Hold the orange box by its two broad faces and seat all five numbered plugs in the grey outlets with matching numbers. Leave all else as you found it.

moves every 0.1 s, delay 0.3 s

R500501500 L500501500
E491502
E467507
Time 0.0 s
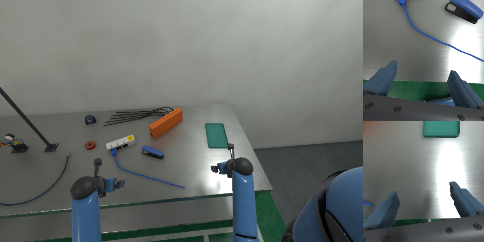C543 R554688364490585553597497522094e551659256 L422682338497586550600505499094e445658236 E483544

E434514
E402520
E380525
E370527
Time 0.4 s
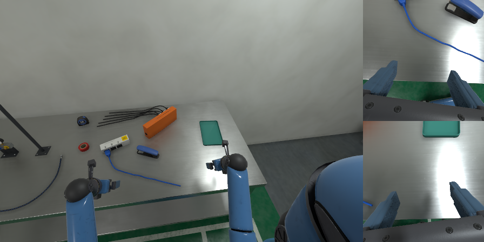C544 R543688368486585552595497530094e549658260 L414682332493586550600505506094e444658231 E479544

E376526
E396522
E428515
hold
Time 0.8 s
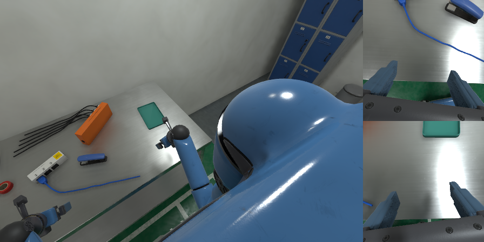C550 R470686371463585538568497573094e528656279 L375680276469586540584505554094e451655204 E449551

hold
hold
hold
hold
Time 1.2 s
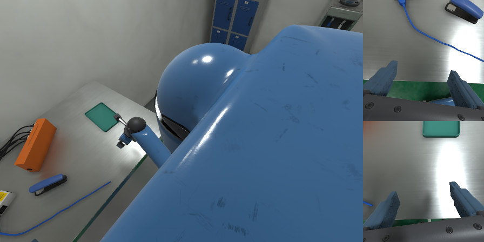C554 R428685355453585525543497590094e511655286 L367679235458586529563505578094e462654190 E431554

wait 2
E507499
E525496
E553491
E584486
E612481
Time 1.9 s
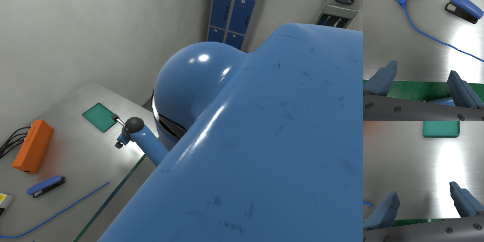C554 R428685355453585525543497590094e512655286 L367679235458586529563505578094e462654190 E431554

E635478
E650475
E656474
E653475
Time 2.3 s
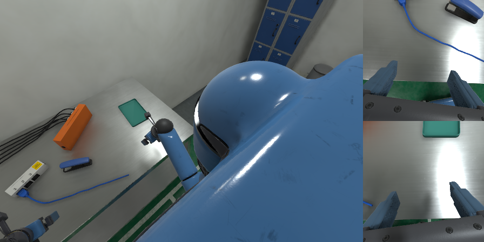C551 R470686371463585538568497573094e528656280 L375680276469586540584505554094e451655204 E449551

E642477
E622480
E595484
E563489
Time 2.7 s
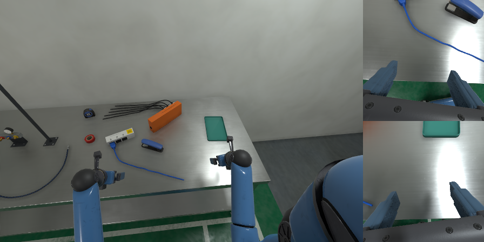C544 R574688354499585553600497507094e554658248 L440682350505586550598505483094e447658245 E493544

hold
hold
hold
hold
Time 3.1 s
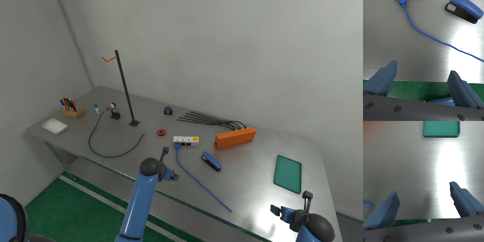C540 R616690318519585550595497469094e558660227 L490683364523586545585505447094e457659264 E515541

hold
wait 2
R496499500500496498460 L495499502499500501481
R490497500501492496460 L489497504499500502500
R482494501501485492460 L479494508498501504500
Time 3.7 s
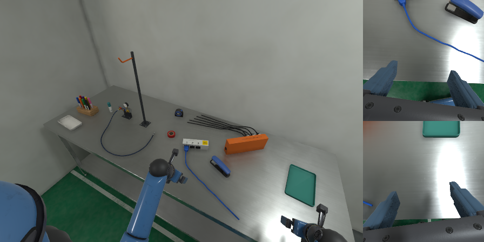C540 R620690312521585549593497464094e558660224 L496684364525586544582505443094e458659266 E517540

R475491502501478489500 L469491511497502506500
R470487502501473487460 L463488513497502508500
R469486502501471485466 L461487513497501509500
R470487502501471485500 L460486513498501509500
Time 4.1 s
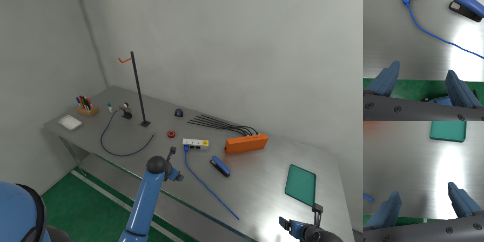C540 R614687313520582554598489481073e554660220 L489681367522588541581507442075e458658271 E517540

R470488502500471485500 L460485512498502510500
R471488502500471484500 L460485511499502511500
R472488502500471484500 L459485511499502511500
R472488502500471485500 L458485510499502511500
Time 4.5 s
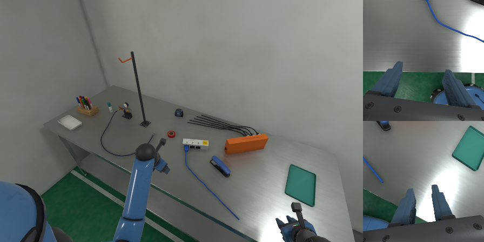C540 R603682313513578561593470518031e551659214 L474676372513592538579514440075e458657278 E517540

R471489501500471485500 L459485510498502511500
R472489501500471484500 L459485509498502511500
R473489501500471484500 L459484509498503512500
R473490500501471485500 L459484509498503512500
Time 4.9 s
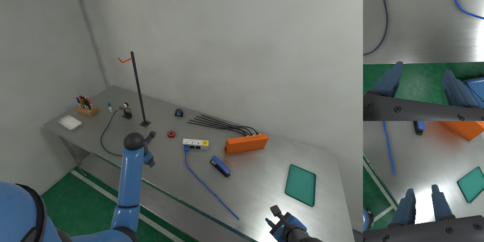C540 R588675314503576565562447558031e550658209 L454667377497593535573526436075e455654289 E517540

R473491500501471486500 L459484509497503512500
R473491500502471485500 L458484508496503512500
R473491500503471485500 L459484508496503512500
R473492499502471486500 L459484509495504512500
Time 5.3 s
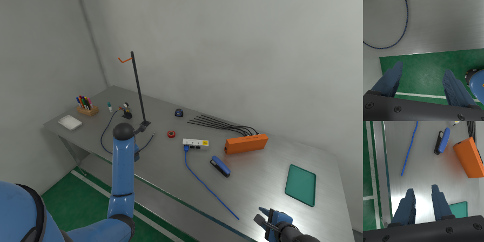C540 R576670314492576565516437576031e551658209 L435660381482593532564536432075e451650297 E517540

R474491499503470486500 L459484509494505512500
R473492498504470486500 L460484510494505512500
R473492498504470487500 L460483510493505512500
R473492498504470487500 L460483510492506511500
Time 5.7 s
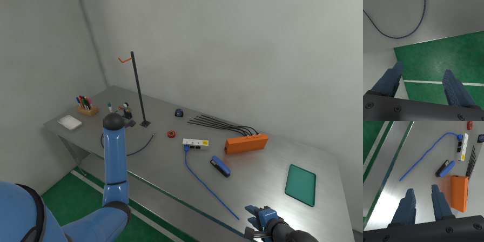C540 R565666314483576562474435572031e553658209 L419653384469591528554541427075e447646303 E517540

R472492498505470487500 L460483510491506511500
R471492497506470488500 L460483511490507510500
R472491497507470489500 L461483511490507509500
R471491497507470490500 L461483511489508509500
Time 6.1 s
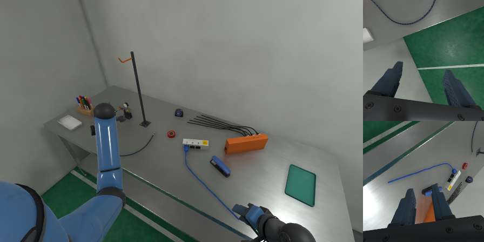C540 R553662313471577556432442545031e556659213 L401645388456587521541540418075e442640312 E517540

R470490496508470490500 L461483512488509509500
R468490496509470491500 L461483512487510508500
R467490496509470492500 L462483511486510507500
R467489497509472493500 L464484510486510506500
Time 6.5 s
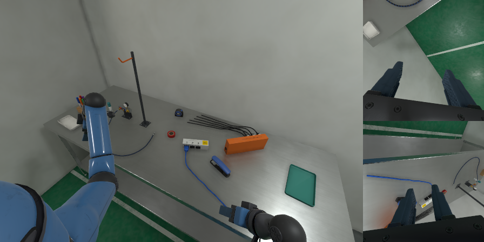C540 R540658311461578549411454502031e558660218 L383638393446583512526530408075e435630320 E517540

R468489497508474495500 L468486510487511505500
R475492497506481497500 L477490507490508503500
R485496498504489499500 L486495504494505502500
R494499499502495500500 L494498501
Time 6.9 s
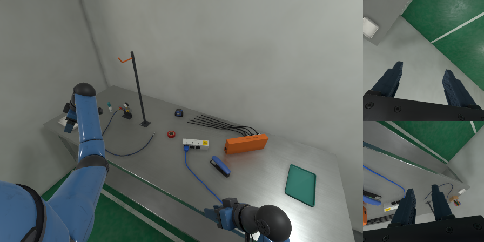C540 R524652310450577538418470452031e558660228 L364629398438578502507508401075e426614329 E517540

R499500500
L501500500500500500500
hold
R500501500
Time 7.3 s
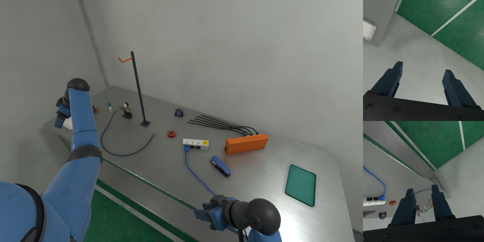C540 R518650309446577534425475438031e558660230 L358627400436577500500500400075e425611330 E517540

hold
hold
hold
R500502499 L500502499
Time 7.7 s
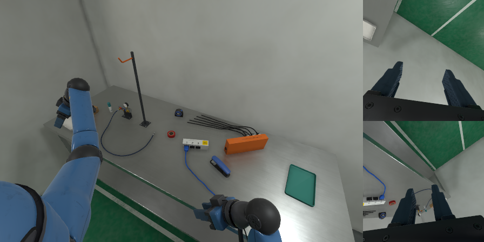C540 R518650309446577534425474439031e558660230 L358627400436577500500500400075e424611331 E517540

L500502500
L500501500
hold
hold
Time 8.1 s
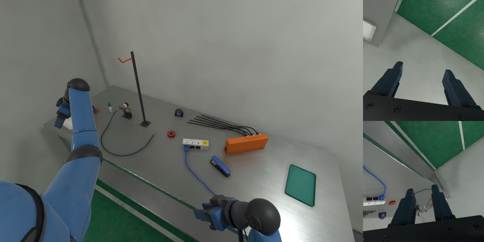C540 R518650309446577534425474439031e558660230 L358627400436577500500500400075e424611331 E517540

B500496500
B499484502
R502501500 B499470503
B499462504
B499462504
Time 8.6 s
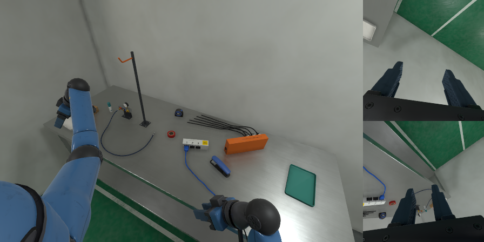C540 R518650309446577534425475439031e560660229 L359627400436577500500500400075e427611329 E517540

R505501498 B499470503
B499485501
hold
B500501500
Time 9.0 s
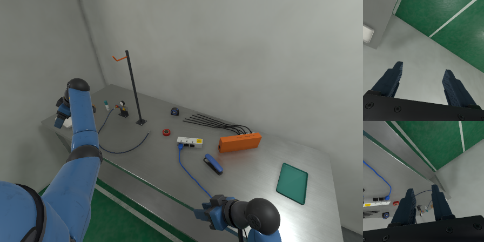C540 R517650309445576535425474439031e557660230 L358626400436577500500500400075e424611331 E517540

B500500501
B500497501
B500495500
B500493499
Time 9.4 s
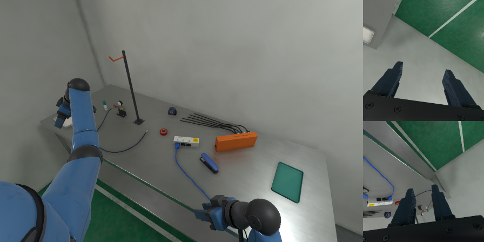C540 R518650309446577534425474439031e558660230 L359627400436577500500500400075e425611331 E517540

B500493500
B500493501
B499493501
B499493501
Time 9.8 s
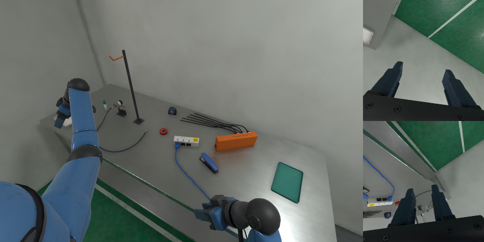C540 R518650309446576534425474439031e557660230 L358626400436577500500500400075e423611331 E517540

B500492501
B500490501
B500489501
B500490501
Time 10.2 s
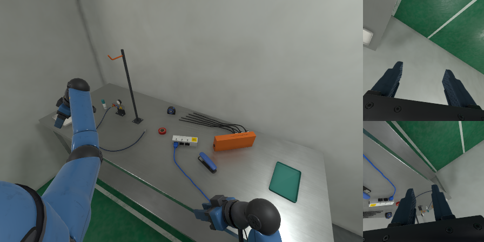C540 R518650309446577534425475439031e559660229 L359627400436577500500500400075e426611330 E517540

B499490501
B499490501
B500490501
B500490501
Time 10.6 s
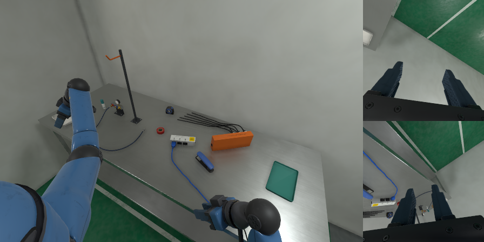C540 R518650309446576534425474439031e557660230 L358626400436577500500500400075e424611331 E517540

B499489501
B499489501
B500490501
B500491501
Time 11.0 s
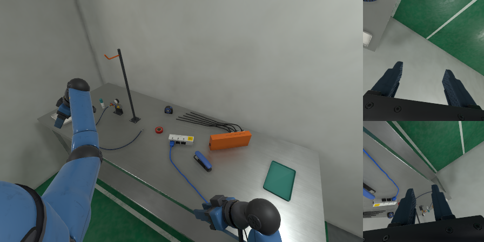C540 R518650309446577534425475439031e559660230 L359627400436577500500500400075e425611330 E517540

B500492501
B500493501
B500493501
B499493501
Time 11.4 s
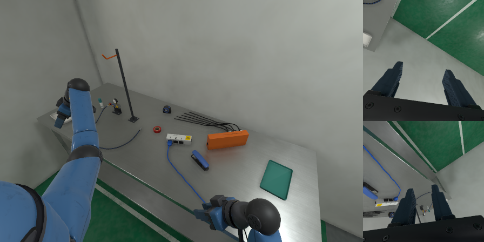C540 R518650309446576534425474439031e557660230 L358627400436577500500500400075e424611331 E517540

B499494500
B500496500
B500497501
B500497501
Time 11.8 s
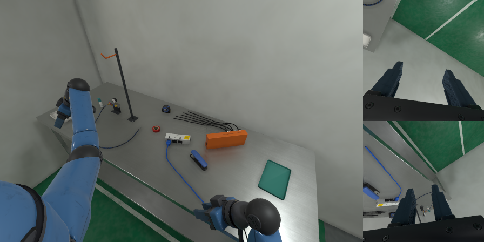C540 R518650309446577534425474439031e558660230 L358627400436577500500500400075e425611330 E517540

hold
hold
hold
hold
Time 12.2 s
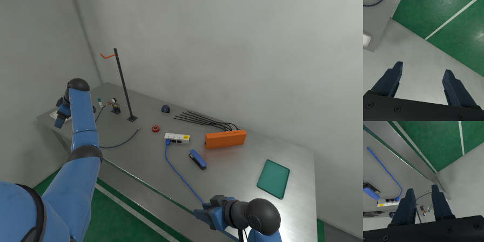C540 R518650309446577534425474439031e558660230 L358627400436577500500500400075e424611331 E517540

B500499500
B500498500
hold
B500498500
B500497500
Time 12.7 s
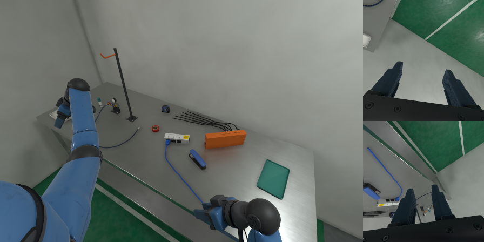C540 R518650309446577534425475439031e558660230 L359627400436577500500500400075e425611331 E517540

B500497500
B500498500
B500497501
B500496501
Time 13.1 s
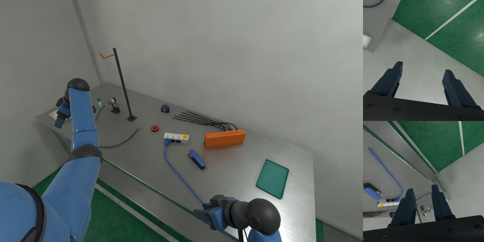C540 R518650309446577534425474439031e558660230 L358627400436577500500500400075e424611331 E517540

B500496500
B500496500
B499496500
B499496501
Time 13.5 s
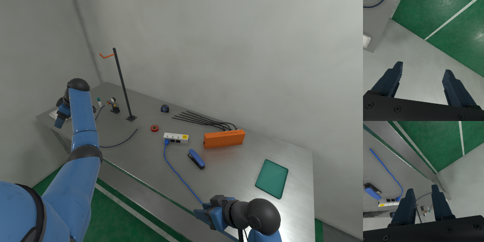C540 R518650309446577534425474439031e558660230 L358627400436577500500500400075e425611331 E517540

B500495501
B500495501
B500495500
B500495500
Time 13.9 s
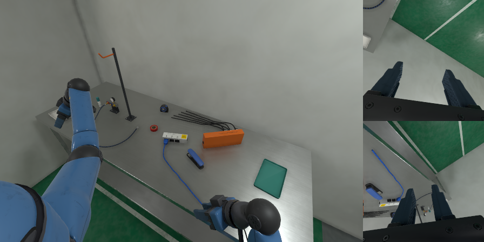C540 R518650309446577534425475439031e558660230 L359627400436577500500500400075e425611331 E517540

B500500500
hold
hold
hold
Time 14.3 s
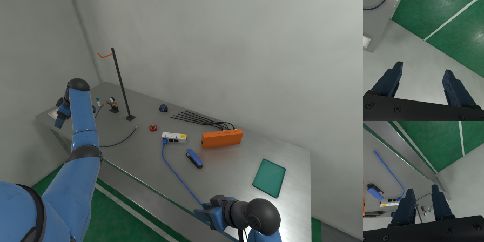C540 R518650309445576534425474439031e557660230 L358626400436577500500500400075e424611331 E517540

hold
hold
hold
hold
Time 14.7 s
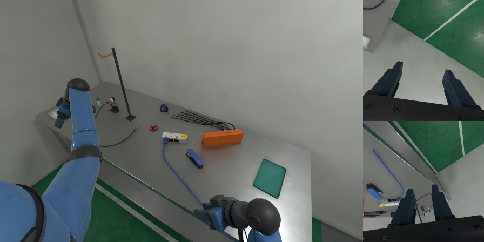C540 R518650309446577534425475439031e558660230 L359627400436577500500500400075e425611330 E517540

hold
hold
hold
hold
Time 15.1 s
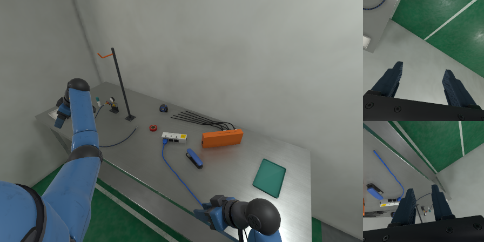C540 R518650309446577534425474439031e558660230 L358627400436577500500500400075e424611331 E517540

hold
hold
hold
hold
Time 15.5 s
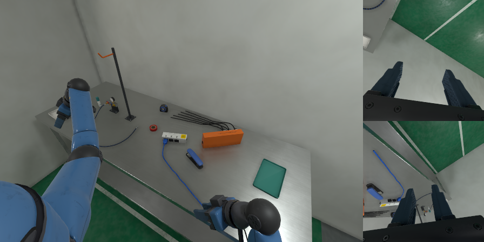C540 R518650309446577534425474439031e558660230 L358627400436577500500500400075e425611331 E517540

hold
B500503500
B500505499
B500505499
B500500500
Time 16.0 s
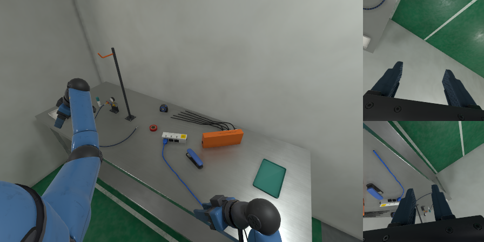C540 R518650309446577534425474439031e557660230 L358627400436577500500500400075e424611331 E517540

R504502502499503500500
R512503505498507501500
R524506510495514502500
R535509517492522503500
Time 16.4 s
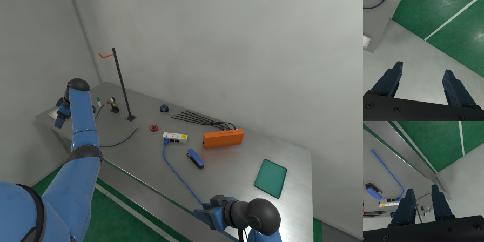C540 R519650309446577534425475439031e559660230 L359627400436577500500500400075e426611330 E517540

R544511520490528504500
R550512520489532505500
R554513516490534505500
R557513512490534505500
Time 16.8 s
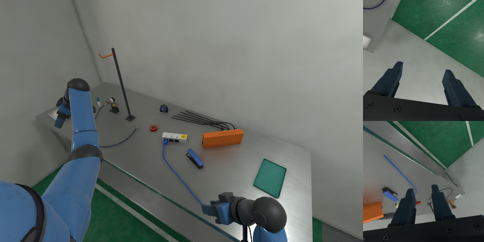C540 R527652314451578539415468458031e558660231 L358626400436577500500500400075e424611331 E517540

R559513508491534506500
R559513504492535506500
R559513500492535506500
R559512497493535507500
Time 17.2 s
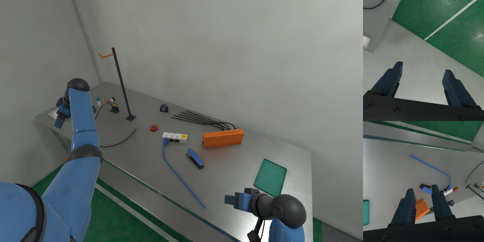C540 R551657321467582547410458509031e560660232 L359627400436577500500500400075e425611330 E517540

R559512492493535507500
R558513488494535507500
R557513484495535506500
R557513479495535506500
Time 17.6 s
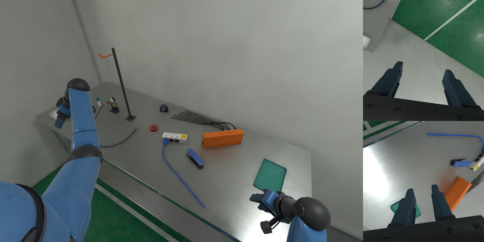C540 R577662322484585550433453558031e562659233 L358627400436577500500500400075e424611331 E517540

R555512475496535507500
R554512472496535507500
R552512469497535506500
R550512465497536506500
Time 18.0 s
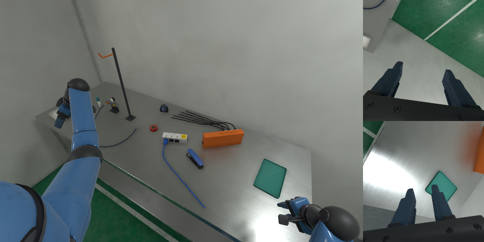C540 R606668314502589546484455588031e564659233 L358627400436577500500500400075e424611331 E517540

R547512461497536506500
R544511458498535505500
R542511455499536505500
R539511452499536505500
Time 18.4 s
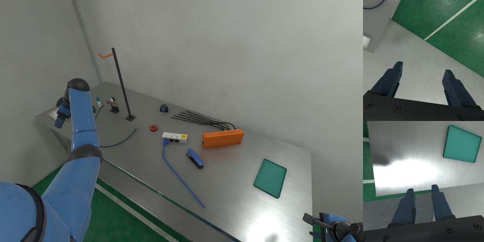C540 R626672302513591539530459586031e567659233 L358627400436577500500500400075e424611331 E517540

R535511449499536505500
R532511447499536504500
R528511447500534503500
R523510449500532503500
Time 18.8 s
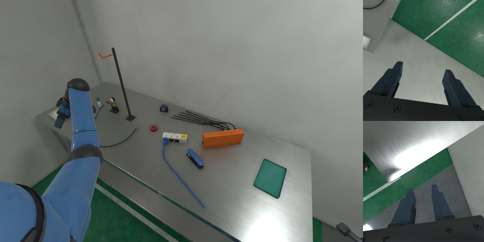C540 R645677283523594527574465558031e570659231 L358627400436577500500500400075e424611331 E517540

R516508458499526502500
R510505472499517501500
R505503485500509500500
hold
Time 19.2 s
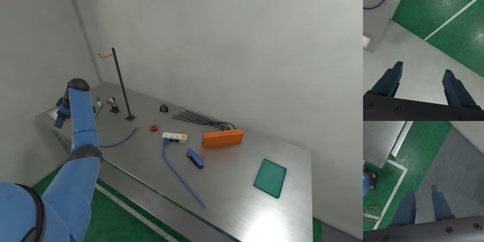C540 R658681258527595512596472508031e572659229 L358627400436577500500500400075e424611331 E517540

hold
hold
hold
R500503494497502501500
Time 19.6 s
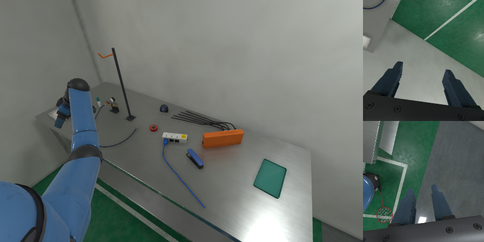C540 R660682252528595509596472497031e572659229 L358627400436577500500500400075e424611331 E517540

R501504486495504502500
R502506478492507503500
R502508472489509503500
R501508469487509503500
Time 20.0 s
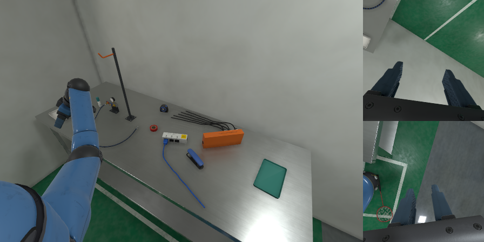C540 R660683250528596506596473496031e573659229 L358627400436577500500500400075e424611331 E517540

R501507468487509504500
R501507469488510504500
R501507469487510503500
R501507469487509503500
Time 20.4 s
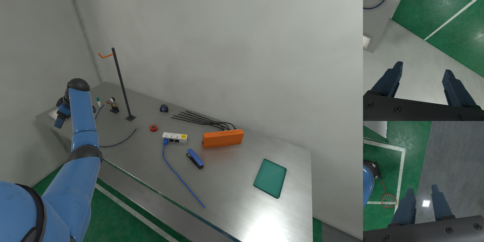C540 R661686238523596486596476488031e576658229 L358627400436577500500500400075e424611331 E517540

R501507470488509504500
R501505477491507503500
R500503484493505502500
R500502492
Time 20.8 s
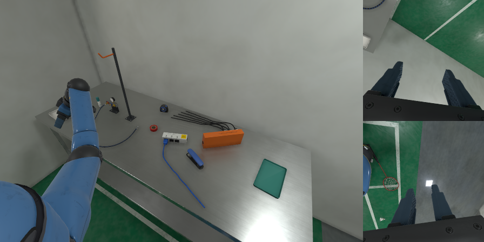C540 R662688226515593468595477479031e578658229 L358627400436577500500500400075e424611331 E517540

hold
hold
R500501500500500500540
R500501500500500500540
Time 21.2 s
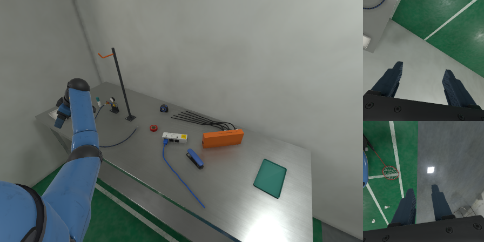C540 R662689218509590457594478474031e580657229 L358627400436577500500500400075e424611331 E517540

R500501500500500500540
R500501500500500500540
R500501500500500500540
R500501500500500500540
R500501500500500500533
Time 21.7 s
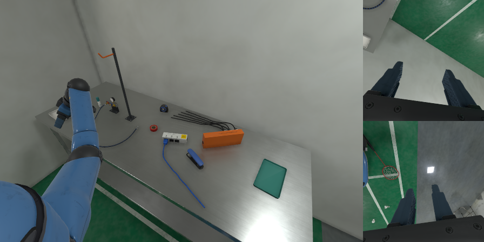C540 R662689218509590457594478474047e580657229 L358627400436577500500500400075e424611331 E517540

hold
hold
hold
hold
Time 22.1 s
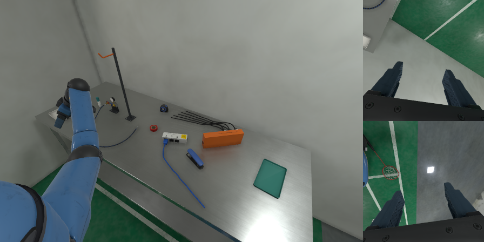C540 R662689218509590457594478474090e580657229 L358627400436577500500500400075e424611331 E517540

hold
R502501507504500498500
R505499518508499497500
R509497533515498495500
R513495548522497493500
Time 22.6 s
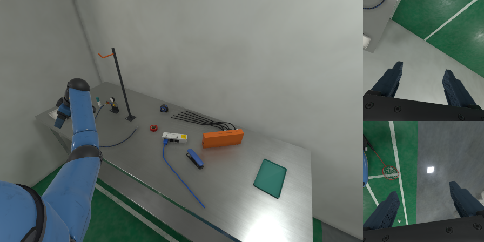C540 R662689219510591459594478473094e580657229 L358627400436577500500500400075e424611331 E517540

R515493557526496491500
R516491562528496491500
R516490564529496491500
R516489563529496490500
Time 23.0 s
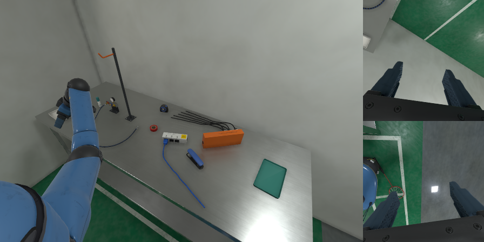C540 R667687239521597488593477470094e581657230 L358627400436577500500500400075e424611331 E517540

R515488560528496490500
R513489554525496492500
R510492539519497494500
R506495524512499496500
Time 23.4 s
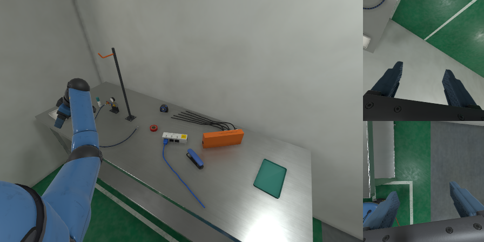C540 R674681266533589530591478466094e581657231 L358627400436577500500500400075e424611331 E517540

R503499511506500498500
hold
hold
hold
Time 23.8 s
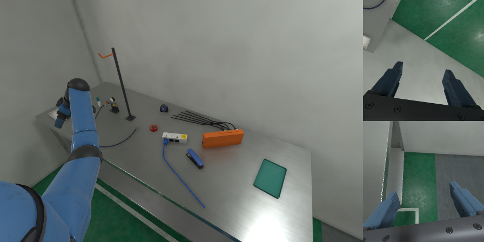C540 R677679278537580547591479464094e581657231 L358627400436577500500500400075e424611331 E517540

R496500506499496499460
R490498514498491497460
R480496527497483494460
R471494538496476492500
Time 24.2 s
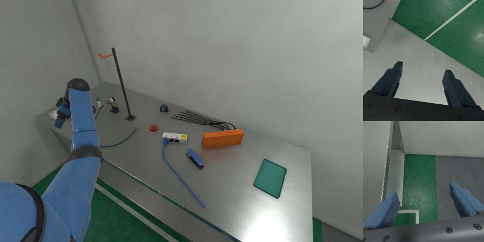C540 R677679279537580548591479465094e581657231 L358627400436577500500500400075e424611331 E517540

R464492544495472490460
R460491545495470489461
R456491543495468489500
R454491541496468488500
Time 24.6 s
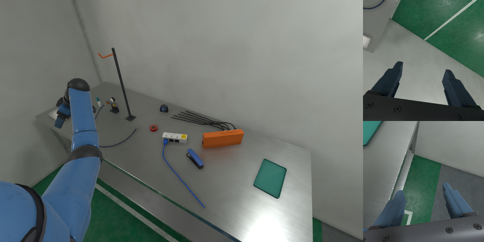C540 R664675295529579554594466499055e578657233 L358627400436577500500500400075e424611331 E517540

R451491538497468488500
R449491535498468488500
R447491531499467487500
R446491528499467487500
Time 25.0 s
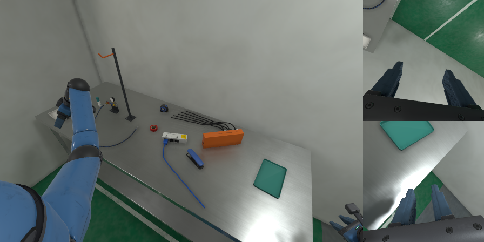C540 R643671313516579560575451545031e574658236 L358627400436577500500500400075e424611331 E517540

R445492525500468487500
R444492522501468487500
R443491517501467487500
R443491514502467487500
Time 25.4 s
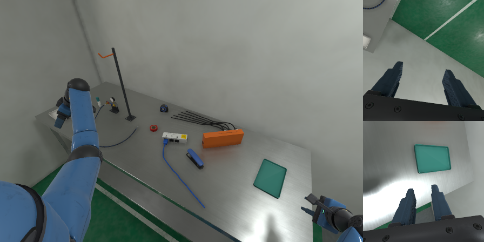C540 R623667324503578563540442571031e571658237 L358627400436577500500500400075e424611331 E517540

R442492510503468487500
R442492506503468488500
R443491503504467488500
R443492500505467488500
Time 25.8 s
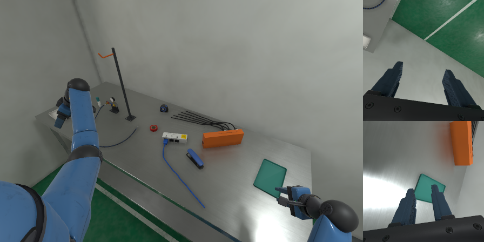C540 R594663332487577562483437575031e566659237 L358627400436577500500500400075e424611331 E517540

R444492496506468488500
R445492493507468488500
R446492489507468488500
R447492486508468489500
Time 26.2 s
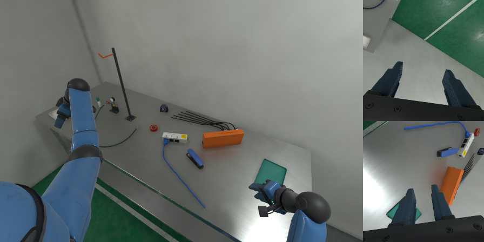C540 R569658332472577557438440551031e562659236 L358627400436577500500500400075e424611331 E517540

R449492484509467489500
R451493481509467490500
R453493477509468490500
R455493475510468491500
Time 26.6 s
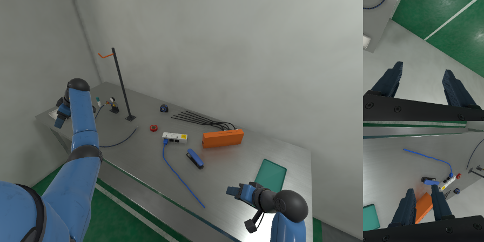C540 R545654326460577550413451506031e560659234 L358627400436577500500500400075e424611331 E517540

R459493474510470492500
R464494475509473493500
R475496481507480495500
R485499488504488497500
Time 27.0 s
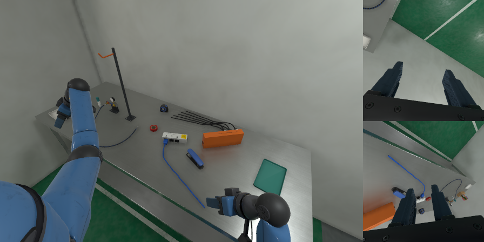C540 R526651315449577540416466458031e558660232 L358627400436577500500500400075e424611331 E517540

R493500495502494499500
hold
R501501500
hold
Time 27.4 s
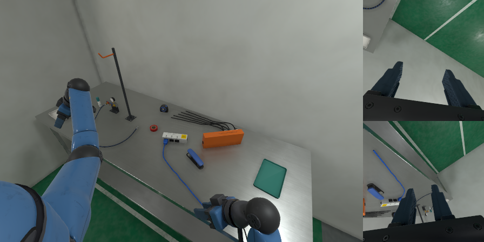C540 R518650309446577534425475439031e558660231 L358627400436577500500500400075e425611331 E517540

hold
B496501498
B489502495
B481504491
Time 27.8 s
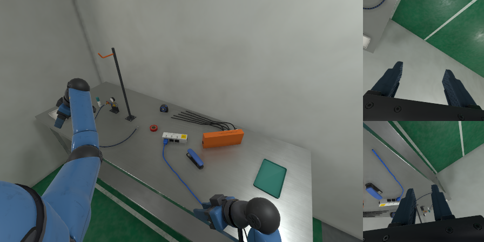C540 R518649309446577534425475438031e558660231 L358627400436577500500500400075e424611331 E517540

B474505487
B467507483
B461508480
B455510477
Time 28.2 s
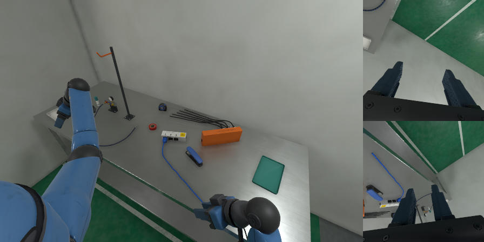C540 R518650309446577534425474439031e557660230 L358627400436577500500500400075e424611329 E517540

B450511475
B445512472
B441513470
B437514468
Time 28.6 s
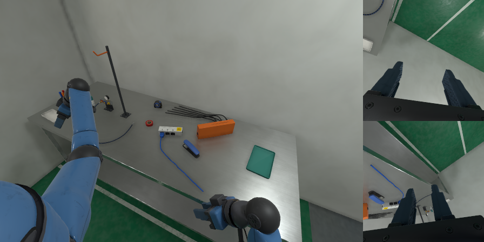C540 R518650309446577534425474438031e557660230 L358627400436577500500500400075e424611330 E517540

B434515467
B433515466
B432515466
B433515466
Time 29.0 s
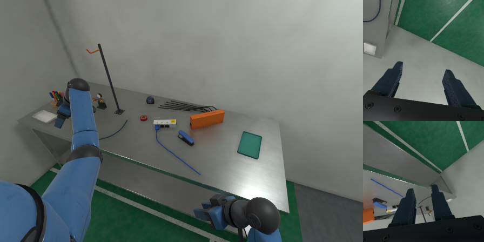C540 R518649309446577534425475438031e557660231 L358627400436577500500500400075e424611331 E517540

B433515466
B435515467
B437514468
B441513470
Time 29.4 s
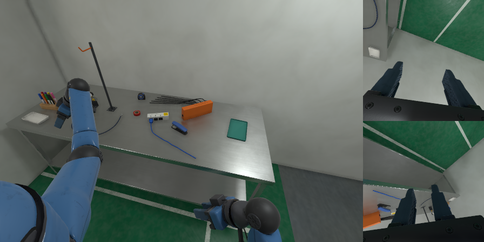C540 R518649309446577534425475438031e557660231 L358627400436577500500500400075e424611331 E517540

B445512472
B450511474
B455510477
B461508481
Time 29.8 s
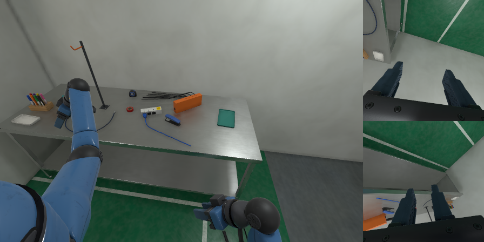C540 R518649309446577534425475438031e558660232 L358627400436577500500500400075e425611331 E517540

B468507484
B475505487
B482503491
B489502495
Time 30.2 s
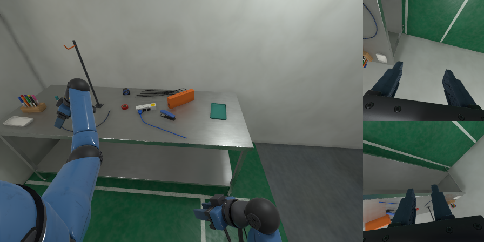C540 R518649309446577534425475438031e558660232 L359627400436577500500500400075e425611331 E517540

hold
hold
hold
hold
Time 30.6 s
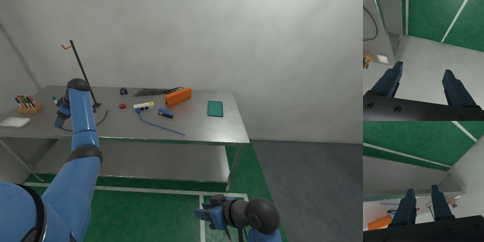C540 R518649309446577534425475438031e558660231 L358627400436577500500500400075e425611331 E517540

hold
hold
hold
B500497500
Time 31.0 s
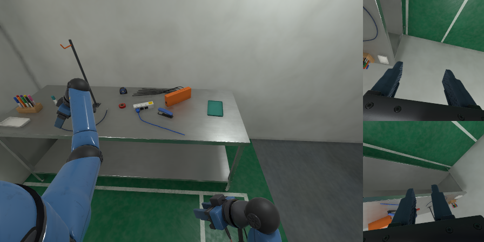C540 R518650309446577534425475438031e557660230 L358627400436577500500500400075e424611330 E517540

B500492500
B500487500
B500483500
B500478500
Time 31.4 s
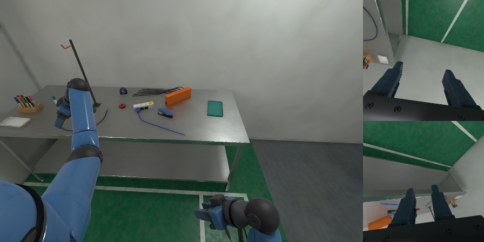C540 R518649309446577534425475438031e559660230 L359627400436577500500500400075e425611330 E517540

B500473500
B500469500
B500465500
B500461499
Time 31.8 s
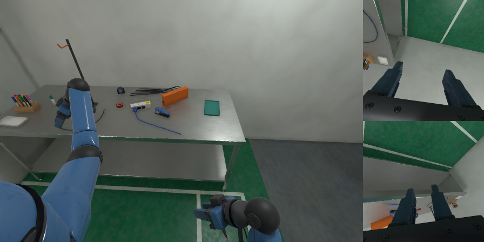C540 R518649309446577534425475438031e558660231 L359627400436577500500500400075e425611331 E517540

B500457499
B500453500
B500450500
B500446500
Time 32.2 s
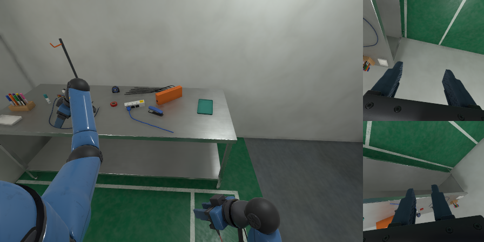C540 R518649309446577534425475438031e556660231 L359627400436577500500500400075e423611331 E517540

B500443500
B500441500
B500439499
B500436499
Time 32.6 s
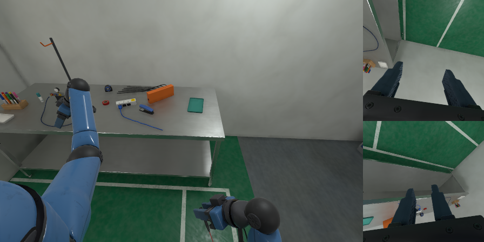C540 R518649309446577534425475438031e555660232 L359627400436577500500500400075e422611332 E517540

B500434500
B500433500
B500432500
B499431500
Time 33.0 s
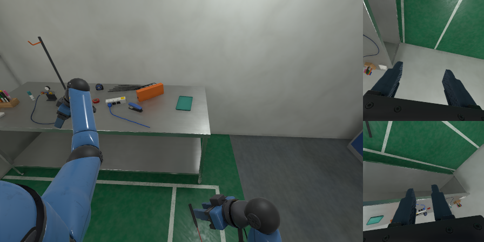C540 R518649309446577534425475438031e558660231 L359627400436577500500500400075e425611330 E517540

B499430500
B500430499
B500430499
B500430500
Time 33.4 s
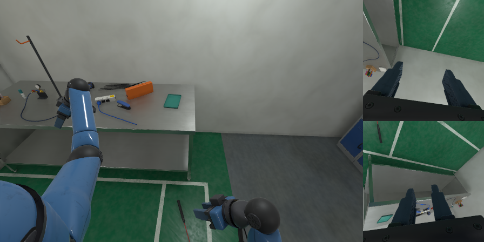C540 R518649309446577534425475438031e558660231 L359627400436577500500500400075e425611330 E517540

B500432500
B500433500
B500434500
B500435500
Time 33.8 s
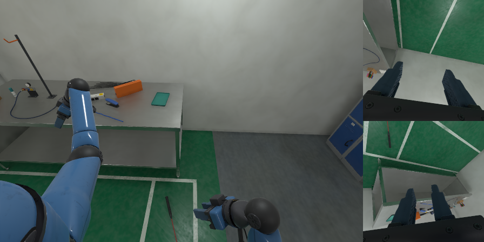C540 R518649309446577534425475438031e557660231 L358627400436577500500500400075e424611331 E517540

B500437499
B500440499
B500443500
B500446500
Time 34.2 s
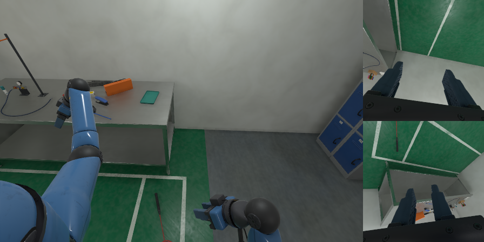C540 R518649309446577534425475438031e558660231 L358627400436577500500500400075e424611331 E517540

B500448500
B500452500
B500456500
B499461500
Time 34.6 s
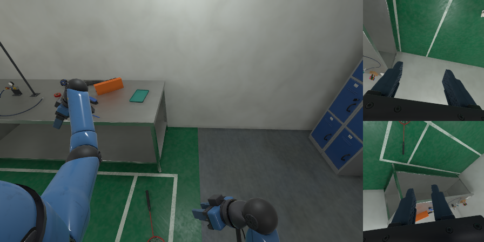C540 R512649308445576534426473439031e548659229 L353625399435576500500500400075e414610328 E517540

B499464500
B500467500
B501471499
B501476499
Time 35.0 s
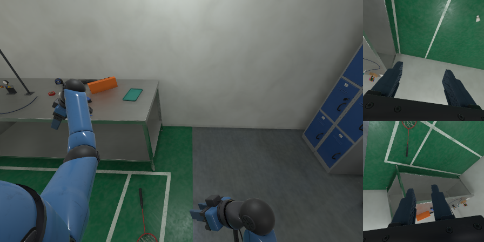C540 R513649308446577534425475438031e551659231 L354627399436577500500500400075e416610330 E517540

B500481500
B499486500
B499491500
B500495500
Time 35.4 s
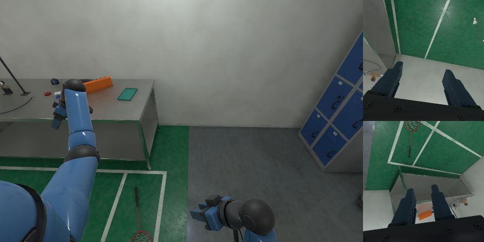C540 R512649308445576534426474438031e550659230 L353626399435576500500500400075e415610329 E517540

hold
hold
hold
hold
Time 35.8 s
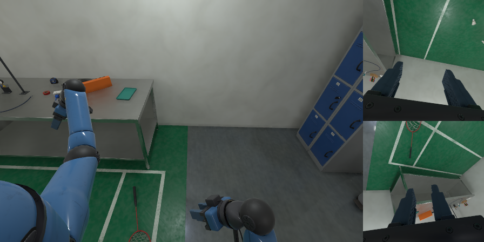C540 R513649308446577534425475438031e552659230 L353626399436577500500500400075e417610329 E517540

hold
hold
hold
hold
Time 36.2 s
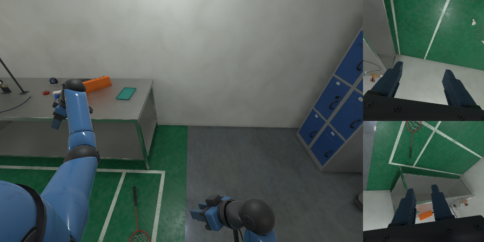C540 R513649308446577534425474438031e551659230 L353626399436577500500500400075e417610328 E517540

hold
R498501499
B501500501
L498501499 B503500501
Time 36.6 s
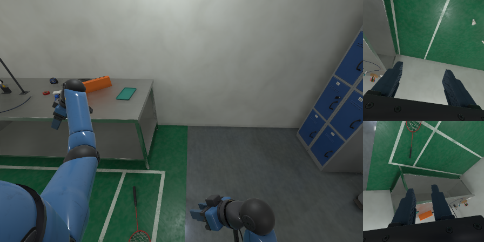C540 R513649308446577534425474438031e551659230 L353626399436577500500500400075e417610329 E517540

B505499501
B506499502
B507499503
B508499503
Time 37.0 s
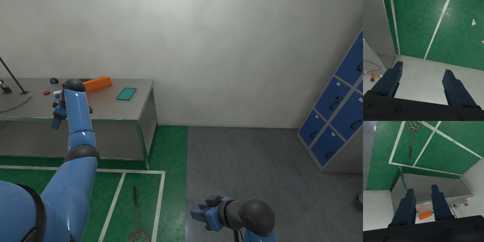C540 R513649308446577534425475438031e552659230 L353626399436577500500500400075e417610329 E517540

B509499504
B510499504
B512498505
B514498505
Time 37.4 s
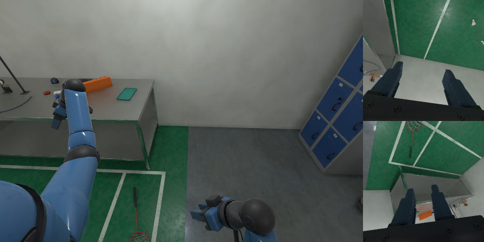C540 R513649308446577534425474438031e551659230 L353626399436577500500500400075e417610329 E517540

B515498506
B516498506
B517498507
B518498507
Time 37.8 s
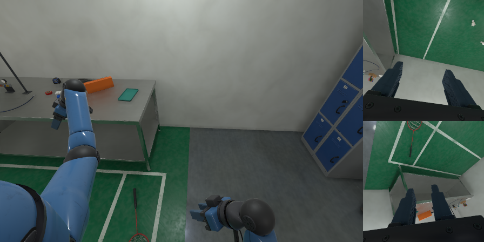C540 R513649308446577534425475438031e552659230 L353626399436577500500500400075e417610329 E517540

B519497507
B521497508
B522497509
B523497509
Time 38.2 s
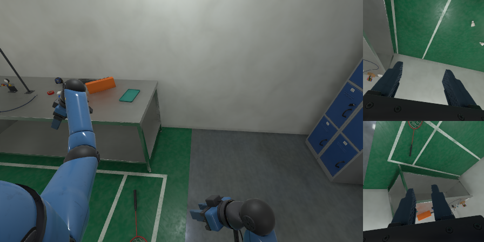C540 R513649308446577534425475438031e552659230 L353626399436577500500500400075e417610329 E517540

B524497509
B525497510
B526497510
B527497510
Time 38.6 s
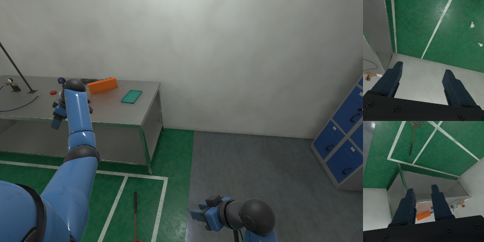C540 R513649308446577534425474438031e551659230 L353626399436577500500500400075e417610329 E517540

B528497511
B529496511
B530496511
B530497511
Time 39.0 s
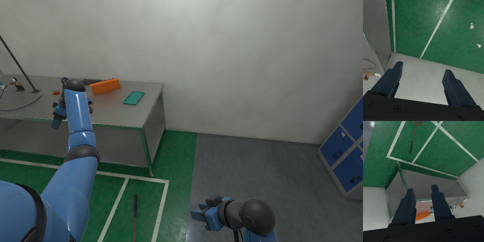C540 R513649308446577534425475438031e551659228 L353626399436577500500500400075e417610328 E517540

R499501503 B531498511
B531498511
B533497513
B534495514
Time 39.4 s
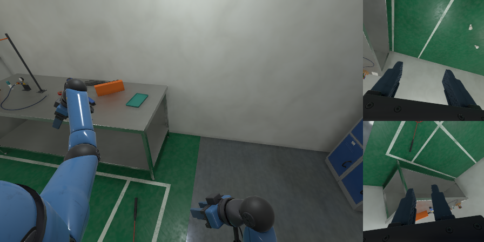C539 R514649311446576535425475438031e552659235 L354625402436577500500501400075e418609334 E517540

B535495514
B535494514
B535494514
B535495514
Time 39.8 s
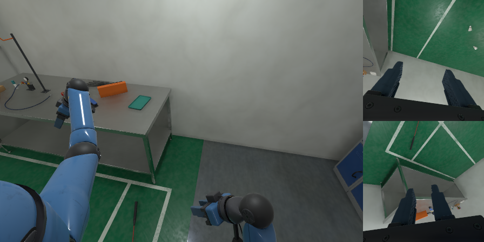C539 R514649312446577534425475438031e552659235 L355626403436577500500500400075e419607334 E517540

L496502504 B536496514
B537495514
B537495515
L499503506 B537496515
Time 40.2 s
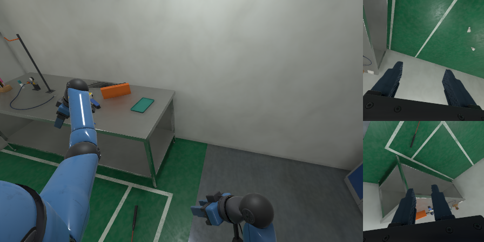C539 R514649313446576535425475438031e553659239 L355625403436577500500500400075e419607337 E517540

B538496514
B538495514
B538495515
B538495515
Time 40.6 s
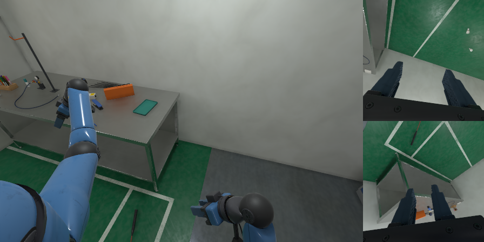C539 R514649313446577534425475438031e553659238 L355626403436577500500500400075e419607336 E517540

B538496515
B538496515
B538495515
B538495514
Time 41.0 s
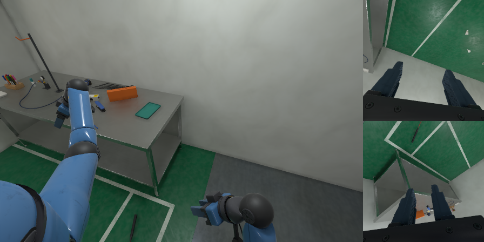C539 R514649313446577534425475438031e553659238 L355626403436577500500500400075e419607336 E517540

B538496514
B538496515
B537495515
B537495514
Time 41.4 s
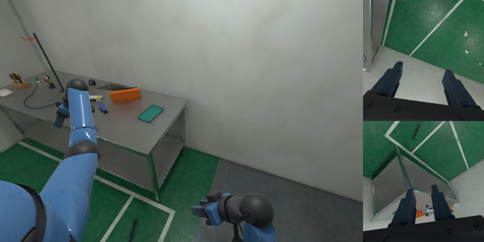C539 R514649313446577534425475438031e553659238 L355626403436577500500500400075e419607336 E517540

B537495514
B537496514
B536496514
B535496514
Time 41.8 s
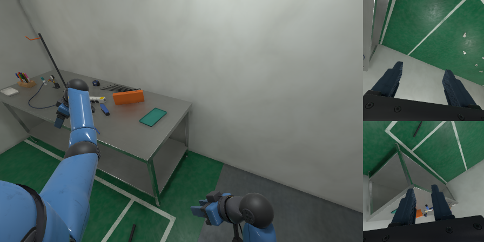C539 R514649313446577534425475438031e552659236 L355626403436577500500500400075e419607334 E517540

B535495514
B534495513
B534496513
B533496513
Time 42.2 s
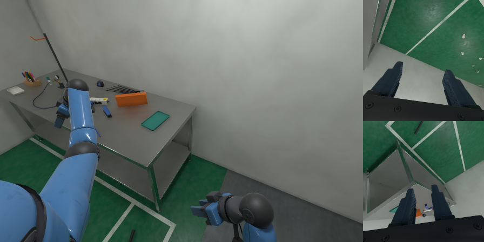C539 R514649313446577534425475438031e553659238 L355626403436577500500500400075e419607336 E517540

B533496513
B532496513
B531496512
B530496511
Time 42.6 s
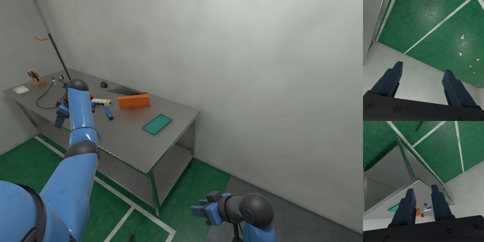C539 R514649313446577534425475438031e552659236 L355626403436577500500500400075e419607335 E517540

B530497511
B529497511
B528496511
B527496511
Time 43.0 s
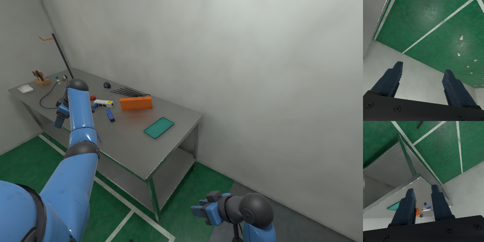C539 R514649313446577534425475438031e552659236 L355626403436577500500500400075e419607335 E517540

B526497510
B524497509
B523497509
B523497509
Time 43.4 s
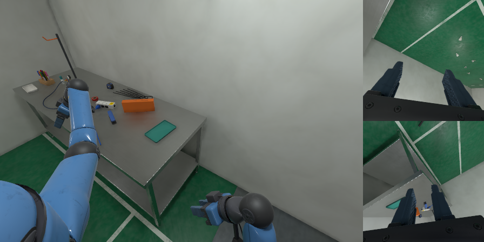C539 R514649313446577534425475438031e552659236 L355626403436577500500500400075e419607335 E517540

B522497509
B520497508
B519498507
B518498507
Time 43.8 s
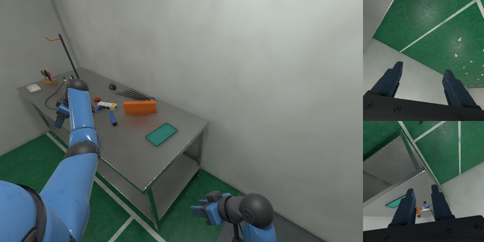C539 R514649313446577534425475438031e553659238 L355626403436577500500500400075e419607336 E517540

B517498507
B515498506
B514498505
B513498505
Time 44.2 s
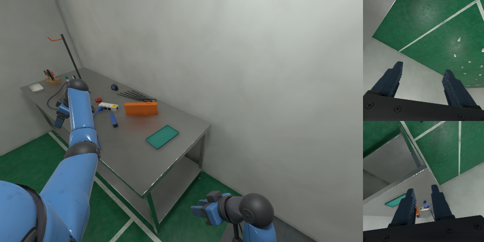C539 R514649313446577534425475438031e553659238 L355626403436577500500500400075e419607336 E517540

B512498505
B511499504
B509499503
B508499503
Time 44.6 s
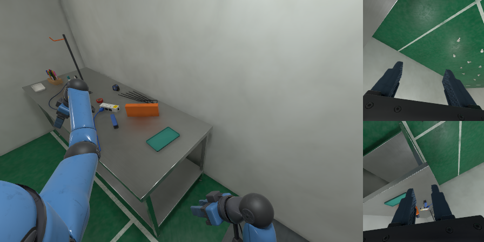C539 R514649313446577534425475438031e553659237 L355626403436577500500500400075e419607335 E517540

B506499503
B505499502
B504499501
hold
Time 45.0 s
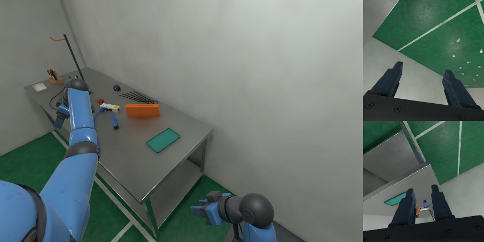C539 R514649313446577534425475438031e553659237 L355626403436577500500500400075e419607336 E517540

hold
hold
hold
R498501501
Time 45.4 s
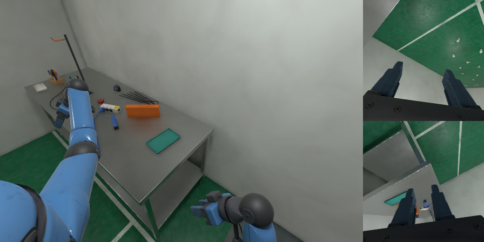C539 R514649313446577534425475438031e553659238 L355626403436577500500500400075e419607336 E517540

B502499500
L499503504 B504499501
B506498502
B507497503
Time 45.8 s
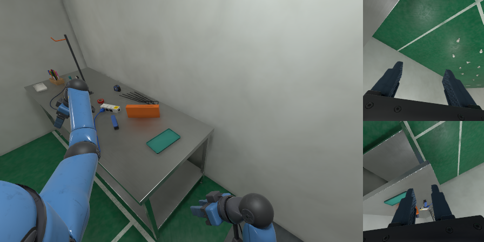C539 R514649313446577534425475438031e553659238 L355626403436577500500500400075e419607336 E517540

B510496503
B512496504
B514495505
B515494505
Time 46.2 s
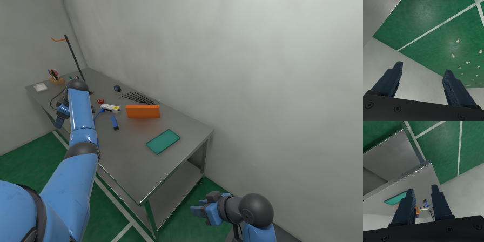C539 R514649313446577534425475438031e553659238 L355626403436577500500500400075e419607336 E517540

L498502505 B518493506
B520493507
B521492507
B523492507
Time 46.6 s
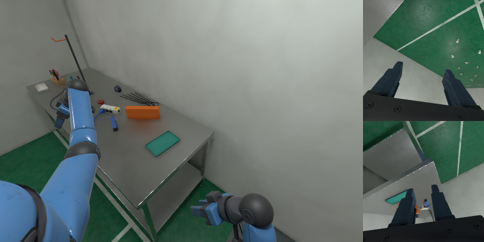C539 R514649313446577534425475438031e552659237 L355626403436577500500500400075e419607335 E517540

B525491508
B526491509
B527490509
B529489510
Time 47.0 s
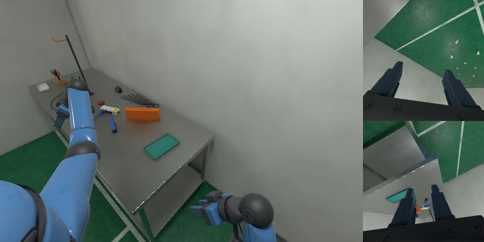C539 R514649313446577534425475438031e553659238 L355626403436577500500500400075e419607336 E517540

B531489510
B533489511
B534488511
B534487511
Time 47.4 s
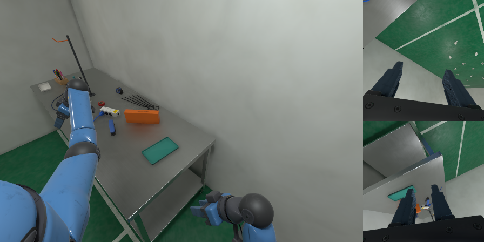C539 R514649313446577534425475438031e552659237 L355626403436577500500500400075e419607335 E517540

B535487511
B536487512
B537487513
B537487513
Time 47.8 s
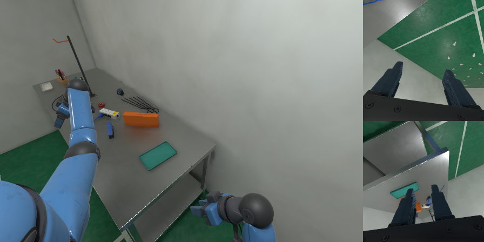C539 R514649313446577534425475438031e553659238 L355626403436577500500500400075e419607336 E517540

B538486513
B539486513
B540486513
B539486512
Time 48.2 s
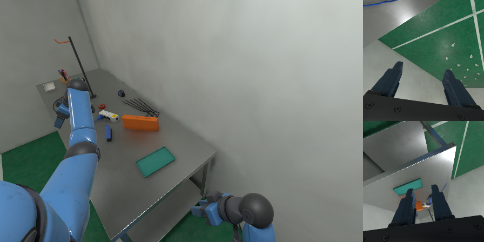C539 R514649313446577534425475438031e553659238 L355626403436577500500500400075e419607336 E517540

B539486513
B540486513
B540486513
B539486513
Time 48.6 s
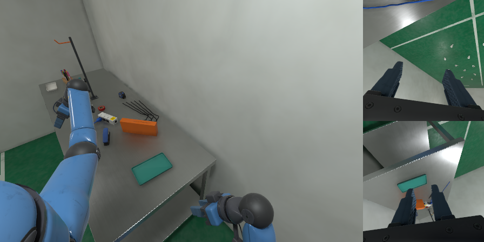C539 R514649313446577534425475438031e553659238 L355626403436577500500500400075e419607336 E517540

B539486513
B539486513
B538486513
B537487512
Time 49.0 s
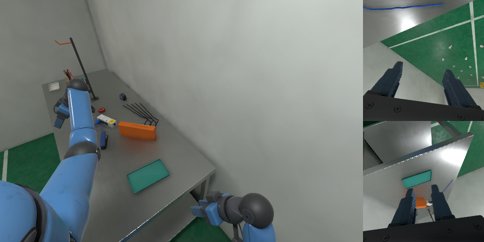C539 R514649313446577534425475438031e553659238 L355626403436577500500500400075e419607336 E517540

B537487512
B536487512
B535487512
B534488511
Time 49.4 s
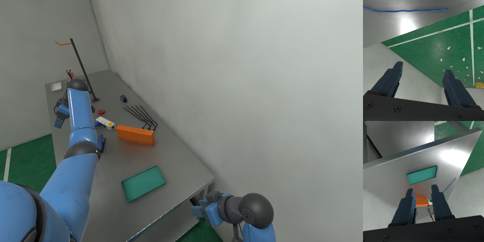C539 R514649313446577534425475438031e553659238 L355626403436577500500500400075e419607336 E517540

B533488511
B531489511
B532492513
B531493513
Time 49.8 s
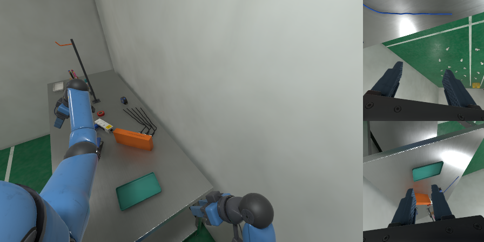C539 R514649312446577534425475438031e553659237 L355626403436577500500500400075e420607335 E517540

B529492511
B527491508
B524490506
B522489506
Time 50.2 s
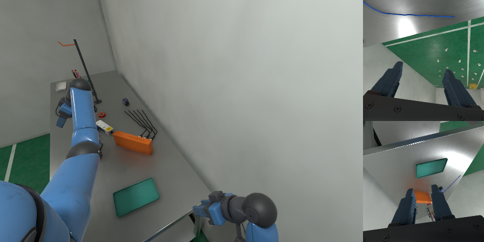C539 R519649314446577534425475438031e561659240 L360627405436577500500501400075e428608338 E517540

L501499500 B519490505
B517492505
B515493505
B515494505
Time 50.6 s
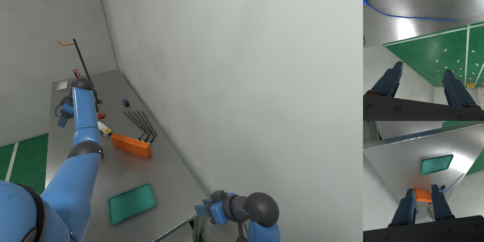C539 R519649314445577534425474439031e557659237 L360626404436577500500500400075e425608336 E517540

L499503504 B513496504
B512496504
B510496503
B507497502
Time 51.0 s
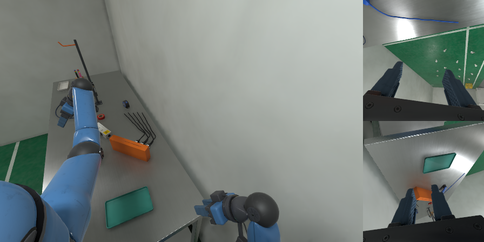C539 R519649314446577534425475438031e559659239 L360627404436577500500500400075e427608338 E517540

B504498502
B503499501
hold
hold
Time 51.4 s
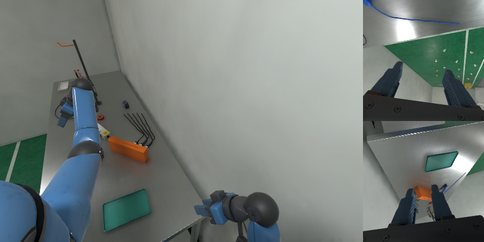C539 R519649314446577534425474438031e558659238 L360627404436577500500500400075e426608337 E517540

hold
hold
hold
hold
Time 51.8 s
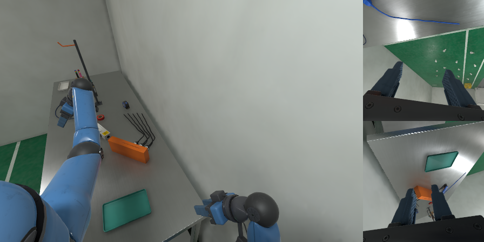C539 R519649314446577534425475438031e559659239 L360627404436577500500500400075e427608338 E517540

hold
L501502503
L506502505500501500500
L514502508500503500500
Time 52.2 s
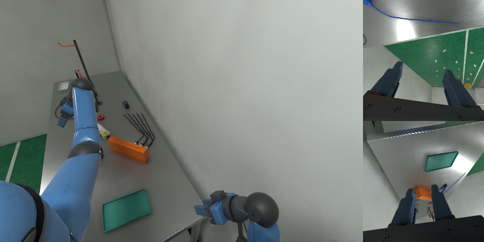C539 R519649314446577534425475438031e559659239 L360627405436577500500500400075e427608338 E517540

L526503512500505500500
L538504516500507500500
L546504520500508500500
L550504521499509500500
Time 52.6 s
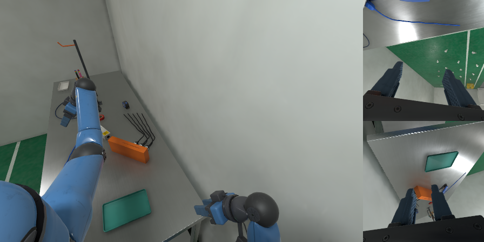C539 R519649314446577534425475438031e559659239 L365627406436577502497500400075e429610338 E517540

L551504521499509501500
L551505521500509500500
L551505521500509500500
R501501501 L550504521500509500500
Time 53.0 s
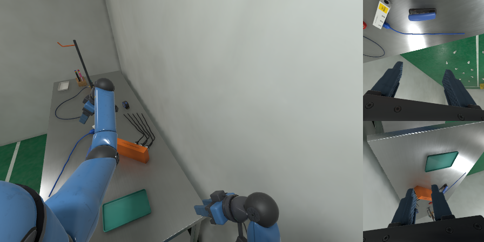C539 R519649314446577534425475438031e559659239 L388628415437576512482500402075e441614339 E517540

L547504520500509500500
L542504518500508500500
L531504514500506500500
L519503510
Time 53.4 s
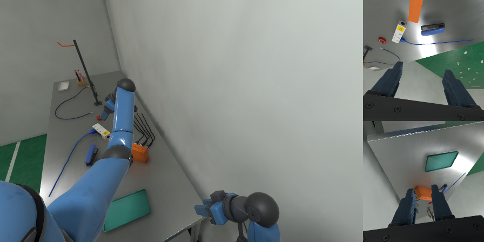C539 R519649314446577534425475438031e559659239 L411629423439576521468500405075e452615340 E517540

L508502506500501500500
hold
L500502504
hold
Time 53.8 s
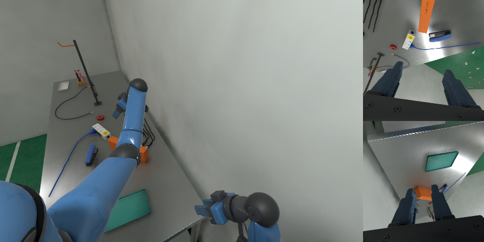C539 R519649314446577534425475438031e559659239 L420630426440576524463500407075e456614340 E517540

hold
R500505502 L500504503
R500509502e500508492 L500509503e497517494
R500514501e500515493 L500514504e497523495
R500518502e500519493 L500518504e497527495
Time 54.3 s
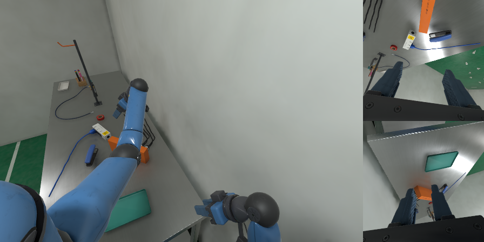C539 R519649314446577534425475438031e559659239 L420630426440576524463500407075e457614340 E517540

R501521502e500520491 L500522504e497529494
R501526502e501521488 L500527504e497532493
R500527501e501521487 L501527503e497532493
R500523501e501521490 L501524503e497531494
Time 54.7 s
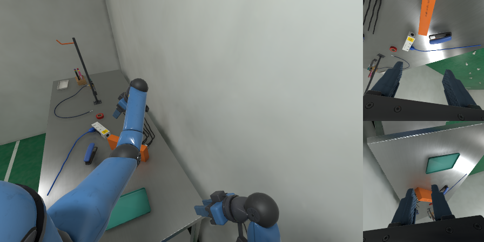C539 R519649314446577534425475438031e559661238 L420630426440576524463500407075e457615340 E517540

R501521501e500521492 L500521503e497529494
R501522502e500521492 L500521503e497529494
R500521502e500521493 L500521503e497529495
R500521501e500521493 L500522504e497529495
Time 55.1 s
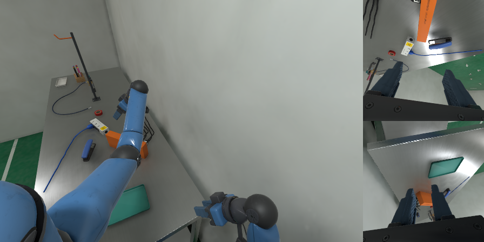C539 R519651314446577534425475438031e559660237 L420631426440576524463500407075e457615340 E517540

R500522501e500521492 L500522504e497529495
R500522501e500521493 L500521503e497529495
R501522501e500521493 L501521503e497529495
R501522501e500521492 L501523503e497530495
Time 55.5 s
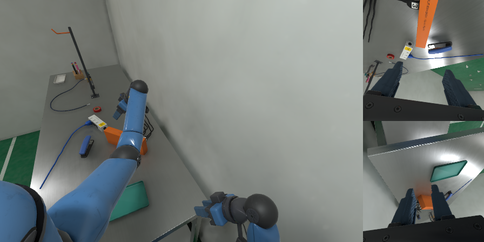C539 R519651314446577534425475438031e559661237 L420631426440576524463500407075e456616340 E517540

R500523502e500521492 L500523503e497530494
R500522502e500521492 L500523503e497529495
R500520501e500520494 L500521503e497528495
R501521501e500520493 L500521503e497528495
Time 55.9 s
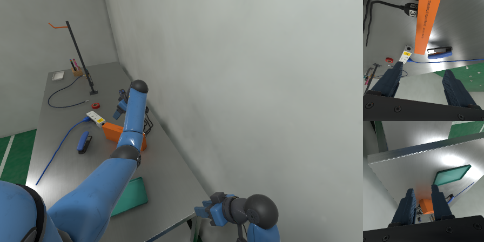C539 R519651314446577534425475438031e559660237 L420631425440576524463500407075e456615339 E517540

R501521501e500520493 L500521503e497528495
R500521501e500520493 L501521503e498527495
R500520501e500520494 L501520503e498527496
R500522501e500521493 L500521503e497528495
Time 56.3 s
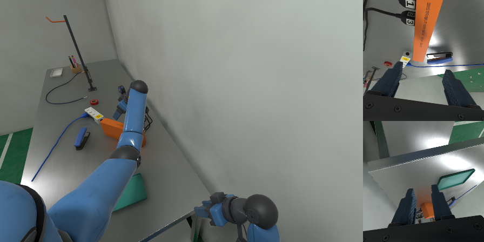C539 R519651313446577534425475438031e559661237 L420631425440576524463500407075e456616339 E517540

R501521502e500521494 L500521503e497528496
R501518502e500520497 L500518503e497526496
R500513501e500517499 L500513503e498522497
R500508501e500510497 L500508503e498516497
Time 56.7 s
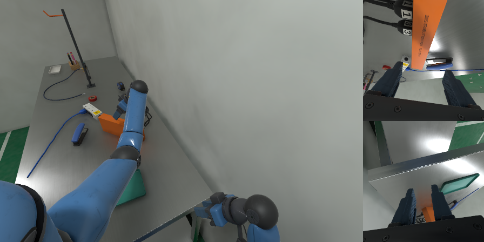C539 R519651313446577534425475438031e559661236 L420631425440576524463500407075e456616339 E517540

hold
hold
hold
hold
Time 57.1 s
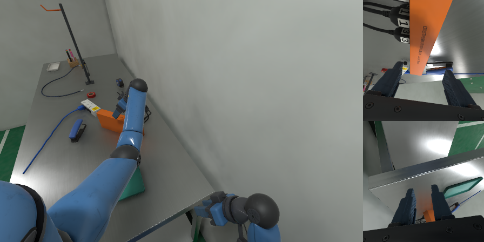C539 R519649313446577534425475438031e559659238 L420629425440576524463500407075e456615339 E517540

hold
L498508505
L495513507
L492517509
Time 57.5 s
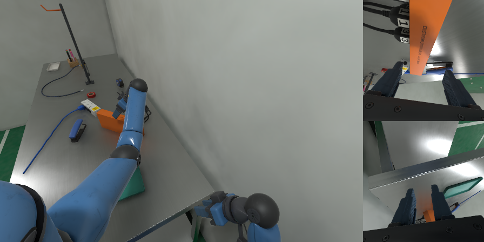C539 R519649313446577534425475438031e559659238 L420629425440576524463500407075e456615339 E517540

L489520511500500499500
L488523512
L489522512
L492518511
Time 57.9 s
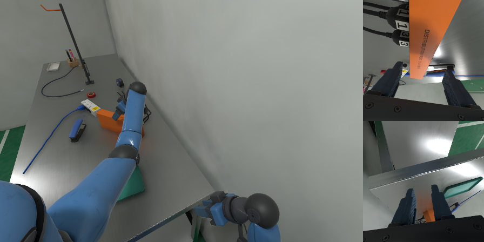C539 R519649313446577534425475438031e559659238 L416636428440577524463500407075e454614340 E517540

L494514509
L497509506
hold
L500502504
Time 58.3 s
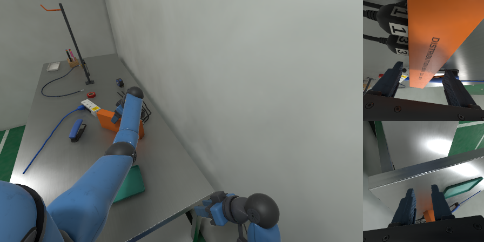C539 R519649313446577534425475438031e559659238 L413643431441577524463500407075e453612341 E517540

L500502504499500500460
L500502504499499500460
L500502504500499500460
hold
L500503504500500500460
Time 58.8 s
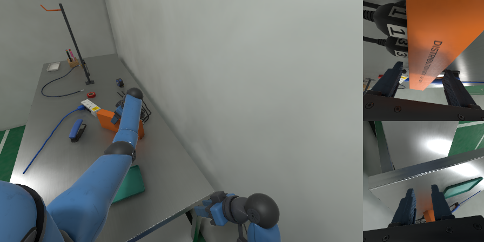C539 R519649313446577534425475438031e559659238 L412644431441577524463500407075e452611341 E517540

L500503504500500500460
L500503503500500500490
L500503503500500500490
L500503504500500500490
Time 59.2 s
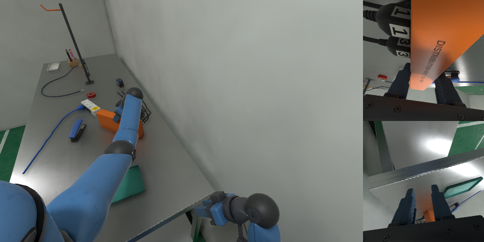C539 R519649313446577534425475438031e559659238 L412644431441577523463500407045e452611341 E517540

hold
hold
hold
hold
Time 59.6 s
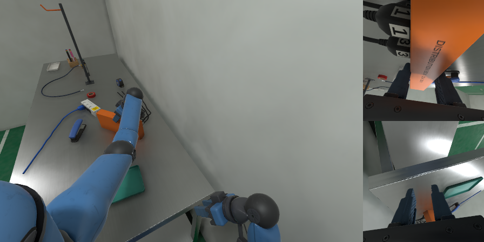C539 R519649313446577534425475438031e559659238 L412644431441577523463500407045e452611341 E517540

L500497503500501500500
L500492502500502500500
L502490501500508500500
L505491499501514500500
L506495495501516501500
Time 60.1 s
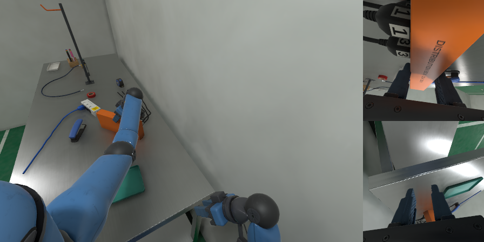C539 R519649313446577534425475438031e559659237 L412643430441577524462500407045e452611341 E517540

L507493495501516501500
L507494496501516500500
L506496496501517500500
L506498495500517501500
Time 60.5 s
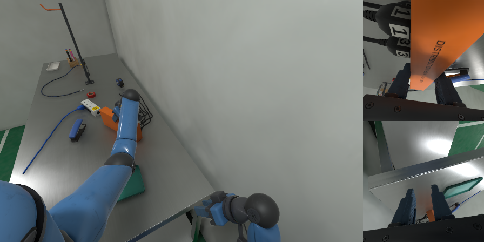C539 R519649313446577534425475438031e559659237 L414641428448577537441499419045e451623333 E517540

L506497495501516500500
L507497495501516500500
L506498495500516500500
L506498495500516500500
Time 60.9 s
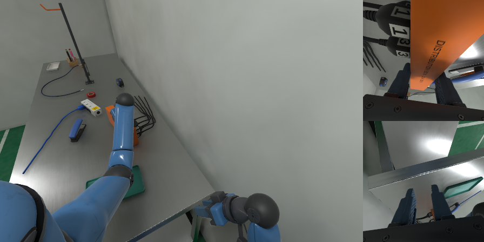C539 R519649313446577534425475438031e559659237 L417641425460577550422500438045e449630327 E517540

L507498495501516500500
L507498495501517500500
L506499494500517499500
L506498494500516499500
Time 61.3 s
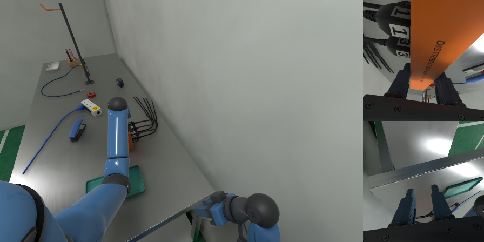C539 R519649313446577534425475438031e559659237 L419641423474577558408499460045e447635322 E517540

L506498494500516500500
L506498494500517500500
L506498494500516500500
L506499494500516500500
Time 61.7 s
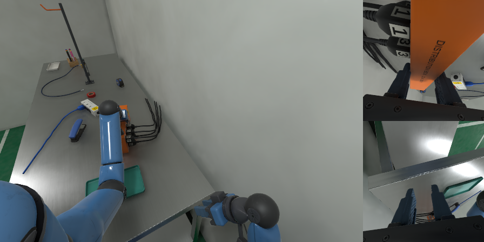C539 R519649313446577534425475438031e559659237 L422641420490577563401499485045e444637318 E517540

L506498494500517499500
L506498494500517499500
L506498494500516500500
L506500493500516500500
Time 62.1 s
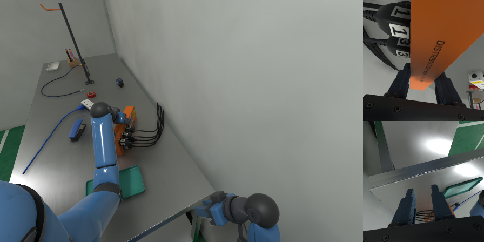C539 R519649313446577534425475438031e559659237 L425641418507577564401500512045e440638317 E517540

L505501493500515499500
L503505496499509499500
L501508499
hold
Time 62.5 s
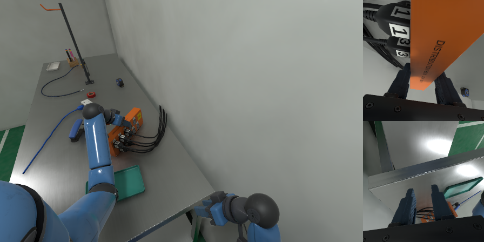C539 R519649313446577534425475438031e559659237 L427641415523577560407500536045e437638316 E517540

hold
L500500500
hold
L501500501
L504500502500501500500 B500500502
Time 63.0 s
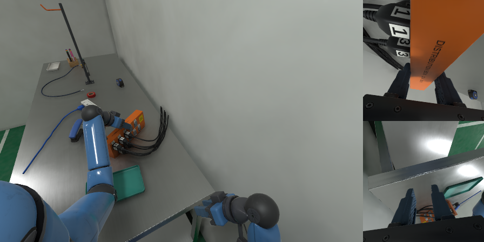C539 R519649313446577534425475438031e559659237 L427644414524577559407500538045e437638316 E517540

L507500502 B500500504
L509500503500501500500 B501500506
L512500504500502500500 B501500508
L515500505500503499500 B501500510
L517500506500503499500 B501501512
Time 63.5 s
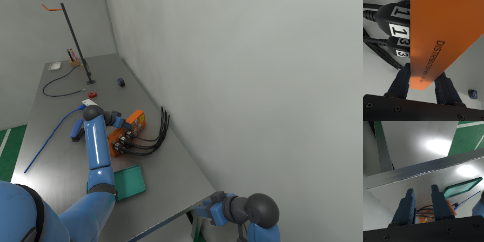C539 R519649313446577534425475438031e559659237 L429644415524577559408499539045e438638317 E517540

L519500507500503499500 B501501514
L521500507500503500500 B501500515
L523500507500503500500 B501500516
L526500508500504500500 B501501518
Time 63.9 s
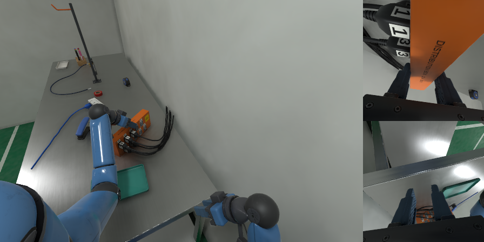C539 R519649313446577534425475438031e559659237 L437644417527577558409500543045e441637318 E517540

L528500508500504500500 B501501520
L529500507500504500500 B501500521
L530500506500505500500 B502500521
L531500506500505500500 B502501522
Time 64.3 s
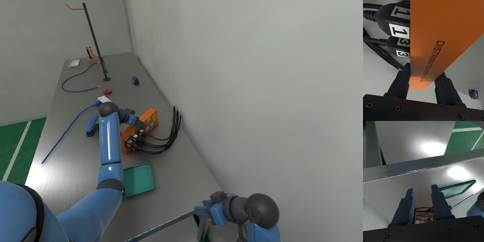C539 R519649313446577534425475438031e559659237 L448644420530577557412500547045e445636320 E517540

L532500506499505499500 B501501523
L532500506499505499500 B501500523
L533500505500505500500 B502500523
L534500504500505500500 B502501524
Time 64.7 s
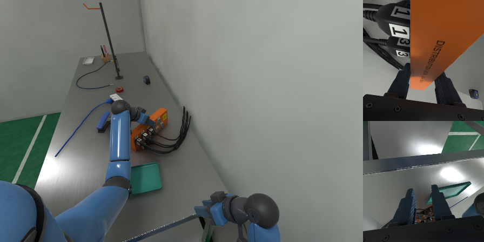C539 R519649313446577534425475438031e559659237 L461644423534577554415500553045e450635322 E517540

L534500504500505500500 B502501523
L532500503500505500500 B502501523
L532500503500505500500 B501501522
L531500502499505500500 B501500522
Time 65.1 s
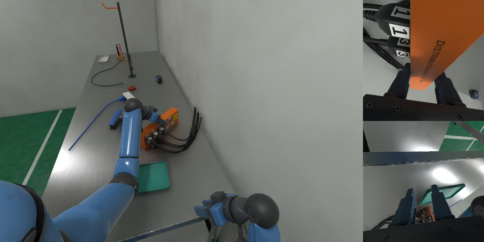C539 R519649313446577534425475438031e559659237 L474644425537577552419500559045e455634324 E517540

L529500501500504500500 B501500521
L528500501500504500500 B501501520
L526500501499504500500 B501501518
L524500500499504499500 B502500517
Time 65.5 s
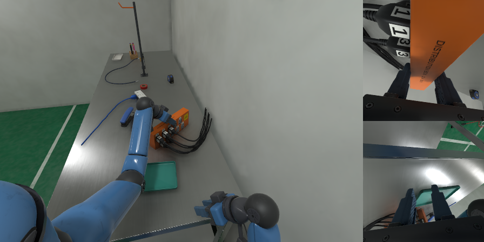C539 R519649313446577534425475438031e559659237 L488644425541577549423500564045e461632326 E517540

L522500500500503500500 B502500516
L520500500500503500500 B501500514
L517500500500503500500 B500500512
L515500500 B500501510
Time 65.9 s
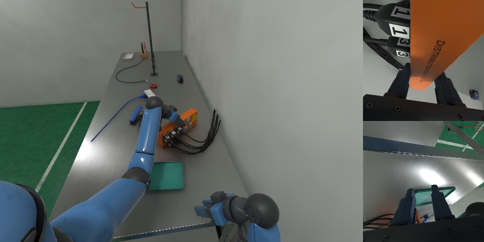C539 R519649313446577534425475438031e559659237 L501644425544577546427500569045e466630327 E517540

L512500500500502500500 B501501508
L509500501 B501500506
L506500502 B500500505
L504500502500501500500
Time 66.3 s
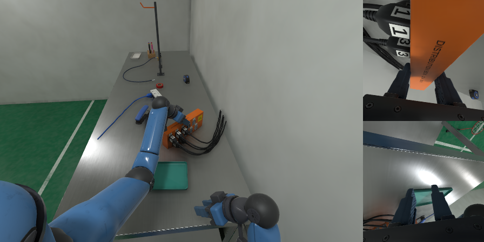C539 R519649313446577534425475438031e559659238 L507644424545577545430500571045e468629328 E517540

L502500501
L503500501 B500500501
L505500501 B501500503
L507500501500501500500 B501500505
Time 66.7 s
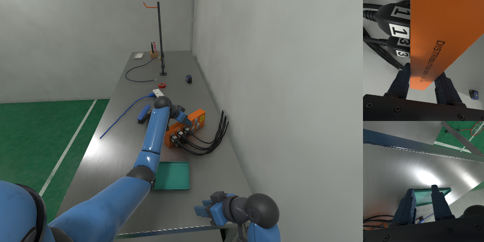C539 R519649313446577534425475438031e559659237 L508644424546577545430500572045e469629328 E517540

L509500501500502500500 B500500506
L511500501500502500500 B500500507
L513500499500502500500 B501500508
L515500499499502500500 B501500510
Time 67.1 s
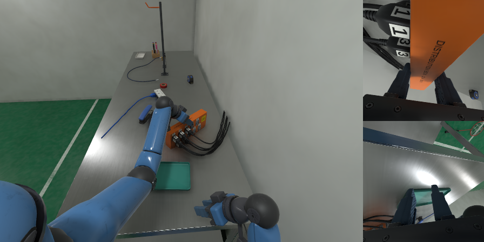C539 R519649313446577534425475438031e559659237 L511644424546577544431500572045e470629328 E517540

L517500500499503500500 B501500511
L518500499500503500500 B501500512
L520500498500503500500 B501501513
L521500498499503500500 B501501514
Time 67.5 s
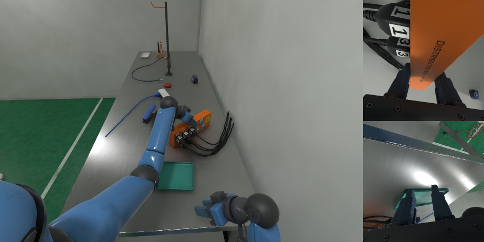C539 R519649313446577534425475438031e559659237 L517644424548577543433500574045e473628328 E517540

L521500498499503500500 B501500515
L522500498499504500500 B501500516
L524500497500504500500 B501501516
L524500496500504500500 B501501517
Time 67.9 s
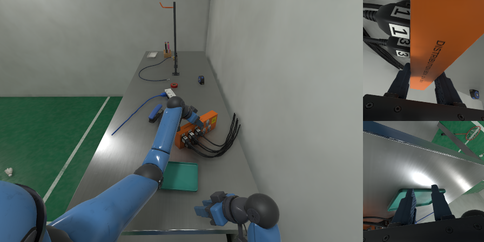C539 R519649313446577534425475438031e559659237 L527644422550577540437500578045e477626328 E517540

L524500496500504500500 B501500517
L524500496499504500500 B501500517
L525500496500504500500 B501500517
L525500495500504500500 B501501517
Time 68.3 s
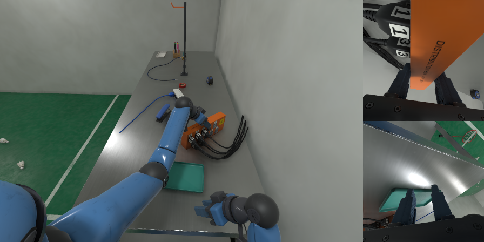C539 R519649313446577534425475438031e559659237 L536644420552577538441500581045e481624329 E517540

L524500495499504500500 B501501517
L523500495499503500500 B501500517
L522500495500503500500 B501500516
L522500495500503500500 B501501516
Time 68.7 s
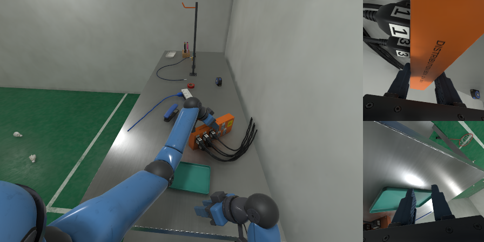C539 R519649313446577534425475438031e559659237 L546644418553577535445499584045e485622329 E517540

L521500495500503500500 B501501515
L519500496500503500500 B501500514
L518500496499503500500 B501500513
L517500496500503500500 B501500512
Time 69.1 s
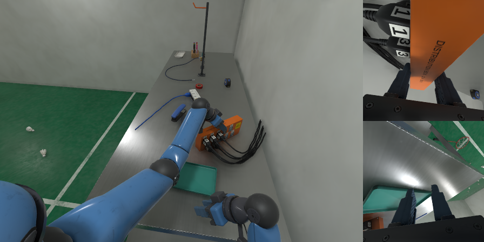C539 R519649313446577534425475438031e559659237 L556644415555577533449500586045e490619329 E517540

L515500496500503500500 B501500511
L514500497 B501500510
L512500498500502500500 B501500508
L510500499 B501501507
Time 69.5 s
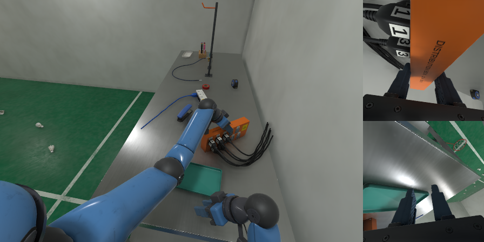C539 R519649313446577534425475438031e559659237 L563644412556577531453500588045e493617328 E517540

L509500500500501500500 B500501505
L506500501500501500500 B500500504
L504500501
L503500502
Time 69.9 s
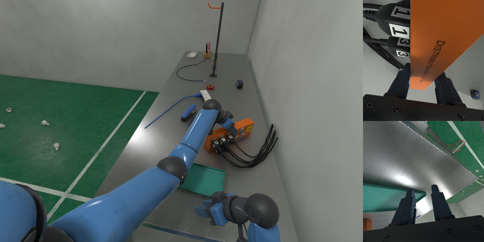C539 R519649313446577534425475438031e559659237 L568644410557577529455500589045e496615328 E517540

hold
hold
L500499502
hold
hold
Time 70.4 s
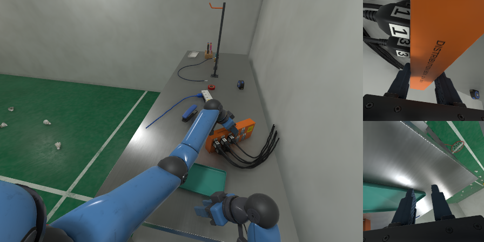C539 R519649313446577534425475438031e559659237 L568644410557577529455500589045e496615328 E517540

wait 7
L500499502
hold
hold
hold
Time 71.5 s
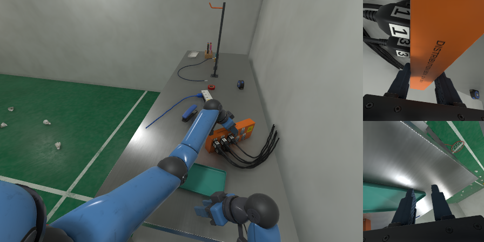C539 R519649313446577534425475438031e559659237 L568644410557577529455500589045e496615328 E517540

hold
R502499506501501500500 L501499501500501500500
R505497513502502499500 L500499501500502500500
R510495525503503499500 L500498501499504500500
R514493535504504499500 L499498501499505500500
R517491541505505498500 L499498501500505499500
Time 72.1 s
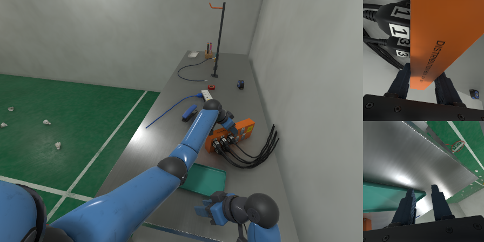C539 R520648315446576536425475439031e559659239 L568644409557577529456499590045e495616328 E517540

R519490543505506497500 L499498501500504499500
R521490543505506497500 L499497500499504500500
R523490543505506497500 L499498501
R524490542504505497500 L500503502499502500500
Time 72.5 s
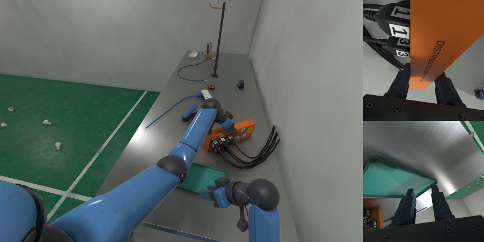C539 R526645330450575544420481443031e559657252 L567643409559576525461500592045e494615329 E517540

R525491542503506497500 L501507502
R526492542503506497500 L501509502499501501500
R527494541503506496500 L501513502498501502500
R529497541502506496500 L501517502
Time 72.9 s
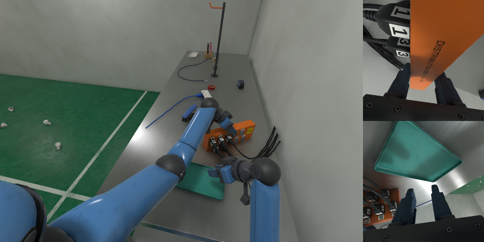C539 R536640350458574552415488448031e561652266 L566644409560577523464500593045e494614330 E517540

R531500542501505496500 L500520502498501503500
R531503542500505496500
R532506541499506496500
R531509538498505496500
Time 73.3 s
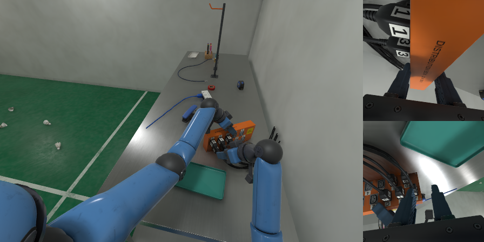C539 R549637368466574558411494455031e565646279 L567644410560577523464500593045e495613331 E517540

R528511533497504497500
R521511524498503498500
R513509516499502498500
R506506509
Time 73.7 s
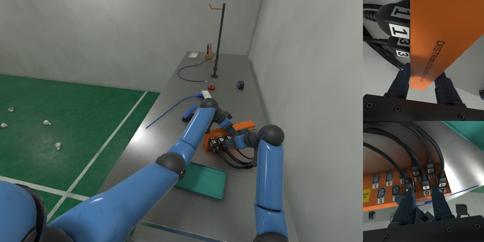C539 R562638384475577558408499462031e569639289 L567644410560577523464500593045e495613331 E517540

R502504505
hold
R501504504
hold
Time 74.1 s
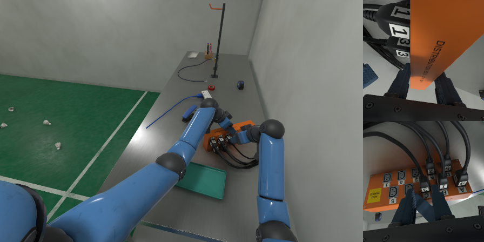C539 R566640389478578558407500464031e570637290 L567644410560577523464500593045e495613331 E517540

R501504504499500500500
R500506506
R499510509 L501521502
R497514512
R496518515
R496521517
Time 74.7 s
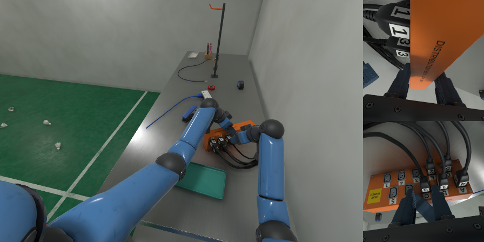C539 R566641389478579558407500464031e569637291 L567644410560577523464500593045e495613331 E517540

R495521518
R496519516
R497516514
R499512510
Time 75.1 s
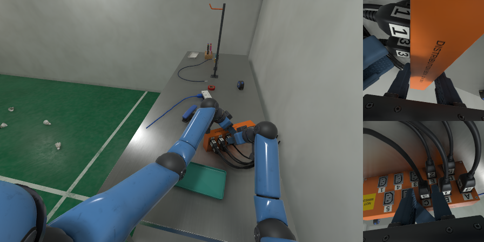C539 R564647394478579558407500464031e568636292 L567644410560577523464500593045e495613332 E517540

hold
R501505504
R501504504499501501469
hold
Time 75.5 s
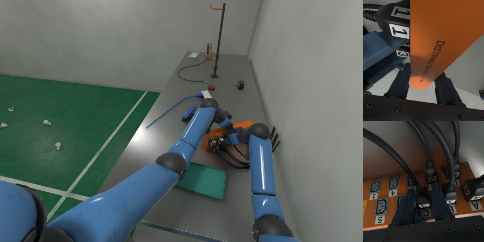C539 R562652398478579558407500464031e567635293 L567644410560577523464500593045e495613331 E517540

hold
hold
hold
hold
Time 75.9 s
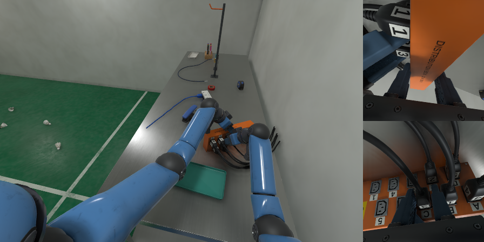C539 R562652398478579558406499465025e567635293 L567644410560577523464500593045e495613332 E517540

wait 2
R502504502 L500521505499501504500
R503504500499499500500 L499520507501501504500
R504504496498499500500 L498520509502501504500
R505504493
R506504489
R507504487
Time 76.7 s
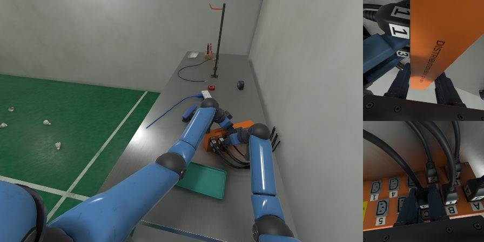C539 R562652398478579558406500465021e568635292 L567644410560577523464500593045e495613331 E517540

R506504492499500500500 L500520505500500503500
R504504497500500500500 L501521502498500503500
L501521501497500502500
hold
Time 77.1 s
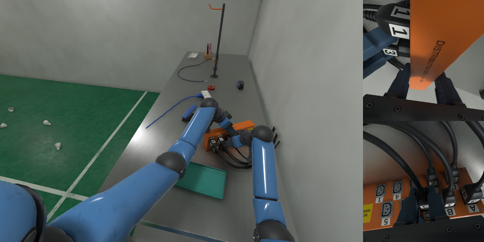C539 R564652393478579557407499464021e568638290 L566644411560577523465500594045e495612332 E517540

hold
hold
hold
R502504504
R502505506
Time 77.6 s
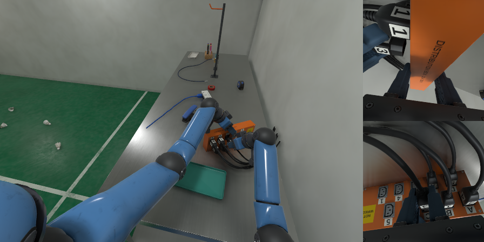C539 R565652391478579557407499464021e568639288 L567644410560577522465500594045e495613332 E517540

R502506507
R502506506
hold
R501504504
hold
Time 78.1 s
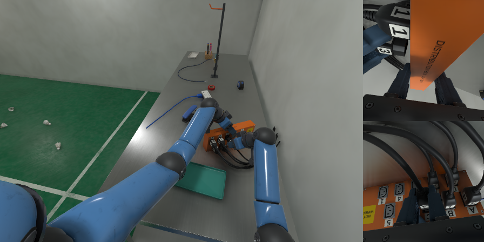C539 R565653392478579557407499464021e568639289 L567644410560577522465500594045e495613332 E517540

hold
R503508505 L501521502
R505513505
R508521506
R511528508
R511528509
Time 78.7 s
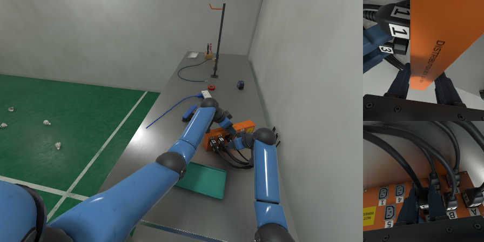C539 R566654392478579557407500464021e569639289 L567644410560577522465500594045e495613332 E517540

R509523508
R504515509
R500508511
hold
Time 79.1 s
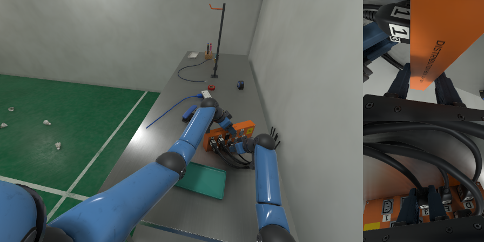C539 R570664394478579557407499464021e570639288 L567644410560577522465500594045e495613332 E517540

hold
hold
hold
R500503507
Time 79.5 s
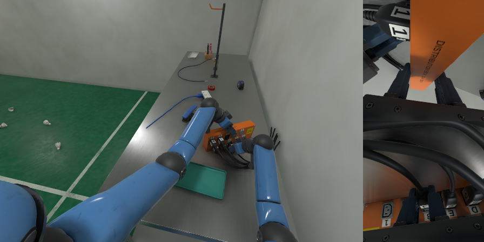C539 R569665396478579557407500464021e570638289 L567644410560577522465500594045e495613332 E517540

R498503510
R497503512 L501521501496501502500
R496503515501501501500 L502521500495501502500
R495503518 L504522496492501501500
R495503520 L506522491490502500500
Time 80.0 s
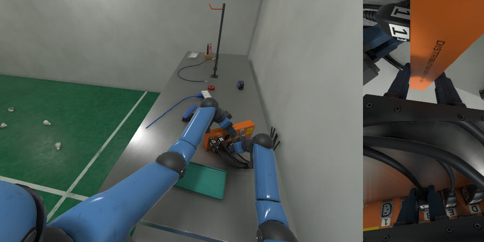C539 R569665397478579557407499464021e570637290 L566644411560577523465500594045e495612332 E517540

R494503521502500500500 L508523487488503499500
R494503523503501501500 L509523484487504499500
R493502523 L509524483
R494501521 L510525483
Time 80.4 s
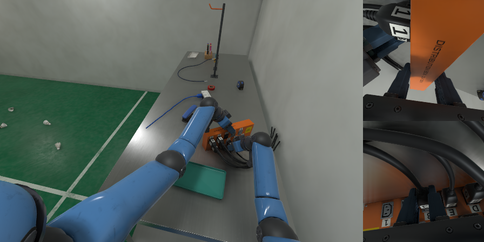C539 R568665399477579556407499464021e570636292 L566644412559577523464500593045e495611333 E517540

L509526484
L509526485
R497499514 L507526488488502500500
R498499510502500500500 L505525492491502500500
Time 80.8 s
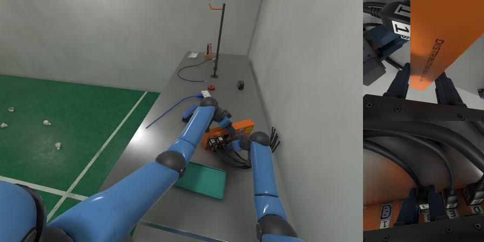C539 R567666400477579557406499465021e570635293 L566643412559577523464499593046e495612332 E517540

R499499506501500500500 L504524496495501501500
R500499504501500500500 L502523499498501502500
R501501503
L502522499497500502500
hold
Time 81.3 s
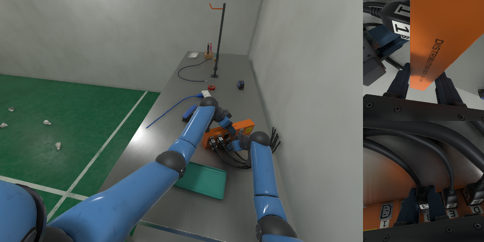C539 R568665399478580556407499464021e570635292 L566643411559577524465498593046e495612331 E517540

hold
hold
hold
hold
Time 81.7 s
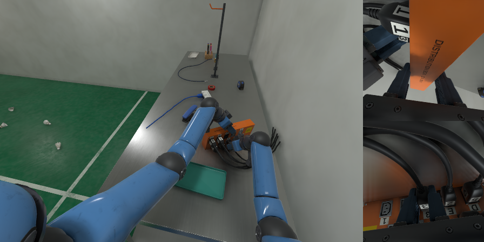C539 R568665399478579557406500465021e570636292 L566643411559577525465497594046e495613331 E517540

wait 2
R502505502496500499500 L501516505496500500500
R503505500493500498500 L499511510
R502504500493500498500 L499510510497500500500
R502503500494500497500
R501502501496500498500 L502511503
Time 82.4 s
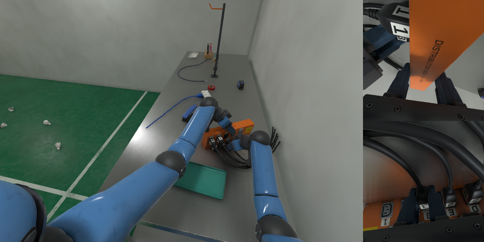C539 R568665398479582553406499465021e569634293 L565643413559577523464499593046e495610333 E517540

L502513503499500501500
L502518503
R501504503 L502521503498500502500
L501522503
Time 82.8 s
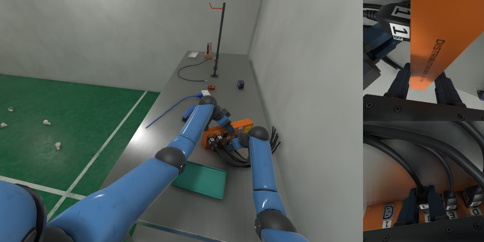C539 R568665398482586548406500465021e569632295 L565643413559577522464500593045e494609333 E517540

hold
hold
hold
hold
hold
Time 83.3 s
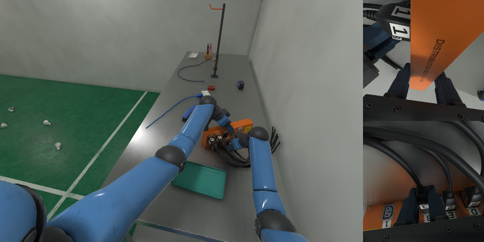C539 R568665398482586548406500465021e569632295 L565644414560577522464501593045e495608335 E517540

R501504505
hold
R500504505
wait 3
R501505507
R500505510
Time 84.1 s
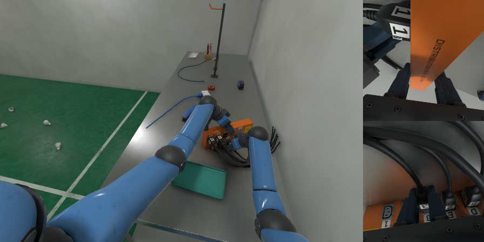C539 R568665398482586548406500465021e569632295 L565644414560577522464501593045e495608335 E517540

R499504511
R499504510
R499505510
R499505510
hold
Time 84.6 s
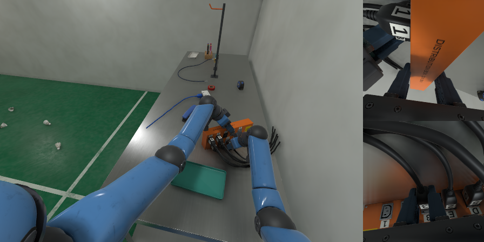C539 R567665400482586548406500465021e569630297 L565644414560577522464501593045e495608335 E517540

R500505507
hold
hold
R500504507 L502522502498501502500
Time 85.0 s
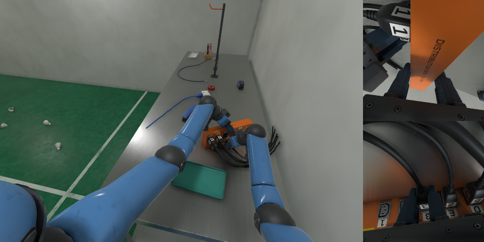C539 R567665402482586548406500465021e569629299 L565644414560577522464501593045e495608335 E517540

R499504509 L503523501496501501500
R498504512 L504523498494501501500
R497504515501500501500 L505524495491501500500
R497504517502500501500 L506524493489502499500
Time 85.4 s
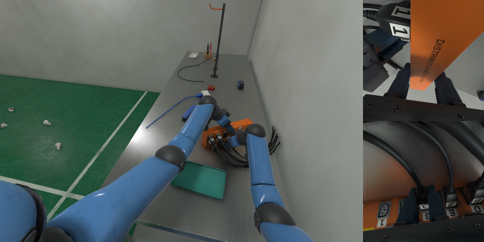C539 R566665402482586548406500465021e568629299 L565644414560577522464501593045e495608335 E517540

R496504519503500501500 L506525491489502499500
R496504519 L507525490
R496504517
hold
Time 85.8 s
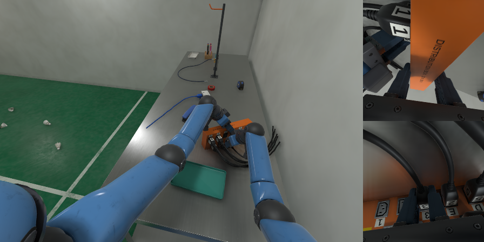C539 R566665404482586548406500465021e568627301 L565644414560577521464502593045e495607336 E517540

R497504516
R498504512501500500500 L506524494492502500500
R500504508500500500500 L504523497495501501500
R501504504 L502522501498501502500
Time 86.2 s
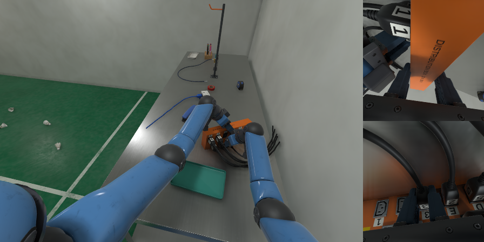C539 R565665405481585549407500464021e568626302 L565644415560577521464502593045e494607336 E517540

R502504501499500500500 L501522504501500503500
R502504500 L500521505
L500521505501500503500
hold
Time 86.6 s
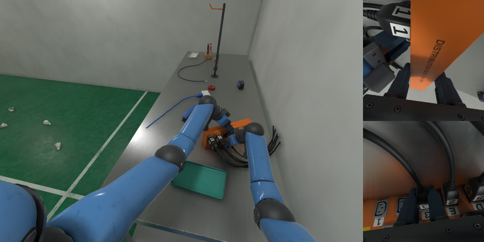C539 R566665404482585549406500465021e568627300 L565644414560577521464502593045e495608335 E517540

hold
R502504500499499500510
hold
R502504500
hold
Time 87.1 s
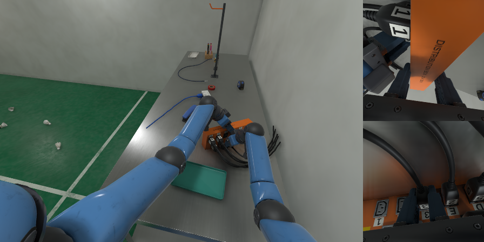C539 R566665404482585549406500465021e568627300 L565644414559577522464500593045e495609334 E517540

R502502504500500501500
R502498502502500501500 L502521504498500502500
R504491498504500502500
R506484493507500503500
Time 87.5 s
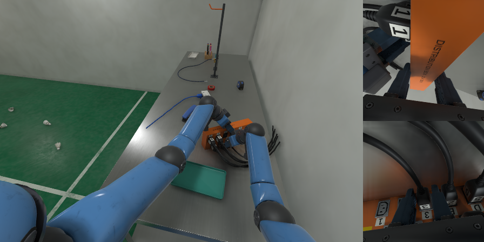C539 R566664403481586548407500464031e569628300 L565644414559577523464500593045e495608335 E517540

R502477492507500503500
R494472492504500502500 L501522504
R484471492
R475474491500500501500
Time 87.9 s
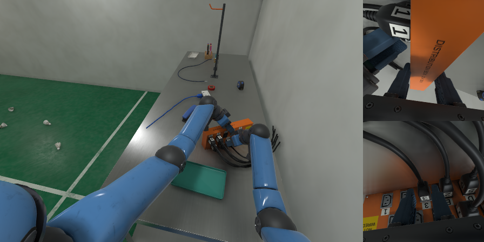C539 R567657399479580556407500464031e570634294 L565644414559577522464500593045e495608335 E517540

R473483493
R476496497
R482509503
R490518510
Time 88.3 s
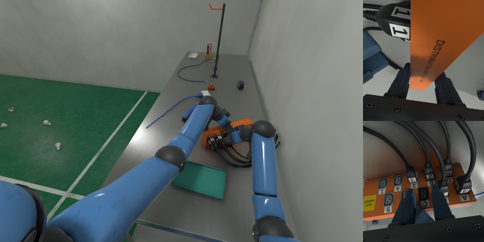C539 R559643393478578558406500465031e566636292 L565644414559577522464500593045e495608335 E517540

R495522515
R497522517
R497520515
R498517513
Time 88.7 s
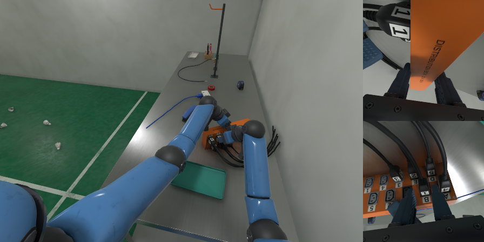C539 R552645393478578558406500465031e563637291 L565644414559577522464500593045e495608335 E517540

R499512510
hold
R501505505
R501505505499500500469
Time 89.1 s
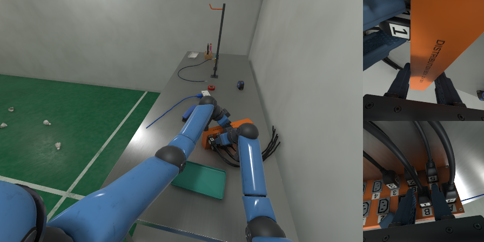C539 R551652398478579558407500465031e562636293 L565644414559577522464500593045e495608335 E517540

hold
hold
hold
hold
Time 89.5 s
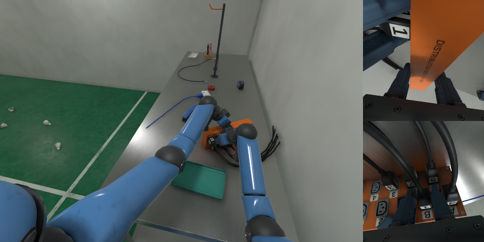C539 R550652398478579558407500465031e562636293 L565644414559577522464500593045e495608335 E517540

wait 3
R502505502 L500521506500502502500
R503505500499500500500 L500521509502503503500
R504505497498500500500 L499520510
R505505493 L499520510503503503500
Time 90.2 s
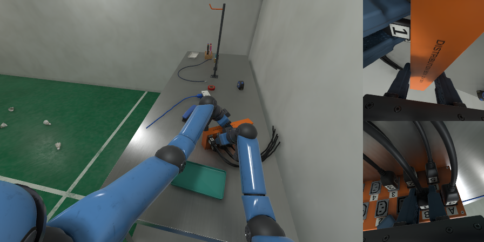C539 R550652398478579558407500464021e562635293 L565644414559577522464500593045e495608335 E517540

R507505490
R508505488 L499520510502503503500
R506505492499500500500 L500521506500501502500
R504505497 L502521502497499502500
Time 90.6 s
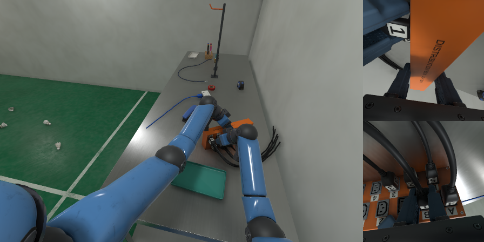C539 R551652397478578558406500465021e562636292 L566644414559577522464500593045e495608334 E517540

R502505500500500500500
hold
L502521502
hold
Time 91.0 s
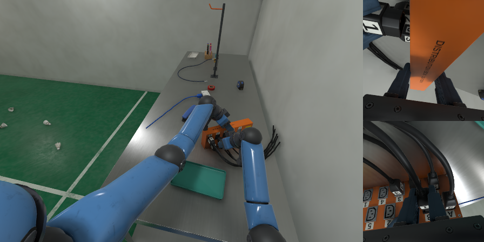C539 R553653391478579557406500465021e563640287 L565644414560577522466500594045e495607335 E517540

R502504504
R507504505 L501521503
R513504508 L501521504498500502500
R524504512
R534504515
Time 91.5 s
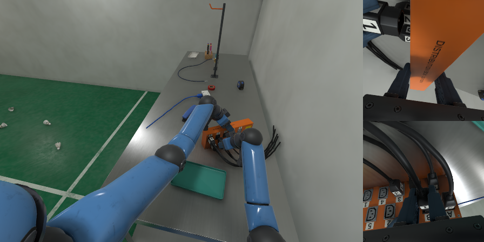C539 R553653391478579558406500465021e564640288 L565644414560577522466500594045e495607335 E517540

R542505518500501500500
R546504520500501500500
R548504520
R546507519
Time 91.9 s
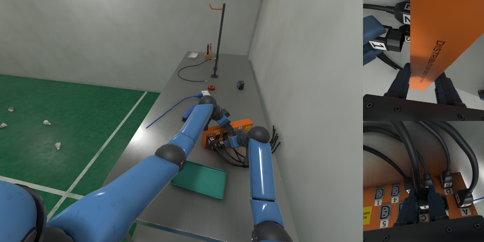C539 R563653395478579557406499465021e568637291 L565644415560577522466500594045e495607335 E517540

R536518517
R526529515500501500500
R513533512
R504529510
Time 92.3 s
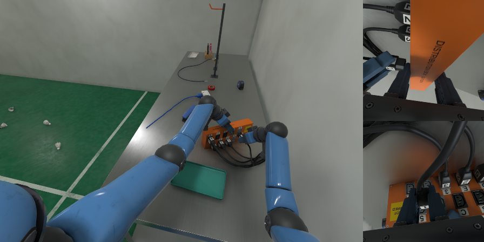C539 R584654402478579558406499466021e579628298 L565644415560577522466500594045e495607335 E517540

R499520511
R498511512
R499507510
hold
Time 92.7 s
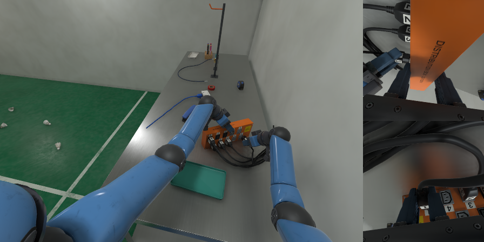C539 R589665405479579558406499467021e580626299 L565644415560577522466500594045e495607335 E517540

hold
hold
R502505506
R502504506500499500500
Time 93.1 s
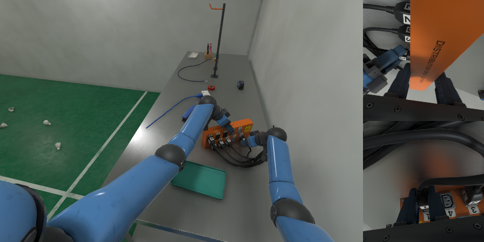C539 R588665407479579558406499467021e580625300 L565644415560577522466500594045e495607335 E517540

R501504506
R501505507
R501506510
R500505512
R499505514 L502522503497501502500
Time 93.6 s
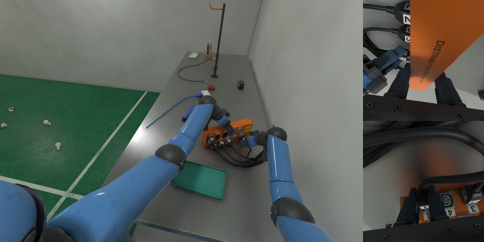C539 R588665407479579558406500466021e580624300 L565644415560577522466500594045e495607335 E517540

R499505516 L503522501495502501500
R498505517 L504523498493505500500
R498506518502500501500 L505523495490507500500
R498506520 L506524492489509499500
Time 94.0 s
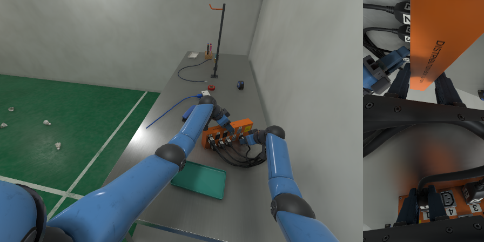C539 R587665410479579558406499466021e580621303 L565644415560577522466500594045e495607336 E517540

R497505521 L507524489489511499500
R497505521502500500500 L508525488490511500500
R498506519 L508525488
hold
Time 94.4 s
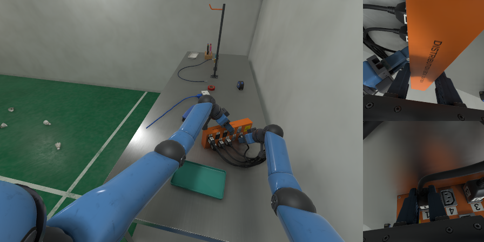C539 R586665413478578558406499466021e580618305 L565644416561577519467503594046e495604337 E517540

R499505515 L508525489
R500505511500501500500 L506525493493505502500
R501505507499501500500 L504523498496501503500
R503505503498501500500 L503522502499498504500
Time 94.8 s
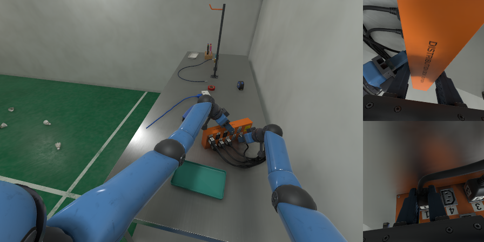C539 R586665414478578559406499465021e580616306 L565644415562576518469504595047e494603338 E517540

R503505499 L501522505502497504500
R503505499 L501521505503498503490
R503506502499499500500 L502521505501499502490
L502522506500499502490
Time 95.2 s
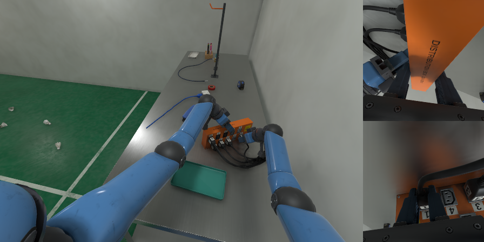C539 R586665412479579558406499467021e580618304 L565644414560578520466502594045e495606335 E517540

hold
hold
hold
hold
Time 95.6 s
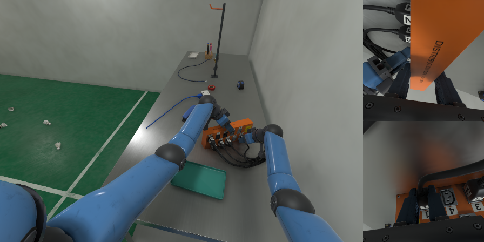C539 R586665412479579558406500467021e580619304 L565644415559578521466501594045e495607335 E517540

R503506503499499500510
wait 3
R502505506
hold
R502503505
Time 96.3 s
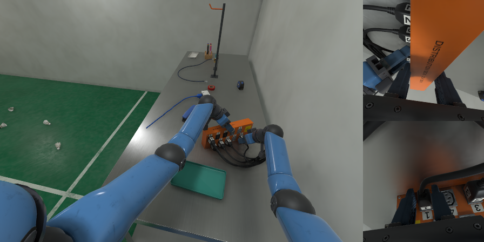C539 R587665412479579558406500467031e580619304 L565644415559578521466501594045e495606336 E517540

R503497502 L502522504499500502500
R505490497
R506483493
R496481490
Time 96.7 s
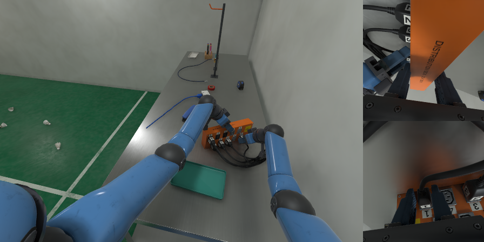C539 R587663411479579558406500466031e580620303 L565644415559578521466501594045e495606336 E517540

R478485488
R463489488500499501500
R457490488
R456490487
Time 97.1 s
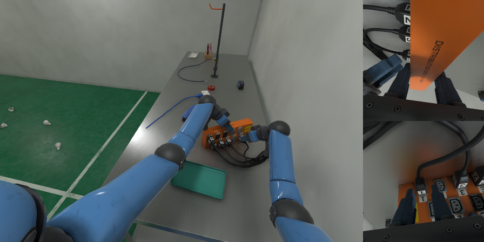C539 R583654404479579558406500466031e577627298 L565644415560578521466501594045e494606336 E517540

R455490487499500500500
R455490487
R455490486
R459493488
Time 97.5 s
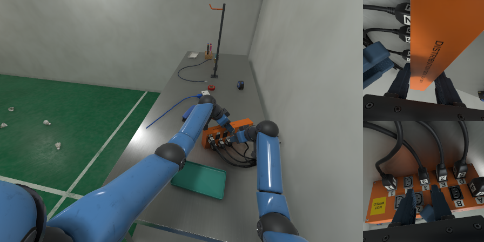C539 R564647396479579558406500466031e568635293 L565644415560578521466501594045e495606336 E517540

R465497492
R475505500
R487516509
R494522515
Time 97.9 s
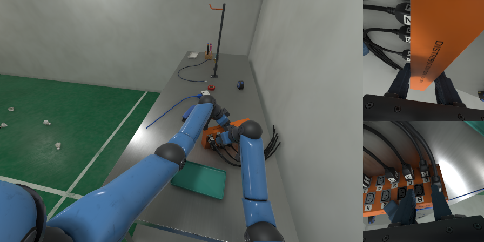C539 R548642389479579558406500466031e562638290 L565644415560578521466501594045e495606336 E517540

R497523517
R497521515
R498518513
R499513510
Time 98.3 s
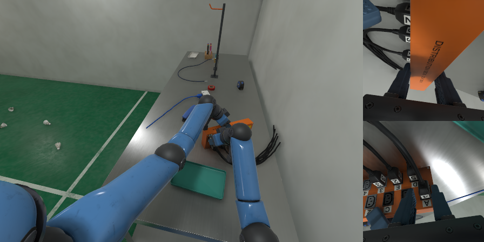C539 R541647392479579558406500466031e558638290 L565644415560578521466501594045e495606336 E517540

R500508507
hold
hold
R501504504500500500469
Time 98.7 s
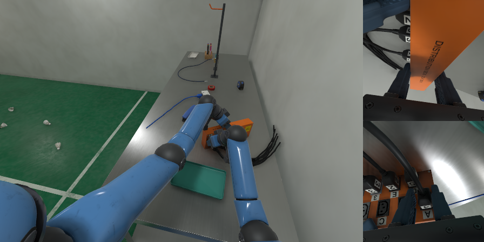C539 R540652395479579558406500466031e557638290 L565644415560578521466501594045e495606336 E517540

hold
hold
hold
hold
hold
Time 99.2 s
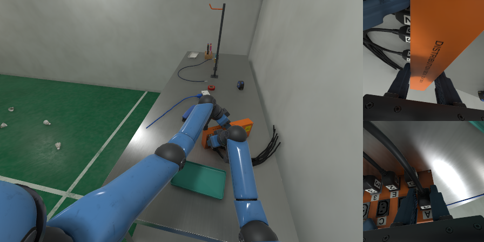C539 R540652395479579558406500466022e557638290 L565644415560578521466501594045e495606336 E517540

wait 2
R502505502 L501522506501503502500
R503505499499501500500 L500521508503505503500
R504505496498501500500 L500521510503506503500
R506505492497500500500 L499521510504506503500
R507505489
R507505489 L499521509502504502500
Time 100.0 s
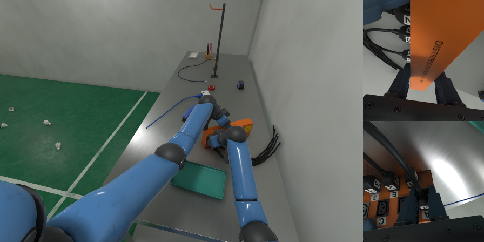C539 R540652395479578559406500466021e557638290 L565644415559578521466501594045e495606336 E517540

R506505494500500500500 L501522506500501501500
R503505497501500500500 L502522502498498501500
R502504500
hold
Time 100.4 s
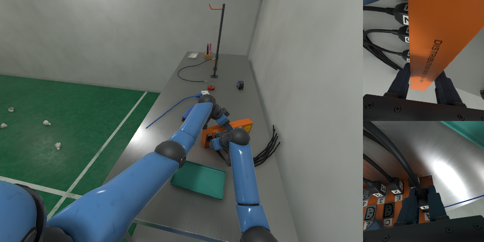C539 R542652390479579557406500466021e558641286 L564644416560578520468500595045e494605337 E517540

R501504503 L502522502
hold
hold
hold
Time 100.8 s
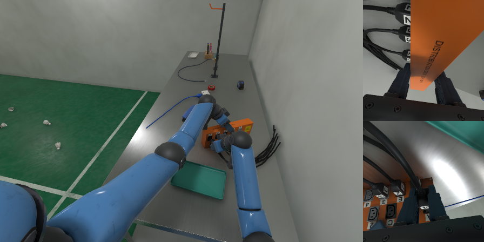C539 R543653388479579558406500466021e558642284 L565644415560578521467500594045e494606336 E517540

R501503503
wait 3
R506504505 L502522503
R513504507 L502522504498500501500
R524503511
R534504515
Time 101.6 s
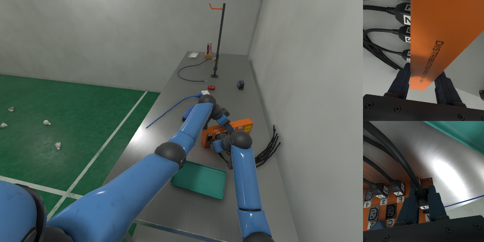C539 R543653388479579558406500466021e559642284 L565644415560578521467500594045e495606336 E517540

R541504517
R546504518500501500500
R547504519
R545507519
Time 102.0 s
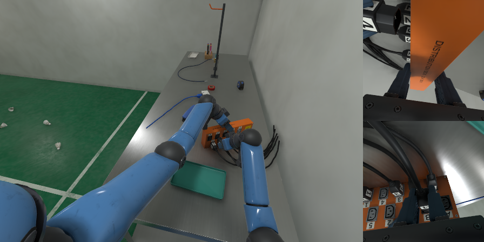C539 R557653392479579558406500466021e565639288 L565644415560578520467500594045e495605336 E517540

R537517517
R526528515500501500500
R512532511
R503528509
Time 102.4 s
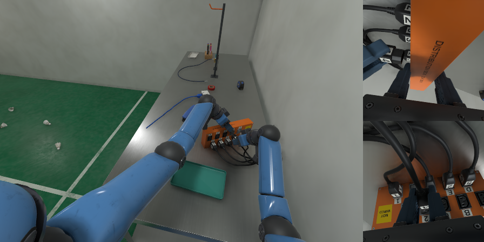C539 R576655399479578558406500467021e573634293 L565644415560578520467500594045e495605336 E517540

R499520510
R498511512
hold
hold
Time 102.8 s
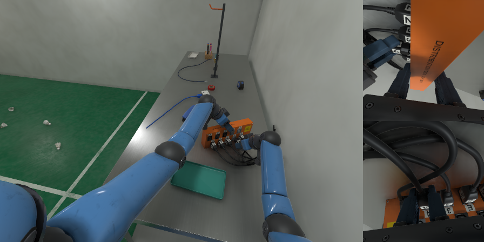C539 R578665402480578559405500468021e574633294 L565644415560578520467500594045e495605336 E517540

R501506505
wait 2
R501506508
R500506510
R499505511
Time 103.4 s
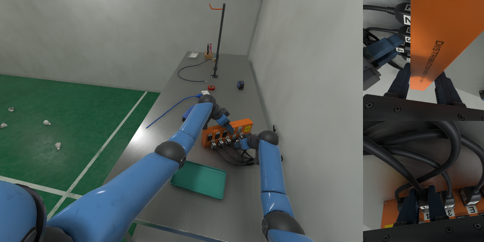C539 R578665403480578559405500468021e574632295 L565644415560578520467500594045e495605336 E517540

R499505512
R499506514 L502523503497501501500
R498506515 L503523502496502501500
R498505515 L504524499493503500500
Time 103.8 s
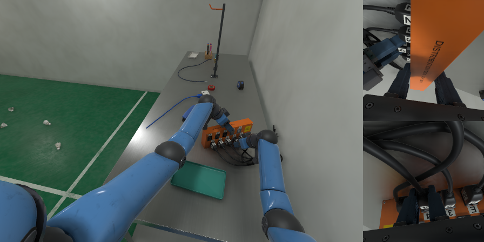C539 R577665405480578559405500468021e574630297 L565644415560578520467500594045e495605336 E517540

R498505517501500501500 L505525495491504499500
R497505518502500501500 L506525493490505499500
R497505520 L507525490489507499500
R497505521
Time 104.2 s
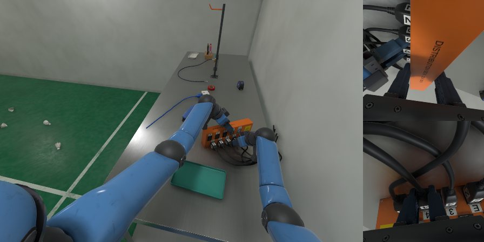C539 R576665408480579558405500468021e574627300 L565644416560577520467502594045e495604337 E517540

R497505518 L507526489
R498505517503501501500
R498505516 L508526489
R499505513501501500500 L506525493492505501500
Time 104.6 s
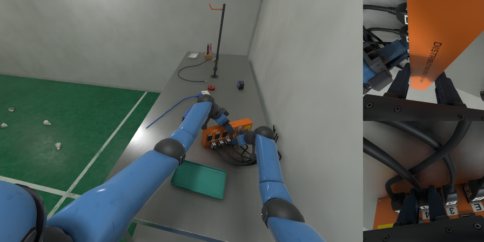C539 R576665409479579558406500467021e574626301 L565644416561577519467503595046e494603338 E517540

R500505508500501500500 L504524498495502502500
R502505504500501500500 L503523502499501503500
R502506501499501500500 L501522505501499504500
R502506501 L501522505502499503500
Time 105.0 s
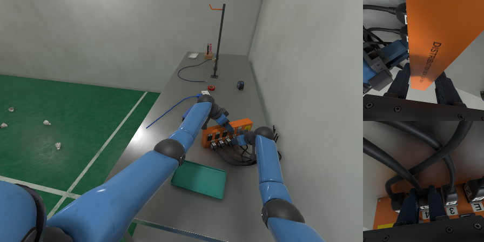C539 R576665409479578559406500467021e574626300 L565644416561577519468503595046e494604337 E517540

hold
hold
hold
R503506501499500500510
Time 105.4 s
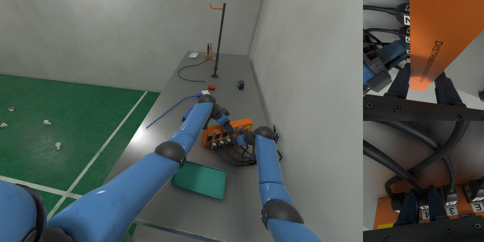C539 R576665409480579559405500468021e574627300 L564644415559578521466501594045e495605336 E517540

hold
hold
L502522505
R502501504500499501500
R502496502 L502522505499500501500
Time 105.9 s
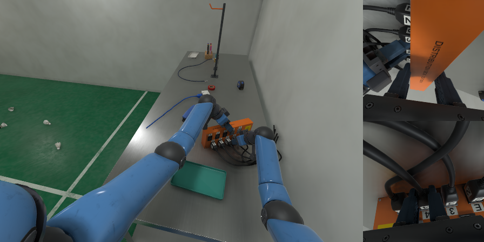C539 R576665408480579558405500468031e574627299 L564644415559578521466501594045e495605336 E517540

R502488498
R502481493500499500500 L502522504
R491483489 L502522504499500501500
R471492487
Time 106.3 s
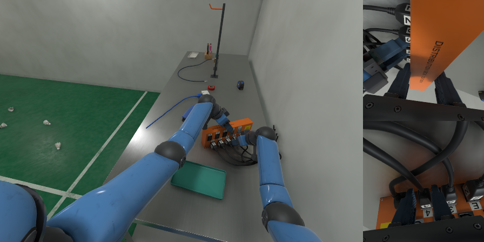C539 R577662407479579558406499467031e574629298 L564644416560578521466501594045e495605336 E517540

R457500485
R453502484
R455502486
R461503489
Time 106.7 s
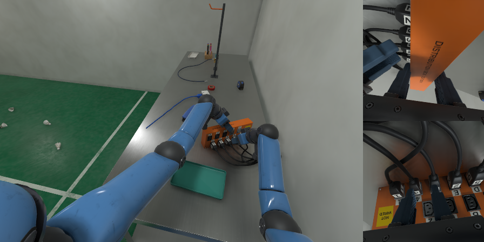C539 R571655401479578559406500466031e571633294 L564644416560578520466501594045e494605337 E517540

R472509496
R484517507
R493523515
R496524518
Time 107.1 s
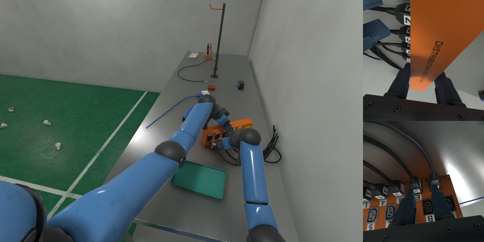C539 R550654392479578559406500466031e561641287 L564644416560578521466501594045e495605336 E517540

R497522516
R497518514
R498513511
hold
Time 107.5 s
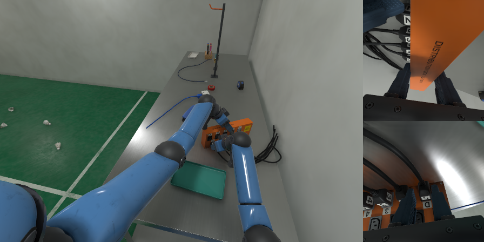C539 R546661395479579558406500466031e560639288 L564644415560578520466501594045e494605336 E517540

R501505504
R501505504499500500469
R501505504
hold
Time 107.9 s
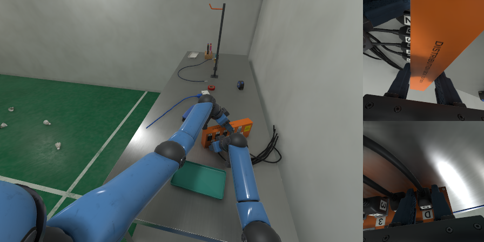C539 R545665398479578558406500466031e559638290 L564644416560578520466501594045e495605336 E517540

hold
hold
hold
hold
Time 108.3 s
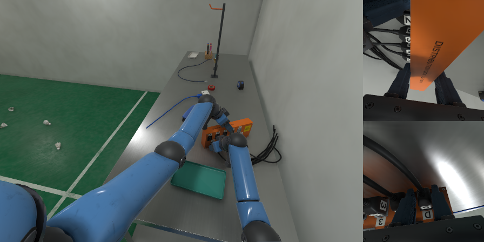C539 R545665398479579558406500466025e559638290 L564644416560578520466501594045e495605336 E517540

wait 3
R502505505
hold
hold
R503506503499501500500 L500521507502502503500
R503506501 L500521510505504503500
R504507498498501500500 L499521511507504504500
R506507494 L499520512507504504500
R507507490
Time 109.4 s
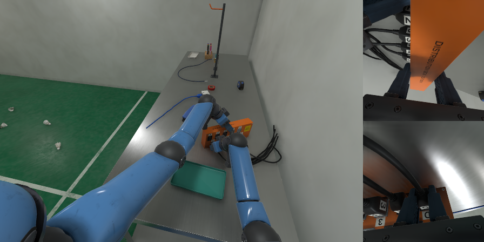C539 R545665398479579558406500466021e559638290 L565644416560578520467501594045e495604337 E517540

R508506488 L499521511505503503500
R507506490499501500500 L500522508501501502500
R504506496 L502523504497498501500
R502505501 L502523502497498501500
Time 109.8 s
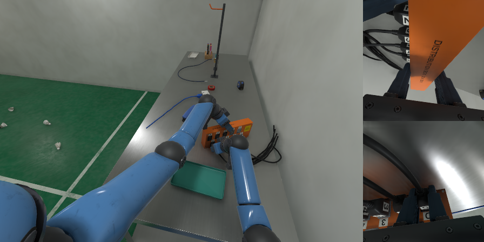C539 R546665394479579558406500467021e560641287 L564644416559578521468498595045e495604337 E517540

L502522503498499501500
hold
hold
hold
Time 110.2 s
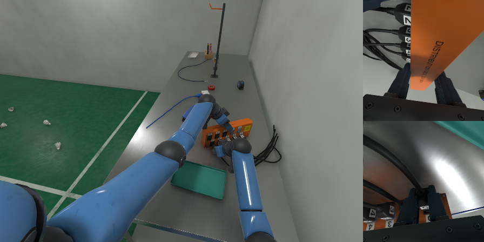C539 R548666392480579558405500467021e560643284 L564644416560578521467500594045e495604336 E517540

hold
R500504503
hold
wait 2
R501498504500500500500 L502522504498500501500
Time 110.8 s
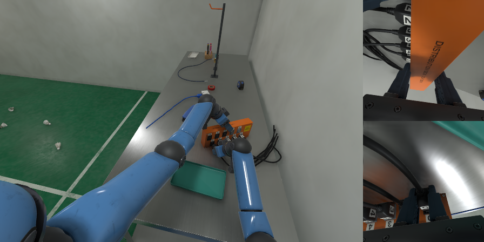C539 R547666392480579558405500467021e560643284 L564644416560578521467500594045e494604336 E517540

R501490503
R503479503
R509473505500501500500
R523482511
R537495517
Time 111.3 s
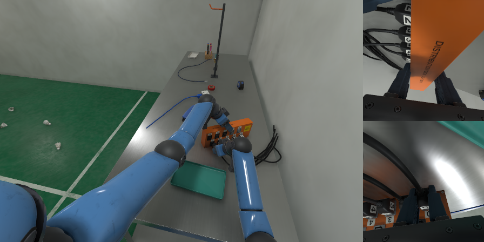C539 R547661391480579558405500467021e560642285 L564644416560578521467500594045e495604337 E517540

R544503520
R545504520
R545504520
R543504520
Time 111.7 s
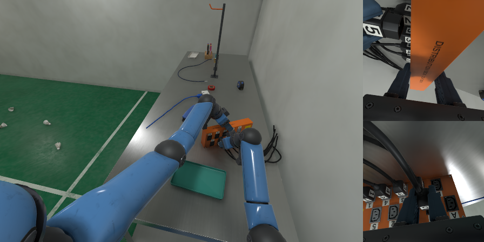C539 R559653395480578559405500468021e566637291 L564644416560578521467500594045e495604337 E517540

R537505518
R528505516
R515504514
R505504513
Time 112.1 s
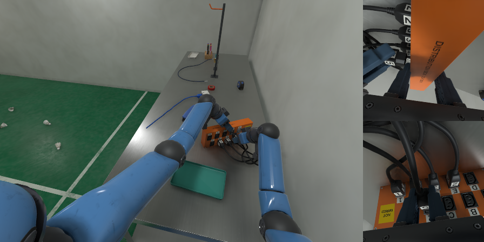C539 R578653402480578559405500468021e575630297 L564644416560578521467500594045e495604337 E517540

R501505510
hold
hold
hold
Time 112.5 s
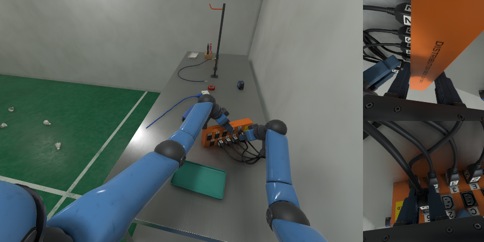C539 R583653406480578559405500468021e577626299 L564644416560578521467500594045e494604337 E517540

hold
hold
R502505506
hold
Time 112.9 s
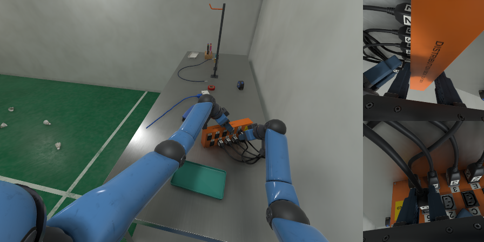C539 R583653406480578559405500468021e577626300 L564644416560578521467500594045e495604337 E517540

R502505506
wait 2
R501503505
R500502506
hold
R501504507
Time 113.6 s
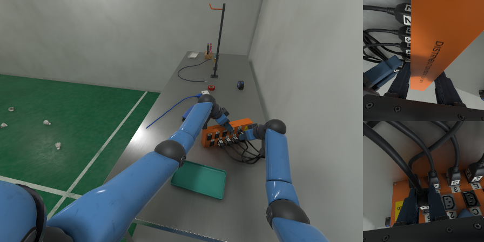C539 R583653407480578559405500468021e577626300 L564644416560578521467500594045e495604337 E517540

R500504509
R499504511
R499505513 L502523503497501501500
R499505515 L503523502497502501500
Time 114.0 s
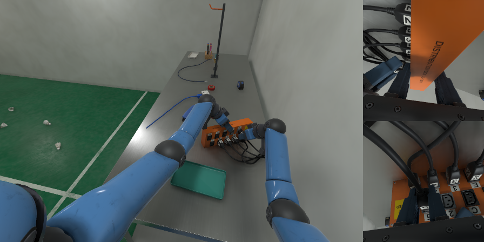C539 R583653407480578559405500468021e577625300 L564644416560578521467500594045e495604337 E517540

R499505516 L504524499495504500500
R498505517501500501500 L505524496493506500500
R498505518502501501500 L506525493492507500500
R497505521 L507526491491509500500
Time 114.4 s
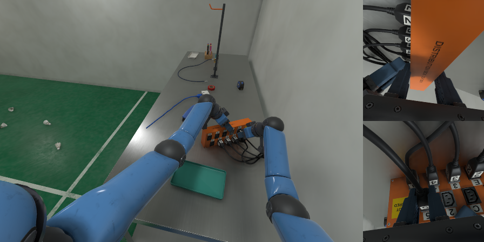C539 R581653410480579558405500468021e577622303 L564644416560578521467500594045e495604337 E517540

R497505521502501500500 L507526490
R498505518 L507526489491509501500
R498505517503501501500
L507525489492508502500
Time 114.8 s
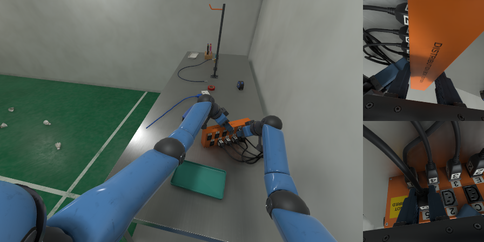C539 R581653413480579558405500468021e577619305 L564644417562577519468502595046e494601338 E517540

R500505513502501501500 L506524493494506503500
R501505508501501500500 L504523497497503503500
R502505504 L503522501499500504500
R503505501500501500500 L501521504500499503500
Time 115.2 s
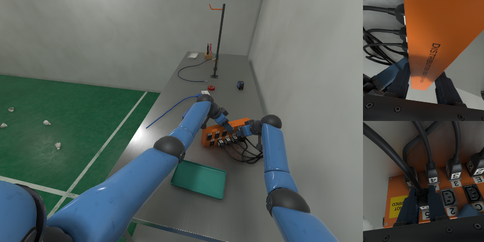C539 R581653413480579558405500467021e577619305 L564644417562576518469503595046e494602338 E517540

L501521504499500502500
hold
hold
R503505502499500500510
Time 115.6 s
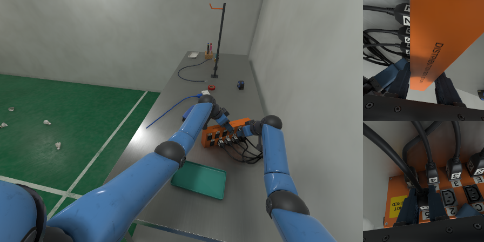C539 R581653412480579559405500468021e576621304 L564644416560577521467500594045e494605336 E517540

hold
hold
hold
hold
R501506506
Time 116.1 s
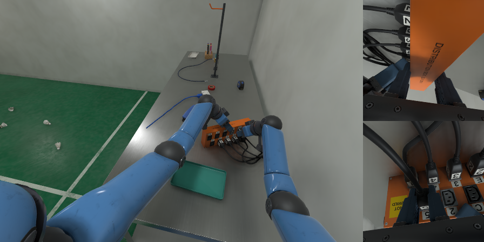C539 R581653411480579558405500468030e576621303 L564644416560577521467500594045e494604336 E517540

R501502504
R503496501 L502521504498500502500
R504490497500499501500
R504482492
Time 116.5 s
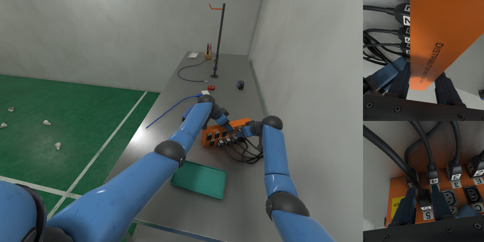C539 R581653411481579558405500468031e576621303 L564644416560577521467500594045e494604337 E517540

R494484488
R476496486499499500500
R462511485
R458521487
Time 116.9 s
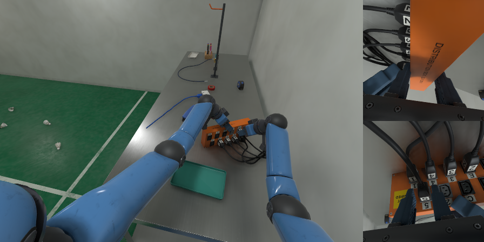C539 R582644406480578559405500468031e576625301 L564644416560577521467500594045e494604337 E517540

R461526490
R469526493
R478525500
R488524510
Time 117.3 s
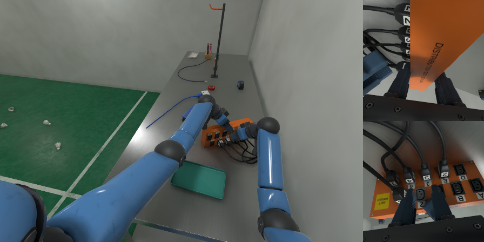C539 R565648398479579558406500467031e568635293 L564644416560577521467500594045e495604337 E517540

R494525516
R496524517
R497522516
R498518514
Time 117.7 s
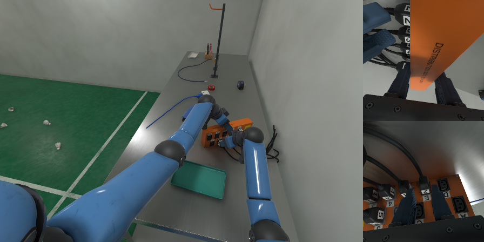C539 R557657398479579558406500467031e564637291 L564644416560577521467500594045e494604337 E517540

R499513511
R500509507
hold
hold
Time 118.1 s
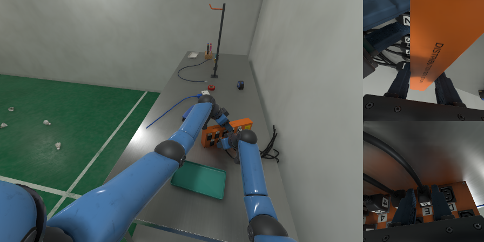C539 R555664402479579558406499467031e564635294 L564644416560577521467500594045e494604337 E517540

R502505504499500500469
hold
hold
hold
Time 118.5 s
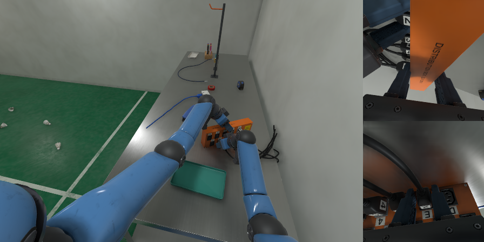C539 R555665403479579558406500467031e564635294 L564644416560577521467500594045e494604337 E517540

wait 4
R502505503499501500500 L501521507501501503500
R503505500499502500500 L499520510504502504500
R504505497498502500500 L499519512505502504500
R505505493 L499519513506502504500
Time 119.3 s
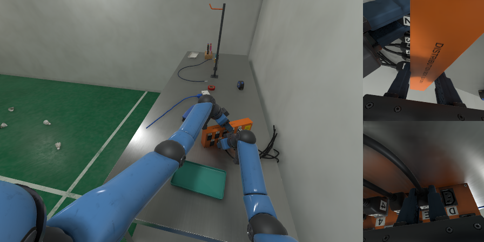C539 R555665403479579558406500467021e564635294 L564644416560577521467500594045e495604337 E517540

R507505489498500500500
R507505488 L499520511505502504500
R506505493500500500500 L501520507501500502500
R503505497 L502521503496499501500
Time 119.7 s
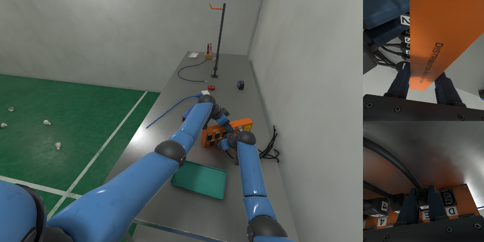C539 R556665400480579558405499468021e564637291 L564644417560577521467499595045e495604337 E517540

R501505500 L503522502
hold
R501503503
L502521502497499501500
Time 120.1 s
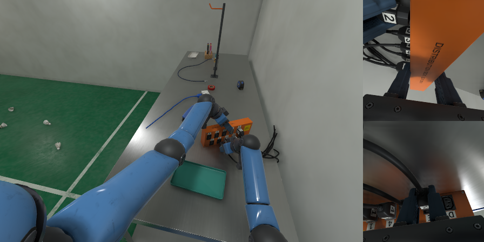C539 R558665395480579558405500468021e564640287 L564644416560577520468500595045e495603337 E517540

hold
hold
hold
hold
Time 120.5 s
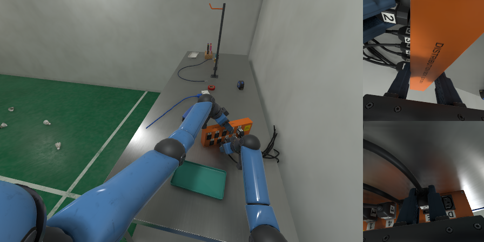C539 R557665395480579558405500468021e564640287 L564644417560577520468500595045e494603337 E517540

R501503503
R500502502
hold
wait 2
R501498503 L502521503
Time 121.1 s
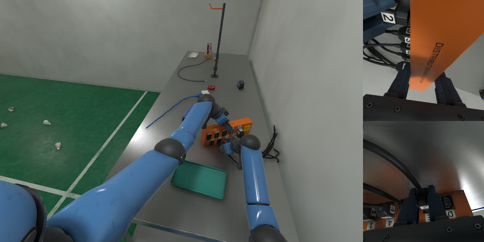C539 R557665395480579558405500468021e564640287 L564644417560577520468500595045e494603337 E517540

R501491503500501501500 L502521504498500501500
R503480504
R507473506500501500500
R520480512 L502521504
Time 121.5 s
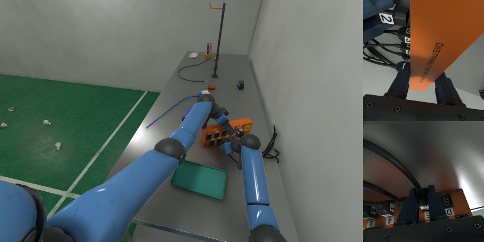C539 R557663395480579558405500468021e564640287 L564644417560577520468500595045e494602337 E517540

R533494516
R534501517
R527503515
R514504514
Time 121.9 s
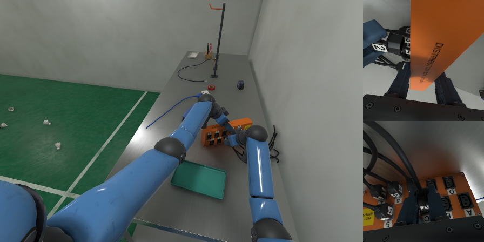C539 R565653398481579559405499469021e568635293 L564644417560577520468500595045e495602338 E517540

R504504513
hold
hold
hold
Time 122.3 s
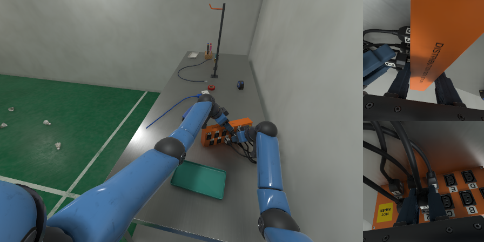C539 R572652403481579559405499470021e571631297 L564644417560577520468500595045e494602338 E517540

hold
R501505505
R502505506
R502505506
hold
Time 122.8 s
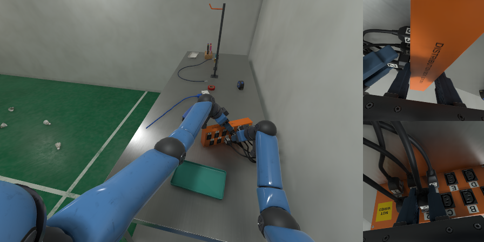C539 R572652403481579559405499470021e571631297 L564644417560577520468500595045e494602338 E517540

hold
R500504506
R499504507
R499504509
R499504511
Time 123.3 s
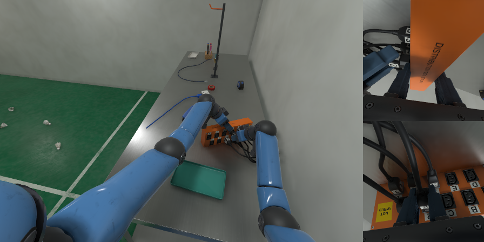C539 R572653404481579559405499470021e571630297 L564644417560577520468500595045e494602338 E517540

R499503513 L502522504497501501500
R498504513 L503522502
R498504514 L504523500495502501500
R498504516501500500500 L505523497493503500500
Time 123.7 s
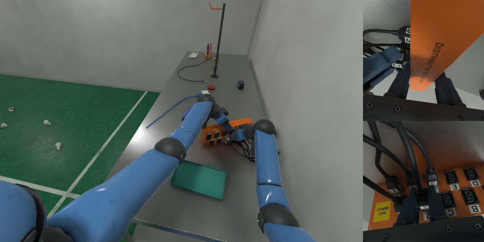C539 R571653406481579559405499470021e571628299 L564644417560577520468500595045e495601338 E517540

R497504517502500501500 L506524494492504500500
R497504519 L507524492491505500500
R497504519 L507525491490505499500
R497504517 L507525490
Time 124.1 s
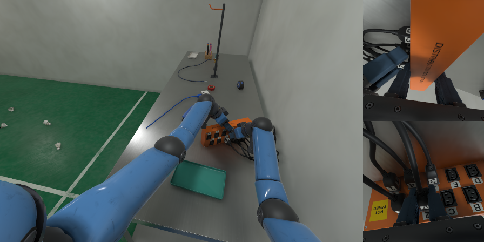C539 R570652408481579558405500470021e571626301 L564644417560577520468500595045e494601338 E517540

hold
hold
R499504513 L506524494493504500500
R500504508501501500500 L505523498495502501500
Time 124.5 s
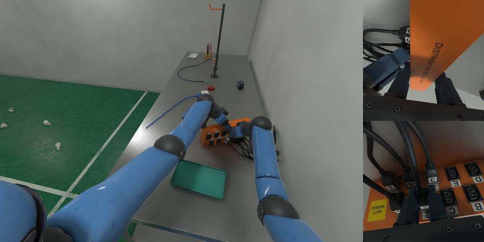C539 R570653410480579558405499469021e571625302 L564644418560577520468501595045e494600339 E517540

R501504505 L503522502497501502500
R501504502500500500500 L501521505499500502500
R501504501
L501521506499500502500
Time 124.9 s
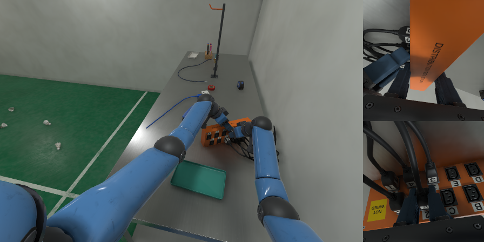C539 R570652409481579558405499469021e571625302 L564644417560577520468501595045e494601338 E517540

hold
R501504502499500500500
hold
hold
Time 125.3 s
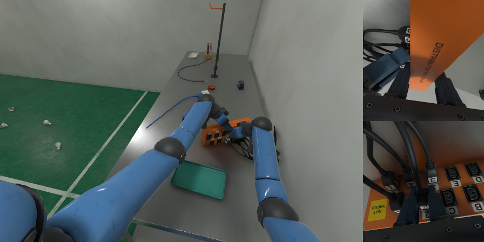C539 R570652409481579559405500470021e571626301 L564644417560577520468500595045e495602337 E517540

R502504501499500501510
hold
hold
R502504503500499500500
R501505505
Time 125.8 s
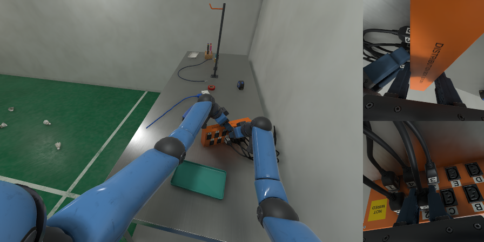C539 R570652409481579559405500470021e571626301 L564644417560577520468500595045e495602337 E517540

R502500503
R503494499
R505487494500499500500
R505480489
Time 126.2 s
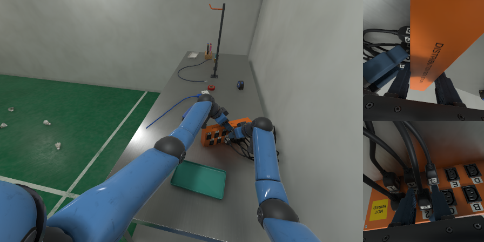C539 R570652408481579558405500469031e571626300 L564644417560577520468500595045e494601338 E517540

R504480483
R502484478499499500500
R501490482
R501496490
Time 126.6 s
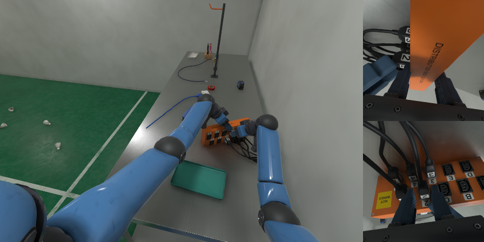C539 R572643402481578559405500469031e572630298 L564644417560577520468500595045e494601338 E517540

R501501498
hold
hold
R496503501500499501500 L502519505
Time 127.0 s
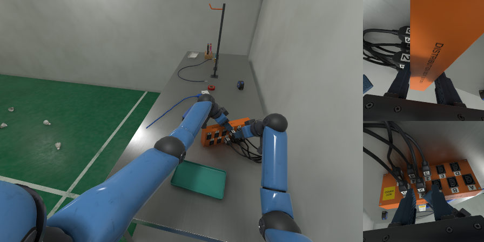C539 R572638394480579559405500468031e572632295 L564644417560577520468500595045e494601338 E517540

R490502495501498502500 L502517505500500501500
R481501485501497503500 L502514505
R472500476501496504500 L502511505
R466502469501495504500 L502509505500500500500
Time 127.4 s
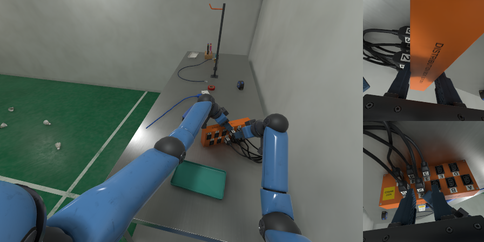C539 R571637393479579558405500467031e572633294 L564644417560577520468500595045e494602338 E517540

R465505465501495504500 L502506505
R465507463500495504500 L502504505500500499500
R466508461499494504500 L503502505
R467509460499494504500 L503500505
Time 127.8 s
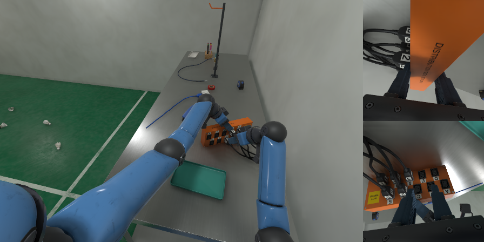C539 R558637379471576559408495461031e566643282 L564644416560577520468500595045e494603336 E517540

R468511459498494504500
R470512457497493504500 L503499505
R472511456497493503500
R473512455496494503500
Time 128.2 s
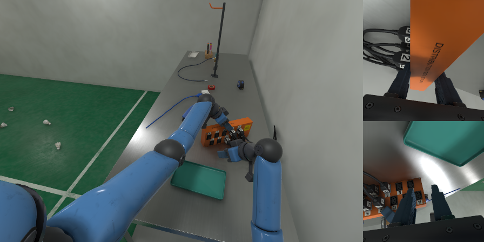C539 R545639363464574556411491455031e563649272 L564644416560577520468500595045e494604336 E517540

R474512454496493503500
R476512454496493503500
R477512453495493503500
R480512455494494502500
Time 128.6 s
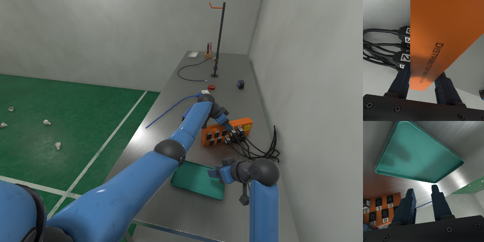C539 R531644340454575548417484447031e559656254 L564644416560577520468500595045e494604336 E517540

R483510459495495502500
R488508469496495502500 L502499505501500499500
R493506482
R497504492
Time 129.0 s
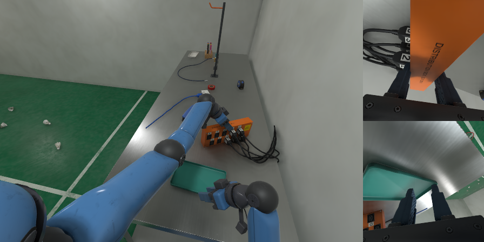C539 R523648322448576540422478441031e558659243 L564644416560577520468500595045e494603336 E517540

hold
hold
hold
hold
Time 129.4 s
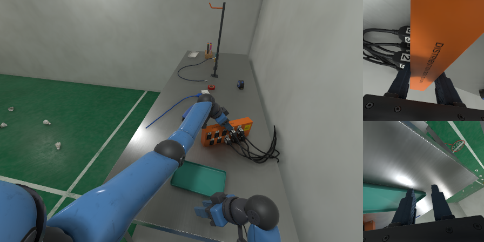C539 R519650313446576535425475439031e559660236 L564644416560577520468500595045e494604335 E517540

hold
R499500499
R499499498 L503500505
R499499498 L503500506
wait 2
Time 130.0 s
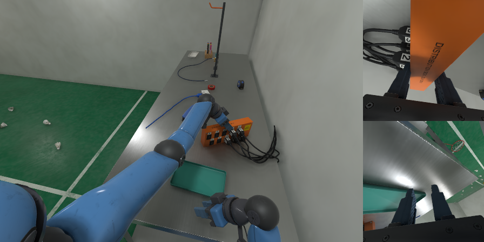C539 R519650312445576535425474439031e559660236 L564644416560577520468500595045e494604335 E517540

hold
L502500505
L500500506501499498500 B500500499
L498500507 B500500497
L496500507 B500500495
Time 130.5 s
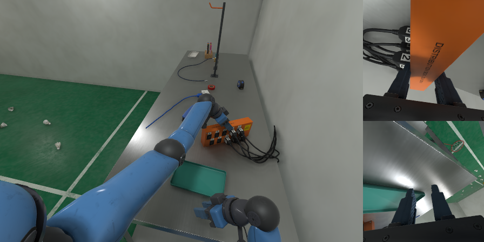C539 R519649312446576535425474439031e559660236 L564644416560577520468500595045e494603336 E517540

L494500508501499499500 B500500494
L492500509501498499500 B499500493
L490500509501498498500 B499500491
L488500509501498499500 B499500489
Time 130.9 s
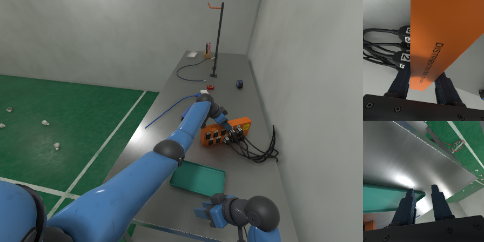C539 R519649312446576535425474439031e559660236 L562644417560577521467500594045e493604336 E517540

L486500509501498499500 B500499488
L483500510500497499500 B499499487
L482500510500497499500 B499500486
L480499509501497499500 B499500485
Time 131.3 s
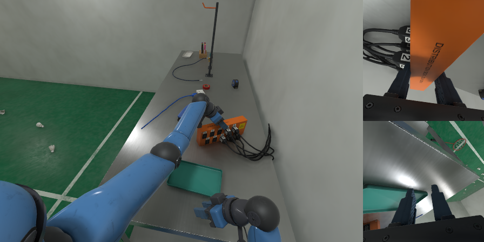C539 R519649312446576535425474439031e559660236 L556644419559577523464500593045e490608336 E517540

L478499509501497499500 B499500484
L477500510501496499500 B499500482
L475500510500496499500 B499500481
L474499510500496499500 B499499480
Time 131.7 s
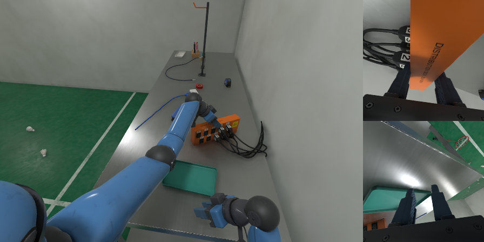C539 R519649312445576535425474439031e559660236 L548644421559577525460500592045e486611335 E517540

L472499510501496499500 B499499480
L471499508501496499500 B499499479
L470499508501496499500 B499500478
L469499508500496499500 B499500477
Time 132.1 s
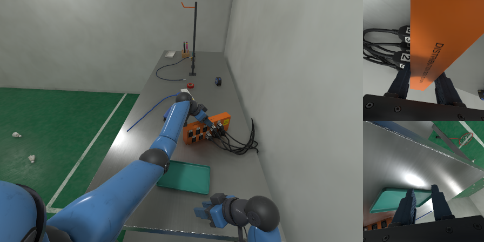C539 R519649312446576535425474439031e559660235 L535644424557577529454500589045e479616335 E517540

L468499508500495499500 B498500477
L468499507501495499500 B498499477
L467499505501495500500 B499499476
L467499505501495499500 B499499476
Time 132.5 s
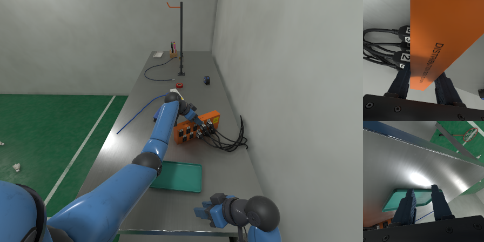C539 R519649312446576535425474439031e559659235 L521644427555577533448501585045e473619334 E517540

L466500506501496499500 B499500476
L466500505500496499500 B499500476
L466499504500495500500 B498500476
L466499502501495500500 B498499476
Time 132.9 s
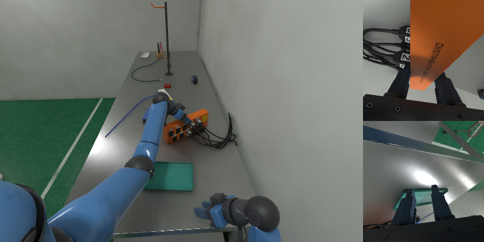C539 R519649312445576535425474439031e559660235 L506644428552577537442500581045e466623333 E517540

L467499501501495500500 B499499477
L468499501500495500500 B499500477
L468500501500496500500 B499500477
L468500500501496499500 B499499478
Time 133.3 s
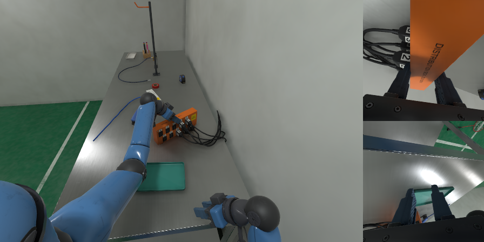C539 R519649312446576535425474439031e559660235 L491644428549577541436500577045e460626331 E517540

L469499500501495500500 B499499479
L472499499500496500500 B498500479
L473500499500496500500 B498500480
L473500498500496500500 B499500481
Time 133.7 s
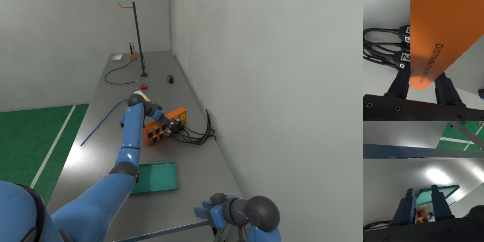C539 R519649312446576535425474439031e559660236 L478644428547576544431500573045e454628330 E517540

L474499498500496500500 B499500482
L476499499500497500500 B499499483
L478499498500497500500 B499499484
L480499497500497500500 B500500486
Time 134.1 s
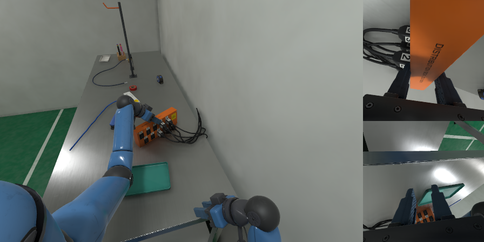C539 R519649312446576535425475439031e559660236 L464644426544576547426500568045e449630328 E517540

L482499498500498500500 B499500487
L483500499501498500500 B499500488
L486500498501498500500 B499500489
L487499498500498500500 B500500491
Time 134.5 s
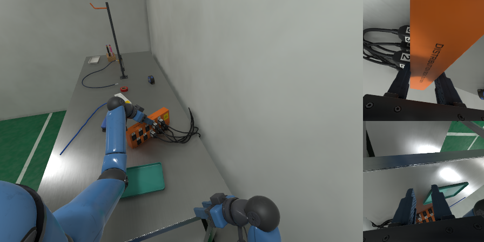C539 R519649312445576535425474439031e559660236 L454644425541577549423500564045e444631326 E517540

L489499499500498500500 B500499492
L491499500 B500500493
L494499500500499500500 B500500495
L496499500 B500500497
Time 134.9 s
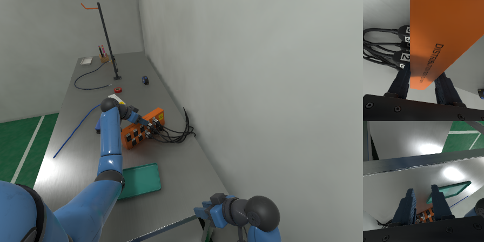C539 R519649312446576535425475439031e559660236 L448644424540576551421500562045e442631325 E517540

L497500501
L499499501
hold
hold
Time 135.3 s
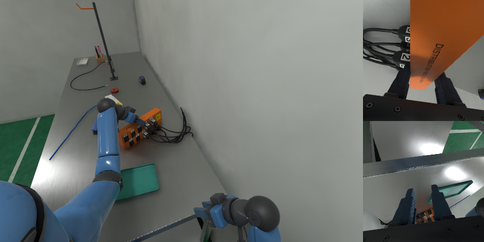C539 R519649312446576535425475439031e559660236 L446644423539576551421500561045e441632324 E517540

L500493500
L500488501500498500500
R501501500 L499489504501492499500
L499494506501486499500
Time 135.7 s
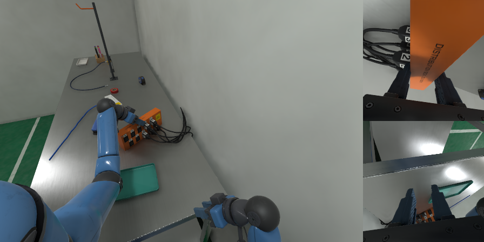C539 R519649312446576535425474439031e559660236 L446644423539577551421501561045e441632324 E517540

L499497507501483500500
L499497507501483499500
L498499506501484499500
L498498506501484499500
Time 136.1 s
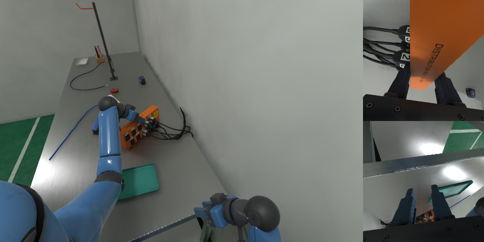C539 R519649312446576535425475439031e559660236 L445640424530577556412500548045e443632324 E517540

L498498506501483499500
L498498506501483500500
L499499506501484500500
L498499505501484500500
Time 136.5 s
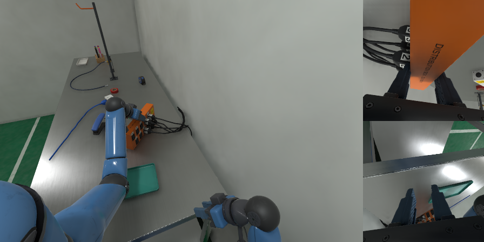C539 R519649312446576535425475439031e559659236 L444640427513577563402501520045e447634323 E517540

L498498505501483500500
L497498506501483500500
L498498506501483500500
L498498506502483500500
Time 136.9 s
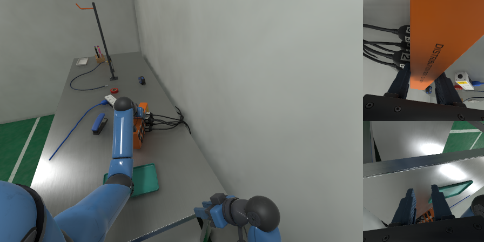C539 R519649312446576535425474439031e559659236 L443641429499577564400501498045e450634323 E517540

L498498506502483501500
L497499505501483501500
L498498505501483500500
L498498506501483500500
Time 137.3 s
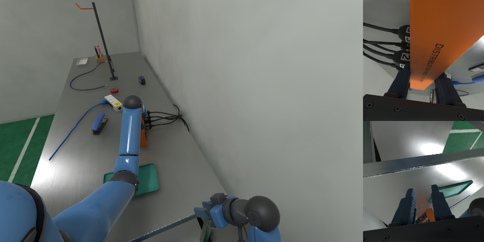C539 R519649312446576535425474439031e559660236 L442641431480576561405501469045e455632326 E517540

L498498506501483501500
L497498506501482501500
L498498506501482501500
L498498506501483501500
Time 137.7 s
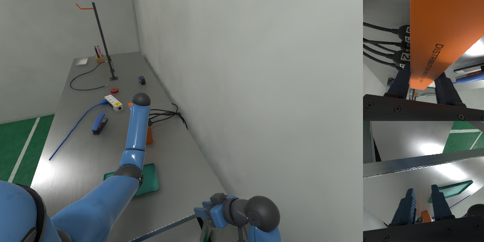C539 R519649312446576535425475439031e559660236 L441641433467577555414501448045e458629329 E517540

L498498506501483501500
L499499506501482501500
L499500506501482501500
L499501507500485501500
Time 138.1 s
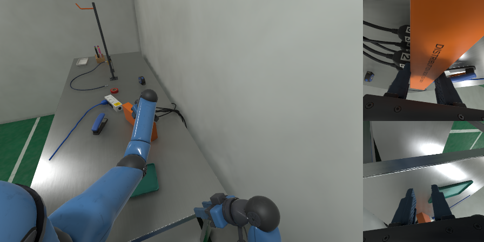C539 R519649312446576535425474439031e559660236 L439641435453577544433501426045e462619336 E517540

L500505506500491501500
L501508504
L501506502501498502500
hold
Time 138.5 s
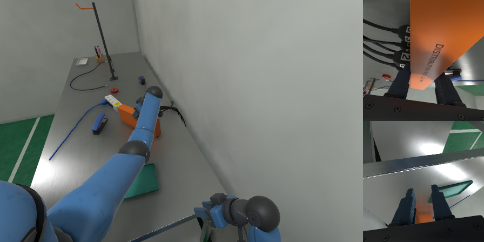C539 R519649312446576535425474439031e559660236 L439642437446577534449501414045e464611341 E517540

hold
hold
L500503504498499500521
hold
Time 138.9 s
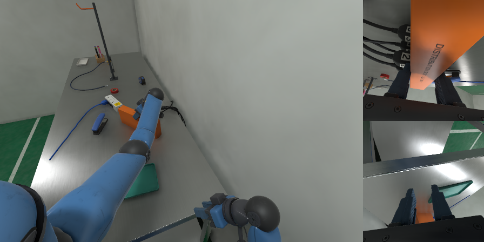C539 R519649312446576535425475439031e559660236 L439643437444576534450502414045e465610341 E517540

L500503503
L500503503500498499500
hold
hold
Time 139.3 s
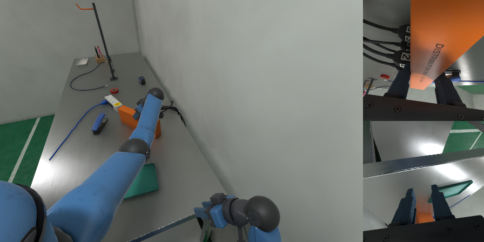C539 R519649312446576535425475439031e559660236 L439643437444576533449500414053e464609342 E517540

hold
hold
hold
hold
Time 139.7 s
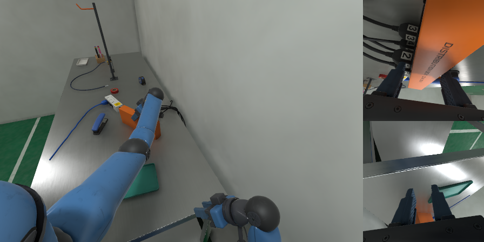C539 R519649312446576535425475439031e559660236 L439644437444576532451501413066e464609342 E517540

hold
L501502506
hold
hold
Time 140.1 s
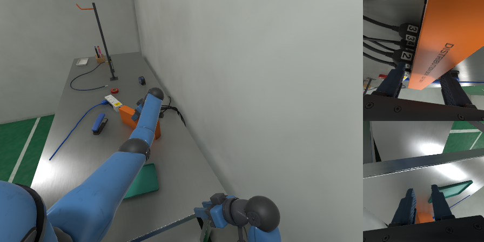C539 R519649312446576535425475439031e559660236 L439644437444577532451501413066e464609342 E517540

L500503504
L500502504
L501497503
L503490502
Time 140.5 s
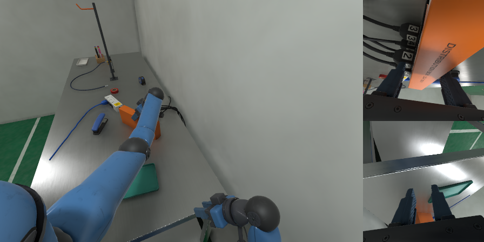C539 R519649312446576535425475439031e559660236 L439644437444577532451501413066e465608342 E517540

L504482500
L505476498
L509474498
L515474499
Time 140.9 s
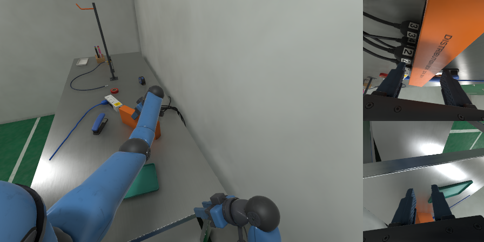C539 R519649312446576535425475439031e559660236 L439638436444577533451501413066e465609342 E517540

L525474499
L534474500
L535476501
L532479501
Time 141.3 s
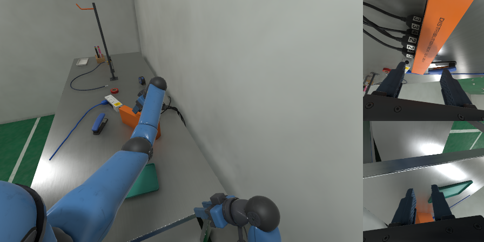C539 R519649312446576535425475439031e559660236 L447626434445577533450501413066e469607343 E517540

L523485502
L514491503
hold
L502501504
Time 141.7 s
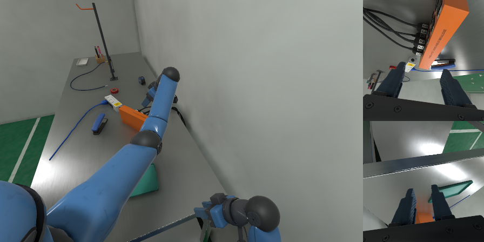C539 R519649312445576535425475439031e559660236 L460616433444576533451501413066e476600344 E517540

L501502504
hold
hold
hold
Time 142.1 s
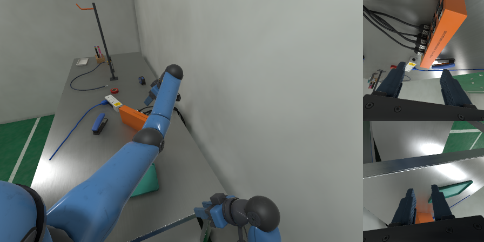C539 R519649312446576535425475439031e559660236 L461615433444577532451501413066e477599344 E517540

hold
hold
hold
hold
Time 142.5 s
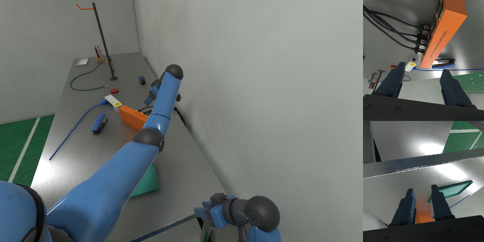C539 R519649312446576535425475439031e559660236 L461615433444577532451501413066e477599344 E517540

hold
hold
hold
hold
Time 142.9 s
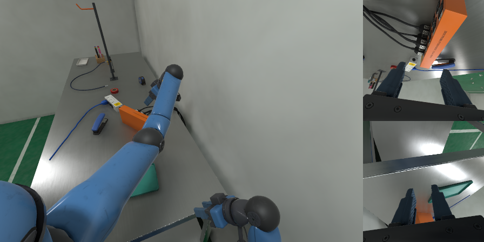C539 R519649312446576535425475439031e559660236 L461615433444577532451501413066e477599344 E517540

done
